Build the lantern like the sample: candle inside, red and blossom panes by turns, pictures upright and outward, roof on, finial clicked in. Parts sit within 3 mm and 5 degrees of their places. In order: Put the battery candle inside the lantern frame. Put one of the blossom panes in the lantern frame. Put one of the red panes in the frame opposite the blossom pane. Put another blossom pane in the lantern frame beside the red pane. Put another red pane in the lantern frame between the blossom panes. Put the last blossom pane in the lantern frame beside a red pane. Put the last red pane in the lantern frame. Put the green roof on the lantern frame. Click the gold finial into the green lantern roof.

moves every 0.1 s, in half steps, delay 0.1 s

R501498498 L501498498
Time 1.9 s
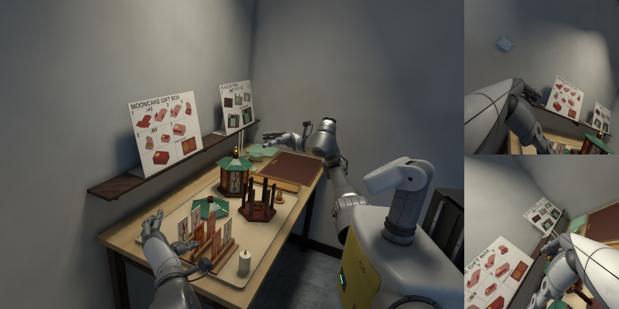C522 R538591520403522512514505599103t509490633i525612635m507613635r489613631e625628543 L469613397521523595586542471104t509510633i525388635m507387635r489387631e517678299

R501496498 L501496498
R503488497e500490500 L503490497e501492502
R503480497e500482500 L503480497e501484502
R503472497e500474500 L503472497e501474502
R501464498e500466500 L501466498e501468502
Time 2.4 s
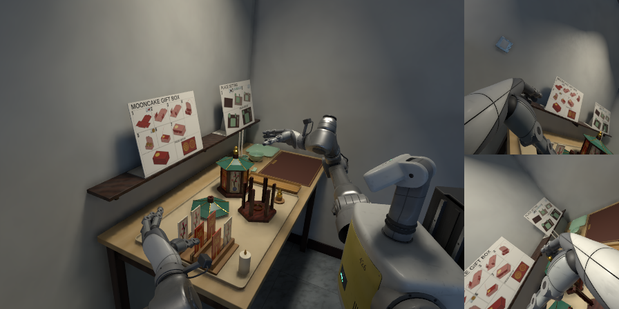C522 R538587520403522512514505599103t509490633i525612635m507613635r489613631e624625543 L469610397521523595586542471104t509510633i525388635m507387635r489387631e517675299

R501456498e500458500 L501458498e498460501
R503450497e498452501 L501450498e496454501
R503450497e498452501 L501450498e496454501
R501452498e498454501 L502452499e498456501
R501458498e500458500 L504458499e501460502
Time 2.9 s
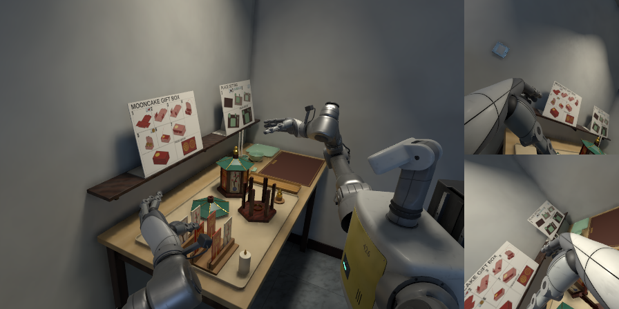C522 R538576520403522512514505599103t509490633i525612635m507613635r489613631e624614543 L469598397521523595586542471104t509510633i525388635m507387635r489387631e516665299

R501456498e500456500 L503456497e501458502
R503454497e500456500 L501454498e500458500
R503454497e500456500 L501454498e498456501
R503458497e500460500 L503460497e501462502
R501460498e500462500 L503462497e501464502
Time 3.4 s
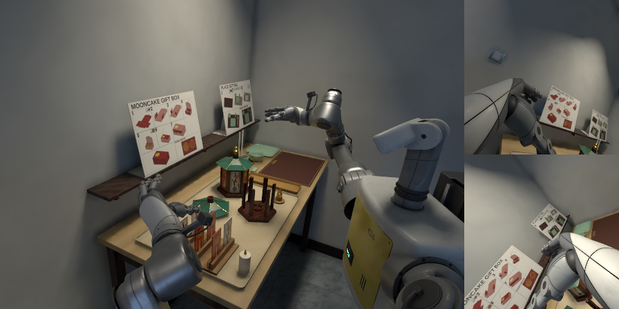C522 R538563520403522512514505599103t509490633i525612635m507613635r489613631e624600543 L469585397521523595586542471104t509510633i525388635m507387635r489387631e516651298

R501462498e500462500 L501462498e501464502
R501458498e500458500 L501458498e499460502
R503458497e500458500 L501458498e499460502
R503460497e500460500 L503458497e501462502
R503458497e498458501 L503458497e501460502
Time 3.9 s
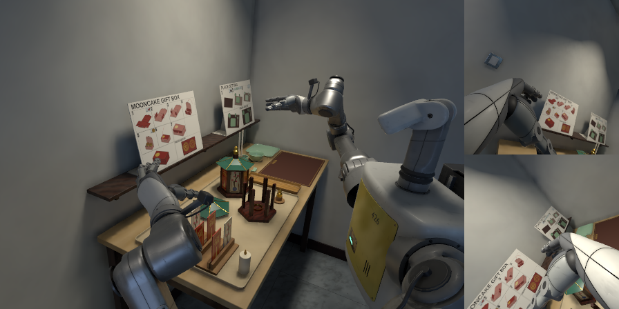C522 R538552520403522512514505599103t509490633i525612635m507613635r489613631e624590543 L469575397521523595586542471104t509510633i525388635m507387635r489387631e516640299

R503458497e500458500 L503458497e501460502
R501458498e500458500 L501458498e501460502
R501456498e500456500 L501458498e501458502
R503452497e498454501 L501454498e498456501
R503458495e500458500 L503458497e501460502
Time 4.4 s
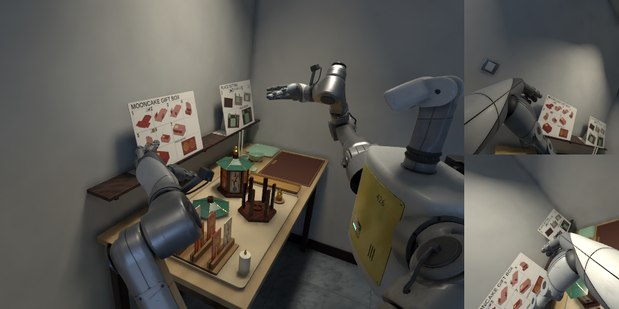C522 R538540520403522512514505599103t509490633i525612635m507613635r489613631e624578543 L469563397521523595586542471104t509510633i525388635m507387635r489387631e516628298

R503456495e500456500 L503456497e501458502
R503454497e500456500 L503454497e501458502
R503454497e500456500 L503456497e499458502
R501456498e500458500 L501458498e499460502
R501458498e500460500 L501460498e501460502
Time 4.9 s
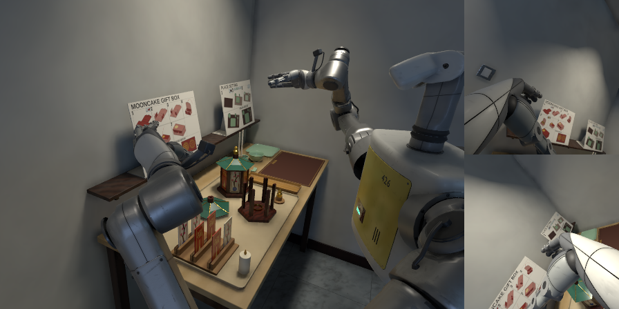C522 R538529520403522512514505599103t509490633i525612635m507613635r489613631e624566543 L469551397521523595586542471104t509510633i525388635m507387635r489387631e516617299

R503462497e502462499 L503462497e502462501
R503466497e504464499 L503466497e505466503
R503474497e502472499 L503474497e503474503
R503484497e500482500 L501484498e501484502
R501490498 L501492498
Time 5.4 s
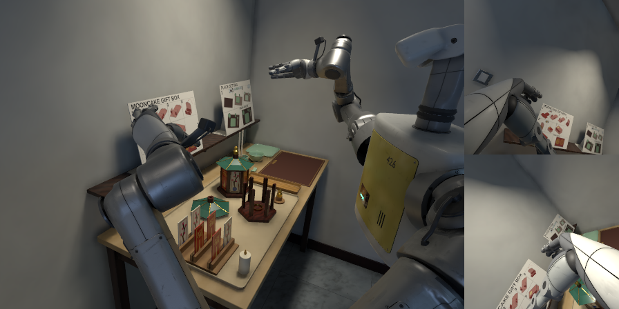C522 R538521520403522512514505599103t509490633i525612635m507613635r489613631e625559543 L469544397521523595586542471104t509510633i525388635m507387635r489387631e517609299

R501494498
hold
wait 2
Rr500499500
Rr499481501
Rr499449488
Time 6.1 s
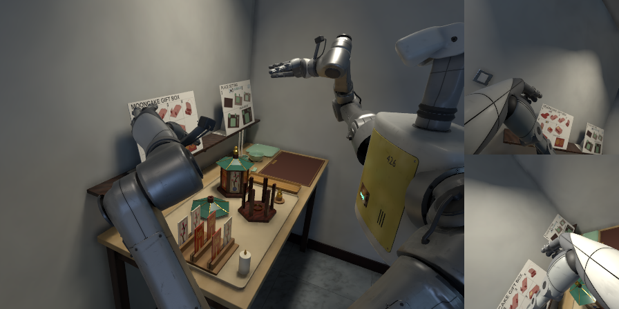C522 R538521520403522512514505599103t509490633i525612635m507613635r489613631e625558543 L469544397521523595586542471104t509510633i525388635m507387635r489387631e517608298

Ri501500500r500434456
Rr501452446
Rr502481458
hold
Rr501499493
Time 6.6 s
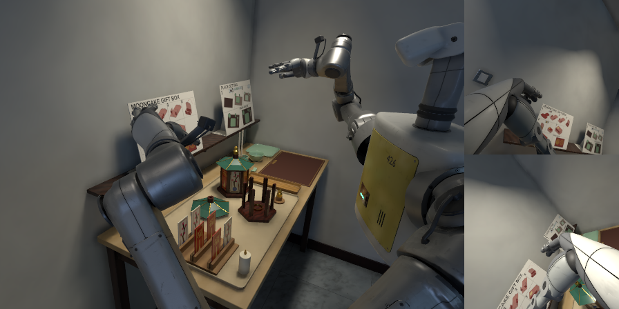C522 R538521520403522512514505599103t509490633i526612635m507613635r489543580e625558543 L469544397521523595586542471104t509510633i525388635m507387635r489387631e517608298

Rr500501495
R501498496
R499502496498500501500
R496510499496498499500
R492516500493496498500e492514502 Le499500504
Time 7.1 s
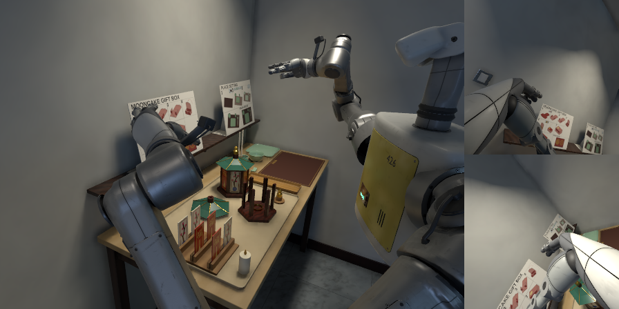C522 R537522520403522512514506599103t509490633i526612635m507613635r489543572e625559543 L469544397521523595586542471104t509510633i525388635m507387635r489387631e517608298

R487522499491496496500e486516502
R482528496491496496500e482516501
R478534495488494495500e480526503
R473540493484492496500e477528500
R468546488482492494500e471528501
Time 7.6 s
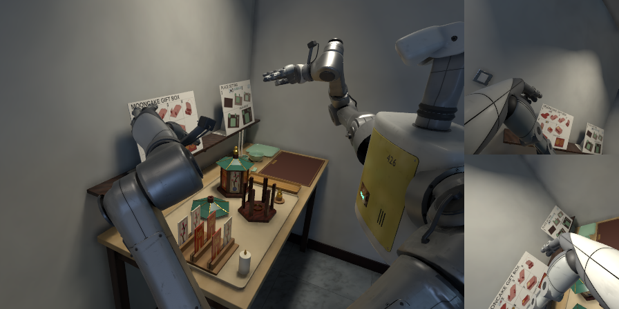C522 R532530520404527505510516598103t509490633i526612635m507613635r489543572e620566544 L469544397521523595586542471104t509510633i525388635m507387635r489387631e517609299

R463552485481490492500e469530500
R457558478479488491500e461538500
R455560469479486491500e454542500
R450564459477484490500e450540497
R446566450476482488500e445538496
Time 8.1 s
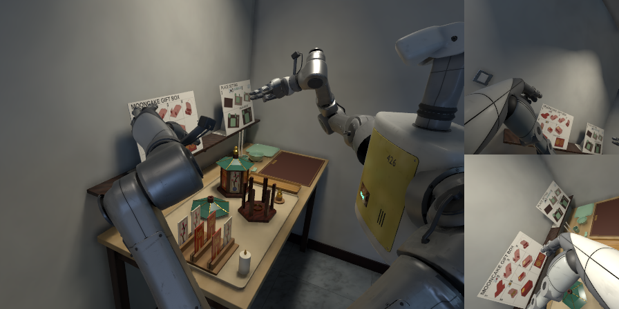C522 R521545515406532491502532595103t509490633i526612635m507613635r489543572e611574544 L469544397521523595586542471104t509510633i525388635m507387635r489387631e517608299

R442566437476478488500e438536492
R442568422476476486500e427542488
R443568409478474485500e421538483
R444566397479472485500e416532479
R449562385481470482500e408526474
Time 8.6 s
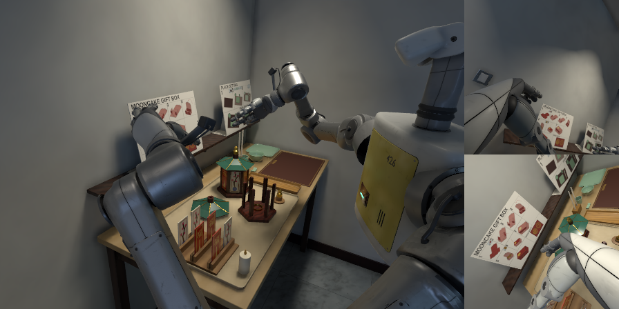C522 R503567492416540462488555583103t509490633i526612635m507613635r489543572e589586540 L469544397521523595586542471104t509510633i525388635m507387635r489387631e517608299

R456560373482470480500e404522473
R466558362486468479500e398514467
R477556357491466480500e401508462
R486554353492464479500e401502456
R499552354496464478500e400492452
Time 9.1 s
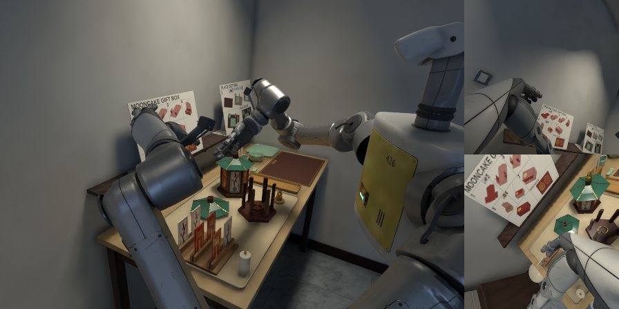C522 R493584455440547435478568570103t509490633i526612635m507613635r489543572e561589530 L469544397521523595586542471104t509510633i525388635m507387635r489387631e517608299

R512552356502464477500e399482448
R525554365507466478500e404474442
R535556375511468479500e408468439
R543558387515468479500e413460438
R547558405520470480500e419452436
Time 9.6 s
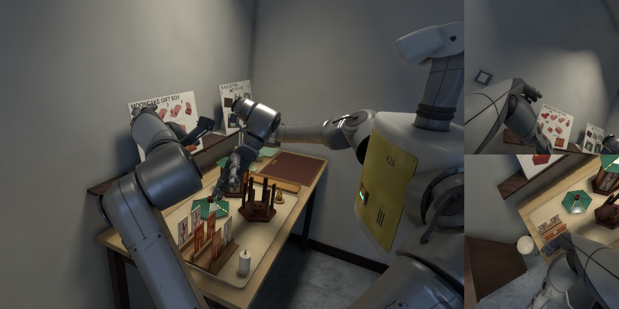C522 R500600418473560425472570566103t509490633i526612635m507613635r489543572e535581513 L469544397521523595586542471104t509510633i525388635m507387635r489387631e517608299

R551560425523474484500e429448434
R552562445527476485500e437446432
R551562464529478486500e444440436
R547560481532482489500e449438433
R539556498535486491500e456440433
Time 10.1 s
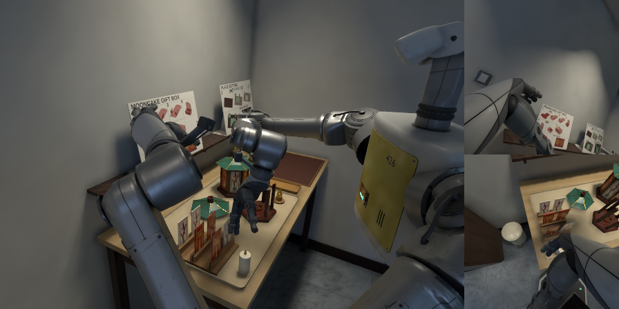C522 R513617403497577436466559573103t509490633i526612635m507613635r489543572e520569499 L469544397521523595586542471104t509510633i525388635m507387635r489387631e517608298

R532552512535488493500e463438437
R526546526534490497500e468438442
R518540537533492500500e478436446
R510534545533494502500e482442447
R504526548532496502500e487446450
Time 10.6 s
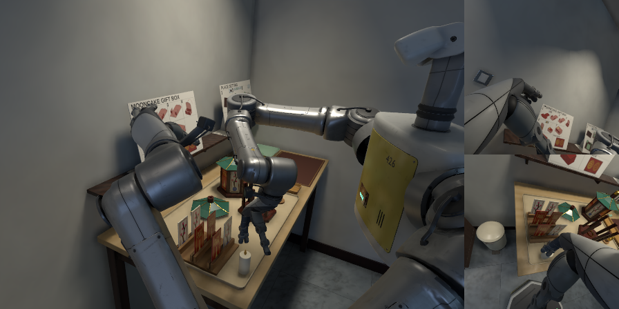C522 R521633409506594467459532585103t509490633i526612635m507613635r489543572e510549479 L469544397521523595586542471104t509510633i525388635m507387635r489387631e517609298

R499518550530498503500e491450457
R495512551528500505500e494458460
R494506549524500506500e497462464
R493504545522500505500e498466469
R494500539518502504500e501472471
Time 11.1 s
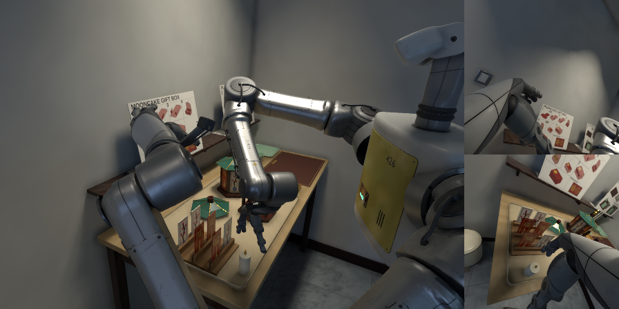C522 R519638423502599490457510590103t509490633i526612635m507613635r489543572e508538470 L469544397521523595586542471104t509510633i525388635m507387635r489387631e517608299

R494498531514502505500e500476477
R494498524511500503500e500484484
R496498518509500502500e500490492
R499498511e501494496
Re501498502
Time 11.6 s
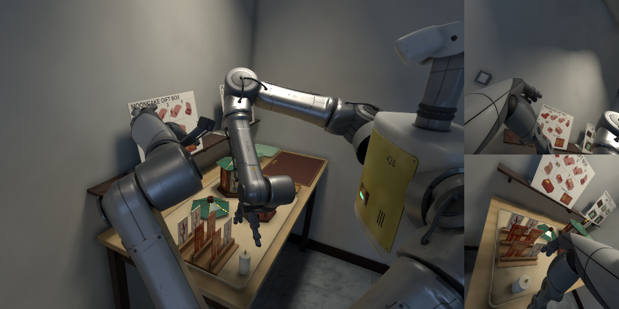C522 R517638431499600503458497591103t509490633i526612635m507613635r489543572e508532464 L469544397521523595586542471104t509510633i525388635m507387635r489387631e517609299

hold
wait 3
R504498501
R505498503
hold
R502498501
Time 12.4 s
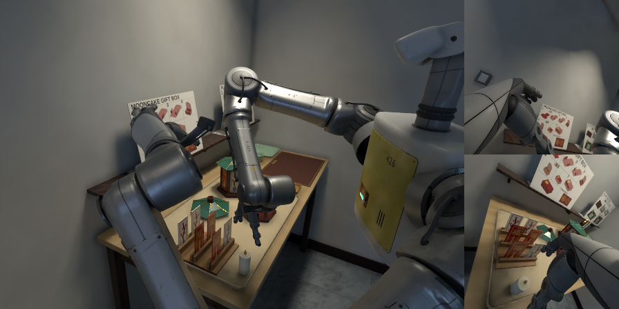C522 R517638432499600503458497591103t509490633i526612635m507613635r489543572e509532464 L469544397521523595586542471104t509510633i525388635m507387635r489387631e517608298

hold
Rt500502501i500499500
R502508501t501506501i500496501m500496500
R503524505t501509501i500493501m500493500
R504544507501500502500t502510500i500490500m500490500
R504558509t501507500i500489500m500489500
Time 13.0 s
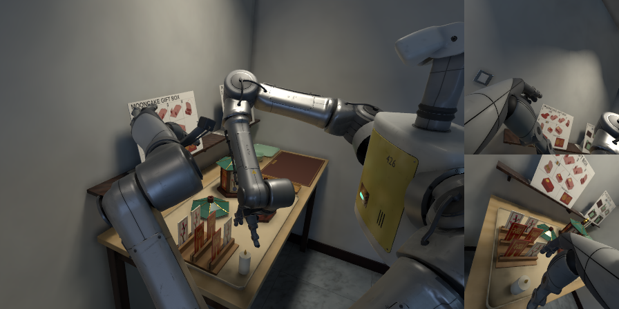C522 R517642432499600503458497591094t510496634i526606636m506608635r489543572e508534464 L469544397521523595586542471104t509510633i525388635m507387635r489387631e517608298

R502556508i500491499m500489500
R502544508t500502499i500491500m500489500
R503530505t501505500i500490500m500489500
R503518503t501509500i500495500m500495500
R505508503t502510500i500496500m500496500
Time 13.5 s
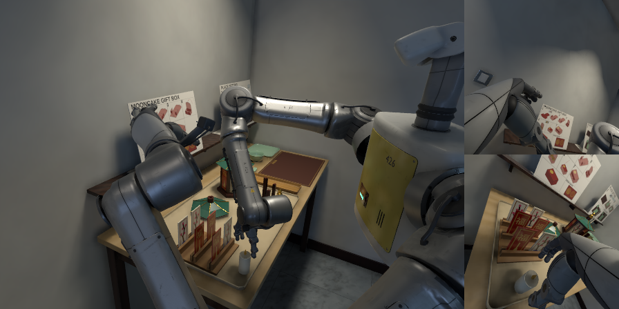C522 R517654434498600503458496591069t511505634i526590636m506590635r489543572e506546462 L469544397521523595586542471104t509510633i525388635m507387635r489387631e517608298

R502502501t500504500i500497500m500496500r500500499
Rt501521498i499487499m500487498r500500497
Rt500500499i500499500m500499500r500500499
Rt500504500i500500499m501500500
Rt499493500i501507500m500507501r500500502
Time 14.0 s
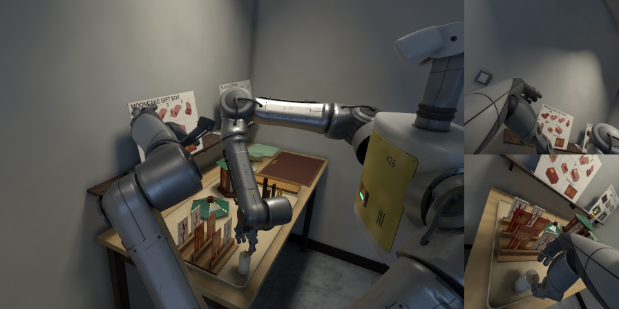C522 R517655434498600503458496591051t513517634i525584635m507584635r489543570e506547462 L469544397521523595586542471104t509510633i525388635m507387635r489387631e517608298

Ri500503500r500500501
hold
Rt500501500i500499500m500499500
R502508501t501505500i500496500m500496500
R502526501i500495500m500495500
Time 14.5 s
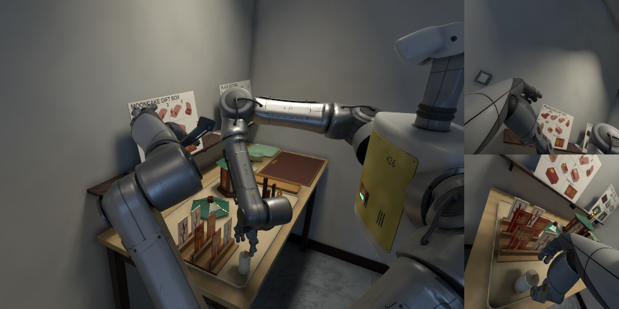C522 R517656434498600503458496591053t513516634i526586635m507586635r489543571e506548462 L469544397521523595586542471104t509510633i525388635m507387635r489387631e517608298

R502536501t501505500i500495500m500495500
R502536501i500495500m500495500
R502530501t500503500i500495500m500495500
R502520501t500503500i500496500m500495500
R502508501500500500500i500496500m500495500
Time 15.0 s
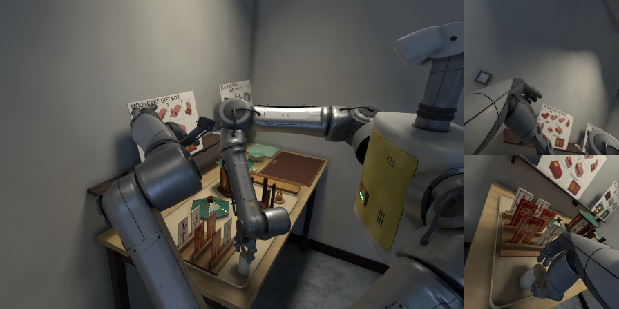C522 R517664434498600503458496591040t514522634i526578635m506578635r489543571e506555461 L469544397521523595586542471104t509510633i525388635m507387635r489387631e517608298

R502502501t500503500i500496500m500495500
Rt500503500i500496500m500495500
Rt501503500i500496500m501500500
Rt500499500i500496500
Rt500501500i499500500m500498499
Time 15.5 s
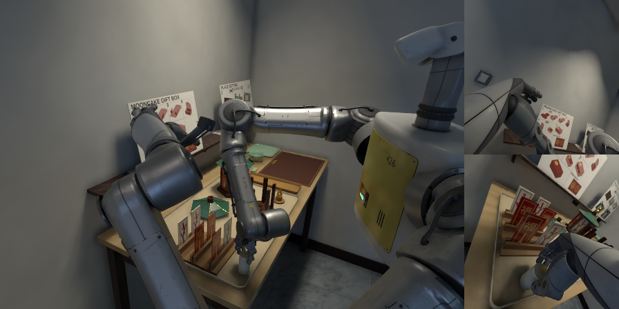C522 R517665434499600503458496591034t514524634i526574635m507575636r489543571e506555461 L469544397521523595586542471104t509510633i525388635m507387635r489387631e517608298

Rt501508499i499497499m499494498r500500499
Rt501514498i499496499m499493498r500500497
Rt501513498i500495499
Rt501513498i500494499m500493499r500500497
R502490499t501512497m500492498r500500497
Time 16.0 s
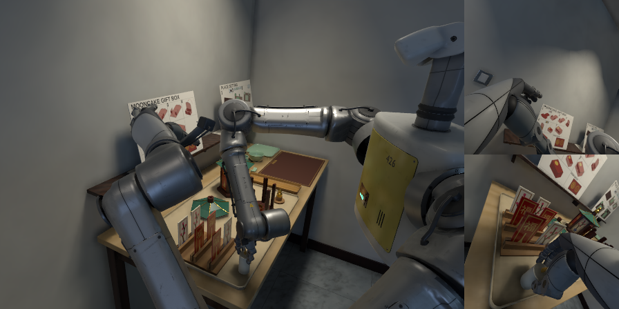C522 R517665434498600503458496591032t514525634i525573635m506574635r489543569e506555461 L469544397521523595586542471104t509510633i525388635m507387635r489387631e517608298

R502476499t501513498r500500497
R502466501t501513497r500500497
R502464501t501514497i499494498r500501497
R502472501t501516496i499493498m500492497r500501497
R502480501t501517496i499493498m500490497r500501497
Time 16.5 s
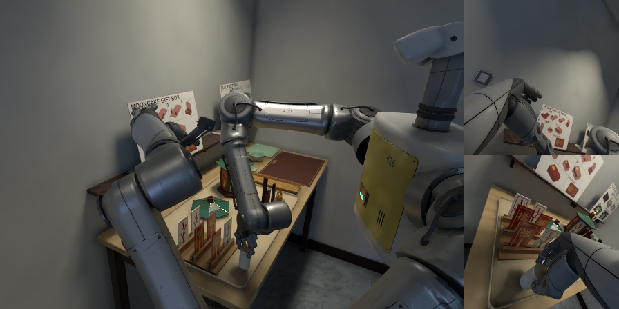C522 R517658434498600503458496591031t514525634i526572635m506574636r489544564e506550462 L469544397521523595586542471104t509510633i525388635m507387635r489387631e517608298

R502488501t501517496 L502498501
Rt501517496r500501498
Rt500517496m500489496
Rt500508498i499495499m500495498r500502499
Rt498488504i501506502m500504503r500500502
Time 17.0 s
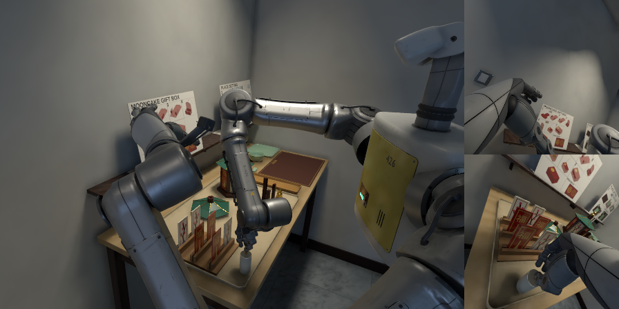C522 R517656434498600503458496591007t517541631i525565633m506564632r489545561e506548463 L469544397521523595586542471104t509510633i525388635m507387635r489387631e517608298

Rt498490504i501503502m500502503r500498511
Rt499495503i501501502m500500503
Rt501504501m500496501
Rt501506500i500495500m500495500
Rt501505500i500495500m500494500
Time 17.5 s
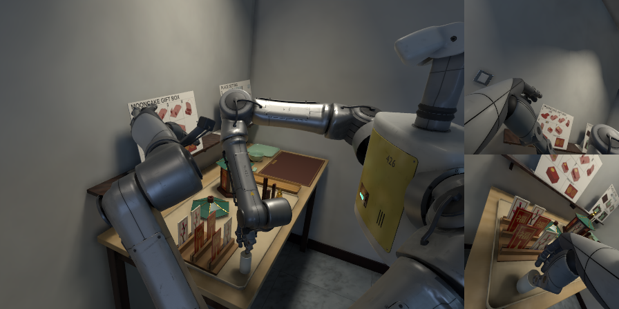C522 R517656434498600503458496591010t516537634i526565635m506562636r489544571e506548463 L469544397521523595586542471104t509510633i525388635m507387635r489387631e517608298

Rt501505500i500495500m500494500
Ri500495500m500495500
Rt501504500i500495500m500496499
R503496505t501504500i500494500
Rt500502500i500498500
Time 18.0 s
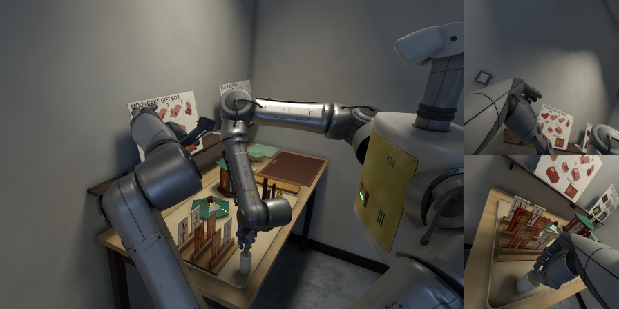C522 R517656434499600503458496591000t517543634i526558636m506555635r489544571e506548463 L469544397521523595586542471104t509510633i525388635m507387635r489387631e517608298

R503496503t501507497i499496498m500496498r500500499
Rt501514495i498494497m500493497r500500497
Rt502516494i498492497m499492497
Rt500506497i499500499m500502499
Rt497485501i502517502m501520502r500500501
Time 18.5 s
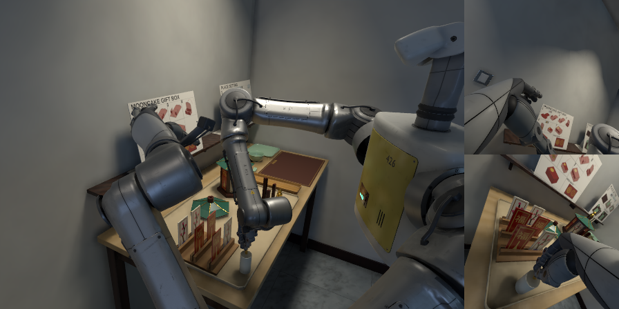C522 R518655435498600503458496591000t518547633i526556635m506552634r489544569e506547463 L469544397521523595586542471104t509510633i525388635m507387635r489387631e517608298

R502500501t495469501i502528501m501529502r500500503
Rt495468501i500526500m500530501
Ri499517499
hold
hold
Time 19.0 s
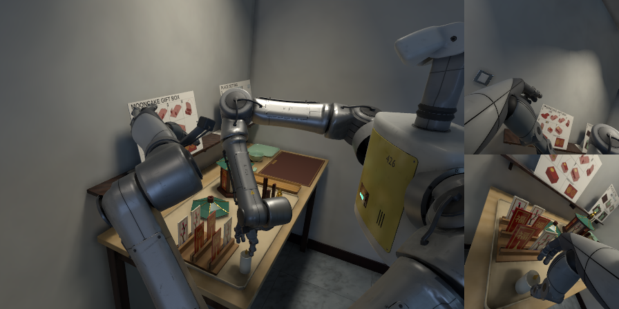C522 R518656435498600503458496591054t513515634i526586636m507586635r489544571e506548463 L469544397521523595586542471104t509510633i525388635m507387635r489387631e517608298

hold
hold
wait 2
R504516501t501504500i500497500m500497500
R504532501t501506500i500495500m500495500
R505538503i500495500m500495500
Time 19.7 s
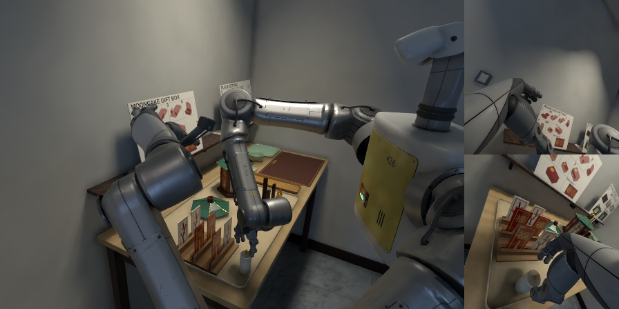C522 R518657435498600503458496591056t513514634i526587636m507587635r489544571e506549463 L469543397521523595586542471104t509510633i525388635m507387635r489387631e517608298

R505536503t501504501i500494500m500495500
R504528501t500503500i500494500m500495500
R502516499t501503500i500494500m500495500
R502506501t501504500i500494500m500495500
Rt501504500i500494500m500495500
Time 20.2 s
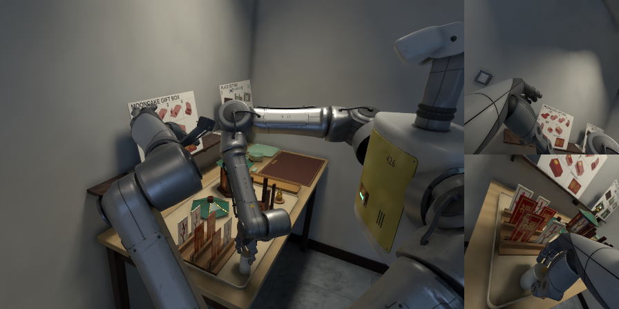C522 R518666435499600503458496591040t514521634i526577636m507578635r489544571e506556461 L469544397521523595586542471104t509510633i525388635m507387635r489387631e517608298

Ri500494500m500495500
Rt500499500i499499500m500495500
Rt500503499i499498499m500499499
Rt501511498i499495498m500497498r500500498
Rt502518497i499492498m500495498r500500497
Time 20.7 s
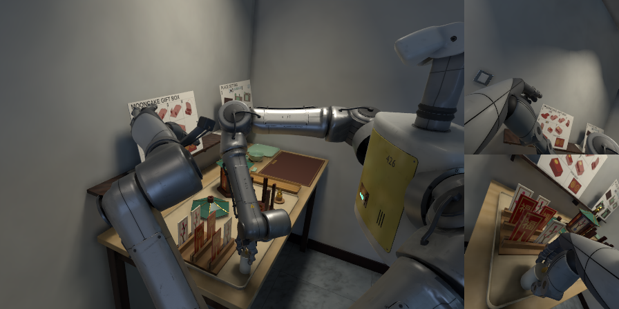C522 R518666435499600503458496591034t514522634i525573635m507573635r489544571e506557462 L469544397521523595586542471104t509510633i525388635m507387635r489387631e517608298

Rt501513498i499494499m500496499r500500497
Rt501512498i499493499m500495499r500500497
Rt500512497m500494498r500500497
Rt500512498i499492498r500500497
Rt500513497r500500497
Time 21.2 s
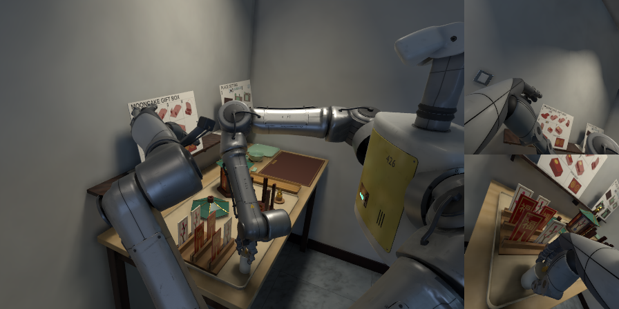C522 R518666435498600503458496591032t514525634i526573636m507574635r489544567e506557462 L469544397521523595586542471104t509510633i525388635m507387635r489387631e517608298

R502496499t501513497r500501497
R502484499t501514497r500501497
R502470501t501514497m500494498r500501497
R502466501t501515497i499492498
R502466501t501516497m500493498r500501498
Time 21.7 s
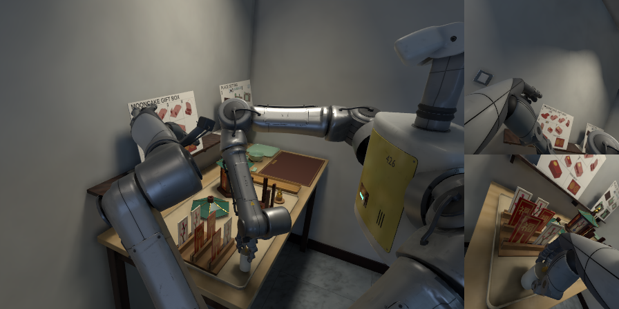C522 R518662435498600503458496591032t514525634i526572636m507573635r489545562e506552462 L469544397521523595586542471104t509510633i525388635m507387635r489387631e517608298

R502474501t501517496i499491498
R502484499t501517496r500501499
R502492499t501517496
Rt501516496
Rt501516496
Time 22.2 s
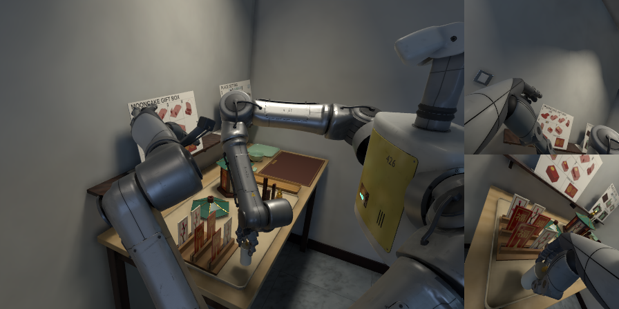C522 R518657435498600503458496591031t514525634i526572636m507574635r489546560e506549463 L469544397521523595586542471104t509510633i525388635m507387635r489387631e517608298

Rt501516496
R503496503t501516496
R507488517500502500500t501516496
R509478533500506500500t501516496
R514466554500508500500t501516496m499492497
R517456572500510500500t501516496
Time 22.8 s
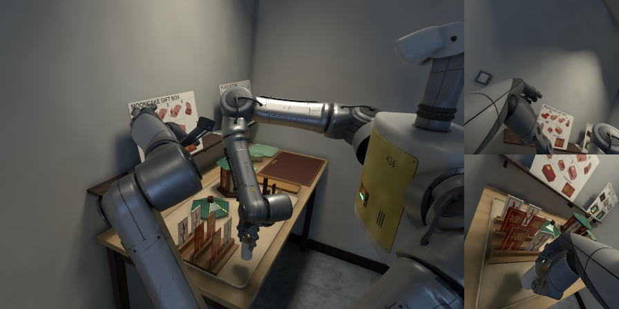C522 R519654440499600503461496592031t514525634i526572636m507574635r489546560e507547467 L469544397521523595586542471104t509510633i525388635m507387635r489387631e517608298

R517450582500512500500t501516496
R520446586500514500500t501516496e542440582
R520444586501514502500t500516496e550436580
R520444584501514502500t500516496
R520446584500514500500t500517496
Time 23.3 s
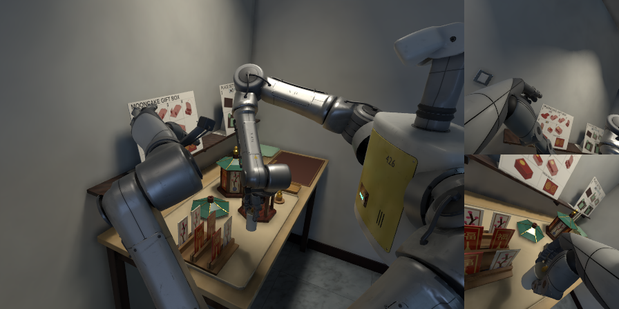C522 R524638465498600502473497596031t514525634i526572636m506573635r489546560e520528493 L469544397521523595586542471104t509510633i525388635m507387635r489387631e517608298

R518446586502514499500t500517496
R519448588502514499500t500517496e601464602
R521450588502514499500t500516496e617478606
R522462591502514499500t500516496m500493498e625496599
R521474596501514502500t500517496e634514593
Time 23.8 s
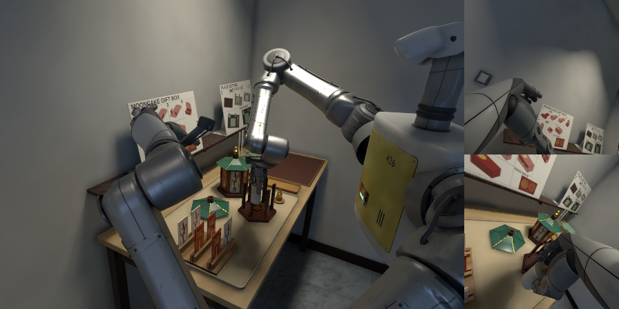C522 R529625489499600503486497599031t514525634i526572636m506573635r489546560e551518522 L469544397521523595586542471104t509510633i525388635m507387635r489387631e517609298

R522486598501514502500t500517496e632522579
R522494598502514501500t500516496e623526561
R522498593502512501500t500516496e613526543
R521498588502512501500t500516496
R516498568502510501500t500516496
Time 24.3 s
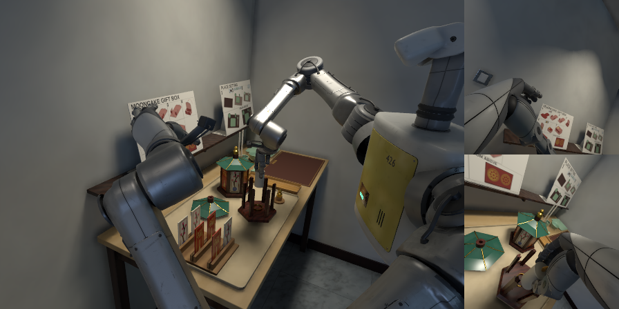C522 R534624514498600502497497600031t514525634i526572636m506573635r489546560e580524537 L469543397521523595586542471104t509510633i525388635m507387635r489387631e517608299

R513498548502506499500t500516496
R508496529500504500500t500516496
R504496515t500516496
R502498506502502501500t500516496
R502498499t500516496
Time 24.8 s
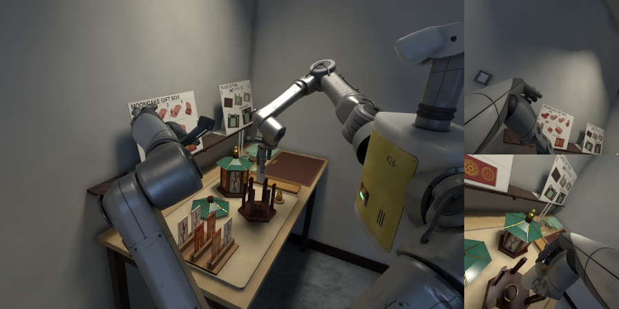C522 R536624524498600503502497600031t514525634i526572636m506573635r489546560e594526539 L469544397521523595586542471104t509510633i525388635m507387635r489387631e517608299

Rt500516496
Rt500516496i498491497
Rt500516496
Rt500516496
Rt500517496
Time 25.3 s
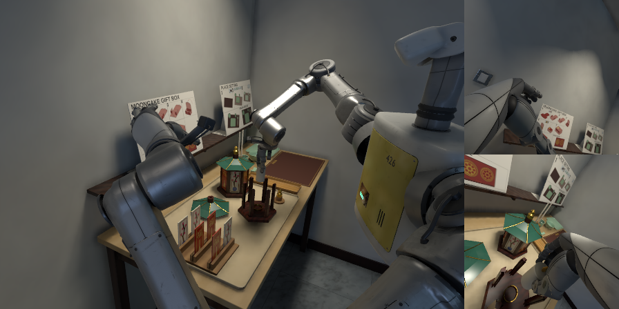C522 R536624524498600503502497600031t514525634i526572635m506573635r489546560e594526539 L469543397521523595586542471104t509510633i525388635m507387635r489387631e517608299

Rt500517496
Rt499517496
Rt499517496
Rt499517496i499491498
Rt499517496
R501496496t499517496
Rt499517497
Rt499517497
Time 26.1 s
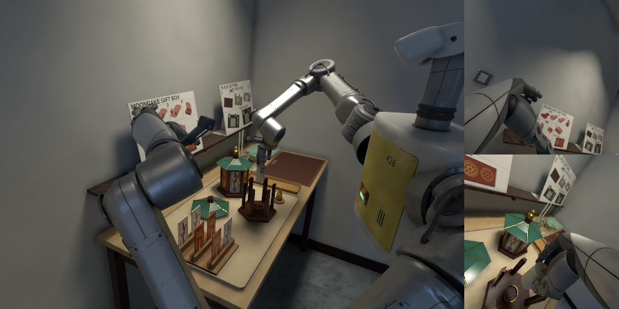C522 R536624524498600503502497600031t514525634i526572635m506573635r489546560e593526539 L469543397521523595586542471104t509510633i525388635m507387635r489387631e517608299

R503496497t499517496
Rt499517496
Rt499517496
R501508496t499516496
R501524496500502500500t499516496
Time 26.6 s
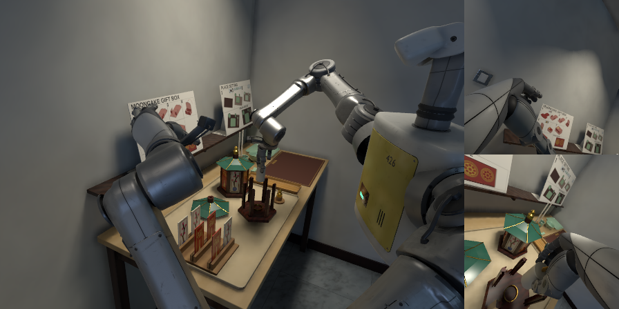C522 R536624524498600503502497600031t514525634i526572636m506573635r489546560e594526539 L469543397521523595586542471104t509510633i525388635m507387635r489387631e517608299

R501544498499502498500t499516496
R501566498t499517496e442522499
R501582498t499517496
R501590498t499517496
R503586495t499517496
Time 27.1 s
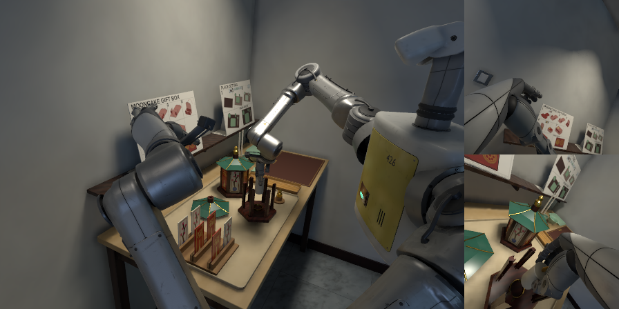C522 R536644524499600503503497600031t514525634i526572636m506573635r489546560e577533538 L469544397521523595586542471104t509510633i525388635m507387635r489387631e517608299

R503574497t498517496
R503554497t498517496
R503534497t498517496e467518492
R503522497t498517496
R501514498t498517496
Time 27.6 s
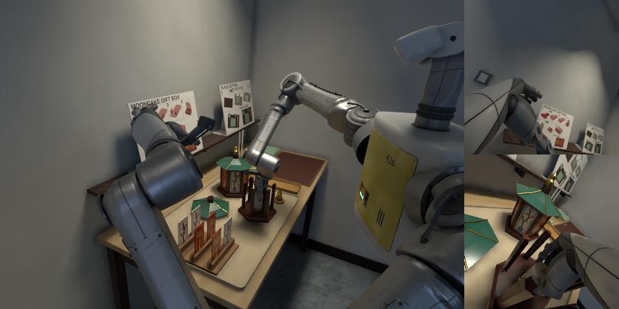C522 R536658523499600503503497600031t514525634i526572636m506573635r489546560e567540537 L469544397521523595586542471104t509510633i525388635m507387635r489387631e517608298

R502506499t498516496
R502502499t498516496
Rt498517496
Rt498517496
R501498498t498517496
Rt499508498i499496499m500497499
Rt500499500i500499500m500499500
Ri500501500m500501500
hold
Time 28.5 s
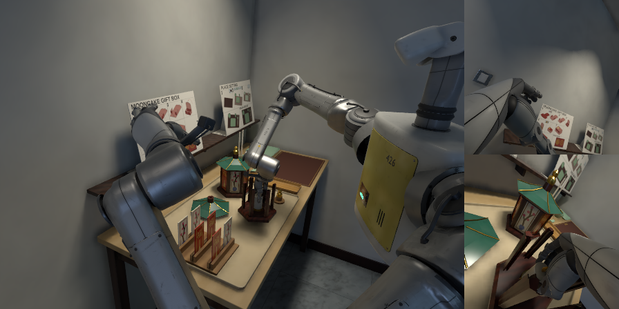C522 R536660524499600503503497600034t514523634i526573636m506574635r489546560e565541536 L469543397521523595586542471104t509510633i525388635m507387635r489387631e517608299

Rt500499500i500501500m500501500
Ri500501500m500501500
Rt499495500i500506500m500506500r500500501
Rt499495500i499510500m500508500r500498505
Rt499497500i499507500m500506500r500499506
Rr500499506
Rt500501500r500499506
hold
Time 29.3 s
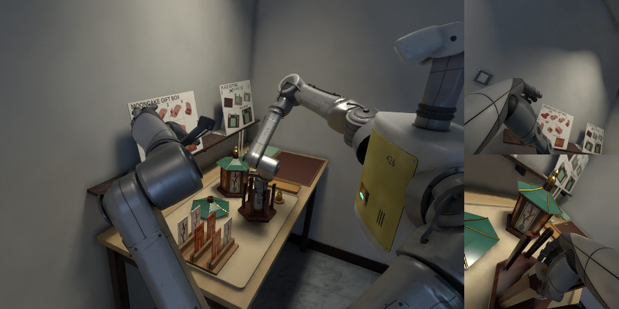C522 R536660523499600503503497600048t513518634i525583636m506582635r489545567e565541536 L469543397521523595586542471104t509510633i525388635m507387635r489387631e517608299

R501486498r500499503
R501468498
R501444498r500500501
R503418497
R499408490500496500500
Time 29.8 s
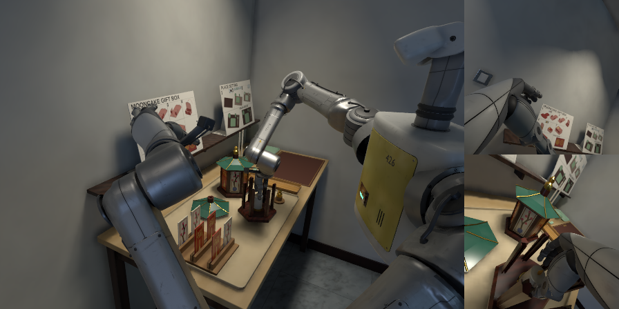C522 R536653523499600503503497600047t513519634i525582636m506582635r489543571e570537537 L469544397521523595586542471104t509510633i525388635m507387635r489387631e517608299

R492412477500490500500
R481436459502480499500
R470470440502470499500e456490483
R462494425502466499500e424496477
R461500421502464501500e419502474
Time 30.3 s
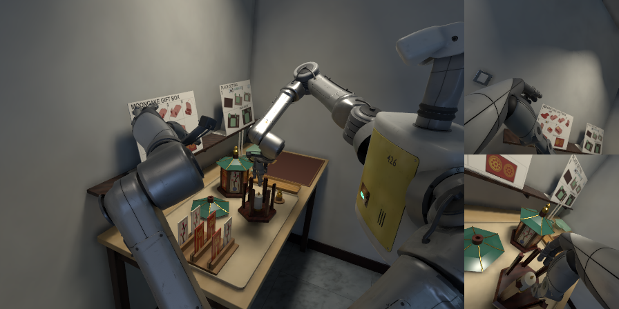C522 R531635513498600504485496599047t513519634i525582636m506582635r489544571e572529536 L469543397521523595586542471104t509510633i525388635m507387635r489387631e517608299

R463500423502462501500
R466502424502464501500
R468504424502464501500
R466506424502464501500
R464506425502464501500e426508453
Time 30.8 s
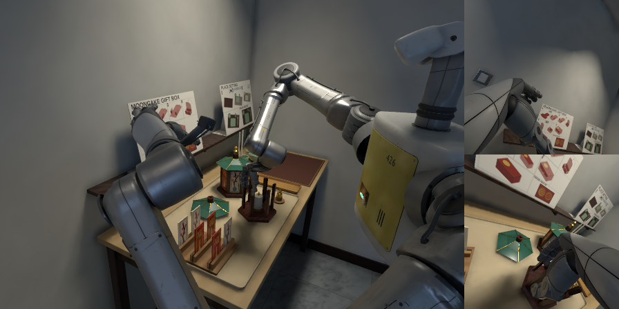C522 R520636493496600506452493588047t513519634i525582636m506582635r489544571e551531527 L469543397521523595586542471104t509510633i525388635m507387635r489387631e517608299

R464508425503464503500
R464510425501462504500
R464510427501462502500
R465510429501464502500
R467508430501466504500
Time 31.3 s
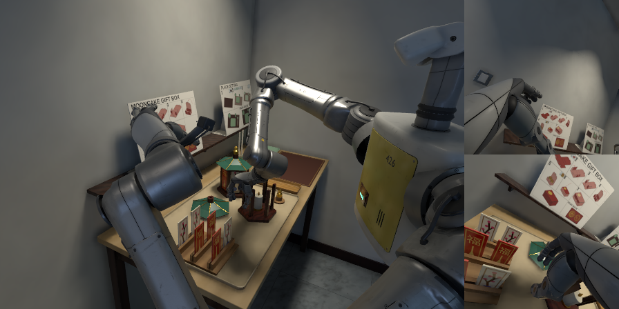C522 R510639474493600506427490568047t513519634i525582636m506582635r489544571e537534517 L469544397521523595586542471104t509510633i525388635m507387635r489387631e517608299

R472508439501470504500
R480506454501478502500e471502468
R487504468500484500500
R493500481500490500500
R498500492501496502500
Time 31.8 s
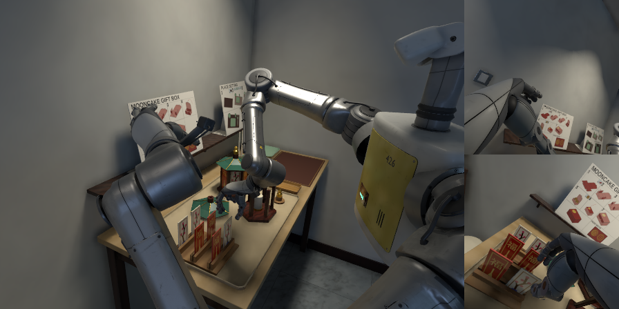C522 R503641459490599505412489547047t513519634i525582636m506582635r489544571e527535507 L469544397521523595586542471104t509510633i525388635m507387635r489387631e517608298

hold
hold
R502498499
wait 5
R502500501
hold
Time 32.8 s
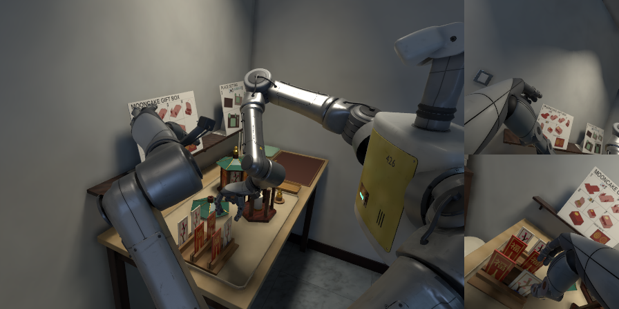C522 R502641458489599505412488546047t513519634i525582636m506582635r489544571e527536506 L469544397521523595586542471104t509510633i525388635m507387635r489387631e517608298

hold
hold
R502510499t501504500i500496500m500496500
R502522499t501505500i500494500m500495500
R502526499500498500500t501505500i500494500m500495500
R504522501t501505500i500494500m500495500
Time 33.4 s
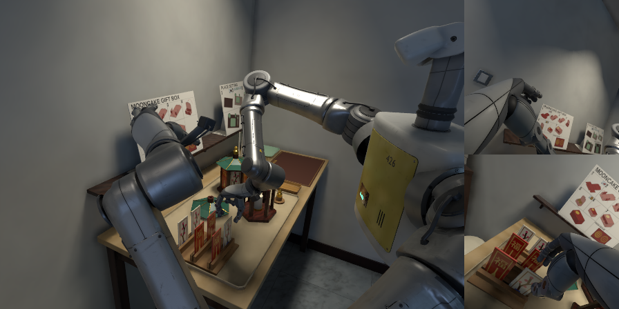C522 R502645458489599505412488546039t514523634i525578636m506578635r489544571e526539506 L469544397521523595586542471104t509510633i525388635m507387635r489387631e517608298

R504516501500500500500t501504500i500494500m500495500
R502510499t501504500i500494500m500495500
Rt501504500i500494500m500495500
Rt501504500i500494500m500495500
Rt501504500i500494500m500495500
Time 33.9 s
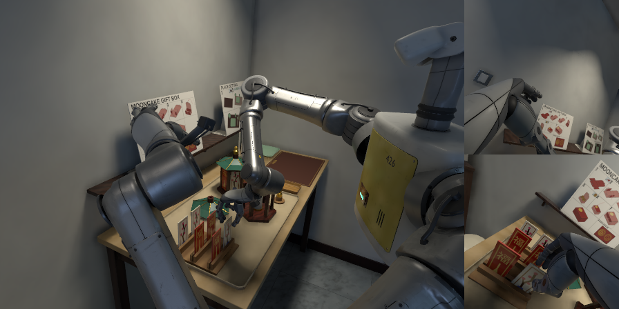C522 R502648459489599505412488546025t515529634i525569636m506571635r489544571e525542506 L469543397521523595586542471104t509510633i525388635m507387635r489387631e517608298

Rt501504500i500494500m500495500
Rt501504500i500494500m500495500
Rt501505500i500493500m500495500
Rt501505500i500493500m500495500
Rt501505500i500494499m500495500
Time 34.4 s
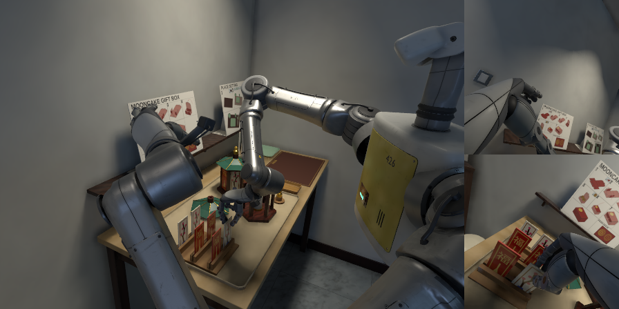C522 R502648459489599505412488546010t516535634i526560636m506563636r489544571e525542506 L469544397521523595586542471104t509510633i525388635m507387635r489387631e517608298

Rt501504500i500496499m500495500
Rt501504500m500495499
Rt501508497i499495498m500496498
Rt503527488i496485494m499488493r500500497
Rt506543475i493476487m499481487
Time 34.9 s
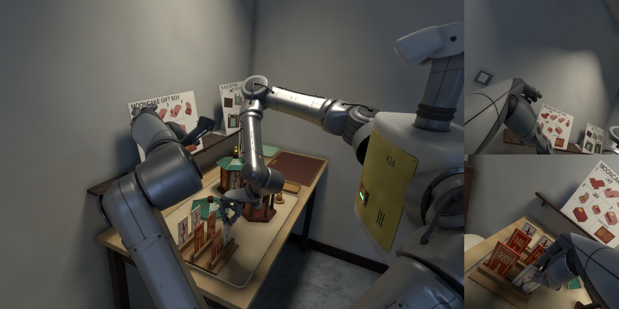C522 R502648459489599505412488546000t517540634i526555635m506556635r489544571e525542506 L469544397521523595586542471104t509510633i525388635m507387635r489387631e517608298

Rt507546471i492474485m499479486r500500497
Rt507545471i491473485r500500497
Rt506545471r500500497
Rt506545472r500500497
R502496499t506544472r500501497
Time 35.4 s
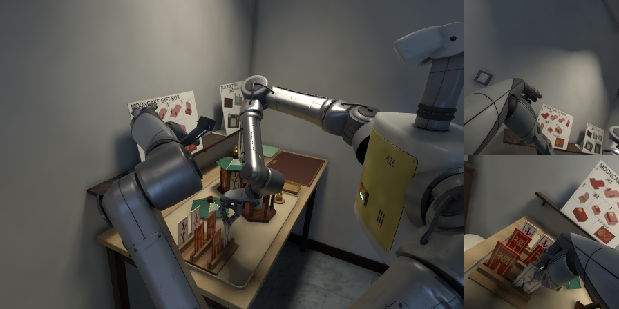C522 R502648459489599505412488546000t517543633i526555636m506555633r489544566e525542506 L469544397521523595586542471104t509510633i525388635m507387635r489387631e517608298

R502480499t506545472r500501497
R502462499t506545471m499480487r500501497
R502452499t506545471r500501497
R504452499t506545471
R502464499t506545471i491472484r500501499
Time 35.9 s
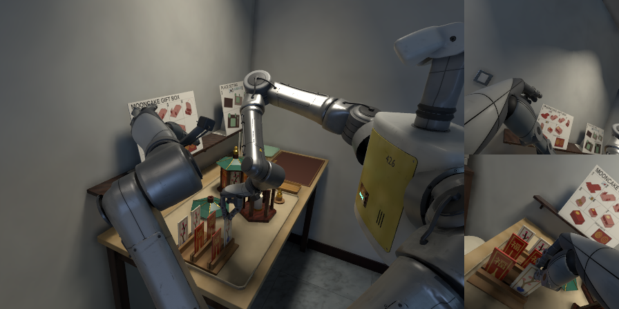C522 R502642459489599505412488546000t517543633i526555636m506555633r489545562e527536507 L469544397521523595586542471104t509510633i525388635m507387635r489387631e517608298

R502478499t506544472r500501499
Rt506544472
Rt506544472
R502498499t506545472
Rt506544472
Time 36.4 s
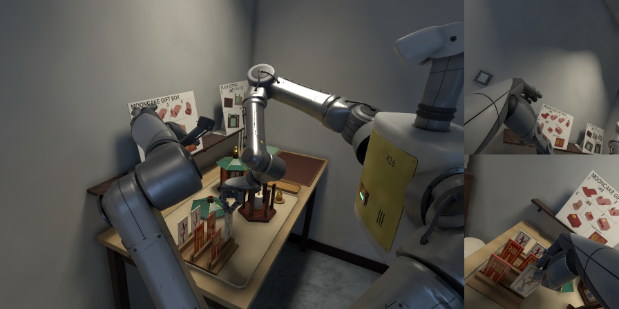C522 R502636459489599505412488546000t517543633i526555636m506555633r489546560e529532508 L469544397521523595586542471104t509510633i525388635m507387635r489387631e517608299

Rt506544472
R503496505500506500500t506544472m498480488
R505492511500514500500t505544472
R509486518500524500500t505544472e499490496
R510482524501532498500t505545472e501494496
R509480525501536498500t505545472e502496501
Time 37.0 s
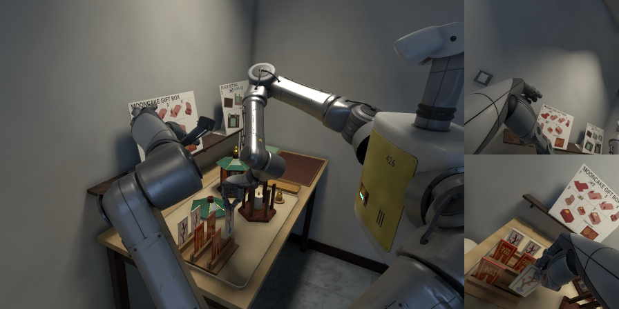C522 R504634463491599507421489560000t517542633i526554636m507555634r489546560e530530508 L469544397521523595586542471104t509510633i525388635m507387635r489387631e517608298

R509480527502538499500t505544472
R511480528502538499500t505544472
R511482528502538499500t505544472
R511480526502538499500t505544472
R509480527501538498500t505544472
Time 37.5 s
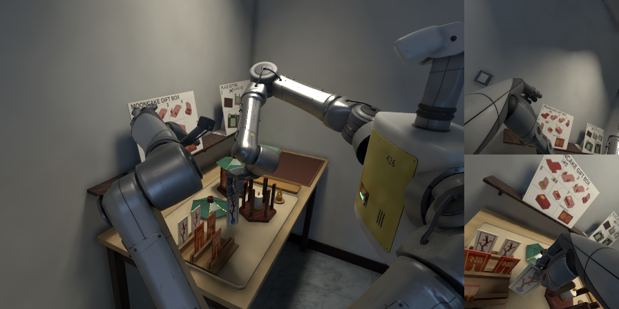C522 R506629470494599510444488582000t517542633i526554636m507555634r489546560e531530510 L469544397521523595586542471104t509510633i525388635m507387635r489387631e517608299

R510480529501538498500t505544472
R510480529502538499500t505544472
R510480529502536499500t505544472
R510480529500536500500t505544472
R509480527500538500500t505544472
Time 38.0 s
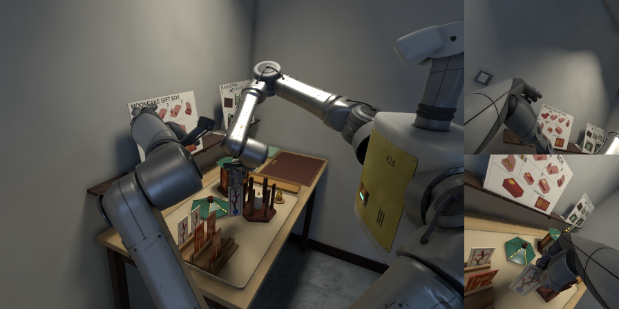C522 R508624479500599512480488597000t517542633i526554636m507555634r489546560e535529514 L469544397521523595586542471104t509510633i525388635m507387635r489387631e517608299

R511480528501538498500t505544472e510494508
R511482528501538498500t505544472
R510480529499538498500t505544472
R510480529499538498500t505544472
R511480528500536500500t505544472
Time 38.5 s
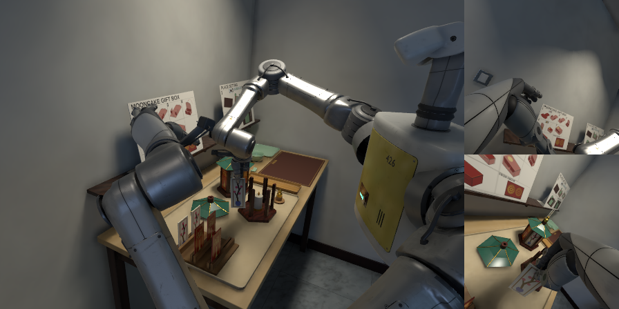C522 R511618486506599510517489598000t517542633i526554636m507555634r489546560e540528518 L469544397521523595586542471104t509510633i525388635m507387635r489387631e517608298

R511480528502536499500t505544473e511482503
R510480529501538498500t505544473m498481488e511478501
R509480527499538498500t505544473e514490507
R511480528499538498500t505544472e518498512
R510480530500538500500t505544472i491471483
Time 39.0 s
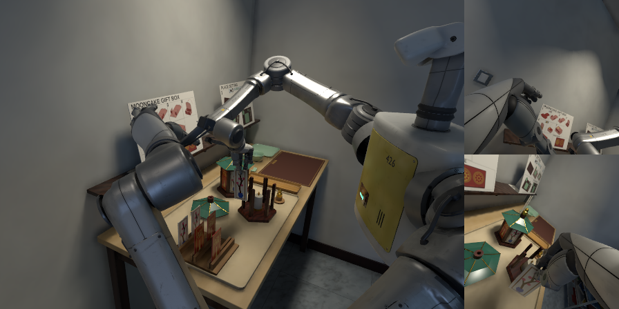C522 R513614494510599508547488587000t517542633i526554636m506555634r489546560e544524520 L469544397521523595586542471104t509510633i525388635m507387635r489387631e517608299

R510480530500536500500t505544472
R511482528499536498500t505544472
R511484528499538498500t504544472
R512486530499538498500t504544473
R512488530500538500500t504544473
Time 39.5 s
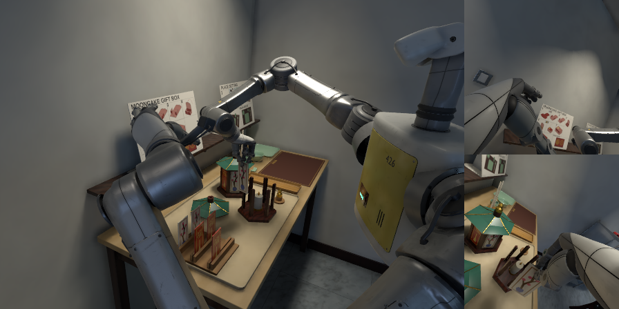C522 R516609502513599503575488565000t517542633i526554636m506555634r489546560e551525525 L469543397521523595586542471104t509510633i525388635m507387635r489387631e517608298

R513490532500538500500t504544473
R513492532500536500500t504544473
R513496532500536500500t504544473
R513498532500538500500t504544473
R513498534500538500500t504544473
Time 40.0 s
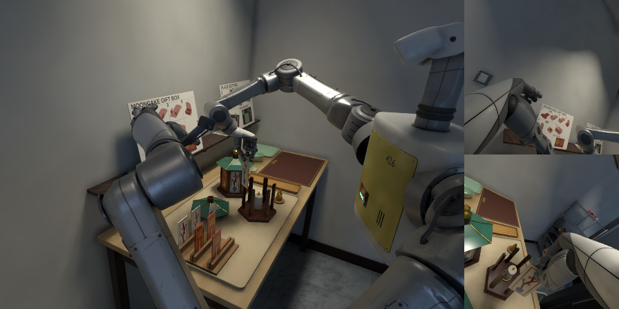C522 R519608512513599497594488531000t517542633i526554636m506555634r489546560e560527530 L469544397521523595586542471104t509510633i525388635m507387635r489387631e517608298

R513498532500536500500t504544473e515504509
R514498531500538500500t504544473
R513498532498538501500t504544473
R515498533498536501500t504544473
R515498533500536500500t504544473
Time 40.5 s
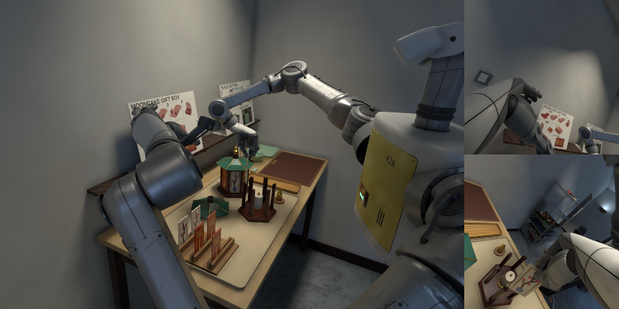C522 R522608522512599491599488496000t517542633i526554636m506555634r489546560e566529534 L469544397521523595586542471104t509510633i525388635m507387635r489387631e517608298

R514498531500538500500t504544473
R513496532498538501500t504544473
R513496532498536501500t503544473
R514498529500534500500t503544473
R512498522500528500500t503544473
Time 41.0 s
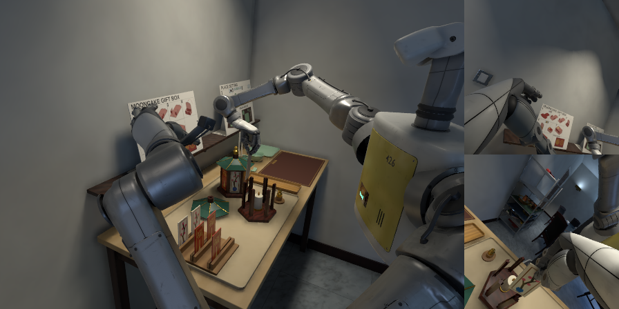C522 R525608531508599487591487462000t517542633i526554636m506555634r489546560e573531537 L469543397521523595586542471104t509510633i525388635m507387635r489387631e517608298

R508498514500520500500t503544473
R506498509500512500500t503544473
R505498505500508500500t503544473
Rt503544473
Rt503543473
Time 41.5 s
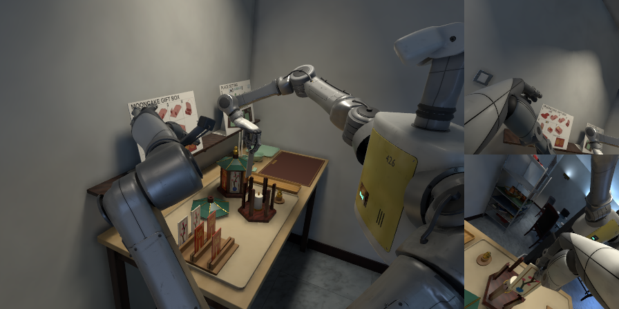C522 R526608534507599486586487451000t517542633i526554636m506555634r489546560e575532538 L469544397521523595586542471104t509510633i525388635m507387635r489387631e517608298

Rt503543473
Rt503543473
Rt503543473i491471482
Rt503543473
R501496496t503543473
Rt503544473
R503496495t503544474
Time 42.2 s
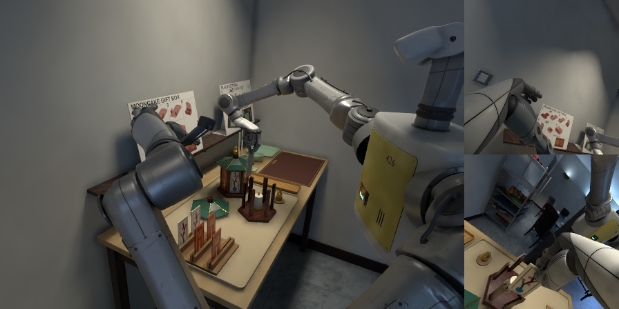C522 R525608534507599486586487451000t517542633i526554635m506555634r489546560e575532538 L469543397521523595586542471104t509510633i525388635m507387635r489387631e517608298

Rt503544474
Rt502544473
Rt502544473
Rt502544473
Rt502544474m499482489
Rt502544474
Rt502544474
Rt502544473i491471482
R501500498t502544473
R501502496498500501500t502544473
R501504496496502501500t502543473
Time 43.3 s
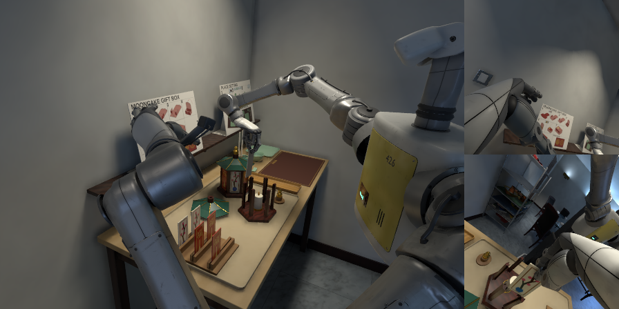C522 R525608533507599485586487451000t517542633i526554635m506555634r489546560e575532538 L469543397521523595586542471104t509510633i525388635m507387635r489387631e517608298

R501502498496502501500t502543473
R504504499t502543474
R504506499t502543474
R501508498t502543474
R501510498t502543474
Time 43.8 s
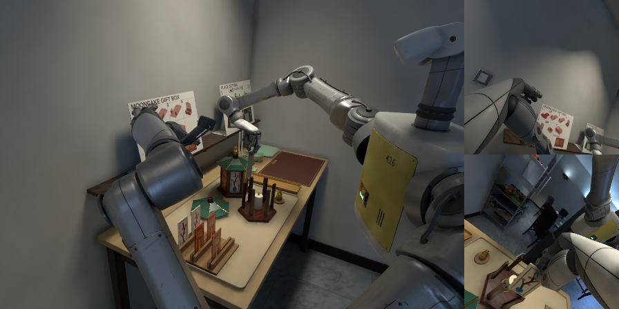C522 R525610533506598483586486451000t517542633i526554635m506555634r489546560e575533538 L469543397521523595586542471104t509510633i525388635m507387635r489387631e517608298

R504508499t501543474
R507504502t501543474
R505504503t501543474
R501506498502500499500t501543474e484500496
R500508492505500497500t501543474i491470482
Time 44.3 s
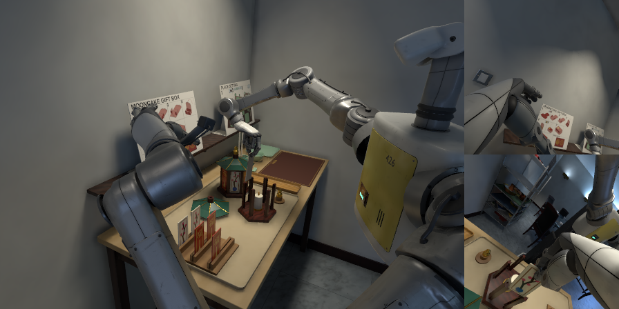C522 R526613534506598483586486451000t517542633i526554635m506555634r489546560e575534538 L469543397521523595586542471104t509510633i525388635m507387635r489387631e517608298

R496508486507500496500t501543474
R496506486505500497500t501543474
Rt501543474
Rt501543474
R504498499t501543474
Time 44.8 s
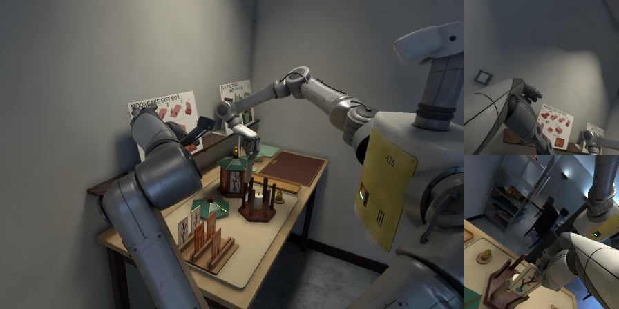C522 R525615532509599487585485450000t517542633i525554635m506555634r489546560e572534537 L469544397521523595586542471104t509510633i525388635m507387635r489387631e517608298

Rt501543474
Rt501543474
Rt501543474
Rt500543474
Rt500543475
R500504494504500499500t500543475
R495520487509500496500t500543475
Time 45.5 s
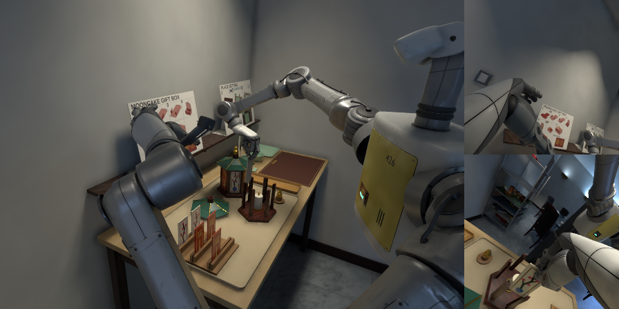C522 R525615532509599487585486450000t517542633i525554635m506555634r489546560e572534537 L469543397521523595586542471104t509510633i525388635m507387635r489387631e517608298

R492540484511500493500t500543474
R494562485509500494500t500543474
R497578490505500497500t500543474
R500582494t500543474
R503574497t500543474e466536490
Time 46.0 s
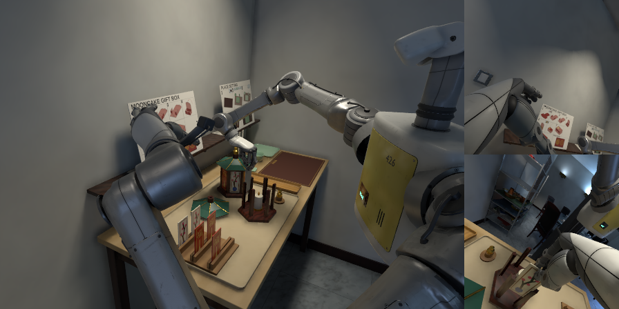C522 R523631530514599494585485449000t517542633i525554635m506555634r489546560e563542535 L469544397521523595586542471104t509510633i525388635m507387635r489387631e517608299

R503558497t500543475e473528491
R501538496502498501500t500543474e480524493
R501524498t500543474
R501512498t500543474
Rt499543474
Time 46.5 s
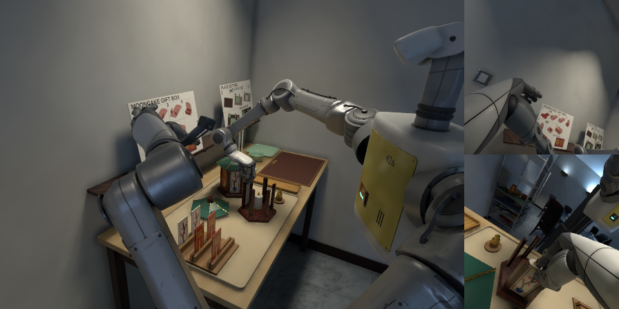C522 R523644530514599495585485450000t517542633i525554635m506555634r489546560e559547534 L469544397521523595586542471104t509510633i525388635m507387635r489387631e517608298

R503498497t499543474i490470481
Rt499543474
Rt499543474
Rt498526489i494483492m500490495
Rt500503499i499499499m500499499
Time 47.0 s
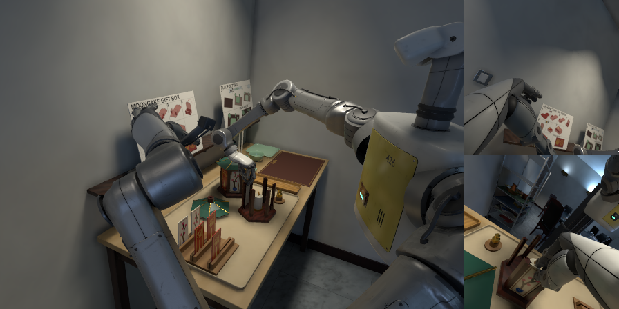C522 R523645530514599495585486450000t517542633i526554635m506555634r489546560e559547534 L469544397521523595586542471104t509510633i525388635m507387635r489387631e517608298

Rt500499500i499501500m499500500
Ri498501500m499501500
Ri499501500
Rt500500499m500501500
Rt500497499i500504499m499504499
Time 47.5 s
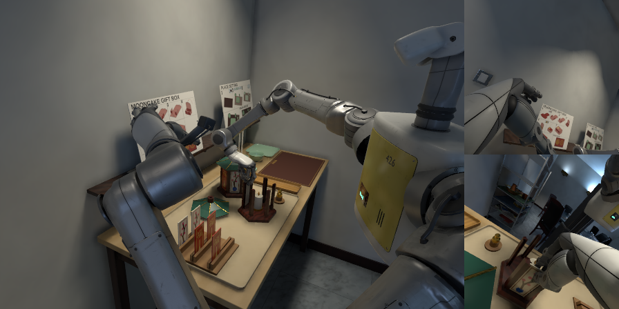C522 R523645530514599495585486450001t517539633i526556636m506557635r489546560e559547534 L469544397521523595586542471104t509510633i525388635m507387635r489387631e517608298

Rt499492500i501514500m500510500r500498505
Rt498490501i500513500m500511501
Rt499495501i500509500m501508501r500499507
Rt500500501i499502500r500499506
Rr500499506
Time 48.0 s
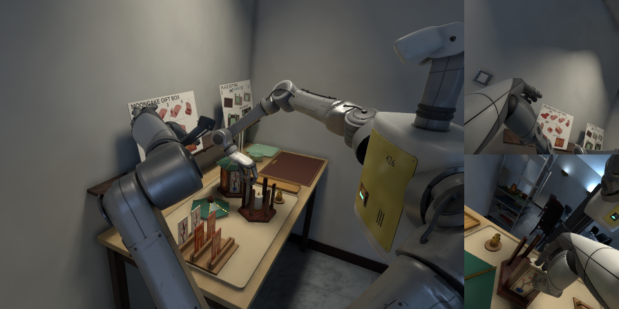C522 R523645530514599495585486450022t515531634i526569635m506568635r489544566e559547534 L469543397521523595586542471104t509510633i525388635m507387635r489387631e517608298

R501488498
R501468496
R493450483498500501500
R481442458491498504500
R466446434486498510500
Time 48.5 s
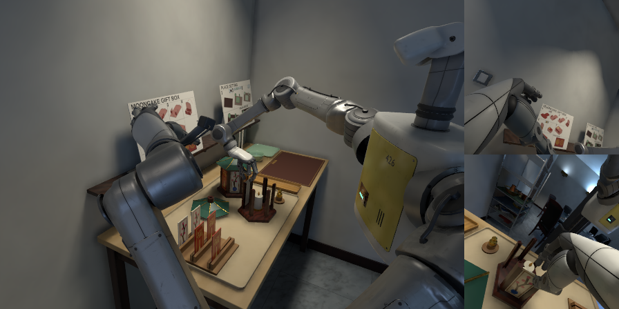C522 R522637527513599494585485450020t516533634i525569635m507569635r489543571e560544534 L469543397521523595586542471104t509510633i525388635m507387635r489387631e517608298

R456458419484498510500
R450470412482498511500
R449480408480500511500e467504484
R450490406479500514500e462506481
R451500407479498514500e459516480
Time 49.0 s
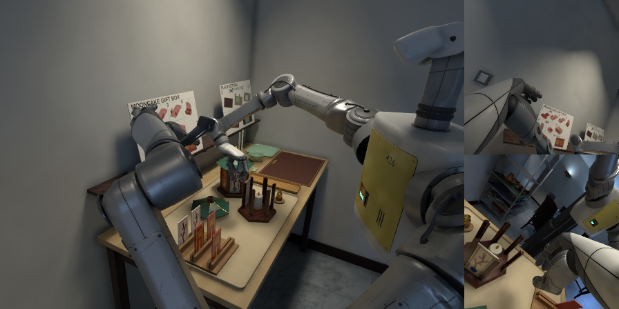C522 R509629504503597478588487454020t516533634i525569635m507569635r489543571e557541532 L469544397521523595586542471104t509510633i525388635m507387635r489387631e517608298

R451510407478498512500
R449522408478498512500
R452536413481500513500
R455544417481500513500
R460544428482498511500
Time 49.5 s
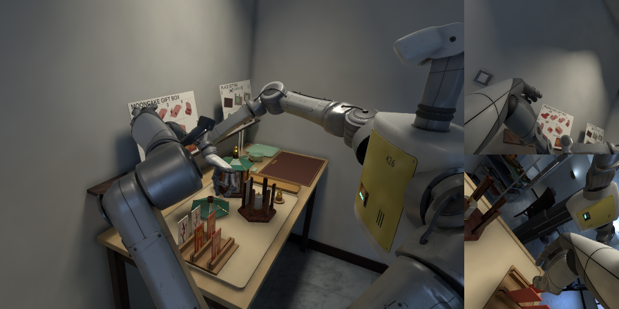C522 R494634479493591460590488458020t516533634i525569635m507569635r489543571e546549527 L469544397521523595586542471104t509510633i525388635m507387635r489387631e517608298

R471538446486500510500
R482530461490500509500
R490518476493500506500
R497508488497500503500
R501502496
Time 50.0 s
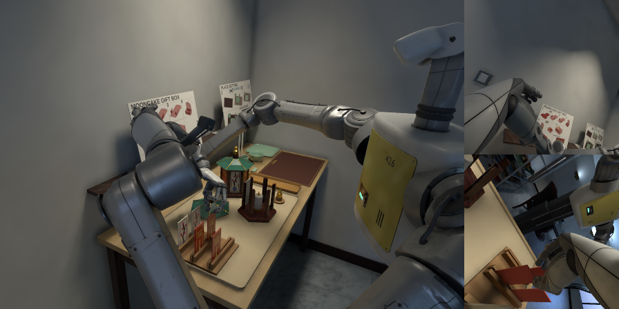C522 R487642467489586451591489460020t516533634i525569635m507569635r489543571e539559522 L469543397521523595586542471104t509510633i525388635m507387635r489387631e517608298

R501500498
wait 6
R502498499
hold
R504498499
hold
R502500499t500501500i500499500m500499500
R502510499t501505500i500495500m500496500
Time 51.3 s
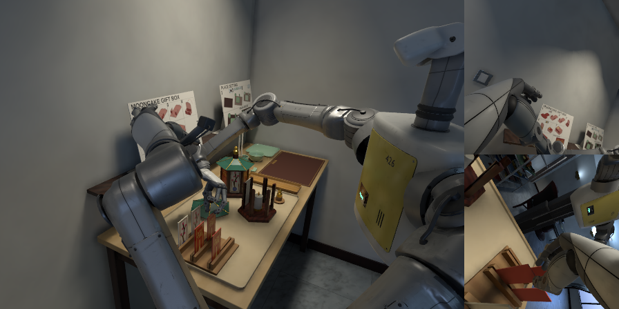C522 R487643467488586450591489460020t516533634i525569635m507569635r489543571e539559522 L469544397521523595586542471104t509510633i525388635m507387635r489387631e517608298

R504520499
R504524499500502500500t501505500i500495500m500496500
R502524499t501504500i500495500m500496500
R501516498t501504500i500495500m500496500
R501510498t501504500i500495500m500495500
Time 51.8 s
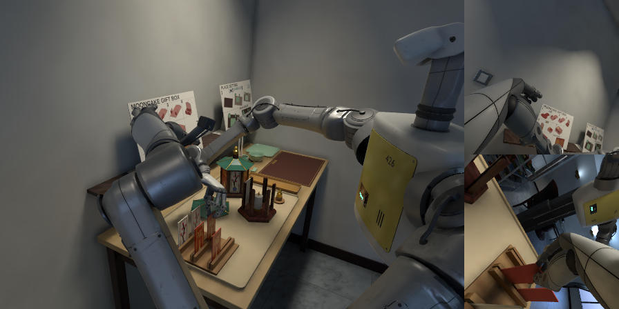C522 R487648467488586450591489459008t517539634i525563636m507564635r489543571e539563521 L469544397521523595586542471104t509510633i525388635m507387635r489387631e517608298

Rt501504500i500494500m500495500
R504500499t501504500i500495500m500495500
Rt500501500i500498499m500498500
Rt502518493i498491496m499493496r500500499
Rt505537480i495483491m499485490r500500497
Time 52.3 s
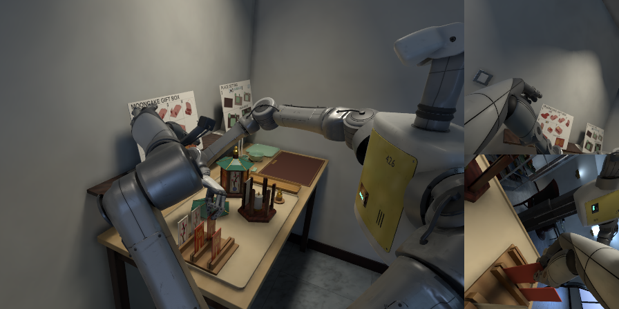C522 R488650467488586450591489459000t517541635i526557636m507558636r489543571e538564521 L469543397521523595586542471104t509510633i525388635m507387635r489387631e517608298

Rt508549467i493475486m498477485
Rt507547468i495474485r500500497
Rt507546469r500500497
Rt506545470r500500497
R501496498t506545470i494474486r500500497
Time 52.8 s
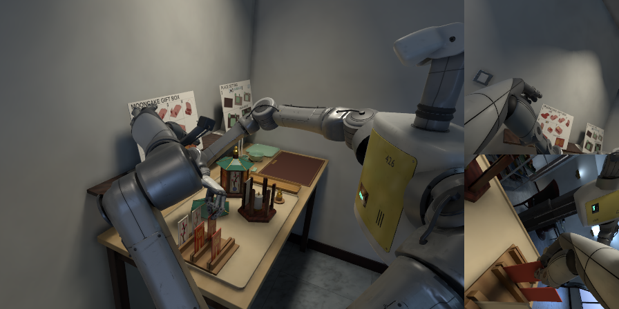C522 R488650467488586450591489459000t518545633i525557635m506558635r489543566e538564521 L469543397521523595586542471104t509510633i525388635m507387635r489387631e517608298

R501480498t506545470r500501497e493488496
R501462498t506545470r500501497
R502452499t506545470r500501497
R504450499t506545470r500501498
R501462498t506545470
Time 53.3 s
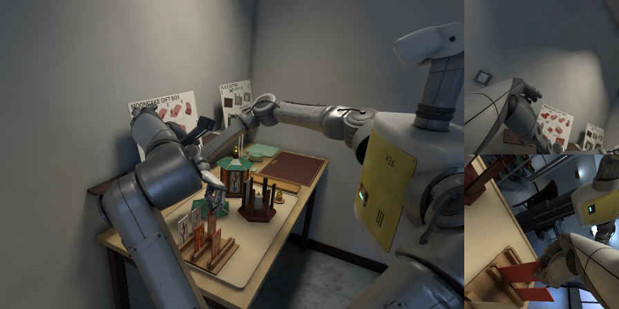C522 R488643467488586451591489459000t518545633i525557635m506557635r489545562e539559522 L469544397521523595586542471104t509510633i525388635m507387635r489387631e517608298

R501476498t506544470r500501499
Rt505544470r499501499
Rt505544470
Rt505544471
Rt505544471
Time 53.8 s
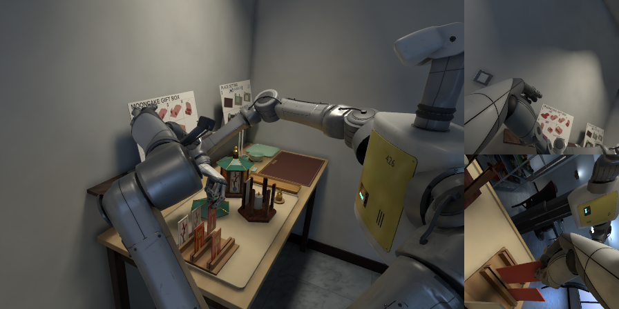C522 R487638467488586450591489459000t518545633i525557635m506557635r488546560e540556523 L469544397521523595586542471104t509510633i525388635m507387635r489387631e517608298

R504496499t505544471
R515488509t505544471
R528480520498500501500t505544471m498477485
R544466534496500501500t505544471
R560456546496500501500t505544471
R568450553496500501500t505544471
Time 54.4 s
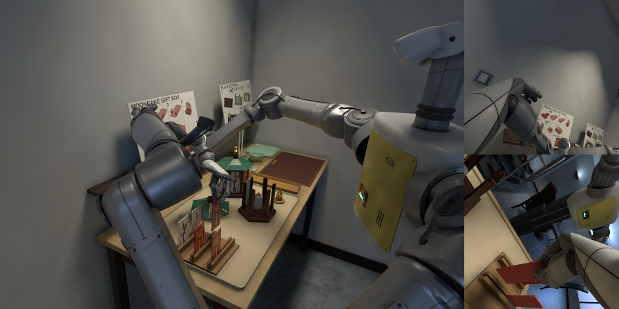C522 R493634472487585449591489459000t518545633i525557635m507557635r488546560e546553527 L469544397521523595586542471104t509510633i525388635m507387635r489387631e517608298

R570448554494500502500t505544471
R570446554494500502500t505544471e572460531
R570446554496500501500t505544471
R570446554496500501500t504544471
R572448555494498502500t504544471
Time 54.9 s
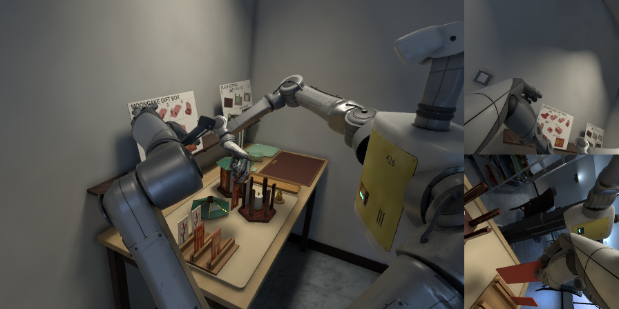C522 R511620487485583446590490459000t518545633i525557635m507557635r488546560e568541537 L469543397521523595586542471104t509510633i525388635m507387635r489387631e517608299

R573456559494498502500t504544471
R576464561496500499500t504544471
R578478562496500499500t504544471
R581490564494500502500t504544471
R578496562t504544471
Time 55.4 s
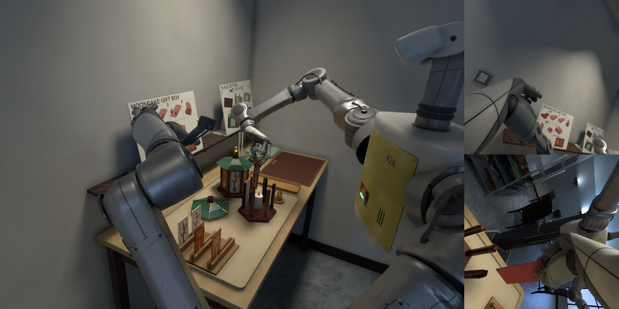C522 R531609504483580442591489459000t518545633i525557635m507557635r488546560e591534541 L469543397521523595586542471104t509510633i525388635m507387635r489387631e517608299

R573498559496498501500t504544471
R560498546t504544472
R544498532t504544472
R528500520500500500500t504544472
R517500510t504544472
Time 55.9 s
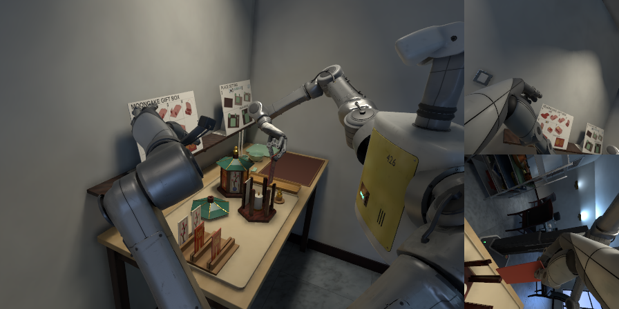C522 R549609518482578440591489460000t518545633i525557635m507557635r488546560e605531541 L469543397521523595586542471104t509510633i525388635m507387635r489387631e517608299

R509498504t504544472
Rt503544472
Rt503544472
Rt503544472
Rt503544472
Rt503544472
Rt503544472
Rt503544472
Rt503544472
Rt503543472
R503498497t503543472
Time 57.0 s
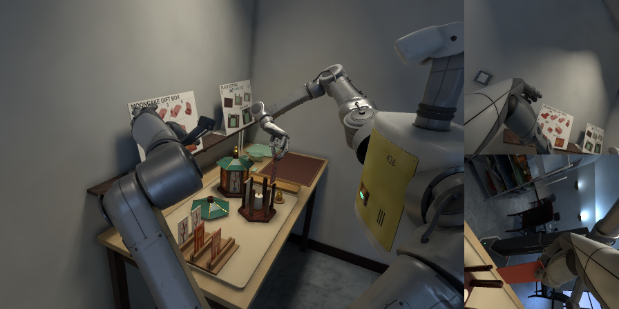C522 R551609520482578439591489460000t518545633i525557635m507557635r488546560e607531541 L469543397521523595586542471104t509510633i525388635m507387635r489387631e517608299

R503504497500498500500t503543472
R503510497t503543472
R501510498500498500500t503543472
R501508498t502543472
R501510498t502543472
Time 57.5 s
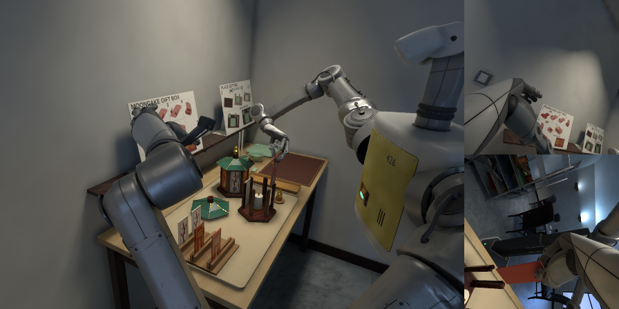C522 R551611520483577439591489461000t518545633i525557635m507557635r488546560e606531541 L469544397521523595586542471104t509510633i525388635m507387635r489387631e517608299

R501510498t502543472
R504506501t502543472
R507504504t502543472
R504506501t502543472
R501508496503500497500t502543472
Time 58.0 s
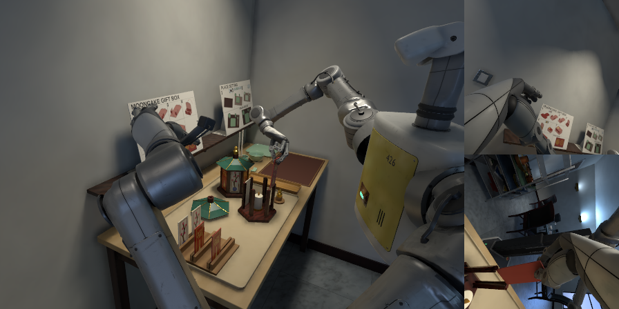C522 R551614521483577439591489461000t518545633i525557635m507557635r488546560e604532541 L469543397521523595586542471104t509510633i525388635m507387635r489387631e517608299

R497508490505500497500t502543472
R497508488507500496500t502543472
R497504490t502543472
Rt502543472
Rt502543472
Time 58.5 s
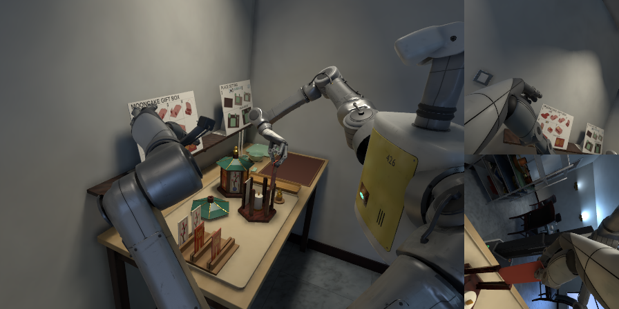C522 R550616519485580442591488461000t518545633i525557635m507557635r488546560e603533542 L469544397521523595586542471104t509510633i525388635m507387635r489387631e517608299

Rt501543472
Rt501543472
Rt501543472
Rt501543472
Rt501543472
R503498497502500499500t501543472m498477484
R500510492505500497500t501543472
R495526487511500495500t501543473
R494550485511500495500t501543473m498477485
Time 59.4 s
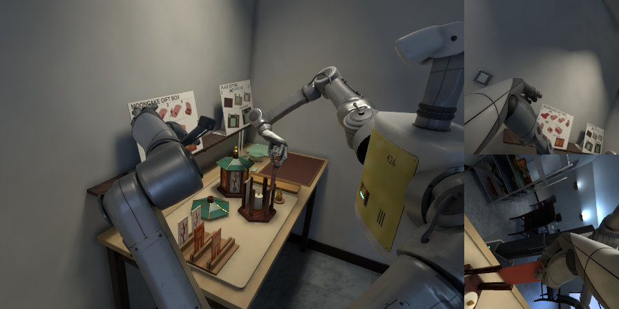C522 R550618518487582444591488460000t518545633i525557635m506557634r488546560e602533542 L469543397521523595586542471104t509510633i525388635m507387635r489387631e517608299

R496570486509500496500t501543473
R498580492505500497500t501543473e449528503
R501580498t501543473
R502566499t501543473
R504552499t501543473
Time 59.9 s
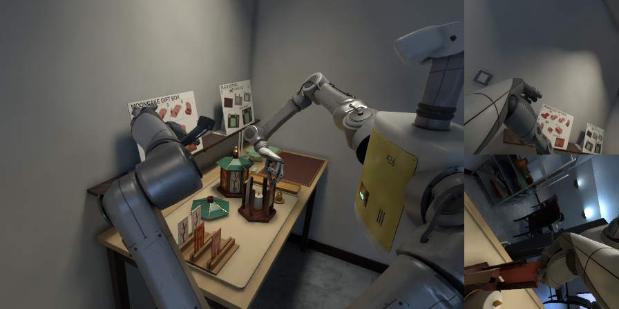C522 R549639517490585448591487460000t518545633i525557635m507557634r488546560e592540543 L469544397521523595586542471104t509510633i525388635m507387635r489387631e517608299

R503534497502500501500t500543473
R503518497t500543473
R501506498t500543473
Rt500543473
Rt500543473
Rt500543473
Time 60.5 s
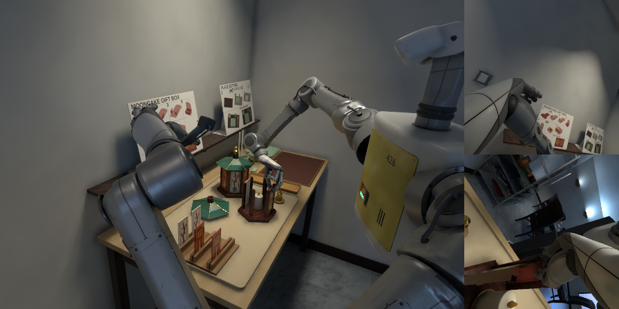C522 R549646517489585449591487460000t518545633i525557635m507557634r488546560e588544543 L469544397521523595586542471104t509510633i525388635m507387635r489387631e517608299

Rt500536480i495479489m498481488
Rt499515494i498492497m499492496
Rt500499500i499500500m499500500
Ri499501500m500501500
Ri500501500
Rt500500499i500501500m501501500
Rt500499499i500502499m500502499
Rt499494500i500507500m500507500r500499503
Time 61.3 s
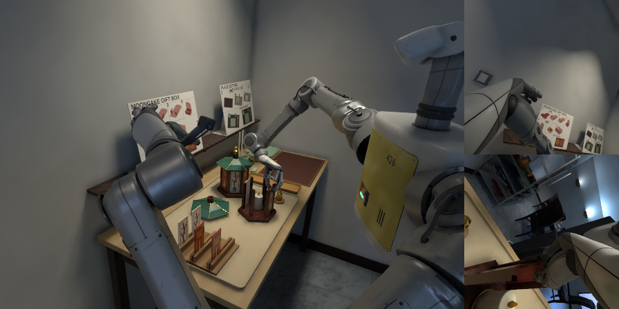C522 R549646517489585449591487460001t517542633i525560636m507560635r488546560e588544543 L469544397521523595586542471104t509510633i525388635m507387635r489387631e517608299

Rt498489500i501509499m500510500r500499506
Rt498491501i501507500m500508501r501499506
Rt499496501m500503501r501499506
Rr501499505
R501496498r500499504
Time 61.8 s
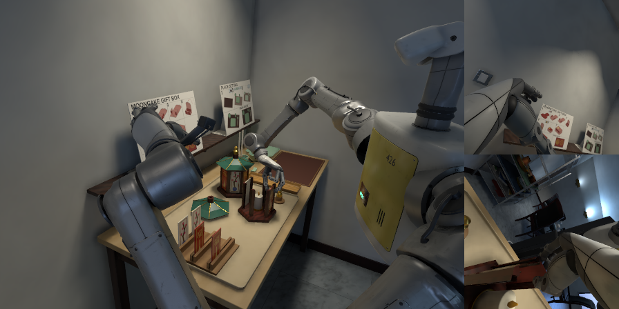C522 R549646517489585449591487460020t516532634i526568635m507569635r489544568e588544543 L469543397521523595586542471104t509510633i525388635m507387635r489387631e517608299

R501480498
R501462496
R484452486504500499500
R458448474507500496500
R434454461511500493500
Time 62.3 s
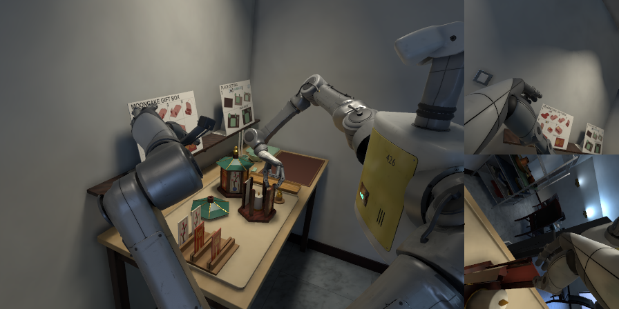C522 R547639516489586450591488459019t516533634i526568635m507568636r489544571e590541543 L469543397521523595586542471104t509510633i525388635m507387635r489387631e517608299

R419466453514500492500
R414474448515500494500e421502483
R414480448515500494500e414508479
R412482449515500494500e410510474
R414488448515500494500
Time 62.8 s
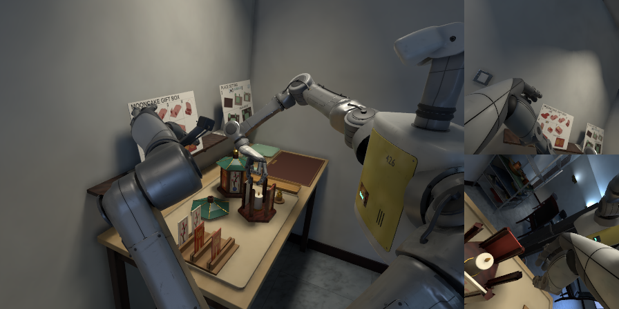C522 R526631504495592462590487458019t516533634i526568635m507568636r489544571e574541539 L469544397521523595586542471104t509510633i525388635m507387635r489387631e517608299

R412494447515500494500
R412498447515500494500
R412506447517500493500
R414512448517500493500
R416518450515500494500
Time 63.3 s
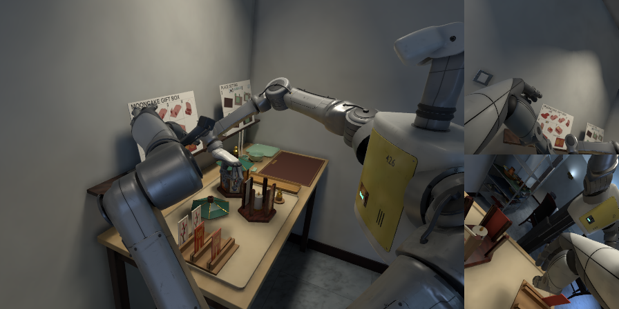C522 R499631489504597477589487456019t516533634i526568635m507568636r489544571e543547524 L469544397521523595586542471104t509510633i525388635m507387635r489387631e517608298

R419524451515500494500
R421530452515500496500
R426530455515500496500
R443526465512500497500
R462520475508500498500
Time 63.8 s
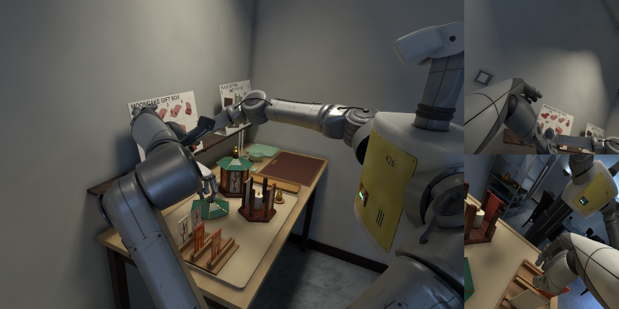C522 R477638477510599490588486455019t516533634i526568635m507568636r489544571e522559503 L469544397521523595586542471104t509510633i525388635m507387635r489387631e517608298

R478512485506500500500
R488506493504500501500
R497502497
hold
hold
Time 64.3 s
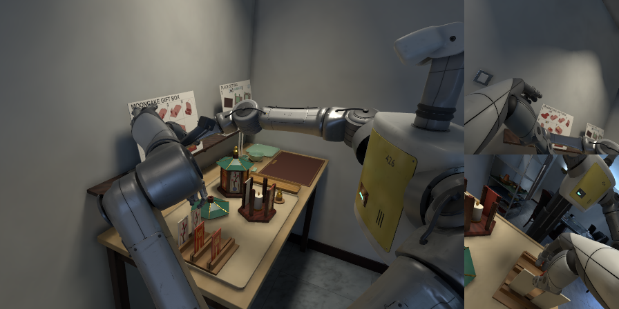C522 R472641474511599494588487454019t516533634i526568635m507568636r489544571e518562497 L469543397521523595586542471104t509510633i525388635m507387635r489387631e517608298

hold
hold
R504510501t501503500i500498500m500496500
R505522503501502502500t501505500i500496500m500494500
R504526501t501505500
R504522501t501505500i500496500m500494499
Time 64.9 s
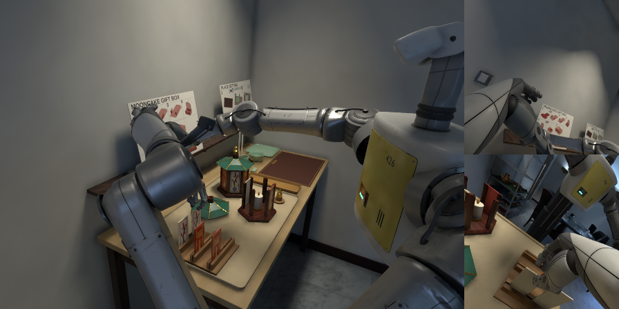C522 R472645475511599494588488453012t516536634i526566635m507564636r489544571e519565497 L469544397521523595586542471104t509510633i525388635m507387635r489387631e517608298

R504516499t501504500i500496500m500494499
R504510499t501504500i500496500m500495500
Rt501504500i500496500m500496500
Rt500501500i500496500m500501500
R504498499t500499500i500496500m500501500
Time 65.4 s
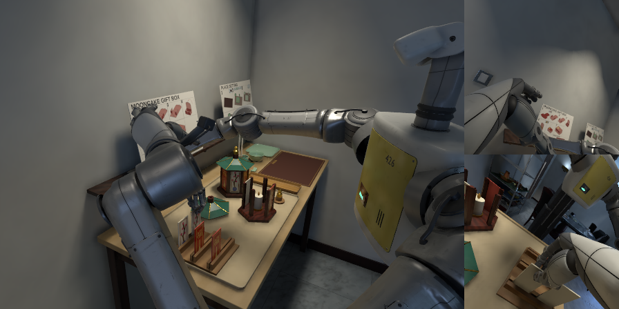C522 R472648475510599494588488453001t517541635i526560635m507558636r489544571e518567496 L469543397521523595586542471104t509510633i525388635m507387635r489387631e517608298

Ri500495500
Rt502520493i498492497m499490496r500500499
Rt505539480i496485492m498481490r500500497
Rt508550467i494478487m498476485
R503494497t507548468r500500497
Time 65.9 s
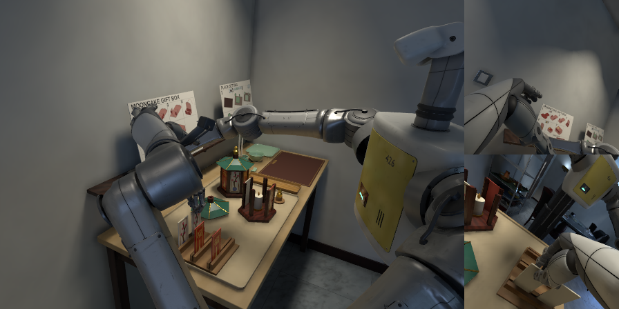C522 R472648475510599494588488453000t518544634i526557635m507557635r489544569e518567496 L469544397521523595586542471104t509510633i525388635m507387635r489387631e517608298

R503478497t507547469i494476487m497476484r500500497e494488493
R504460499t507546470r500500497
R504450499500502500500t507546470r500500497
R504450499t507546470r500501497
R504462499t507546469r500501497
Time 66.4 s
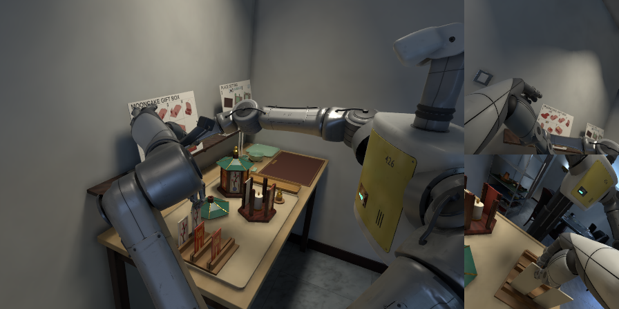C522 R472640475510599494587488453000t518545633i525558635m507556635r489544564e519559498 L469543397521523595586542471104t509510633i525388635m507387635r489387631e517608298

R502478501t507546469i495475486r500501497
R502490499t506546469r500501498
Rt506546470
Rt506546470r500502499
Rt506546470
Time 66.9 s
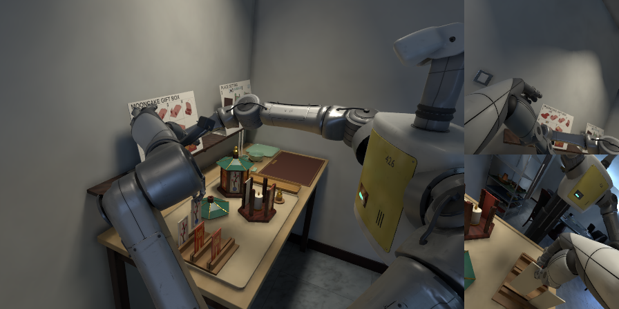C522 R472636475510599494587488453000t518545633i525558635m507556635r489546561e519557499 L469544397521523595586542471104t509510633i525388635m507387635r489387631e517608298

R506496500500498500500t506546470
R517490510500494500500t506546470
R530480521498488501500t506546470
R549468537496480501500t506546470
R564460547496474501500t506545470
R572454553496470501500t506545470
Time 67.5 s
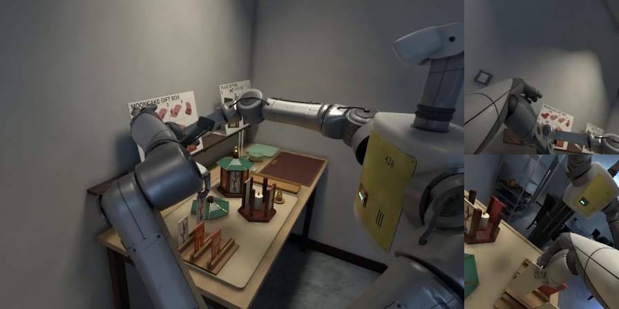C522 R480632481510599494592488464000t518545633i525558635m507556635r489547560e526549508 L469544397521523595586542471104t509510633i525388635m507387635r489387631e517608298

R575452557496468499500t505545470
R575450557498468499500t505545470e548450541
R577450556498466499500t505545470e551450538
R577450556496466499500t505545470e555454537
R577452556496468499500t505545470
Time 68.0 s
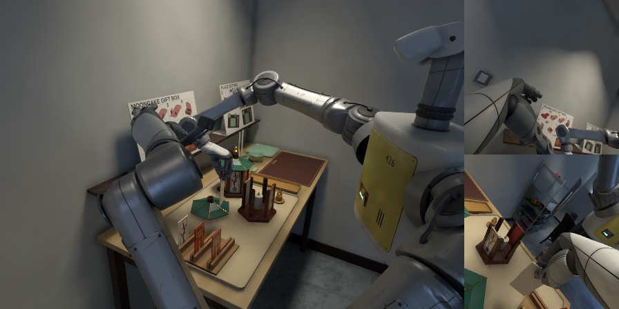C522 R497620495511599493599489491000t518545633i525558635m507556635r489547560e539537519 L469544397521523595586542471104t509510633i525388635m507387635r489387631e517608298

R577454556498468499500t505545470
R577456558498466499500t505545471
R578466560497466497500t505545471
R582478559497466497500t505545471
R582488561497468497500t505545471
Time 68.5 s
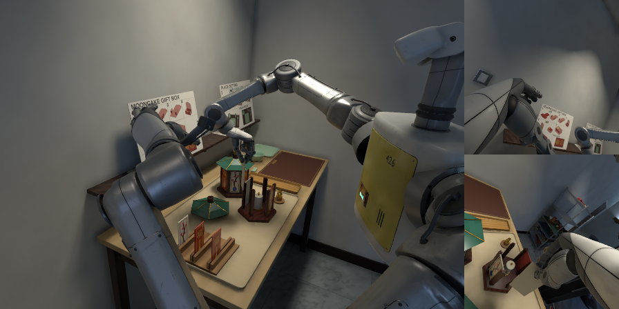C522 R518609512512599493597490523000t518545633i525558635m507556635r489547560e560527530 L469543397521523595586542471104t509510633i525388635m507387635r489387631e517608299

R583494563497468497500t504545471
R582498561497468497500t504545471
R576498554497470497500t504545471
R561496542498476499500t504545471
R543496530499484498500t504545471
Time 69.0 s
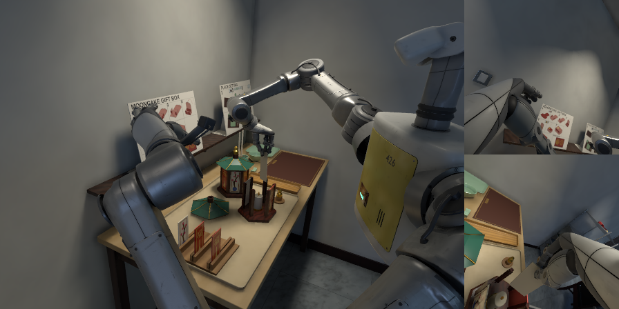C522 R541608530516598493584490553000t518545633i525558635m507556635r489547560e588526539 L469543397521523595586542471104t509510633i525388635m507387635r489387631e517608299

R528498520501490498500t504545471
R517498510502494499500t504545471
R509498504500496500500t504545471
Rt504545471
Rt504545471
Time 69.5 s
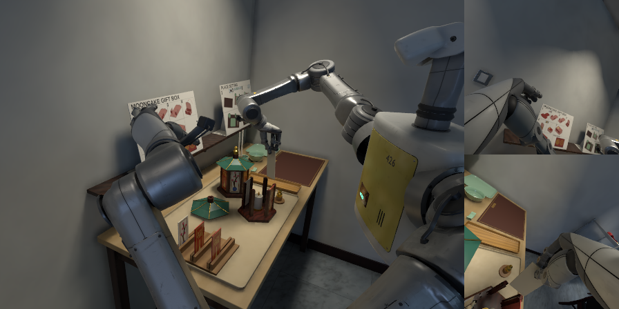C522 R547608534517598494580490559000t518545633i525558635m507556635r489547560e593526539 L469544397521523595586542471104t509510633i525388635m507387635r489387631e517609299

R501496498t503545472
Rt503545472
Rt503545472
Rt503545472
Rt503545472
Rt503545472
Rt503545472
Rt503545472
R501504498502500499500t503545472
R502508499t503545472
R502510499t503545472
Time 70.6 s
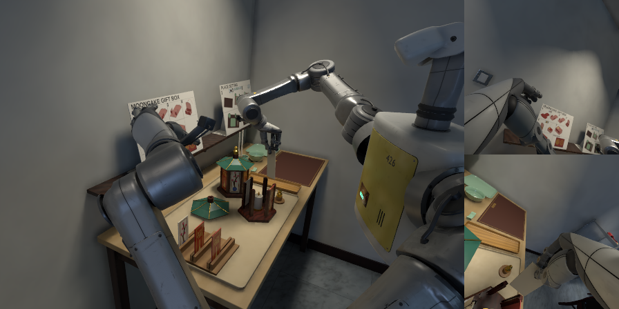C522 R547608534517598494580489559000t518545633i525558635m507556635r489547560e592526539 L469543397521523595586542471104t509510633i525388635m507387635r489387631e517608299

R501510498t502544472i495476487
R503510497t502544472
R503510497t502544472m498476484
R501506502t502544472
R497502505t502544472
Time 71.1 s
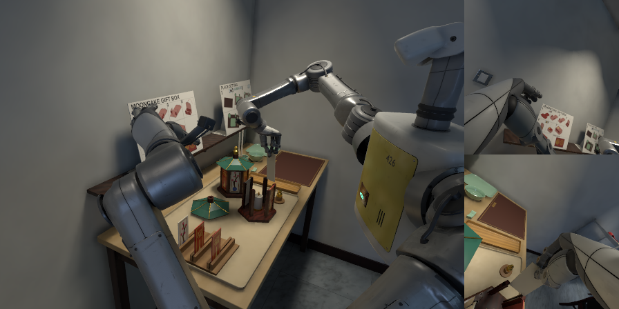C522 R547612534517598495580489559000t518545633i525558635m506556635r489547560e591527539 L469543397521523595586542471104t509510633i525388635m507387635r489387631e517608299

R500504500502498501500t502544472m498476484e484494496
R504508493505498503500t502544472
R507508488505500503500t502544472
R509508487507500504500t502544472
R506504492505500503500t502544472
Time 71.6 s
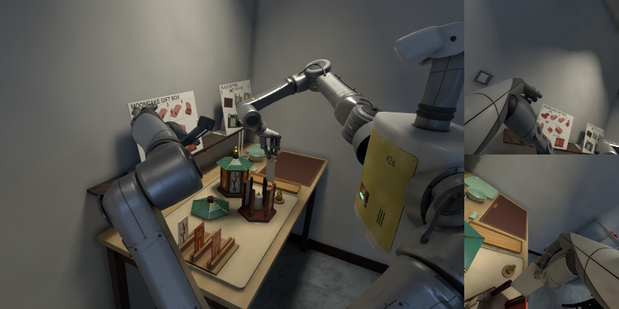C522 R547615534516599498580489559000t518545633i525558635m507556635r489547560e589526539 L469544397521523595586542471104t509510633i525388635m507387635r489387631e517608299

Rt502544472
Rt502544472
Rt501544472
Rt501544472
Rt501544472
Rt501544472
Rt501544472
R503500497t501544472
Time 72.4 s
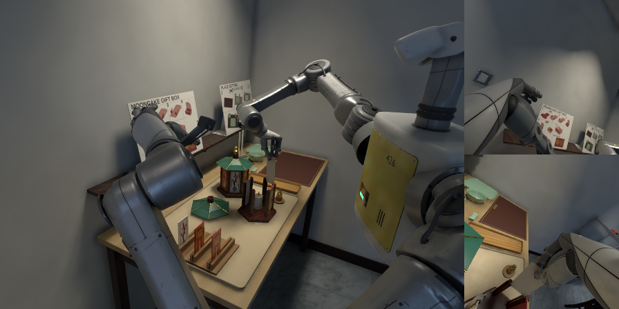C522 R547615533515599499580489559000t518545633i525558635m507556635r489547560e589526539 L469543397521523595586542471104t509510633i525388635m507387635r489387631e517608299

R506512490507500504500t501544472
R509528485512500507500t501544472
R510552483512500507500t501544472
R509572485510500506500t501544472
R504580493t501544473
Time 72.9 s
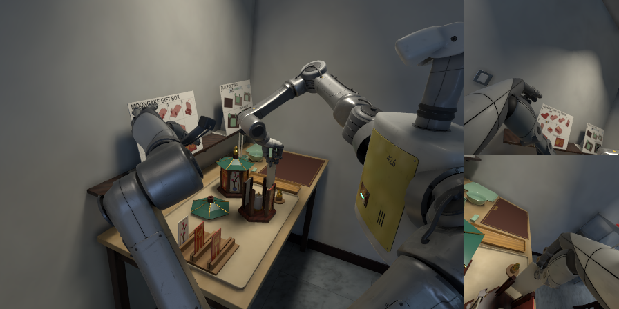C522 R549624531511599507580487558000t518545633i525558635m507556635r489547560e586528539 L469543397521523595586542471104t509510633i525388635m507387635r489387631e517608299

R503578497t501544473
R504566499t501544473
R503550497t500544473
R503530497t500544473e474512494
R501516498t500544473e480504495
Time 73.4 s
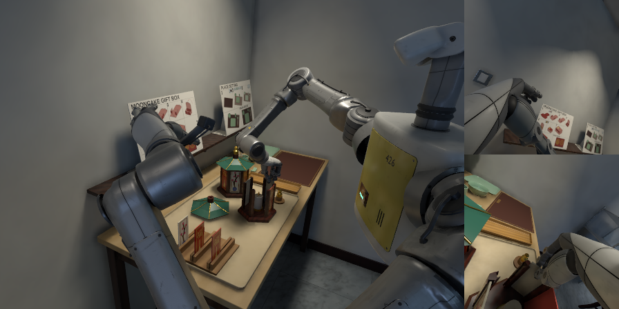C522 R549644531510599508581487558000t518545633i525558635m507556635r489547560e573535538 L469544397521523595586542471104t509510633i525388635m507387635r489387631e517608298

Rt500544473
R501500498t500544473
Rt500544473
Rt500544473
Rt499535482i496482491m498481489
Rt499513496i499493498m499493497
Rt500499500i501500500m499500500
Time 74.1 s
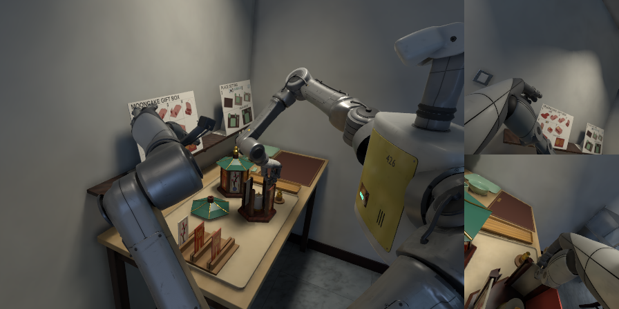C522 R549645531510599508581488558000t518544634i522558635m507556635r489547560e572535538 L469544397521523595586542471104t509510633i525388635m507387635r489387631e517608299

Ri502501500m500501500
Rt500500499i501501499
Rt500500499m501501499
Rt500498500i501503500m500503500
Rt499494500i500507500m500508500r500499503
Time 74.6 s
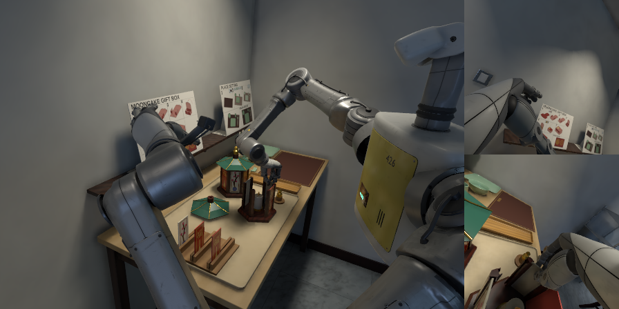C522 R549645531510599508581488558002t517541634i526560635m507559635r489547560e572535538 L469544397521523595586542471104t509510633i525388635m507387635r489387631e517608299

Rt498489500i500510500m500510500r500497507
Rt499492500i500507500r500497507
Ri500503500r500498507
Ri500500501
R502494499t500500501r500500503
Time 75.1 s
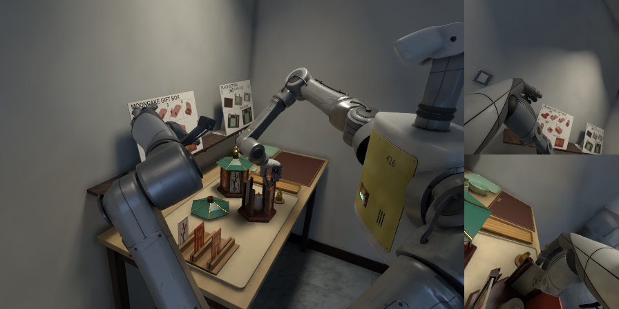C522 R549645531510599508581488558021t516532634i526569635m507569635r489544570e572535538 L469543397521523595586542471104t509510633i525388635m507387635r489387631e517608299

R501476498
R500458494500502500500r500500501
R487446473496510499500
R470442448493518496500
R456448429490524494500
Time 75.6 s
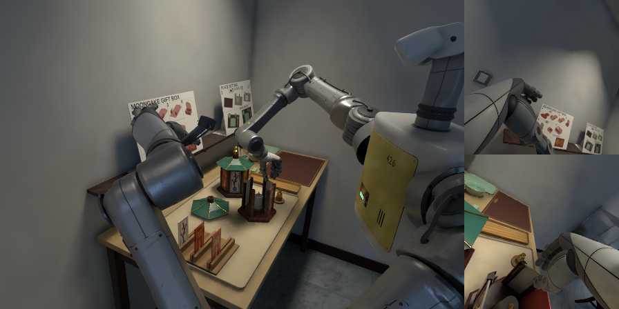C522 R546635527511599505583489554020t515532635i526569636m507569635r489544571e575533538 L469543397521523595586542471104t509510633i525388635m507387635r489387631e517609299

R447456417486528493500
R444464413486532493500e438500477
R446472413484532496500e438502475
R448478410484532496500
R447484408485532498500
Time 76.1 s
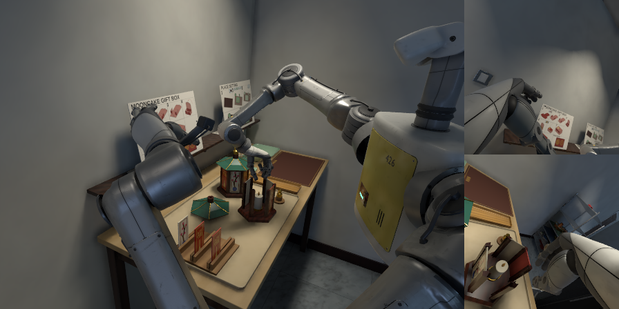C522 R531625502516598488595488528020t515532635i526569636m507569635r489544571e560532532 L469543397521523595586542471104t509510633i525388635m507387635r489387631e517608299

R445490407483532498500
R445496409484532500500
R445504409484532500500
R445510407484532500500e452524473
R447518408484532502500
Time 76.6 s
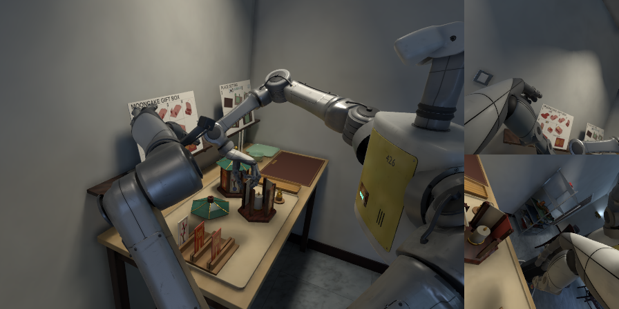C522 R517624479512595472599489503020t515532635i526569636m507569635r489544571e549537527 L469544397521523595586542471104t509510633i525388635m507387635r489387631e517608298

R448526410483532505500
R450536414483532505500
R453544417485532504500
R456550420485532506500
R458552426485530506500
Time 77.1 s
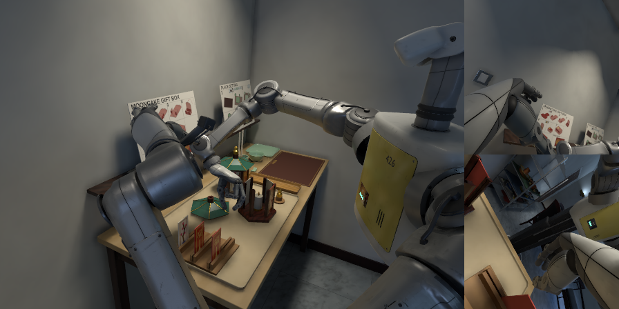C522 R502633455500590457596489476020t515532635i526569636m507569635r489544571e539547521 L469543397521523595586542471104t509510633i525388635m507387635r489387631e517608298

R468542440487524505500
R478532456491518504500e484532486
R486520471493512504500e489520488
R493510481497508503500e494514493
Re497510497
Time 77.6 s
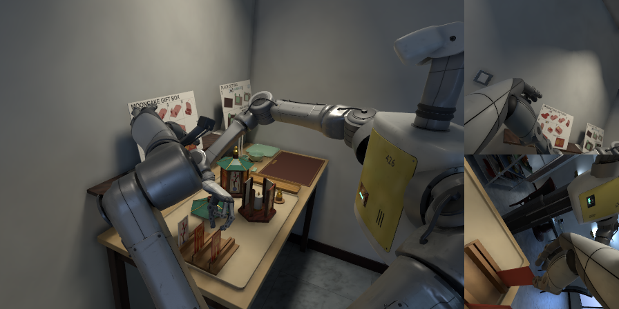C522 R494642442489586450591489460020t515532635i526569636m507569635r489544571e534557517 L469543397521523595586542471104t509510633i525388635m507387635r489387631e517608298

R501502498
hold
hold
hold
R501510498501502502500t500503500i500497500m500499501
R501522496t501506500i500494500m500496501
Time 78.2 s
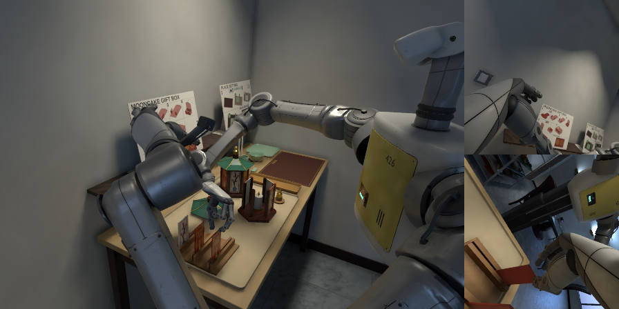C522 R494643442488586450591489460020t515532635i526569636m507569635r489544571e534558517 L469544397521523595586542471104t509510633i525388635m507387635r489387631e517608298

R501526498i500494500
R499524498t501506500i500493500m500494500
R502518499t501505500i500493500m500494500
R504510499t501505500i500493500m500494500
Rt501505499i500494499m500494499
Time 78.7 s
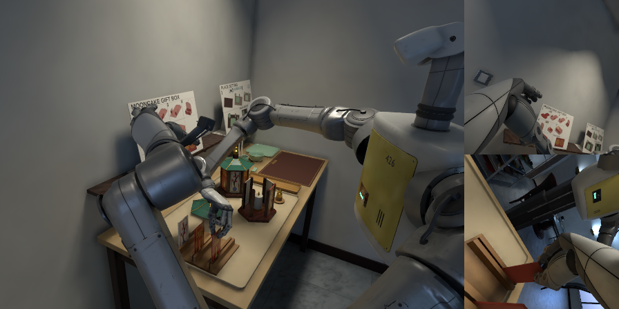C522 R493649441487586450591489459005t517540635i526560636m507563636r489544571e533562516 L469544397521523595586542471104t509510633i525388635m507387635r489387631e517608298

R502500499t500501499i499497499m500498499
Rt502520492i497489495m499491495r500500499
Rt505538480i494480490m498484490r500500497
Rt508549468i493474485m498478485
Rt507547469r500500497
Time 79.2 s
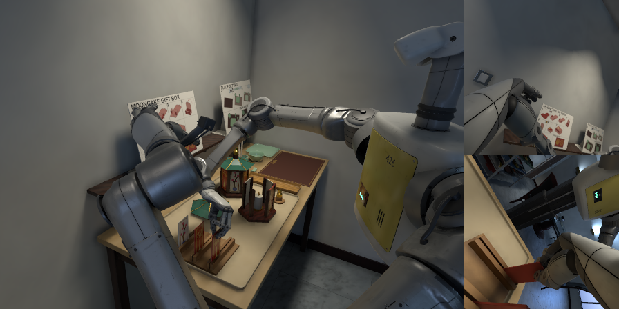C522 R493650441487586451591490459000t517543634i526556636m508557634r489544570e533563516 L469544397521523595586542471104t509510633i525388635m507387635r489387631e517608298

Rt507547469i492474486m496478486r500500497
R501494498t507546469r500500497
R501478498t507546469i492473485r500500497
R502460499t507546470r500501497
R504452499t507546470r500501497
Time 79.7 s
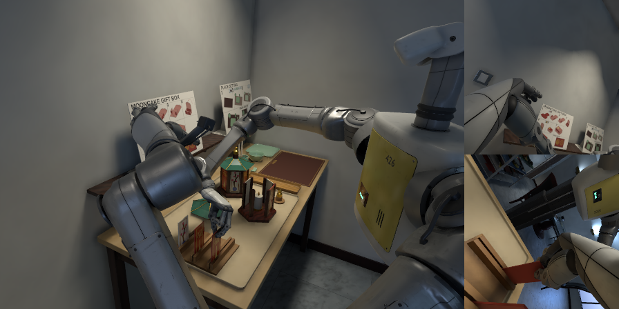C522 R493647441487586451591490459000t518545633i526557636m506557634r489544565e534560517 L469544397521523595586542471104t509510633i525388635m507387635r489387631e517608298

R504452499500502500500t507546470r500501497
R502464499t507546470
R500478500t507546470r500501498
R501490498t506546470
Rt506546470r500502499
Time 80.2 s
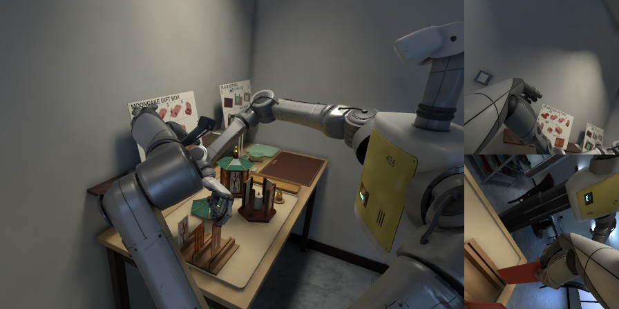C522 R493638441487586451590490458000t518544633i527557636m506557634r489545561e535556518 L469544397521523595586542471104t509510633i525388635m507387635r489387631e517608298

Rt506546470
Rt506546470
R504496501500498500500t506546470
R506492509500494500500t506546470i491472485
R509488520498486501500t506546470
R514482536498478501500t506546470
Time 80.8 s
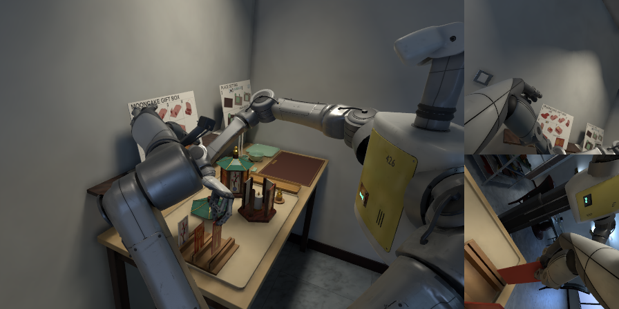C522 R494637443489586450592490461000t518544633i526556636m506557634r489547560e536555519 L469543397521523595586542471104t509510633i525388635m507387635r489387631e517608298

R517476547500470500500t506546470
R520472553499466498500t506546470e495480495
R522470554498464499500t506546470e494476493
R523470556498462501500t506546470e494480493
R521472557499462498500t506546470
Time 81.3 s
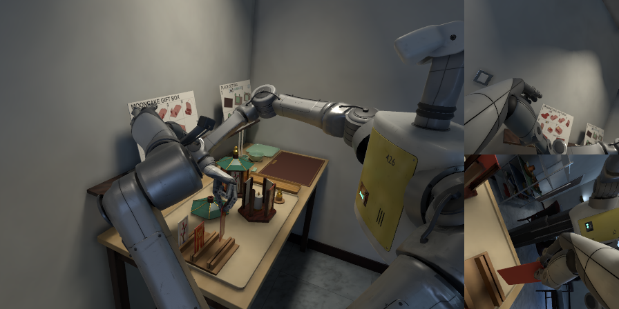C522 R499631455502585447599489487000t518544633i526556636m506557634r489547560e536550519 L469544397521523595586542471104t509510633i525388635m507387635r489387631e517608298

R521470557499462498500t506546470
R522470554499462498500t506546470i492472484m498479487
R522470554500462500500t506546470
R522470554500462500500t506546470i492472484
R522470554499462498500t506546470
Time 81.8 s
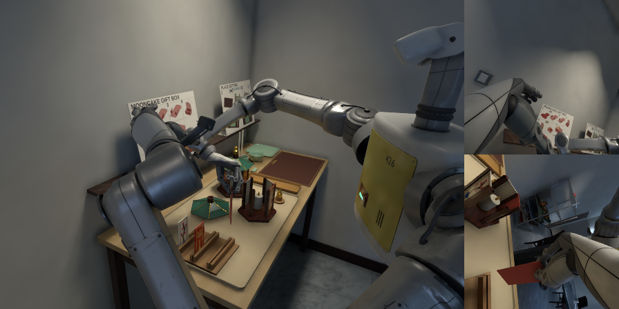C522 R505622472522584450596490526000t518544633i525556636m507557634r489547560e538544520 L469544397521523595586542471104t509510633i525388635m507387635r489387631e517608298

R522470554499462498500t505546470
R522472554499462498500t505546470e501470496
R522470552500462500500t505546470e500458492
R524472552500462500500t505546470e502456491
R524474554499462498500t505546471e504458491
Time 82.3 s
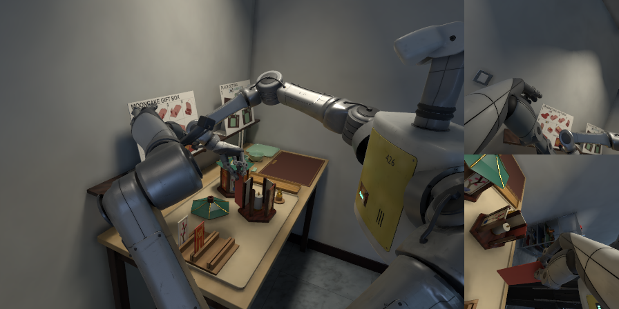C522 R511615488539583459581490557000t518544633i526556636m507557634r489547560e541534521 L469544397521523595586542471104t509510633i525388635m507387635r489387631e517608298

R522476554499462498500t505546471e507464494
R523480556502462499500t505546471
R525484557502462499500t505546470
R527486555499462498500t505546471
R527490555499462498500t505546471
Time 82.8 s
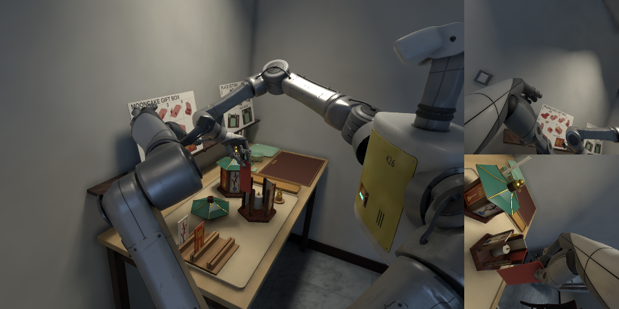C522 R518610504551582475556490582000t518544633i526556636m507557634r489547560e547527523 L469544397521523595586542471104t509510633i525388635m507387635r489387631e517608298

R525494557501462498500t505546471
R525498557501462498500t505546471
R527498557501462498500t505546471
R527498557501464498500t505546471
R527498557500464500500t505546471e535488514
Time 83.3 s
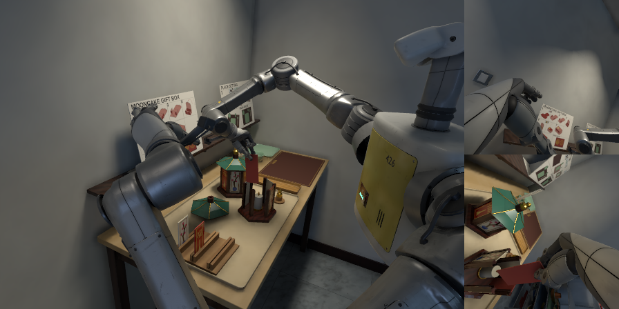C522 R525609521559580494524490596000t518544633i526556636m507557634r489547560e557523528 L469544397521523595586542471104t509510633i525388635m507387635r489387631e517608298

R527498555500464500500t505546471e539486515
R526496551501466498500t505546471
R521498540501472498500t505546471
R515498527500480500500t505546471e531508515
R510498516500488500500t505546471e519506509
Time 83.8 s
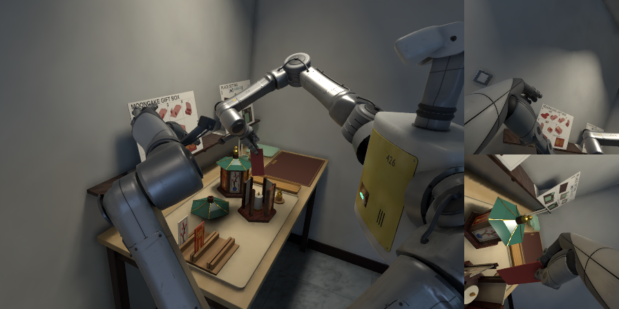C522 R530609535560580510496490599000t518544633i526556636m507557634r489547560e567521532 L469543397521523595586542471104t509510633i525388635m507387635r489387631e517608299

R508498508500492500500t505545471
Rt504545471
Rt504545471
R501498498t504546471
Rt504546471
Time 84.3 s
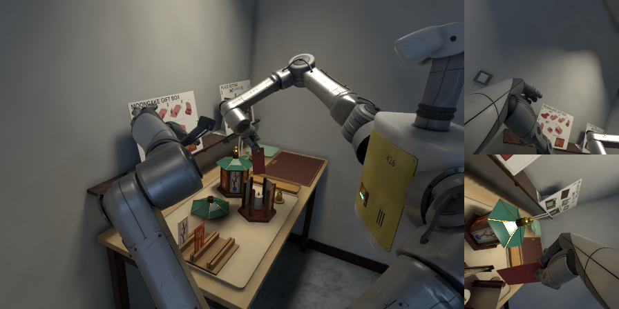C522 R532609538559580514490490599000t518544633i526556636m507557634r489547560e571522533 L469544397521523595586542471104t509510633i525388635m507387635r489387631e517608299

Rt504545471
Rt504545471
Rt504545471
Rt504545471
Rt504545471
Rt504545471
Rt504545471
R504502499502500501500t504545471
R504508499504498501500t504545471i492472484
R503510497t504545471
R501510498t504545471
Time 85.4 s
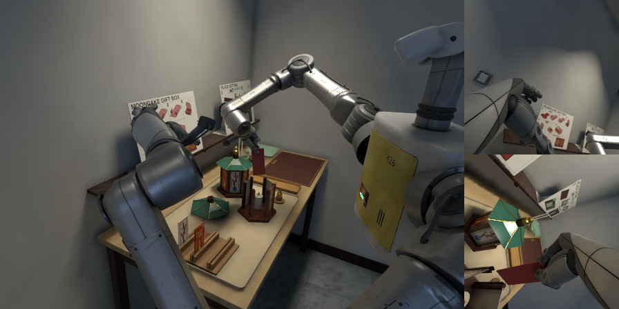C522 R532611538558580516489488599000t518544633i526556636m507557634r489547560e570522533 L469543397521523595586542471104t509510633i525388635m507387635r489387631e517608299

R502510499t504545471
R504510499t504545471
R499506496t504545471
R495502497t504545471
R497504497499500502500t504545471
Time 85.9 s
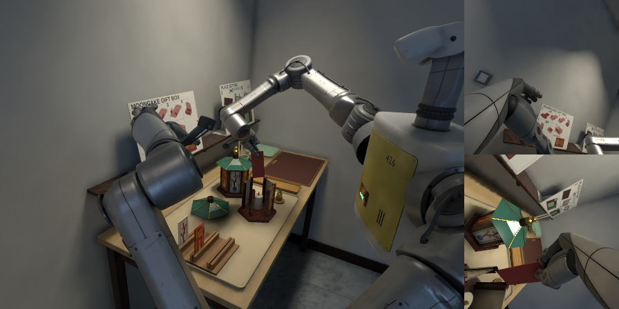C522 R531614538559579516489489599000t518544633i526556636m507557634r489547560e568523533 L469543397521523595586542471104t509510633i525388635m507387635r489387631e517608299

R505506497499500504500t504545471
R512508497500500508500t504545471
R514508498500500508500t504545471
R510504499t504545471
R503500497501500502500t504545471
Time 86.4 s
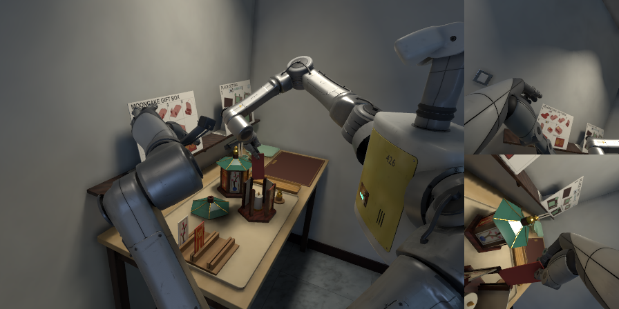C522 R533616538555582515490489599000t518544633i526556636m507557634r489547560e570524534 L469543397521523595586542471104t509510633i525388635m507387635r489387631e517608299

Rt503545471
R501496498t503545471
Rt503545471
Rt503545471
Rt503545471
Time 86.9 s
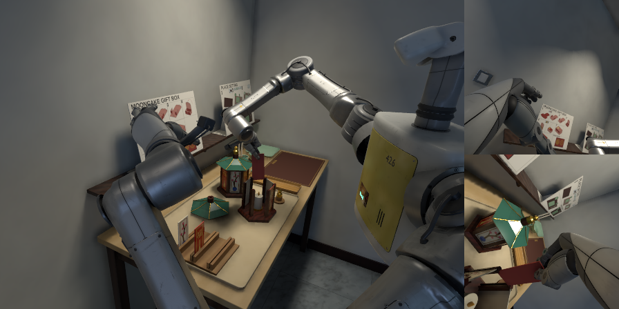C522 R533616538554583515490488599000t518544633i526556636m507557634r489547560e571524534 L469544397521523595586542471104t509510633i525388635m507387635r489387631e517608299

Rt503545472
R503500497501500502500t503545472
R510512497500500508500t503545472
R516526498501502512500t503545472
R518550499501502512500t503545472
R515570500499500513500t503545472
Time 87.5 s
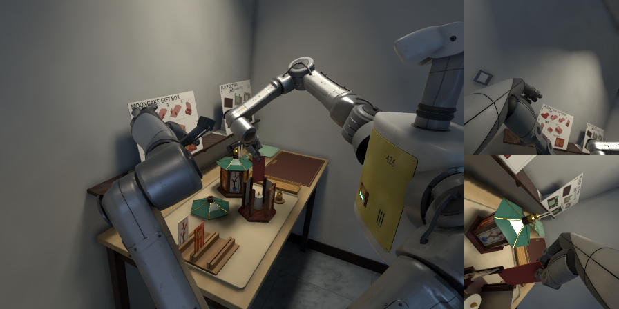C522 R534621538549586515491487599000t518544633i526556636m507557634r489547560e572526535 L469543397521523595586542471104t509510633i525388635m507387635r489387631e517608299

R508580498t503545472
R503580497t503545472e447534489
R501566498t503545472
R501548498t503545472
R505530497t503545472
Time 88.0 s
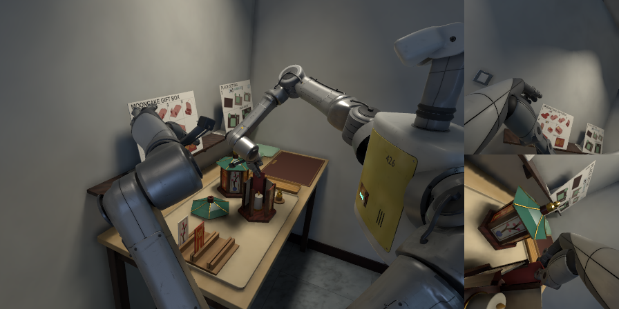C522 R535642538546587515492487599000t518544633i526556636m507557634r489547560e562535533 L469544397521523595586542471104t509510633i525388635m507387635r489387631e517608298

R504516499t503545472e492518500
R502506499t503545472e496514501
R503500497t503545472
Rt503545472m497480487
Rt503545472
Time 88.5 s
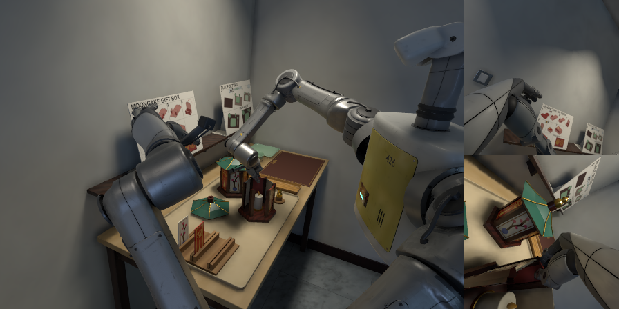C522 R536646538546588515492488599000t518544633i526556636m507557634r489547560e561537534 L469544397521523595586542471104t509510633i525388635m507387635r489387631e517608298

Rt501536481i494478489m498484491
Rt500513495i498492497m499494497
Rt500499500i501500500m501500500
Ri501501500m501501500
hold
Rt500500499i499501499m500501499
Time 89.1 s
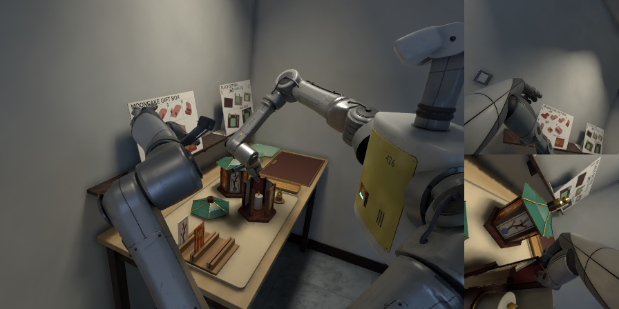C522 R536646538546588515491488599001t517541634i527558636m508558635r489547560e561537534 L469544397521523595586542471104t509510633i525388635m507387635r489387631e517608298

Rt500498499i499503499m500503499
Rt499494500i500508499m500507500r500499503
Rt498490501i499511500m500510501r500497506
Rt499493501i500508500m499507501r500497507
Rr500498507
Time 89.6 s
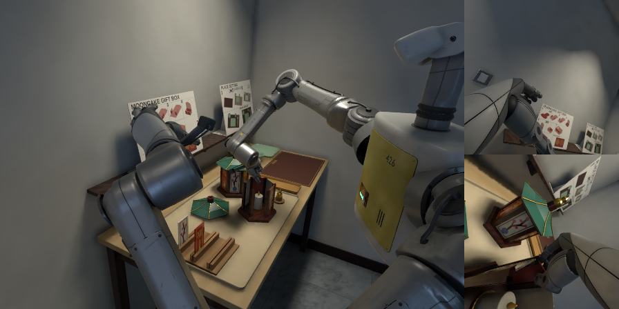C522 R536646538546588515492488599013t516536634i526565635m508565635r489546563e561537534 L469543397521523595586542471104t509510633i525388635m507387635r489387631e517608299

Rr500499505
R501494498
R501478498r500500502
R498458494
R484442477500492500500
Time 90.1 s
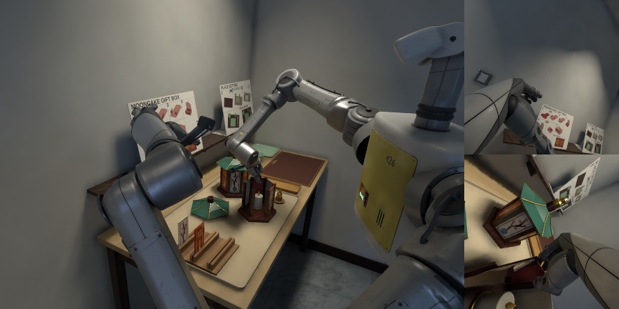C522 R536644538546588515491488599020t516532634i526569635m507568635r489543571e562536534 L469544397521523595586542471104t509510633i525388635m507387635r489387631e517608299

R466434457500484500500
R452438442501480498500
R442444430501476498500
R437450426499474498500
R437454424499472498500
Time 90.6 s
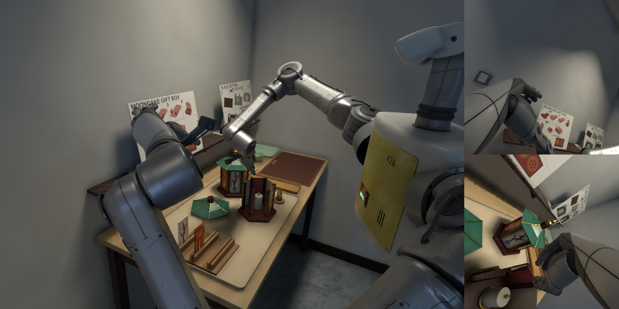C522 R525628527543587522477487596020t516532634i526569635m507568635r489543571e560529531 L469544397521523595586542471104t509510633i525388635m507387635r489387631e517609299

R438462421499472498500e439480458
R436470422500474500500e433482449
R432478421500474500500
R431486419499474498500
R433494418499474498500
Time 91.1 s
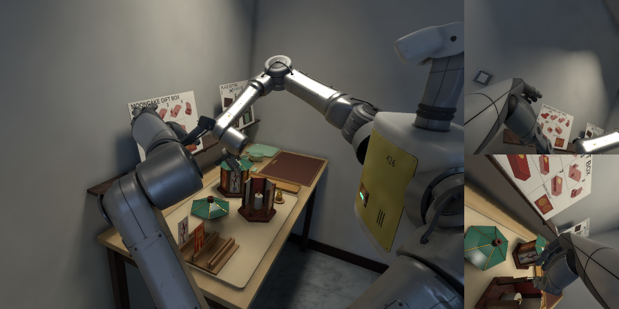C522 R504619504537587534450488586020t516532634i526569635m507568635r489543571e540524516 L469543397521523595586542471104t509510633i525388635m507387635r489387631e517608299

R434500420498474501500
R434510420498472501500
R434518420500472500500
R437528424500472500500
R437536426498472501500
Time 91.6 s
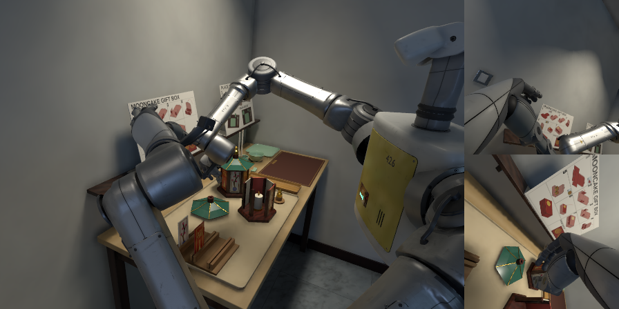C522 R485621482528586542430489570020t516532634i526569635m507569635r489543571e524527499 L469543397521523595586542471104t509510633i525388635m507387635r489387631e517608298

R440546429499472502500
R443552432501472502500
R446556438500474500500
R450556443498474501500
R461546454499480502500
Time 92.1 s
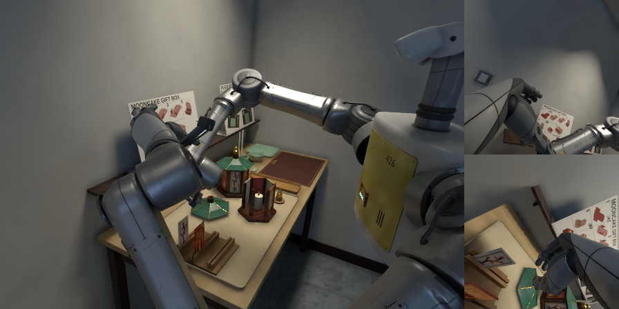C522 R470634464519586548415490552020t516532634i526569635m507569635r489543571e514536486 L469544397521523595586542471104t509510633i525388635m507387635r489387631e517608298

R473532468499486502500
R485520481499490502500
R494512491499494502500
R498504499
R500500500500498500500
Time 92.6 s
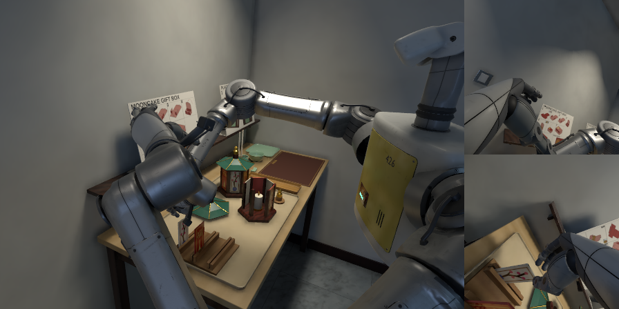C522 R462642456513586549410490541020t516532634i526569635m507569635r489543571e510543478 L469543397521523595586542471104t509510633i525388635m507387635r489387631e517608298

hold
hold
hold
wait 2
R503498503
hold
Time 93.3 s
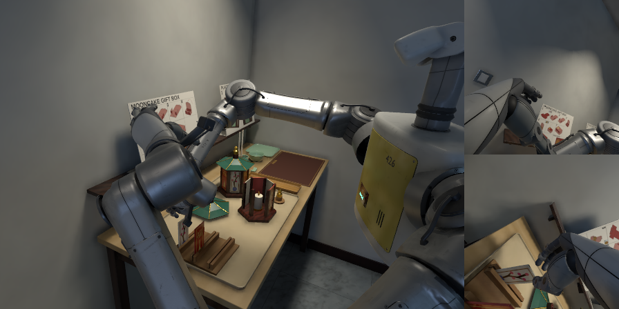C522 R462642456512586549409490540020t516532634i526569635m507569635r489543571e510543478 L469544397521523595586542471104t509510633i525388635m507387635r489387631e517608298

hold
hold
R502512501500502500500t500503500i500497500m500497500
R503524503498502501500t501504500i500496500m500496500
R503526503t501504500i500496500m500496500
R502522501t501504500i500496500m500495500
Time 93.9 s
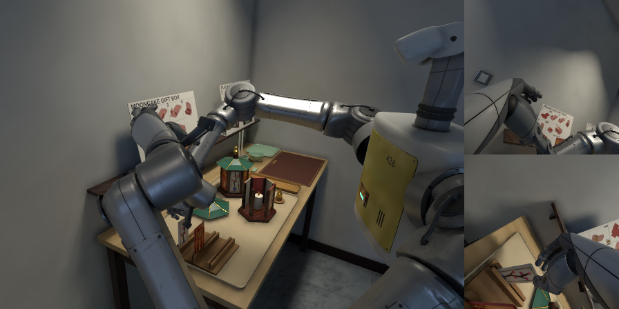C522 R462646457513586549410490541014t516535634i526566635m507566635r489543571e510546478 L469544397521523595586542471104t509510633i525388635m507387635r489387631e517608298

R504516499t501504500i500496500m500496500
R502510501i500495500m500495500
R502504501t501503500i500495500m500495500
Rt501503500i500495500m500495500
Rt501503500i500495500m500495500
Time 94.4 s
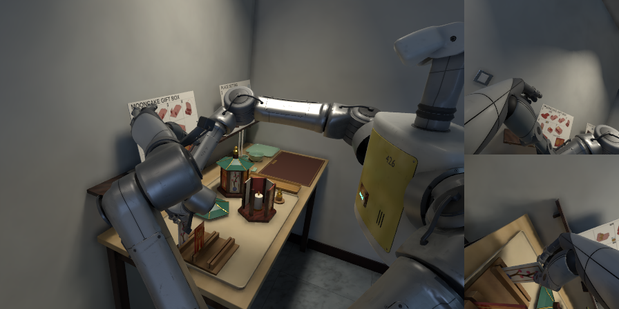C522 R462650457513586549410490541004t517540634i526560635m507559635r489543571e510548477 L469543397521523595586542471104t509510633i525388635m507387635r489387631e517608298

Rt500499500i499498500m500499500
Rt502519492i497492496m499492495r500500498
Rt505537480i495484491m498484489r500500497
Rt507548469i494477487m498478485r500500497
Rt507545470r500500497
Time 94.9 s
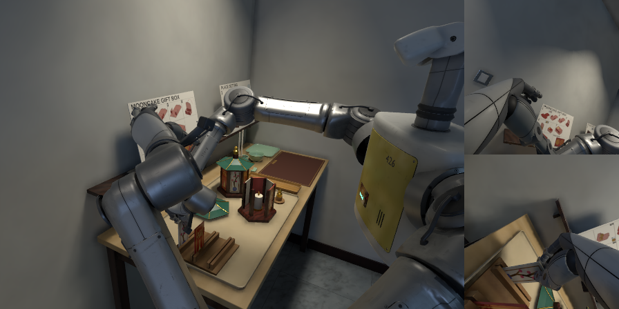C522 R462650457513586549409490541000t517543633i524557635m507556635r489543570e510548477 L469544397521523595586542471104t509510633i525388635m507387635r489387631e517608298

Rt506544471r500500497
R502494499t506544472m497477485r500500497
R502478499t506544472r500500497
R502460501t506544472r500501497
R502452501t506544471r500501497
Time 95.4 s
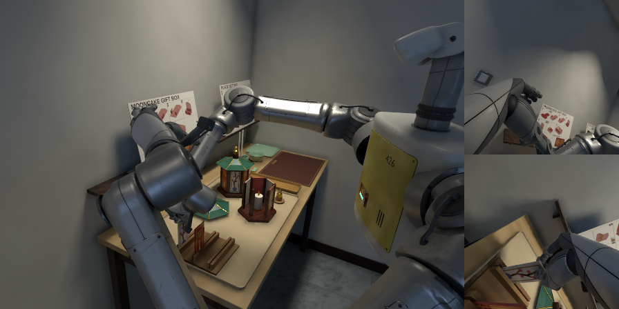C522 R462647457512586549409490541000t518544633i526556635m507556634r489544565e510545478 L469544397521523595586542471104t509510633i525388635m507387635r489387631e517608298

R504454499t506544472i494478488r500501497
R502466499t506544472r500501498
R500478500t506544472
R502488501t506544472r500502499
Rt506544472
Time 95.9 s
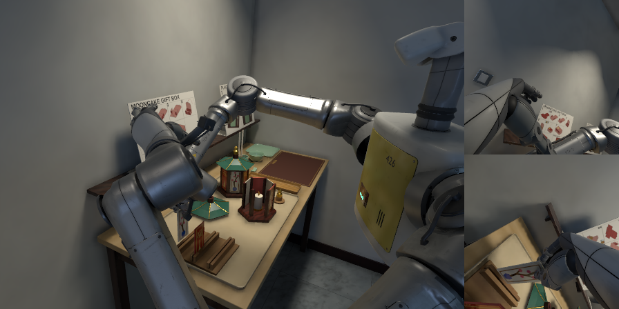C522 R462638457512587549409490541000t518544633i525557635m507556634r489545561e511539480 L469543397521523595586542471104t509510633i525388635m507387635r489387631e517608298

Rt506544472
Rt506544472
R504498501500502500500t505544472
R515490510500506500500t505544472
R531478523502512499500t505544472
R549464539501522498500t505544472
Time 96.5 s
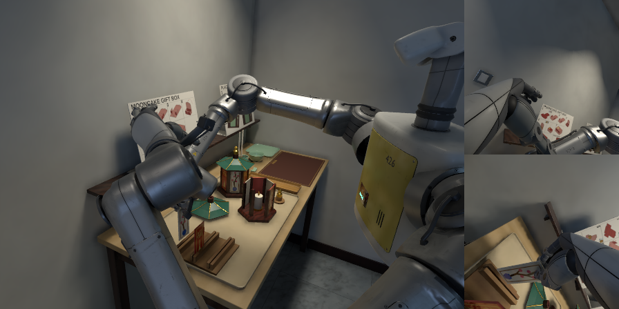C522 R463637457514586548410490543000t518544633i525557635m507556634r489547560e512539481 L469544397521523595586542471104t509510633i525388635m507387635r489387631e517608298

R564454547501528498500t505544472
R572448553503532497500t505544472
R575448557505534495500t505544472
R575446557505536495500t505544472
R577448558503536495500t505543472
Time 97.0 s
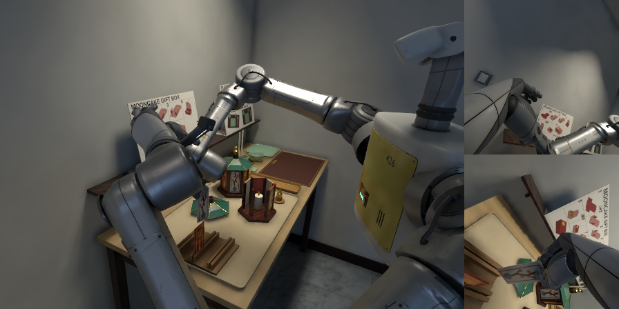C522 R482624472529585544426491567000t518544633i525557635m507556634r489547560e521528494 L469543397521523595586542471104t509510633i525388635m507387635r489387631e517608298

R577452558503534495500t505543472e538470544
R580454560505534495500t505543472e540456533
R582460561504536493500t505543472e543462536
R585468563502536493500t505543472e550478547
R585476564502536493500t504543472
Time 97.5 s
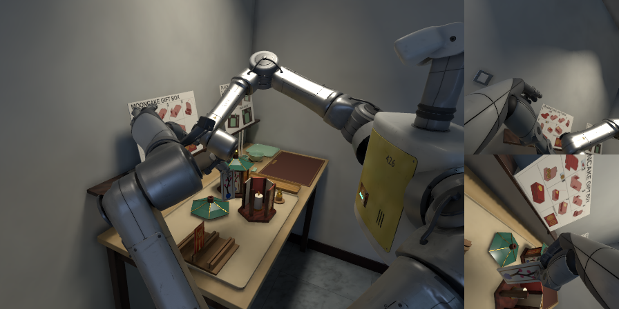C522 R504612488545583534451491587000t518544633i525557635m507556634r489547560e534519507 L469543397521523595586542471104t509510633i525388635m507387635r489387631e517608298

R585482564503536495500t504543472
R583488565503534495500t504543472
R580494562502532493500t504543472
R567498549501526496500t504543472
R550498534501518496500t504543472
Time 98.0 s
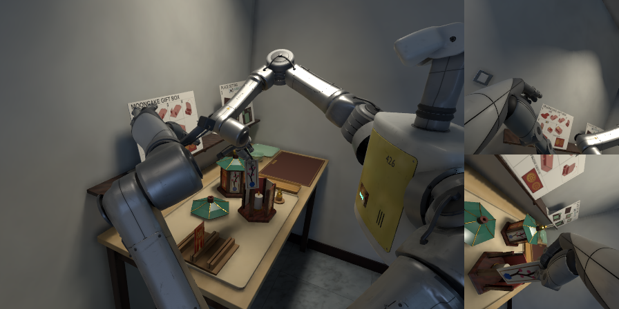C522 R525609503556580520477491597000t518544633i525557635m507556634r489547560e548519520 L469543397521523595586542471104t509510633i525388635m507387635r489387631e517608298

R532498520501512498500t504543472m497477484
R517498510501508498500t504543472
R509498504t504543472
Rt504543472
Rt504543472
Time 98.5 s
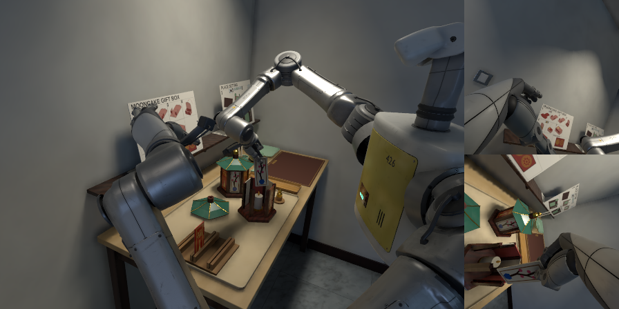C522 R532609509559579514487491599000t518544633i525557635m507556634r489547560e555520525 L469544397521523595586542471104t509510633i525388635m507387635r489387631e517608299

Rt504543473
Rt504543473
Rt503543473
Rt503543472
Rt503543473
Rt503543473
Rt503543473
Rt503543473
Rt503543473
R501498496t503543473i495478488
Rt503543473
Rt503543473
Rt503543473
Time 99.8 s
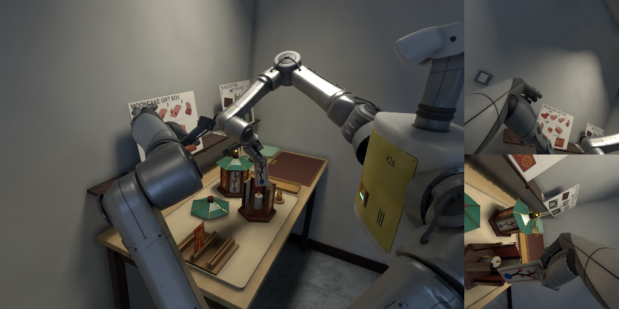C522 R532609509560579515487491599000t518544633i525557635m507556634r489547560e555520525 L469544397521523595586542471104t509510633i525388635m507387635r489387631e517608299

Rt503543473
Rt502543473
R501500498t502543473
R501506498501496502500t502543473
R503510497t502543473
R503510497t502543473
R501510498t502543473
R502510499498500501500t502542473
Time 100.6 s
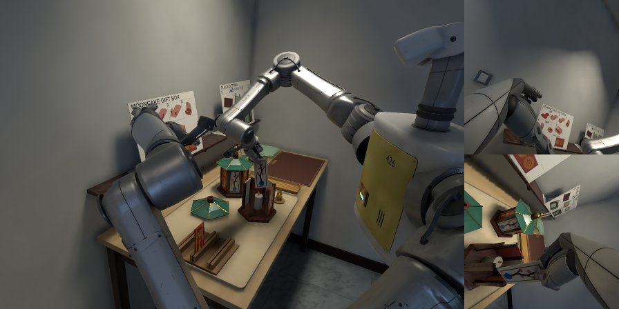C522 R532612508559579516485491599000t518544633i525557635m507556634r489547560e553521525 L469543397521523595586542471104t509510633i525388635m507387635r489387631e517608299

R500508500t502542473
R496506499t502542473
R497504497501500502500t502542473
R503506497501500504500t502542473
R508508498502500506500t501542473
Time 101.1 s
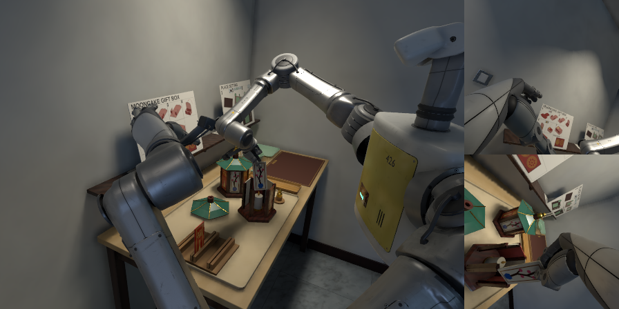C522 R531614509558580515486492599000t518544633i525557635m507556634r489547560e553522525 L469543397521523595586542471104t509510633i525388635m507387635r489387631e517608299

R512508499500500508500t501542473
R512506499500500506500t501542474
R508502498t501542474
Rt501542474
Rt501542474
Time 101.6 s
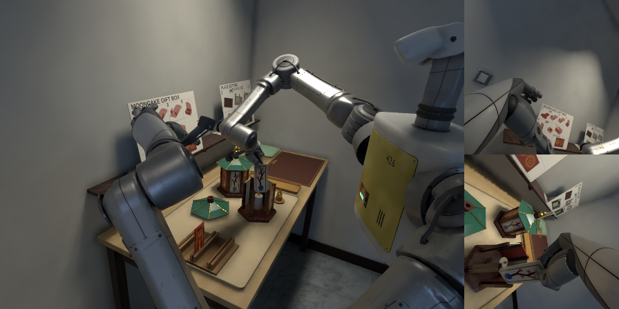C522 R533616509555582515486491599000t518544633i525557635m507556634r489547560e554523526 L469543397521523595586542471104t509510633i525388635m507387635r489387631e517608299

Rt501542474
Rt501542474
Rt501542474i495479489
Rt501542474
Rt500542474
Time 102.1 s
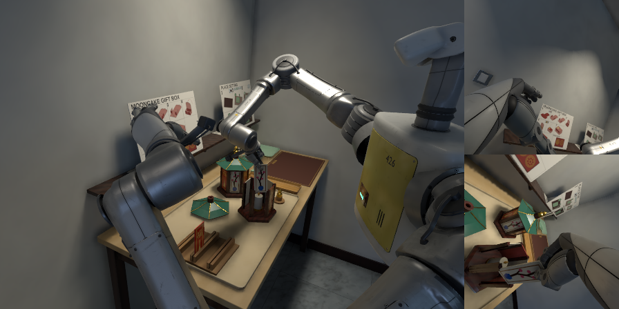C522 R533616509555582515486491599000t518544633i526556635m507556634r489547560e554523526 L469543397521523595586542471104t509510633i525388635m507387635r489387631e517608299

R506506498499500504500t500542473i494481490
R514520498499500511500t500542474e501502502
R518540499499500513500t500542474
R516562498499500513500t500542474
R512578497498500509500t500542474
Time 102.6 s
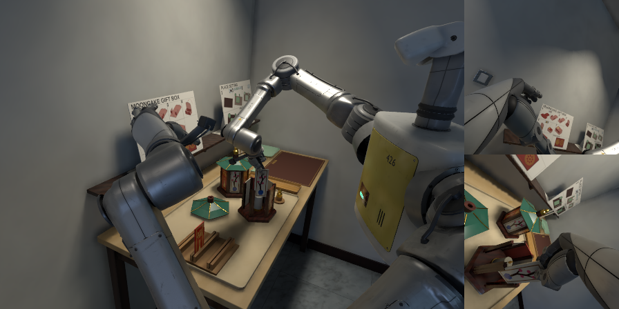C522 R535623509549586515487491599000t518544633i527557635m507556634r489547560e554524526 L469543397521523595586542471104t509510633i525388635m507387635r489387631e517608299

R506582498499500504500t500542474
R502574499t500542474
R501558498t500542474
R503540497t500542474
R503524497t500542474
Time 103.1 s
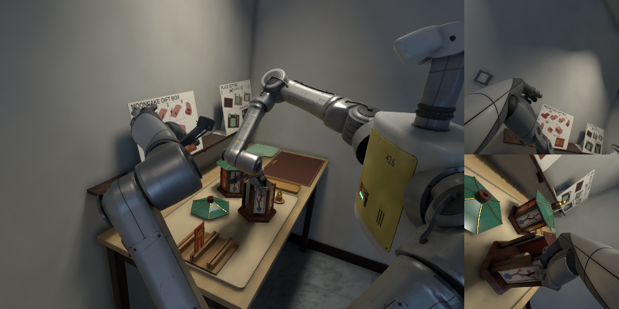C522 R536643509547587514487490599000t518544633i527557635m507556634r489547560e546536525 L469544397521523595586542471104t509510633i525388635m507387635r489387631e517608299

R502512499t500542474
Rt500542474
Rt500542474
Rt500542474
Rt500542474
Rt499523490i497490496m498487493
Rt500501500i500499500m500499500
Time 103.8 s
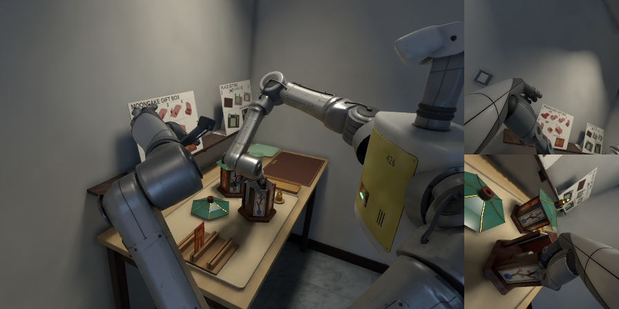C522 R536646509546588514487491599000t518544633i527557635m507556634r489547560e544539524 L469544397521523595586542471104t509510633i525388635m507387635r489387631e517608299

Rt500499500i500501500m501500500
Rm504501500
Rt500500499i500501499m501501499
Rm501501499
Rt499496500i500505500m501505500
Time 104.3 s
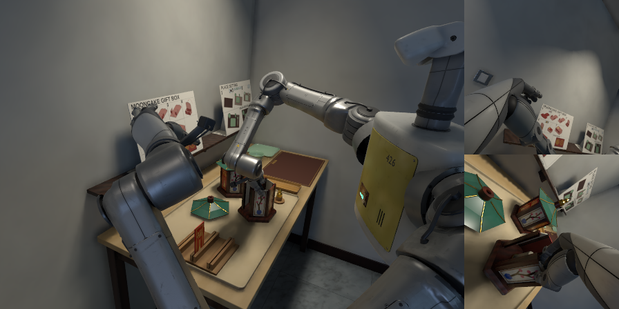C522 R536646509546588514487491599001t517541633i527559635m507558635r489547560e544539524 L469544397521523595586542471104t509510633i525388635m507387635r489387631e517608299

Rt499491500i500510500m500511500r500498505
Rt498490501i499509501m500510501r500497507
Rt499495501r500497507
Rm500501501r500499506
hold
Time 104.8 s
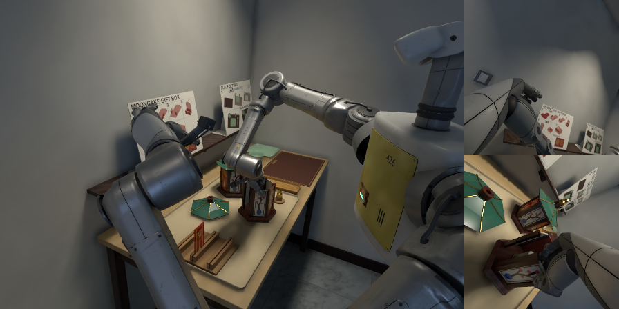C522 R536646509546588514487491599020t516532634i526569635m507569635r489544567e544539524 L469543397521523595586542471104t509510633i525388635m507387635r489387631e517608299

R503486497r500500503
R503468497
R498452492501496502500
R490442484500488506500e509456496
R475448467499480511500e494462485
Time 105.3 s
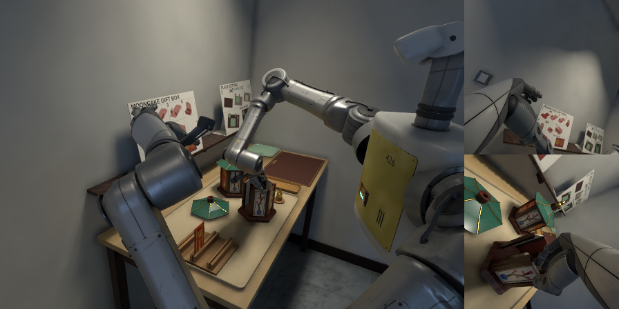C522 R535639508544588515485491598020t516533634i526569636m507568636r489543571e547532525 L469544397521523595586542471104t509510633i525388635m507387635r489387631e517608299

R455470446497472513500
R441490433495468514500
R436498430495468514500
R436500428493468514500
R438502427493468514500
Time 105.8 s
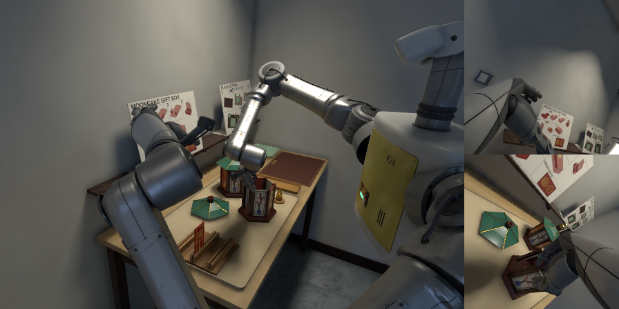C522 R522633494530593522462491592020t516533634i526569636m507568635r489543571e539530518 L469544397521523595586542471104t509510633i525388635m507387635r489387631e517608299

R440504429491468515500
R438506429490468515500
R436510430490468515500e465504460
R435512432490468515500
R437512434489468513500
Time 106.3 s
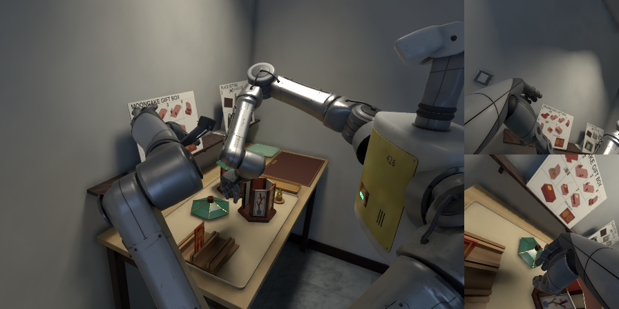C522 R503636475511597520437491577020t516533634i526569636m507568635r489543571e528531506 L469543397521523595586542471104t509510633i525388635m507387635r489387631e517608298

R437514434487466514500
R438514436487468514500
R440514437488470511500
R448510445490474511500
R461508461492480510500
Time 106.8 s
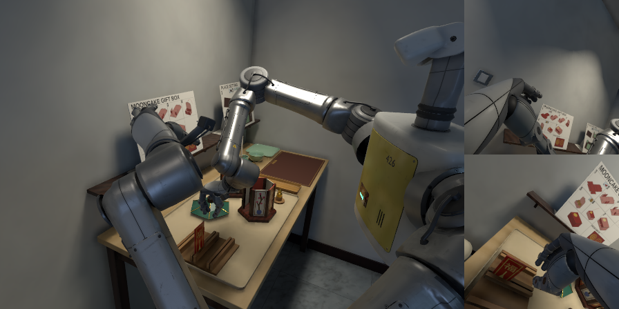C522 R485640456495599511418490556020t516533634i526569636m507568635r489543571e521534498 L469543397521523595586542471104t509510633i525388635m507387635r489387631e517608298

R475506476493486506500
R486502487495492503500
R494500493497496503500
hold
hold
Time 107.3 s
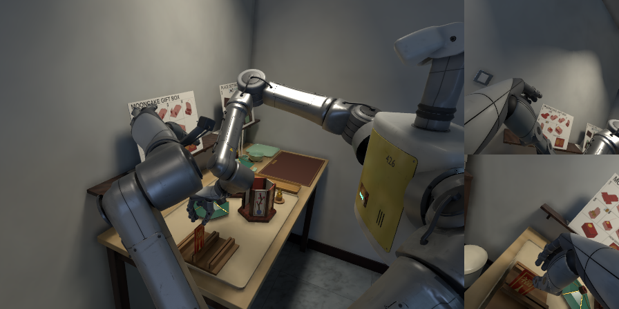C522 R478641448490599505412488546020t516533634i526569636m507568635r489543571e520536496 L469543397521523595586542471104t509510633i525388635m507387635r489387631e517608298

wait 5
R502498501
hold
hold
hold
R502512501t500503500i500496500m500496500
R502524501t501504500i500495500m500495500
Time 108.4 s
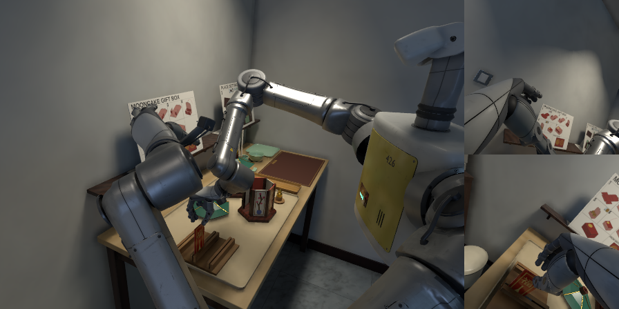C522 R478642449489599505412488546020t516533634i526569636m507568636r489543571e520536497 L469543397521523595586542471104t509510633i525388635m507387635r489387631e517608298

R502526501i500494500m500494500
R502522501t501504501i500494500m500494500
R502516499i500494500m500494500
R502510499t501504500i500494500m500494500
Rt501506500i499494500m500495500
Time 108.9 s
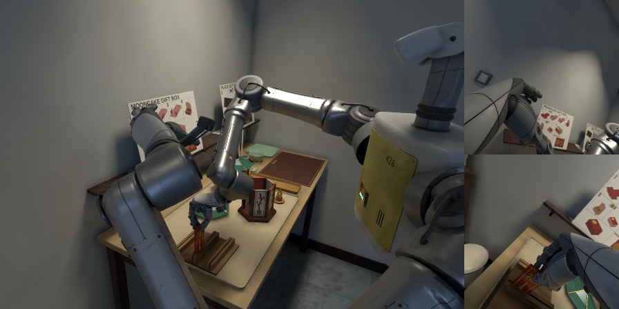C522 R477648449489599505412488546005t516538635i526560636m507559636r489543571e518541496 L469544397521523595586542471104t509510633i525388635m507387635r489387631e517608298

Rt501506500
Rt501509497i499495498m499495497
Rt503528487i496486493m498486491r500500497
Rt506544473i494477488m497478485
Rt507548468i493475486m498476484r500500497
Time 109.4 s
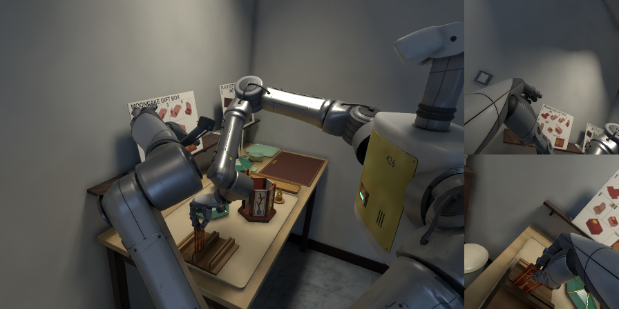C522 R478648449489599505412488546000t517542634i525556635m506556635r489543570e518541496 L469544397521523595586542471104t509510633i525388635m507387635r489387631e517608298

Rt507547469i494474486m498475484r500500497
Rt507546470r500500497
Rt507546470r500500497
R502496499t506546469m497475483r500501497
R502480499t506546469r500501497
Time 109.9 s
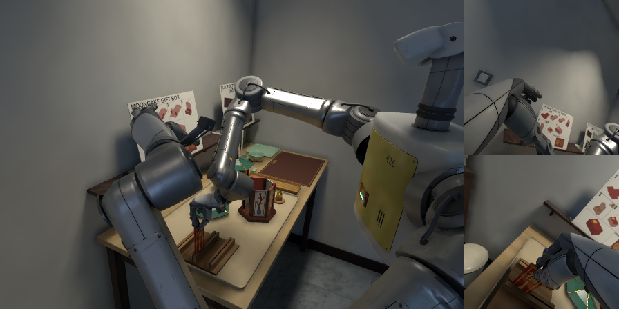C522 R477648449489599505412488546000t517543634i525556635m507555635r489544565e518541496 L469544397521523595586542471104t509510633i525388635m507387635r489387631e517608298

R502460499t506546469r500501497e507468502
R504452499t506546470r500501497e509462502
R504452499t506546470
R502464499t506546470r500501499
R500478500t506546470r500502499
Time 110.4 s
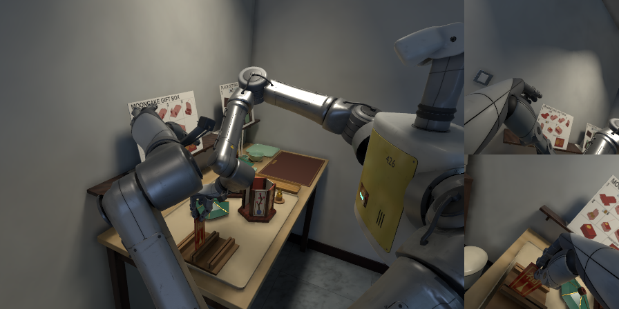C522 R478637449489599505412488546000t517543634i525556636m507555635r489545561e521532497 L469543397521523595586542471104t509510633i525388635m507387635r489387631e517608298

R502490499t506546470
Rt506546470
Rt506546470
Rt506546470
R502496501t505546470
R506494509500506500500t505546470
R512488515500514500500t505546470
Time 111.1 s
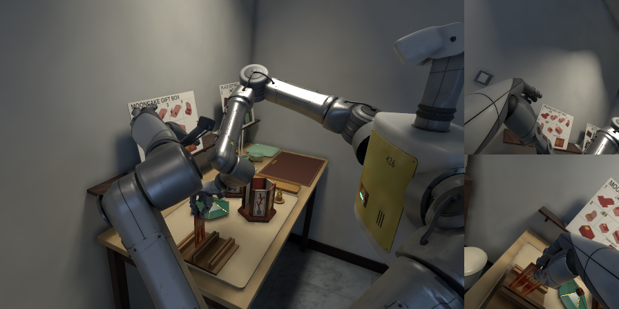C522 R478636449489599505412488547000t517543634i525556636m507555635r489547560e522531498 L469543397521523595586542471104t509510633i525388635m507387635r489387631e517608298

R519482524502524499500t505546470
R525476533502530499500t505546470
R526472537501534498500t505546470
R527470538503536497500t505546470
R527470538503538497500t505546470
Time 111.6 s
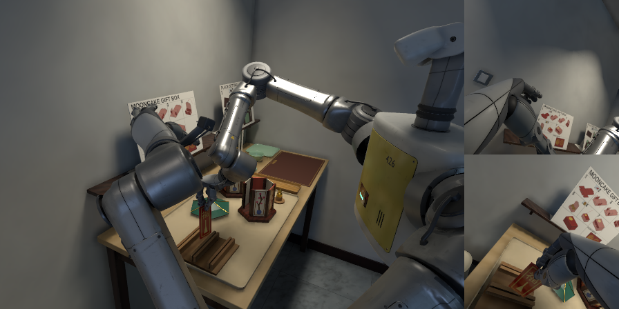C522 R483630457492599509427488568000t517543634i525556636m507555635r489547560e524529500 L469543397521523595586542471104t509510633i525388635m507387635r489387631e517608298

R527472538501538498500t505546470
R527472540501536498500t505546470
R527472540503536497500t505546470
R527470538503536497500t505546470
R527470538501536498500t504546470
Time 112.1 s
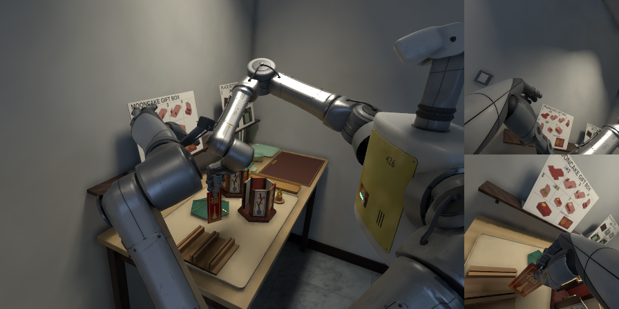C522 R490624468497599512452488587000t517543634i525556636m507555635r489547560e528526504 L469544397521523595586542471104t509510633i525388635m507387635r489387631e517608298

R527472538501536498500t504546470e516488514
R525472541501538498500t504546470
R525470541501538498500t504546470
R527470540501536496500t504546470
R527472540501536496500t504546470
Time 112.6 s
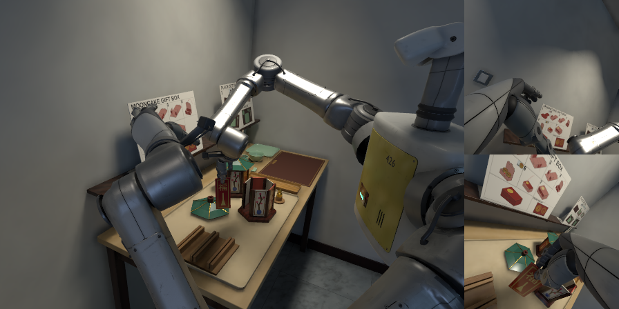C522 R496616479503599513485488598000t517543634i525556636m507555635r489547560e534523510 L469544397521523595586542471104t509510633i525388635m507387635r489387631e517608298

R527474540501536498500t504546471
R527478540501536498500t504546471
R528480542501536496500t504546471e520488513
R528484544501536496500t504546471e521480509
R528486542499536498500t504546471e524490514
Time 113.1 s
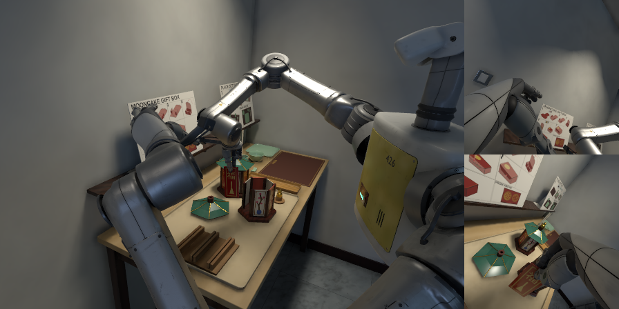C522 R505609492511599510522488597000t517543634i525556636m507555635r489547560e543519517 L469543397521523595586542471104t509510633i525388635m507387635r489387631e517608298

R530490544499536498500t504546471i493475486e526502520
R531494546499536498500t503546471
R531498548499536496500t503546471
R531498548499536496500t503546470
R531498546499536498500t503546471
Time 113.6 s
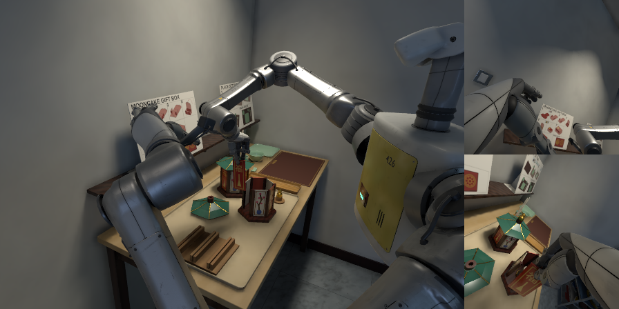C522 R512608504516599504553488584000t517543634i526556635m507555635r489547560e553521524 L469543397521523595586542471104t509510633i525388635m507387635r489387631e517608298

R532498543499536498500t503546471
R532498543499534498500t503546471
R530498542499532498500t503546471
R523498533499526498500t503546471
R516498523501518498500t503546471
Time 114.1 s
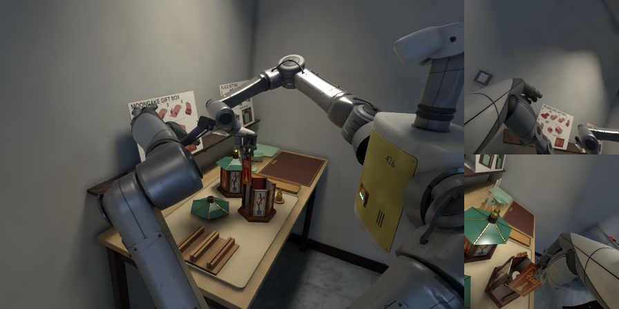C522 R520608516518598498576488564000t517543634i526556635m507555635r489547560e560523529 L469543397521523595586542471104t509510633i525388635m507387635r489387631e517608298

R512496513501512498500t503546471
R508496506500508500500t503546471
R504498501t503545471
Rt503545471
Rt503545471
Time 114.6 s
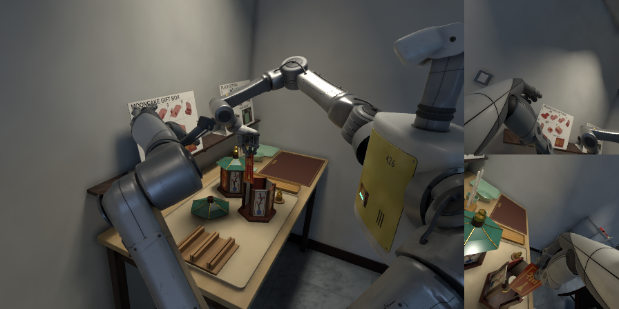C522 R522608520518598496582487555000t517543634i526556635m507555635r489547560e563524531 L469543397521523595586542471104t509510633i525388635m507387635r489387631e517609298

Rt503546471
Rt503546471
Rt503545471
Rt502545471
Rt502545471
Rt502545471
Rt502546471
Rt502546471
Rt502546471
R503496495t502545471
Rt502545471
Rt502545471
Rt502545471
Rt502545471
Rt502545471
R501500498t502545471
R501502496500502500500t502545471
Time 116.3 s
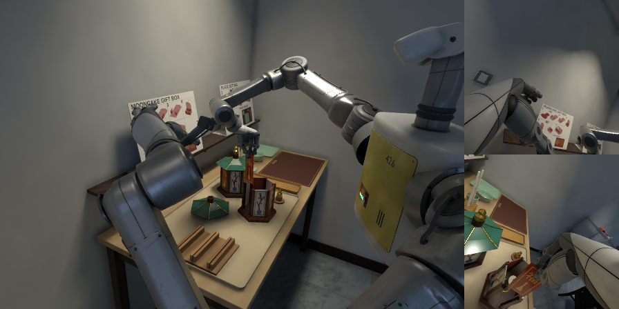C522 R522608519518598496582487556000t517543634i526555635m507555635r489547560e563524531 L469544397521523595586542471104t509510633i525388635m507387635r489387631e517608298

R501504496499502498500t502545471
R501504498t502545471
R501506498t502545471
R501508498500502500500t502545471i493476487
R501508498t501545471
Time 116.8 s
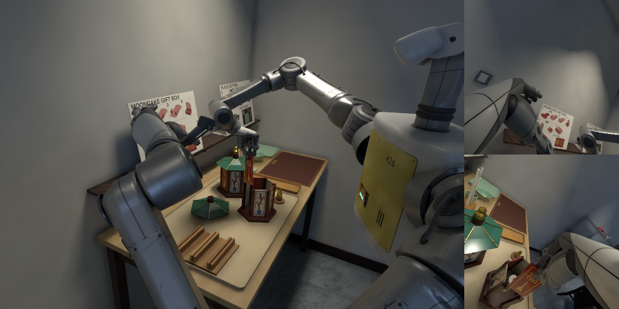C522 R522609519519598495583486555000t517543634i526555635m507555635r489547560e562525531 L469544397521523595586542471104t509510633i525388635m507387635r489387631e517608299

R503510497t501545472
R502508499t501545471i493475486
R499504502t501545471
R499504502502500501500t501545471e488500495
R503506497t501545472e488498495
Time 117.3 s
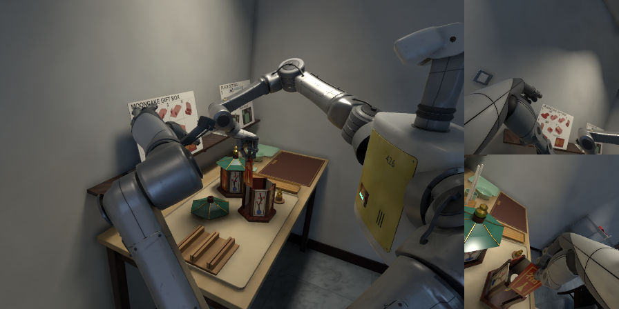C522 R521612520519598495583486554000t517543633i526556635m507555635r489547560e561526531 L469543397521523595586542471104t509510633i525388635m507387635r489387631e517608298

R506508492505500503500t501545472i493476487
R507510488507500504500t501545472
R507506488505500505500t501545472
Rt501545472
Rt501545472
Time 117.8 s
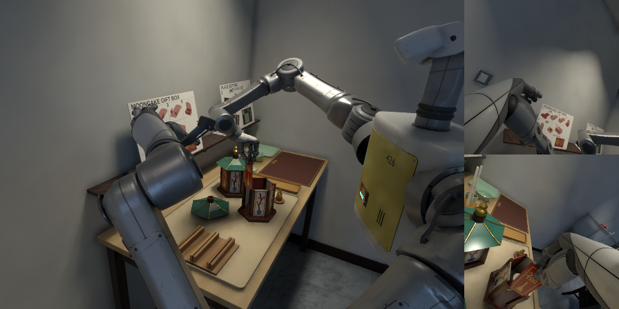C522 R522615518516599499583487554000t517543634i526556635m507555635r489547560e560526530 L469544397521523595586542471104t509510633i525388635m507387635r489387631e517608299

Rt501545472
Rt501545472
Rt501545472
Rt500545472
Rt500545472
Rt500545472
R505506495504500501500t500545472
R509522487508498506500t500545472
R510544483510498508500t500545472
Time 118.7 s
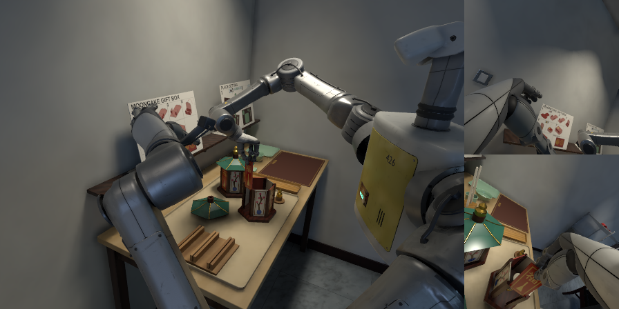C522 R522616518516599500583486553000t517543634i526556635m507555635r489547560e560526530 L469543397521523595586542471104t509510633i525388635m507387635r489387631e517608299

R510564485510498508500t500545472
R506576490t500545472
R503580495502500501500t500545472
R504574499t500545472e463536487
R504558499t500545472
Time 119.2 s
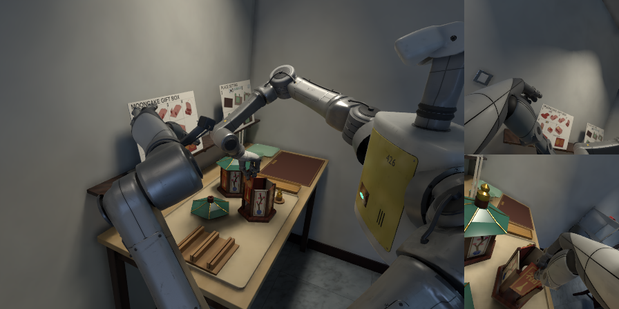C522 R524634516512599507583486554000t517543634i526556635m507555635r489547560e553534529 L469544397521523595586542471104t509510633i525388635m507387635r489387631e517608298

R503538497t500545472
R503522497t500545472
R501510498t500545472
Rt499545472
Rt499545472
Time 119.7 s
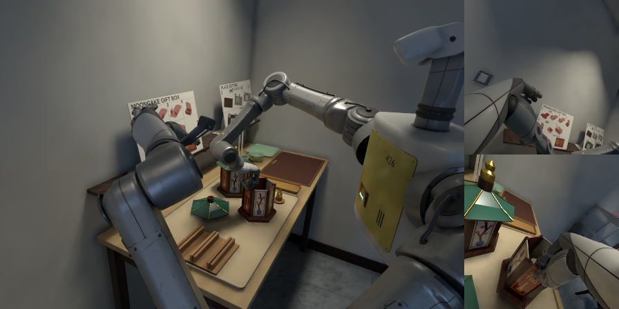C522 R524645516511599507583486553000t517543634i526556635m507555635r489547560e548539527 L469543397521523595586542471104t509510633i525388635m507387635r489387631e517608298

Rt499545472
Rt499545472
Rt498525489i497487495m498487493
Rt500501500i500499500m500499500
Rt500499500i500501500m499500500
Rm499501500
Rt500501499i499501499m499501499
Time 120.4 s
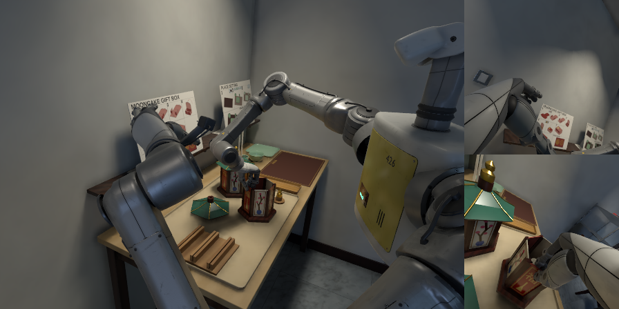C522 R524644516511599507583486553000t517540634i526556636m508556636r489547560e548539527 L469543397521523595586542471104t509510633i525388635m507387635r489387631e517608298

Rt500500499i499501499m500501499
Rt500497499i500505499m500505499r500500501
Rt499492500i500510500m500511500r500498505
R503498497t498489500i500512500m500513500
Rt498489501i500512501m500512501r500499506
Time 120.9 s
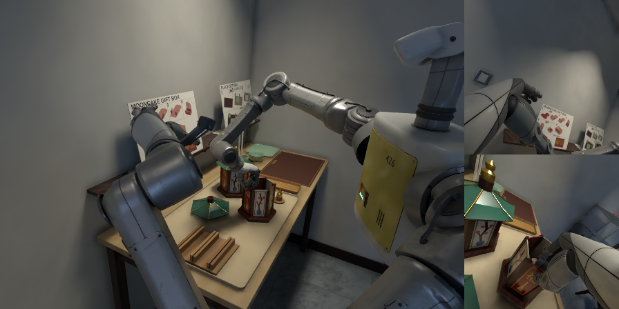C522 R524645516511599507583487553008t516537633i526562635m507562635r489547561e548540527 L469544397521523595586542471104t509510633i525388635m507387635r489387631e517608298

Rt498490500i500511500m500510500r500499506
R502498499t498490500i500510500m500510500r500499505
Rt499491500i500509500m500509500r500498504
Rt499495500r500499502
hold
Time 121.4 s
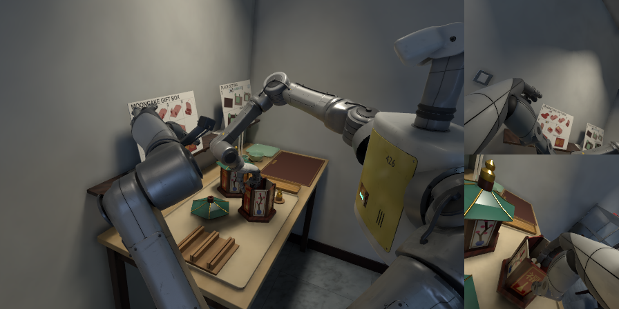C522 R524645516511599507583486554042t514521634i526579635m507580635r489544570e548540527 L469544397521523595586542471104t509510633i525388635m507387635r489387631e517608298

hold
R501488498
R501468498
R493458498499494498500
R476458502495484497500
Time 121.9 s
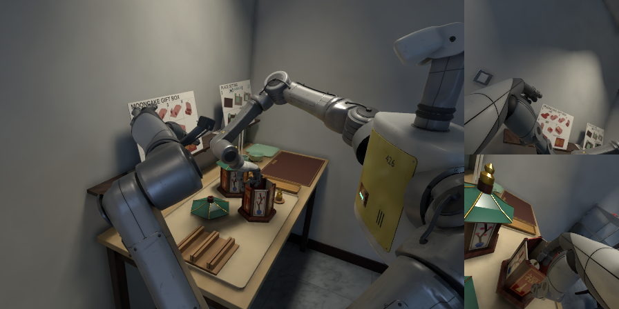C522 R524642516511599507583487553047t513519634i526582635m507582635r489543571e550538528 L469544397521523595586542471104t509510633i525388635m507387635r489387631e517608298

R461470508493476496500
R452486513493470496500
R447500512490468494500
R447508512490466494500
R451514511492466494500
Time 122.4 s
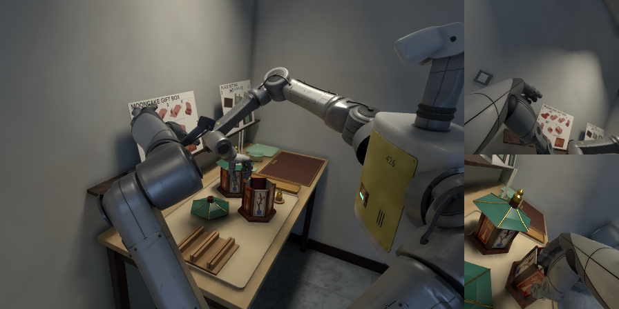C522 R513636518515599503568488572047t513519634i526582635m507582635r489543571e547535525 L469544397521523595586542471104t509510633i525388635m507387635r489387631e517608298

R455520510494466493500
R455526510494466493500e465516476
R457530509494466493500e467516476
R457532509494466493500
R459536509494466491500
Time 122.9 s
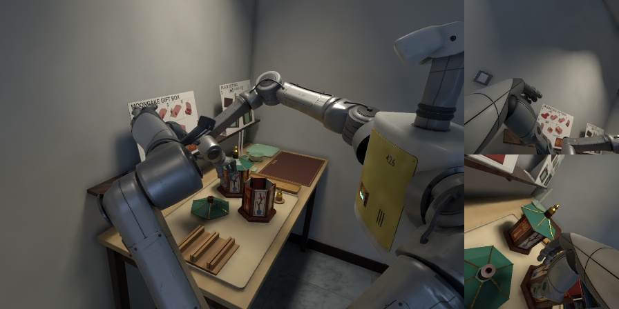C522 R498644522522597501538490592047t513519634i526582635m507582635r489543571e538540519 L469544397521523595586542471104t509510633i525388635m507387635r489387631e517608298

R459536509494464491500
R458536507494464493500
R460536506494466493500
R463536508496468493500
R469530506496472493500
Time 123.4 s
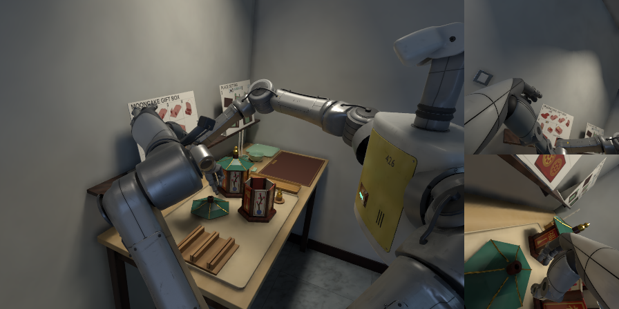C522 R487654525531595504506494600047t513519634i526582635m507582635r489543571e531548514 L469543397521523595586542471104t509510633i525388635m507387635r489387631e517608298

R476522504497480495500
R484514502498486499500
R492508500498490501500
R498502499
hold
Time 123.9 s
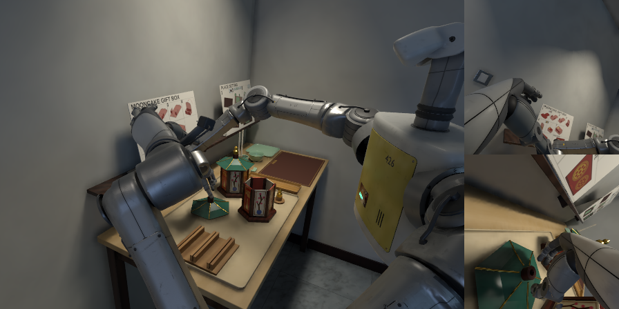C522 R482659526534594506491497599047t513519634i526582635m507582635r489543571e529551512 L469544397521523595586542471104t509510633i525388635m507387635r489387631e517608298

hold
R502498499
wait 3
R502510499t501504500i500497500m500497500
R502522499t501505500i500495500m500495500
R502528499
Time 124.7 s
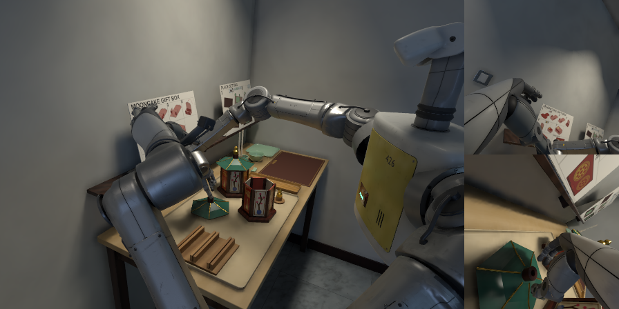C522 R481660526533594506490497599046t514520634i526582635m507582635r489543571e529552512 L469543397521523595586542471104t509510633i525388635m507387635r489387631e517608298

R501524498t501504500i500495500m500495500
R501516498i500495500m500495500
R502508499t500503500i500495500m500495500
R504504499t500503500i500495500m500495500
Ri500495500m500495500
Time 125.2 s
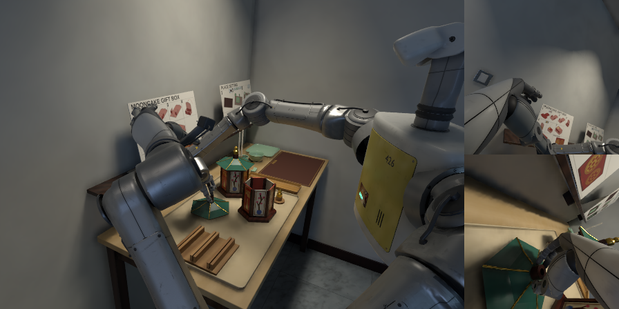C522 R481666526534594506490497599031t515526634i526573635m507573635r489543571e528557510 L469544397521523595586542471104t509510633i525388635m507387635r489387631e517608298

Rt500503500i500495500m500495500
Rt500503501i499500500m499500500
Rt500499500i500499499m500499499
Rt500506499i499496499m500496499r500500499
Rt501512496i499492498m500492497r500500497
Rt501517496i499491498m499491497
Rt501516496r500500497
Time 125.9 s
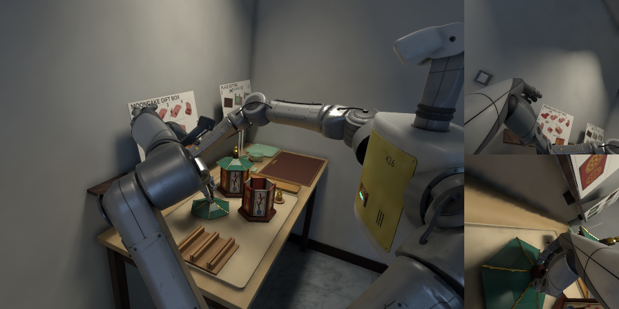C522 R481666526533594506490497599023t515529634i526569635m507569635r489543569e528557510 L469544397521523595586542471104t509510633i525388635m507387635r489387631e517608298

R501494498t501516496i499491498m499491497r500500497
R501482498t501516496r500500497
R502468499t501516496m500492497r500500497
R502462499t501516495r500501497
R502462499t501516495r500501497
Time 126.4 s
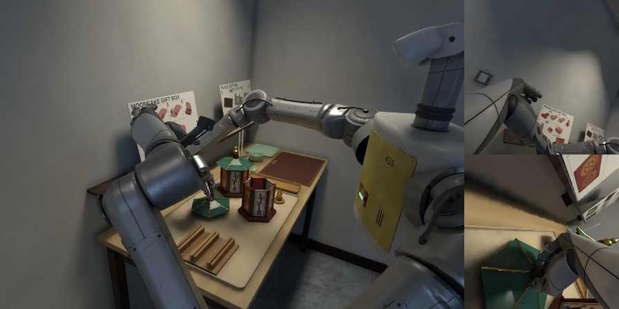C522 R481661526533594506490497599022t515529634i526568636m506568635r489544564e529554512 L469544397521523595586542471104t509510633i525388635m507387635r489387631e517608298

R503472497t501516495r500501497
R501480498t501516496
Rt501516496i498491497r500501498
Rt501516496
Rt501516496r499502499
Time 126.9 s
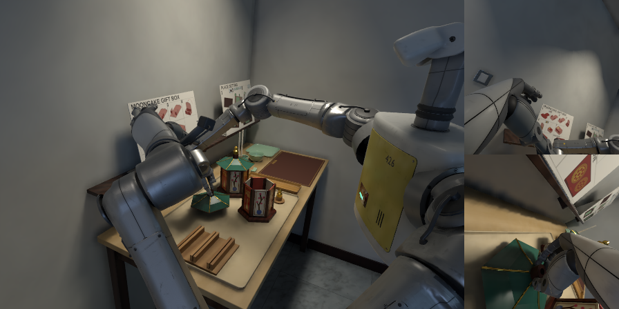C522 R481658526533594506490497599022t515529634i526568635m506568635r489545561e530551512 L469544397521523595586542471104t509510633i525388635m507387635r489387631e517608298

Rt501516496
R503492497t501517495
R503476497500504500500t501517495
R502454499500508500500t501517495
R501426498501510502500t501516496
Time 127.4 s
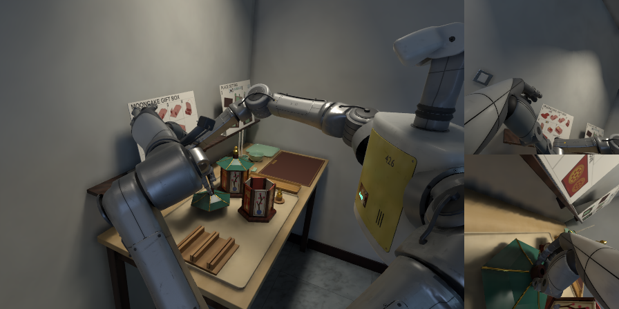C522 R481653526533594505493497600022t515529634i526568635m506568635r488547560e530548513 L469544397521523595586542471104t509510633i525388635m507387635r489387631e517608298

R505406497501514502500t500516496
R516396498501520502500t500516496
R529396499502522501500t500516496e523440508
R553410496502524499500t500516495
R577430494500524500500t500517495
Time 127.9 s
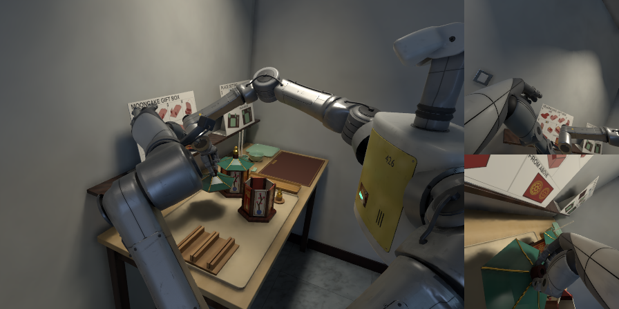C522 R485630526532595501509496600022t515529634i526568635m506568635r488547560e536535516 L469543397521523595586542471104t509510633i525388635m507387635r489387631e517608298

R598458495500522500500t500516495
R608480494500522500500t500516496
R610492494500520500500t500516496
R610496492502520499500t500516496
R608498492502520499500t500516496
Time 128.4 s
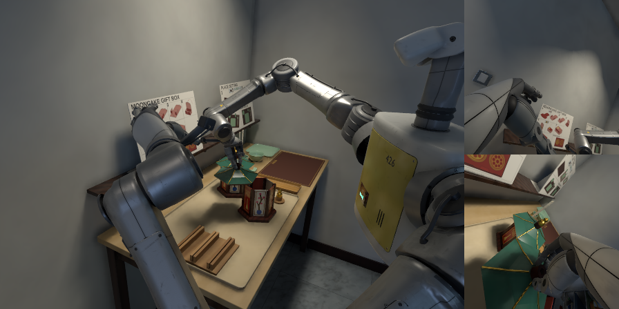C522 R512622525529595496528495596022t515529634i526568635m506568635r488547560e555526527 L469543397521523595586542471104t509510633i525388635m507387635r489387631e517608298

R601498492499518498500t500516496e559496526
R583498493499514498500t500516496e546496519
R563498494499510498500t500516496e532500512
R540498496499506498500t500516496
R522498496500504500500t500516496
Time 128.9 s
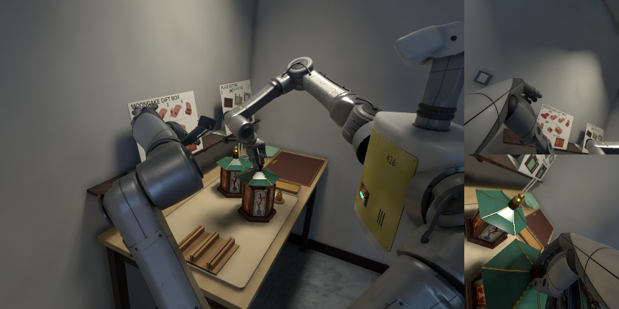C522 R535623524528596493541495591022t515529634i526568635m506567635r488547560e572525535 L469543397521523595586542471104t509510633i525388635m507387635r489387631e517608299

R510496497t500516495
R506496498t500516495
Rt500516496
Rt500516496
Rt500516496
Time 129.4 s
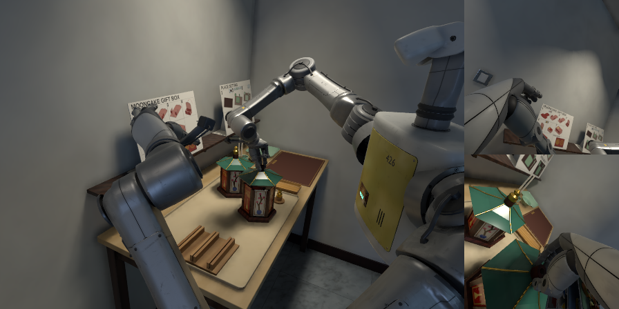C522 R536623524528596492541495591022t515529634i526568635m506567635r488547560e573525535 L469544397521523595586542471104t509510633i525388635m507387635r489387631e517608299

Rt500516496
Rt500516496
Rt499516496
Rt499516496
Rt499516496
R501498498t499516496
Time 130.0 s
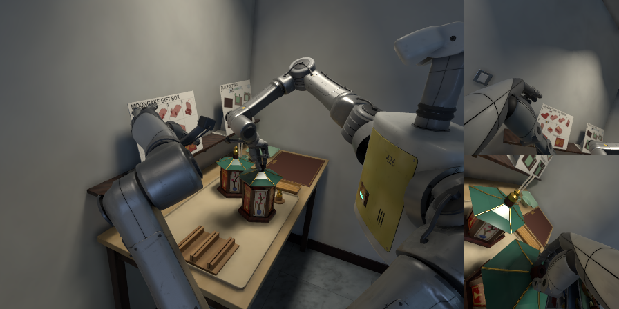C522 R536623524528596492541495591022t515529634i526568635m506567635r488547560e573525535 L469544397521523595586542471104t509510633i525388635m507387635r489387631e517608299

R501510498t499516496
R503522497501500502500t499516496
R503524497t499516496
R501518498t499516496i498491497
R501512498t499516495
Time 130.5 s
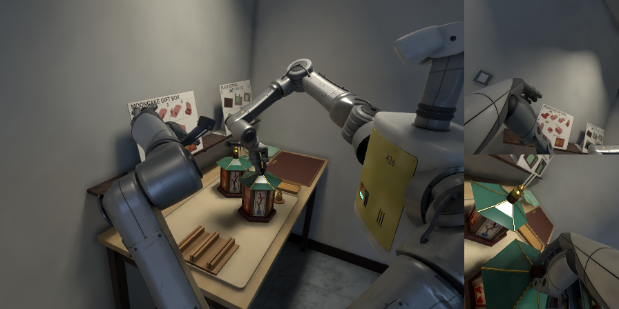C522 R536628524528596492541495591022t515529634i526568635m506567635r488547560e571527535 L469544397521523595586542471104t509510633i525388635m507387635r489387631e517608299

R501508498t499516495
Rt499516495
Rt499516496
Rt499516496
Rt499516496
R503498497t499512497i499493498m500495498
Rt500504499i500498499m500498499
Rt500499500i500501500m500501500
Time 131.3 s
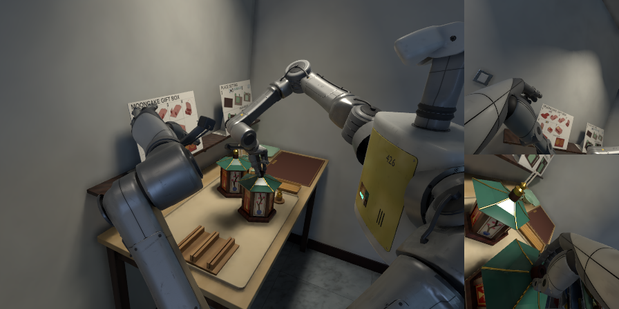C522 R536630524528596492541495591024t515528634i526568635m506568635r488547560e570528535 L469544397521523595586542471104t509510633i525388635m507387635r489387631e517608299

hold
Rt500499500i500501500m500501500
Ri500501500m500501500
Rt500497500i500503500m500503500
Rt499493500i500508500m500509500r500499503
Rt499492500i500510500m500511500r501497506
Rt499495500r501497507
Rt500499500r501498507
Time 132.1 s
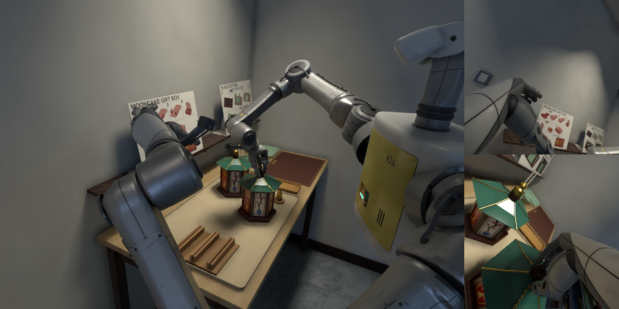C522 R536630524528596492541495591042t514520634i526578635m506579635r489545564e570528535 L469544397521523595586542471104t509510633i525388635m507387635r489387631e517608299

Rt500501500r500499505
R501494498
R501478498r500500502
R504460499500502500500
R515452510499512498500
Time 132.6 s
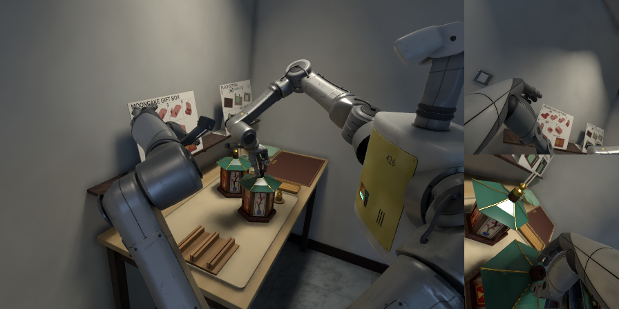C522 R536628524528596492541495591044t514520634i526580635m506581635r489543571e571527535 L469544397521523595586542471104t509510633i525388635m507387635r489387631e517608299

R526452522499526496500
R533460531497534497500
R536470534497536497500
R540478535497536497500
R540484535497536495500
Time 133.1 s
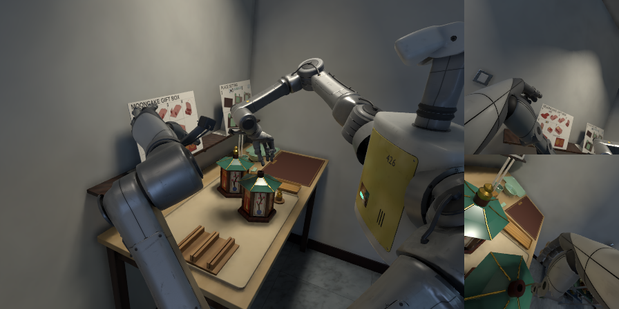C522 R542617530527595484562496579044t514520634i526580635m506581635r490543571e583525538 L469543397521523595586542471104t509510633i525388635m507387635r489387631e517608299

R543490536497536495500
R543496538497536497500
R540504535498536499500
R537512530496536499500
R531522525496536499500
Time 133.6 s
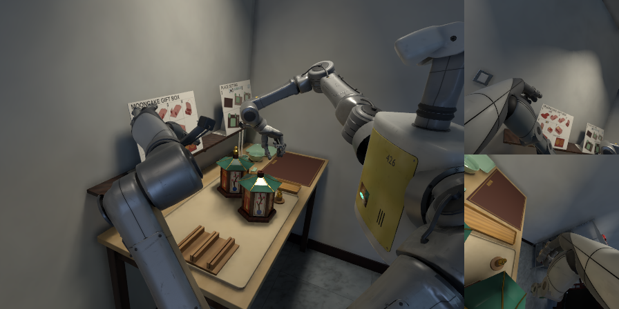C522 R553615540522593472585496553044t514520634i526580635m506581635r490543571e595528540 L469543397521523595586542471104t509510633i525388635m507387635r489387631e517608299

R526530522496536499500
R521538517496536499500
R520544513496536501500
R518548512496536501500
R517550510496536501500
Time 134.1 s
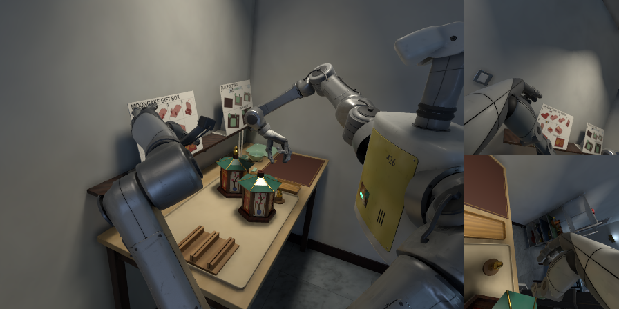C522 R559625546511592461598497520044t514520634i526580635m506581635r490543571e596531541 L469544397521523595586542471104t509510633i525388635m507387635r489387631e517608299

R517552510496536501500e491530506
R517552510495536503500
R517552510495536503500
R515552509497536503500
R517552508496536501500
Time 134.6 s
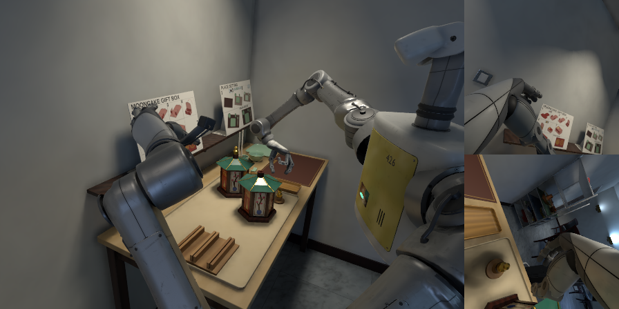C522 R562642549494589455598498482044t514520634i526580635m506581635r490543571e593539543 L469543397521523595586542471104t509510633i525388635m507387635r489387631e517608298

R517552508496536501500
R517550508497536503500
R516546506497534503500
R514536505497526503500
R509526502499518502500
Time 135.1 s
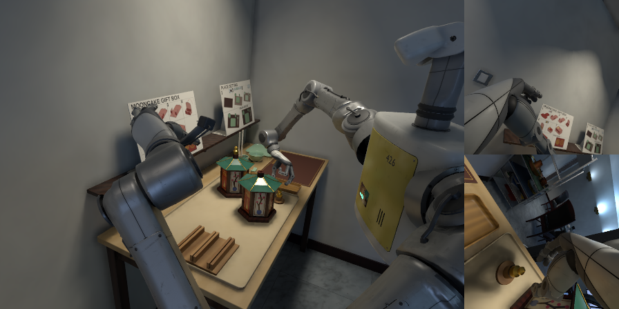C522 R565655552480587456588497453044t514520634i526580635m506581635r490543571e592547544 L469544397521523595586542471104t509510633i525388635m507387635r489387631e517608298

R506516500500512500500
R504508499500508500500
hold
hold
hold
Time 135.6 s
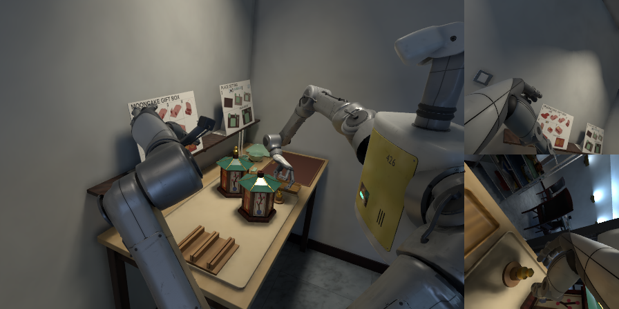C522 R566660553474587457583497444044t514520634i526580635m506581635r490543571e591551544 L469544397521523595586542471104t509510633i525388635m507387635r489387631e517609298

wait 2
R502510499t500503500i500497500m500496500
R502522499t501505500i500495500m500495500
R501526498i500495500m500495500
R501524498501500502500t501504500i500495500m500495500
R501518498t501503500i500495500m500495500
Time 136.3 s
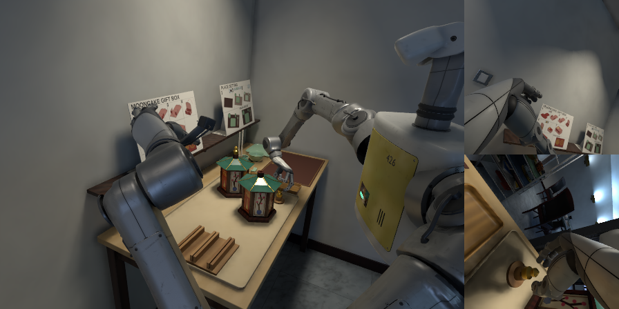C522 R566665553474587457583497444034t514525634i526575635m506576635r490543571e589555544 L469544397521523595586542471104t509510633i525388635m507387635r489387631e517608299

R501508498t500503500i500495500m500495500
R501502498t501503500i500495500m500495500
Rt501503500i500495500m500495500
Rt501504500i500495500m500495500
Ri500495500m500495500
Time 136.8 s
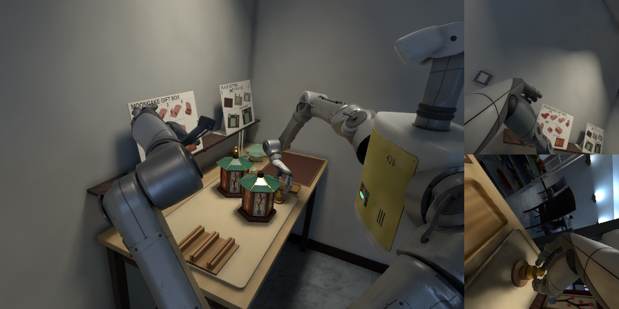C522 R566667553474586457583497444023t515529634i526568635m506569635r490543571e589556544 L469543397521523595586542471104t509510633i525388635m507387635r489387631e517608298

Rt501504500i500495500m500495500
Rt501504500m500495500
Ri499500500m500495500
Rt500501501m500497500
Rt500505499i499495499m500497498r500500499
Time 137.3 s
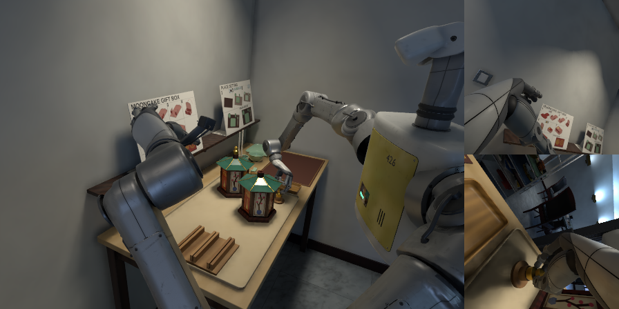C522 R566667553474586457583497444013t516533634i526564636m506562636r490543571e589556544 L469543397521523595586542471104t509510633i525388635m507387635r489387631e517608299

Rt501512496i499491497m500495496r500500497
Rt501517494i499490497m500493496
Rt501516494r500500497
Rt501516495m499491496r500500497
R501496498t501515495i498492497r500500497
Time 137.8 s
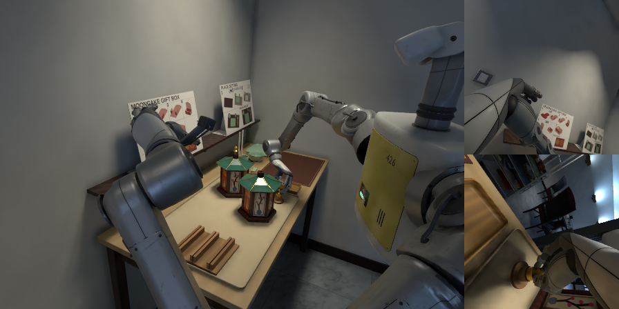C522 R566667553474587457583497444009t516536633i526562635m507562635r490543568e589556544 L469543397521523595586542471104t509510633i525388635m507387635r489387631e517608299

R501484498t501515495r500500497
R501470498t501515495r500501497
R504462499t501515496r500501497
R504464499t501515496i499493498r500501497
R501474498t501515496
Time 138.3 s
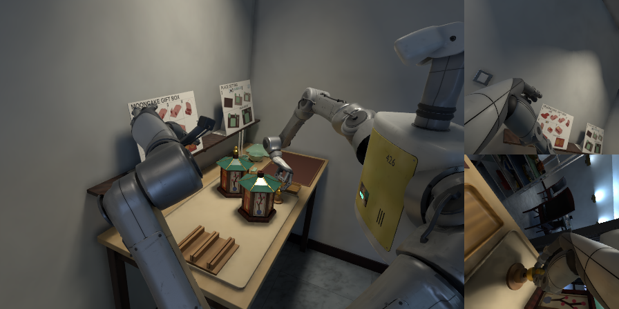C522 R566661553474587457583497444008t516536634i525561635m506561635r490544563e592551544 L469543397521523595586542471104t509510633i525388635m507387635r489387631e517609298

R501484498t500515495r500501498
R501490498t500515495
Rt500515495r499502499
Rt500515495
Rt500515495
R501494498t500515495
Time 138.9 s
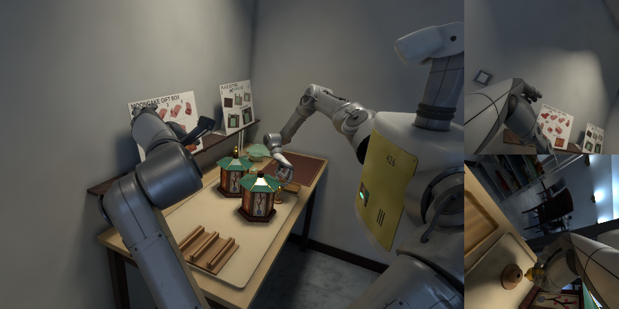C522 R566658553474587457583497444008t516536634i525560635m506561635r489547560e593550544 L469543397521523595586542471104t509510633i525388635m507387635r489387631e517608299

R498480494499506498500t500515495
R495462489499512498500t500515495
R492438484501520498500t500515495
R487418481501528496500t500515495
R486406477501532496500t500515495
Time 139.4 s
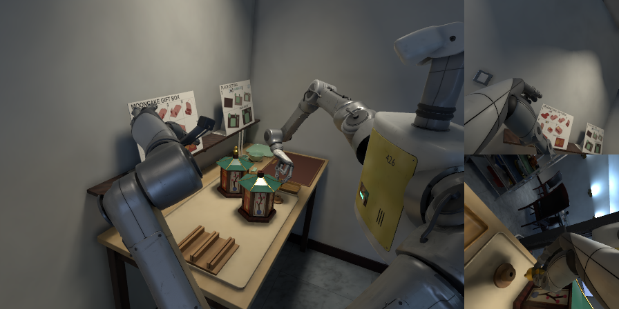C522 R564650551472587460577496437008t516536634i525560635m506561635r489547560e597544544 L469544397521523595586542471104t509510633i525388635m507387635r489387631e517609298

R483404475500534494500t500515495
R483406475498534494500t499515495
R478408473498534494500t499515495
R473416468498534494500t499515495
R469430461499534496500t499515495
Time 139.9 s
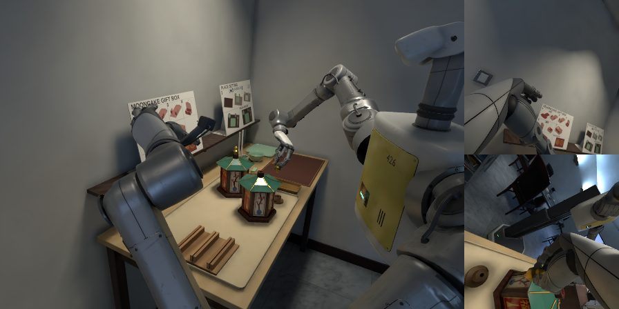C522 R558623545466590473550493414008t516536634i525560635m506561635r489547560e617528539 L469543397521523595586542471104t509510633i525388635m507387635r489387631e517609299

R456452450499534496500t499515495
R445472440498534494500t499515495
R440488435497532495500t499515495
R440496435497530497500t499515495
R453498448498524499500t499515495
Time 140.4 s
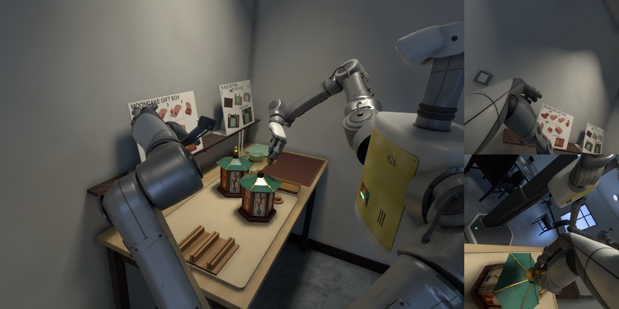C522 R544614530464592483521491403008t516536634i525560635m506561635r489547560e621525537 L469544397521523595586542471104t509510633i525388635m507387635r489387631e517608299

R468498463498516501500t499515495
R481498476500510500500t499515495m500492497
R490498484500506500500t499515495
R496498493t498515495
R499498496t498515495m500491496
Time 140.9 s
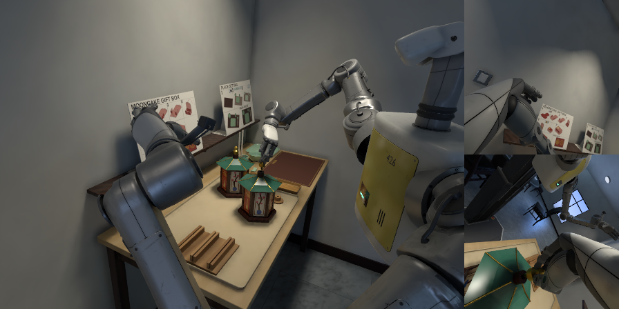C522 R537614523464592487509490401008t516536634i525560635m506561636r489547560e620525537 L469543397521523595586542471104t509510633i525388635m507387635r489387631e517608299

Rt498515495
Rt498515495
Rt498515495
Rt498515495
Rt498515495
Rt498515495
Rt498515495
Rt498515495
R501500498t498515495
R501506498499502502500t498515495
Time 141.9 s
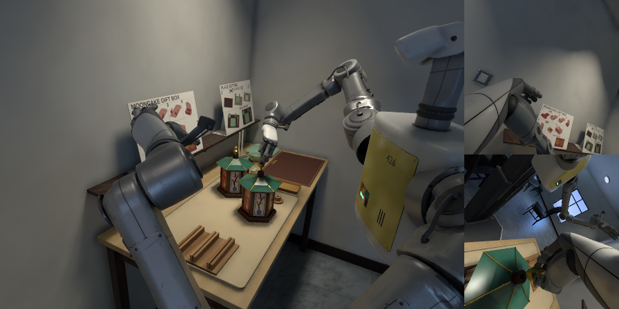C522 R537614523463592487509490401008t516536634i525560635m507561636r489547560e620525537 L469544397521523595586542471104t509510633i525388635m507387635r489387631e517608299

R503512497497502503500t498515495
R503514497t498515495
R501514498t498515495
R501512498501500502500t498515495
R501508498t498515495
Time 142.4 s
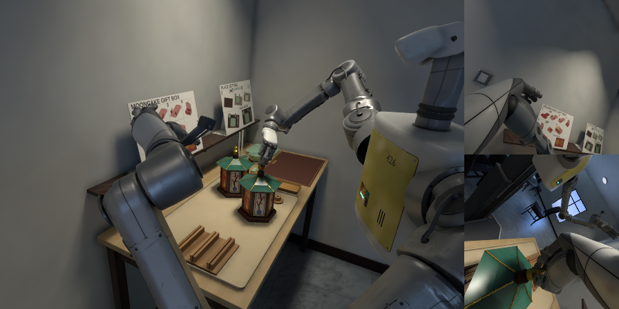C522 R536618523462591486508488401008t516536634i525560635m507561636r489547560e618526538 L469543397521523595586542471104t509510633i525388635m507387635r489387631e517608299

Rt498515495
R503500497t498515495
Rt498515495
Rt497515495
Rt497515495
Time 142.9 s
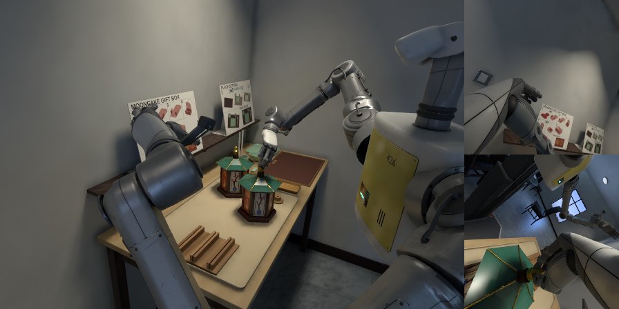C522 R537619523461591486508488401008t516536634i525560635m507561636r489547560e618526538 L469543397521523595586542471104t509510633i525388635m507387635r489387631e517608299

Rt497515495
Rt497515495
Rt497515495i499494498
Rt497515495
R501500498t497515495
R501504498t497515495
R501508498t497515495
R501510498t497515495
R501514498t497515495
R502520499t497515495
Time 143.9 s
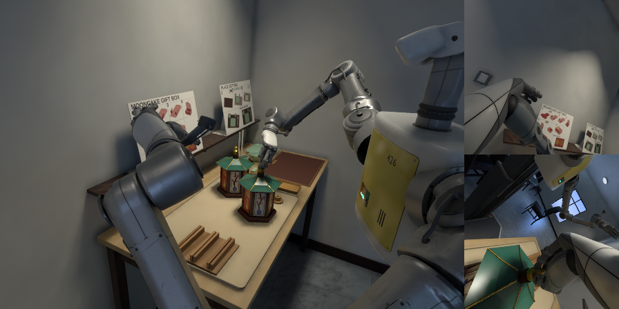C522 R537620523461591486508488401008t516536634i525560635m507561636r489547560e617527538 L469543397521523595586542471104t509510633i525388635m507387635r489387631e517608299

R502524499t497515495
R500526500t501515495i499492497
R500526500t501515495m500493496
R500524500t501515495
R500518500t501515496
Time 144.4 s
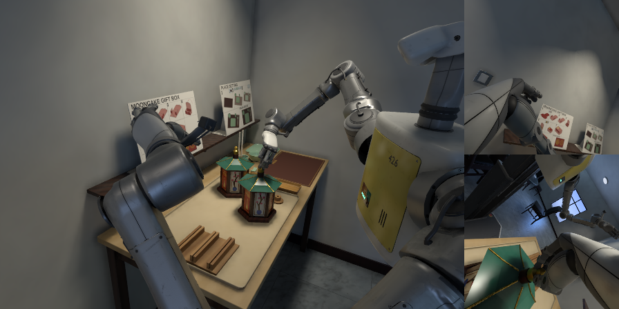C522 R537621522461591486508488401008t516535633i526560635m507559635r489547560e617527539 L469543396521523595586542471104t509510633i525388635m507387635r489387631e517609299

R501510502t501516496
R501502502t501516496
R502496499t501515496
R502492499t501515495
R501490498t501514495
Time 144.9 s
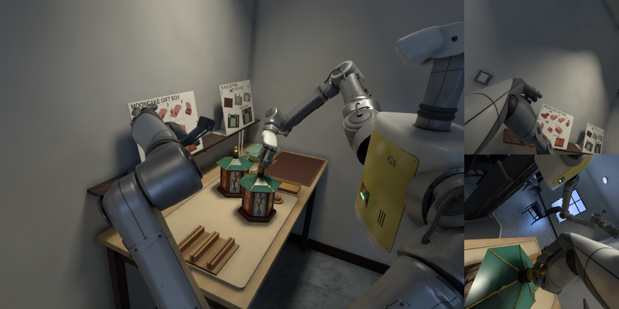C522 R537621523462591486508488401008t516536634i526560635m507561635r489547560e617527538 L469544397521523595586542471104t509510633i525388635m507387635r489387631e517609299

Rt501515495
Rt501515495
R501494498t501515495
Rt501515495
Rt501515495
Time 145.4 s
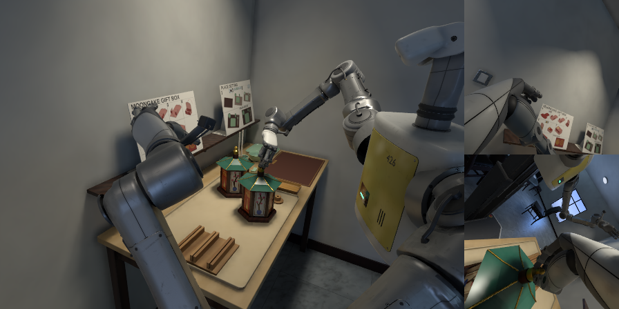C522 R537620523462591486508488401008t516536634i526560635m507561635r489547560e618526538 L469543397521523595586542471104t509510633i525388635m507387635r489387631e517608299

Rt501515495
Rt501515495
Rt501515495
Rt501515495
R501500498499500498500t501515495
R501502498t501515495
R501502498498500499500t501515495
R501502498t501515495
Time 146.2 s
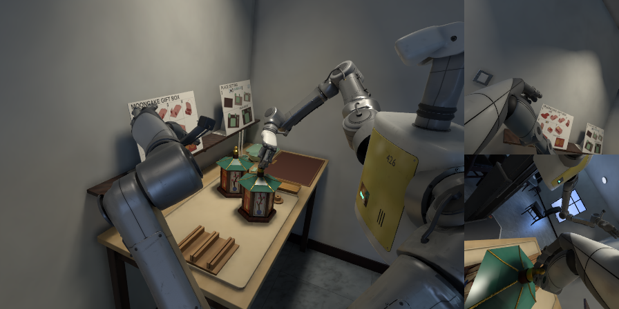C522 R536620523463592485508487401008t516536634i526560635m507561635r489547560e617527538 L469543397521523595586542471104t509510633i525388635m507387635r489387631e517608299

Rt501515495
Rt501515495m499492496
Rt501515495
Rt501515495
Rt501511497i498495498m500494497
Rt500504499i499498499m500498499
Rt500499500i500501500m500501500
hold
Rt500499500i501501500m500501500
Ri500502500m500501500
Rt500497500i500504500m500503500
Rt499493500i500511501m500509500r500499503
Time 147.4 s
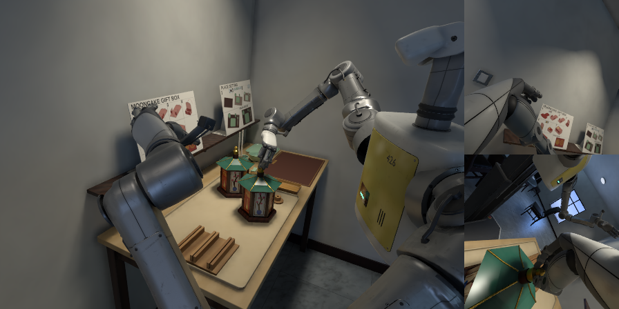C522 R536621523463592485508487401012t516534634i526562635m507563636r489547560e617527539 L469543397521523595586542471104t509510633i525388635m507387635r489387631e517608299

Rt498488500i500514501m500512500r500499506
Rt498487500i500514500m500513500
Rt498489500i500511500m500512500r500499506
Rt498490500i500510500m500511500r501499505
Rt498490500i500511500m500511500r501498504
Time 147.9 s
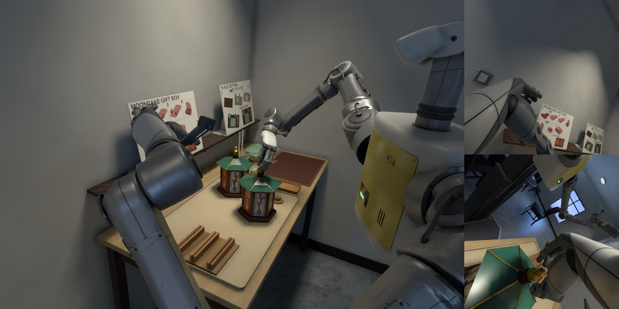C522 R536621523463592485508486401045t513518634i526580635m507580636r489545568e617527539 L469543397521523595586542471104t509510633i525388635m507387635r489387631e517608299

Rt498490500i499511500m500511500
Rt498489500i499511500m500511500r500499501
Rt498489500i500511500m500511500
Rt498489500i500511500m500511500
Rt498489500i500511500m500511500
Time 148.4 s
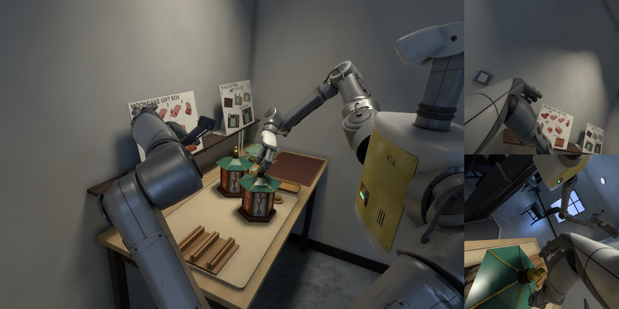C522 R536621523463592485508486401083t510500634i526599636m507599636r489543571e617527539 L469543397521523595586542471104t509510633i525388635m507387635r489387631e517608299

Rt498490499i500511500m500511500
Ri500506500m500510500
Ri500505499
hold
R503496497
R501482498
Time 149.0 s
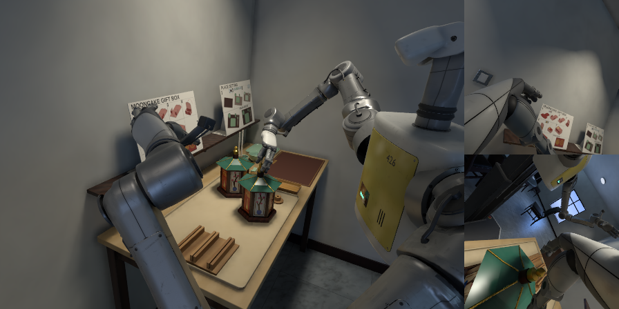C522 R536621523463592485508486401103t509490633i526612635m507612636r489543571e617527539 L469543397521523595586542471104t509510633i525388635m507387635r489387631e517608299

R501464498e514498496
R505450495e523496494
R512442489e529492490
R523432475
R534426462
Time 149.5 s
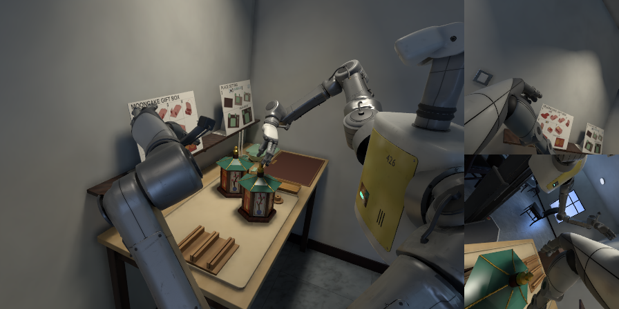C522 R538609521463592485508487401103t509490633i526612635m507612636r489543571e626524536 L469544397521523595586542471104t509510633i525388635m507387635r489387631e517609299

R534436464
R529452470
R518472481
R510484489
R505492495
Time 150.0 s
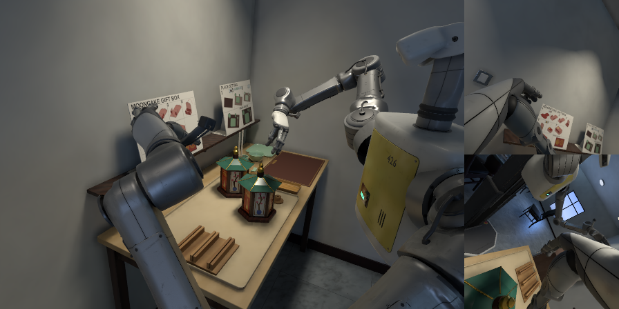C522 R545597514463592485508487401103t509490633i526612635m507612636r489543571e635520531 L469543397521523595586542471104t509510633i525388635m507387635r489387631e517609299

hold
hold
hold
hold
hold
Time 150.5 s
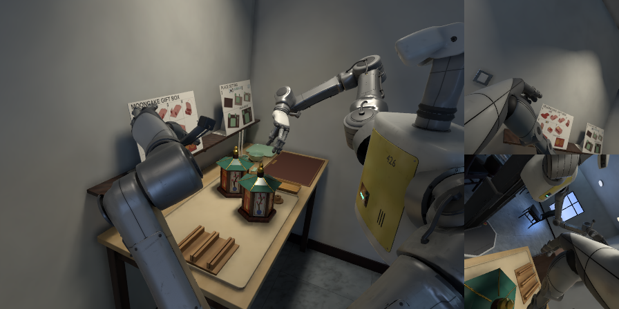C522 R545596514463592485508487401103t509490633i526612635m507612636r489543571e635520531 L469543397521523595586542471104t509510633i525388635m507387635r489387631e517609299

hold
hold
hold
hold
hold
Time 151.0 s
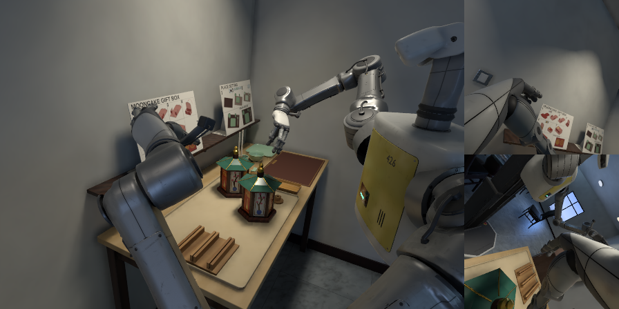C522 R545596514463592485508487401103t509490633i526612635m507612636r489543571e635520531 L469543397521523595586542471104t509510633i525388635m507387635r489387631e517609299

hold
hold
hold
hold
hold
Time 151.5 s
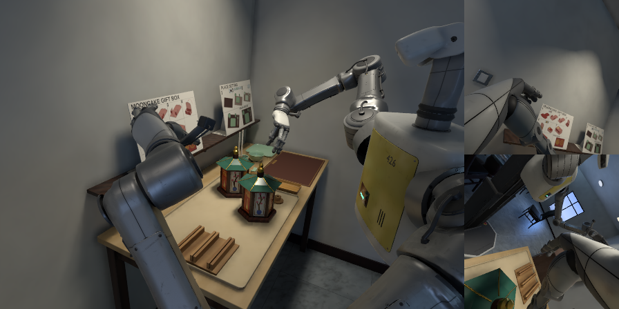C522 R545596514463592485508487401103t509490633i526612635m507612636r489543571e635520531 L469543397521523595586542471104t509510633i525388635m507387635r489387631e517609299

done
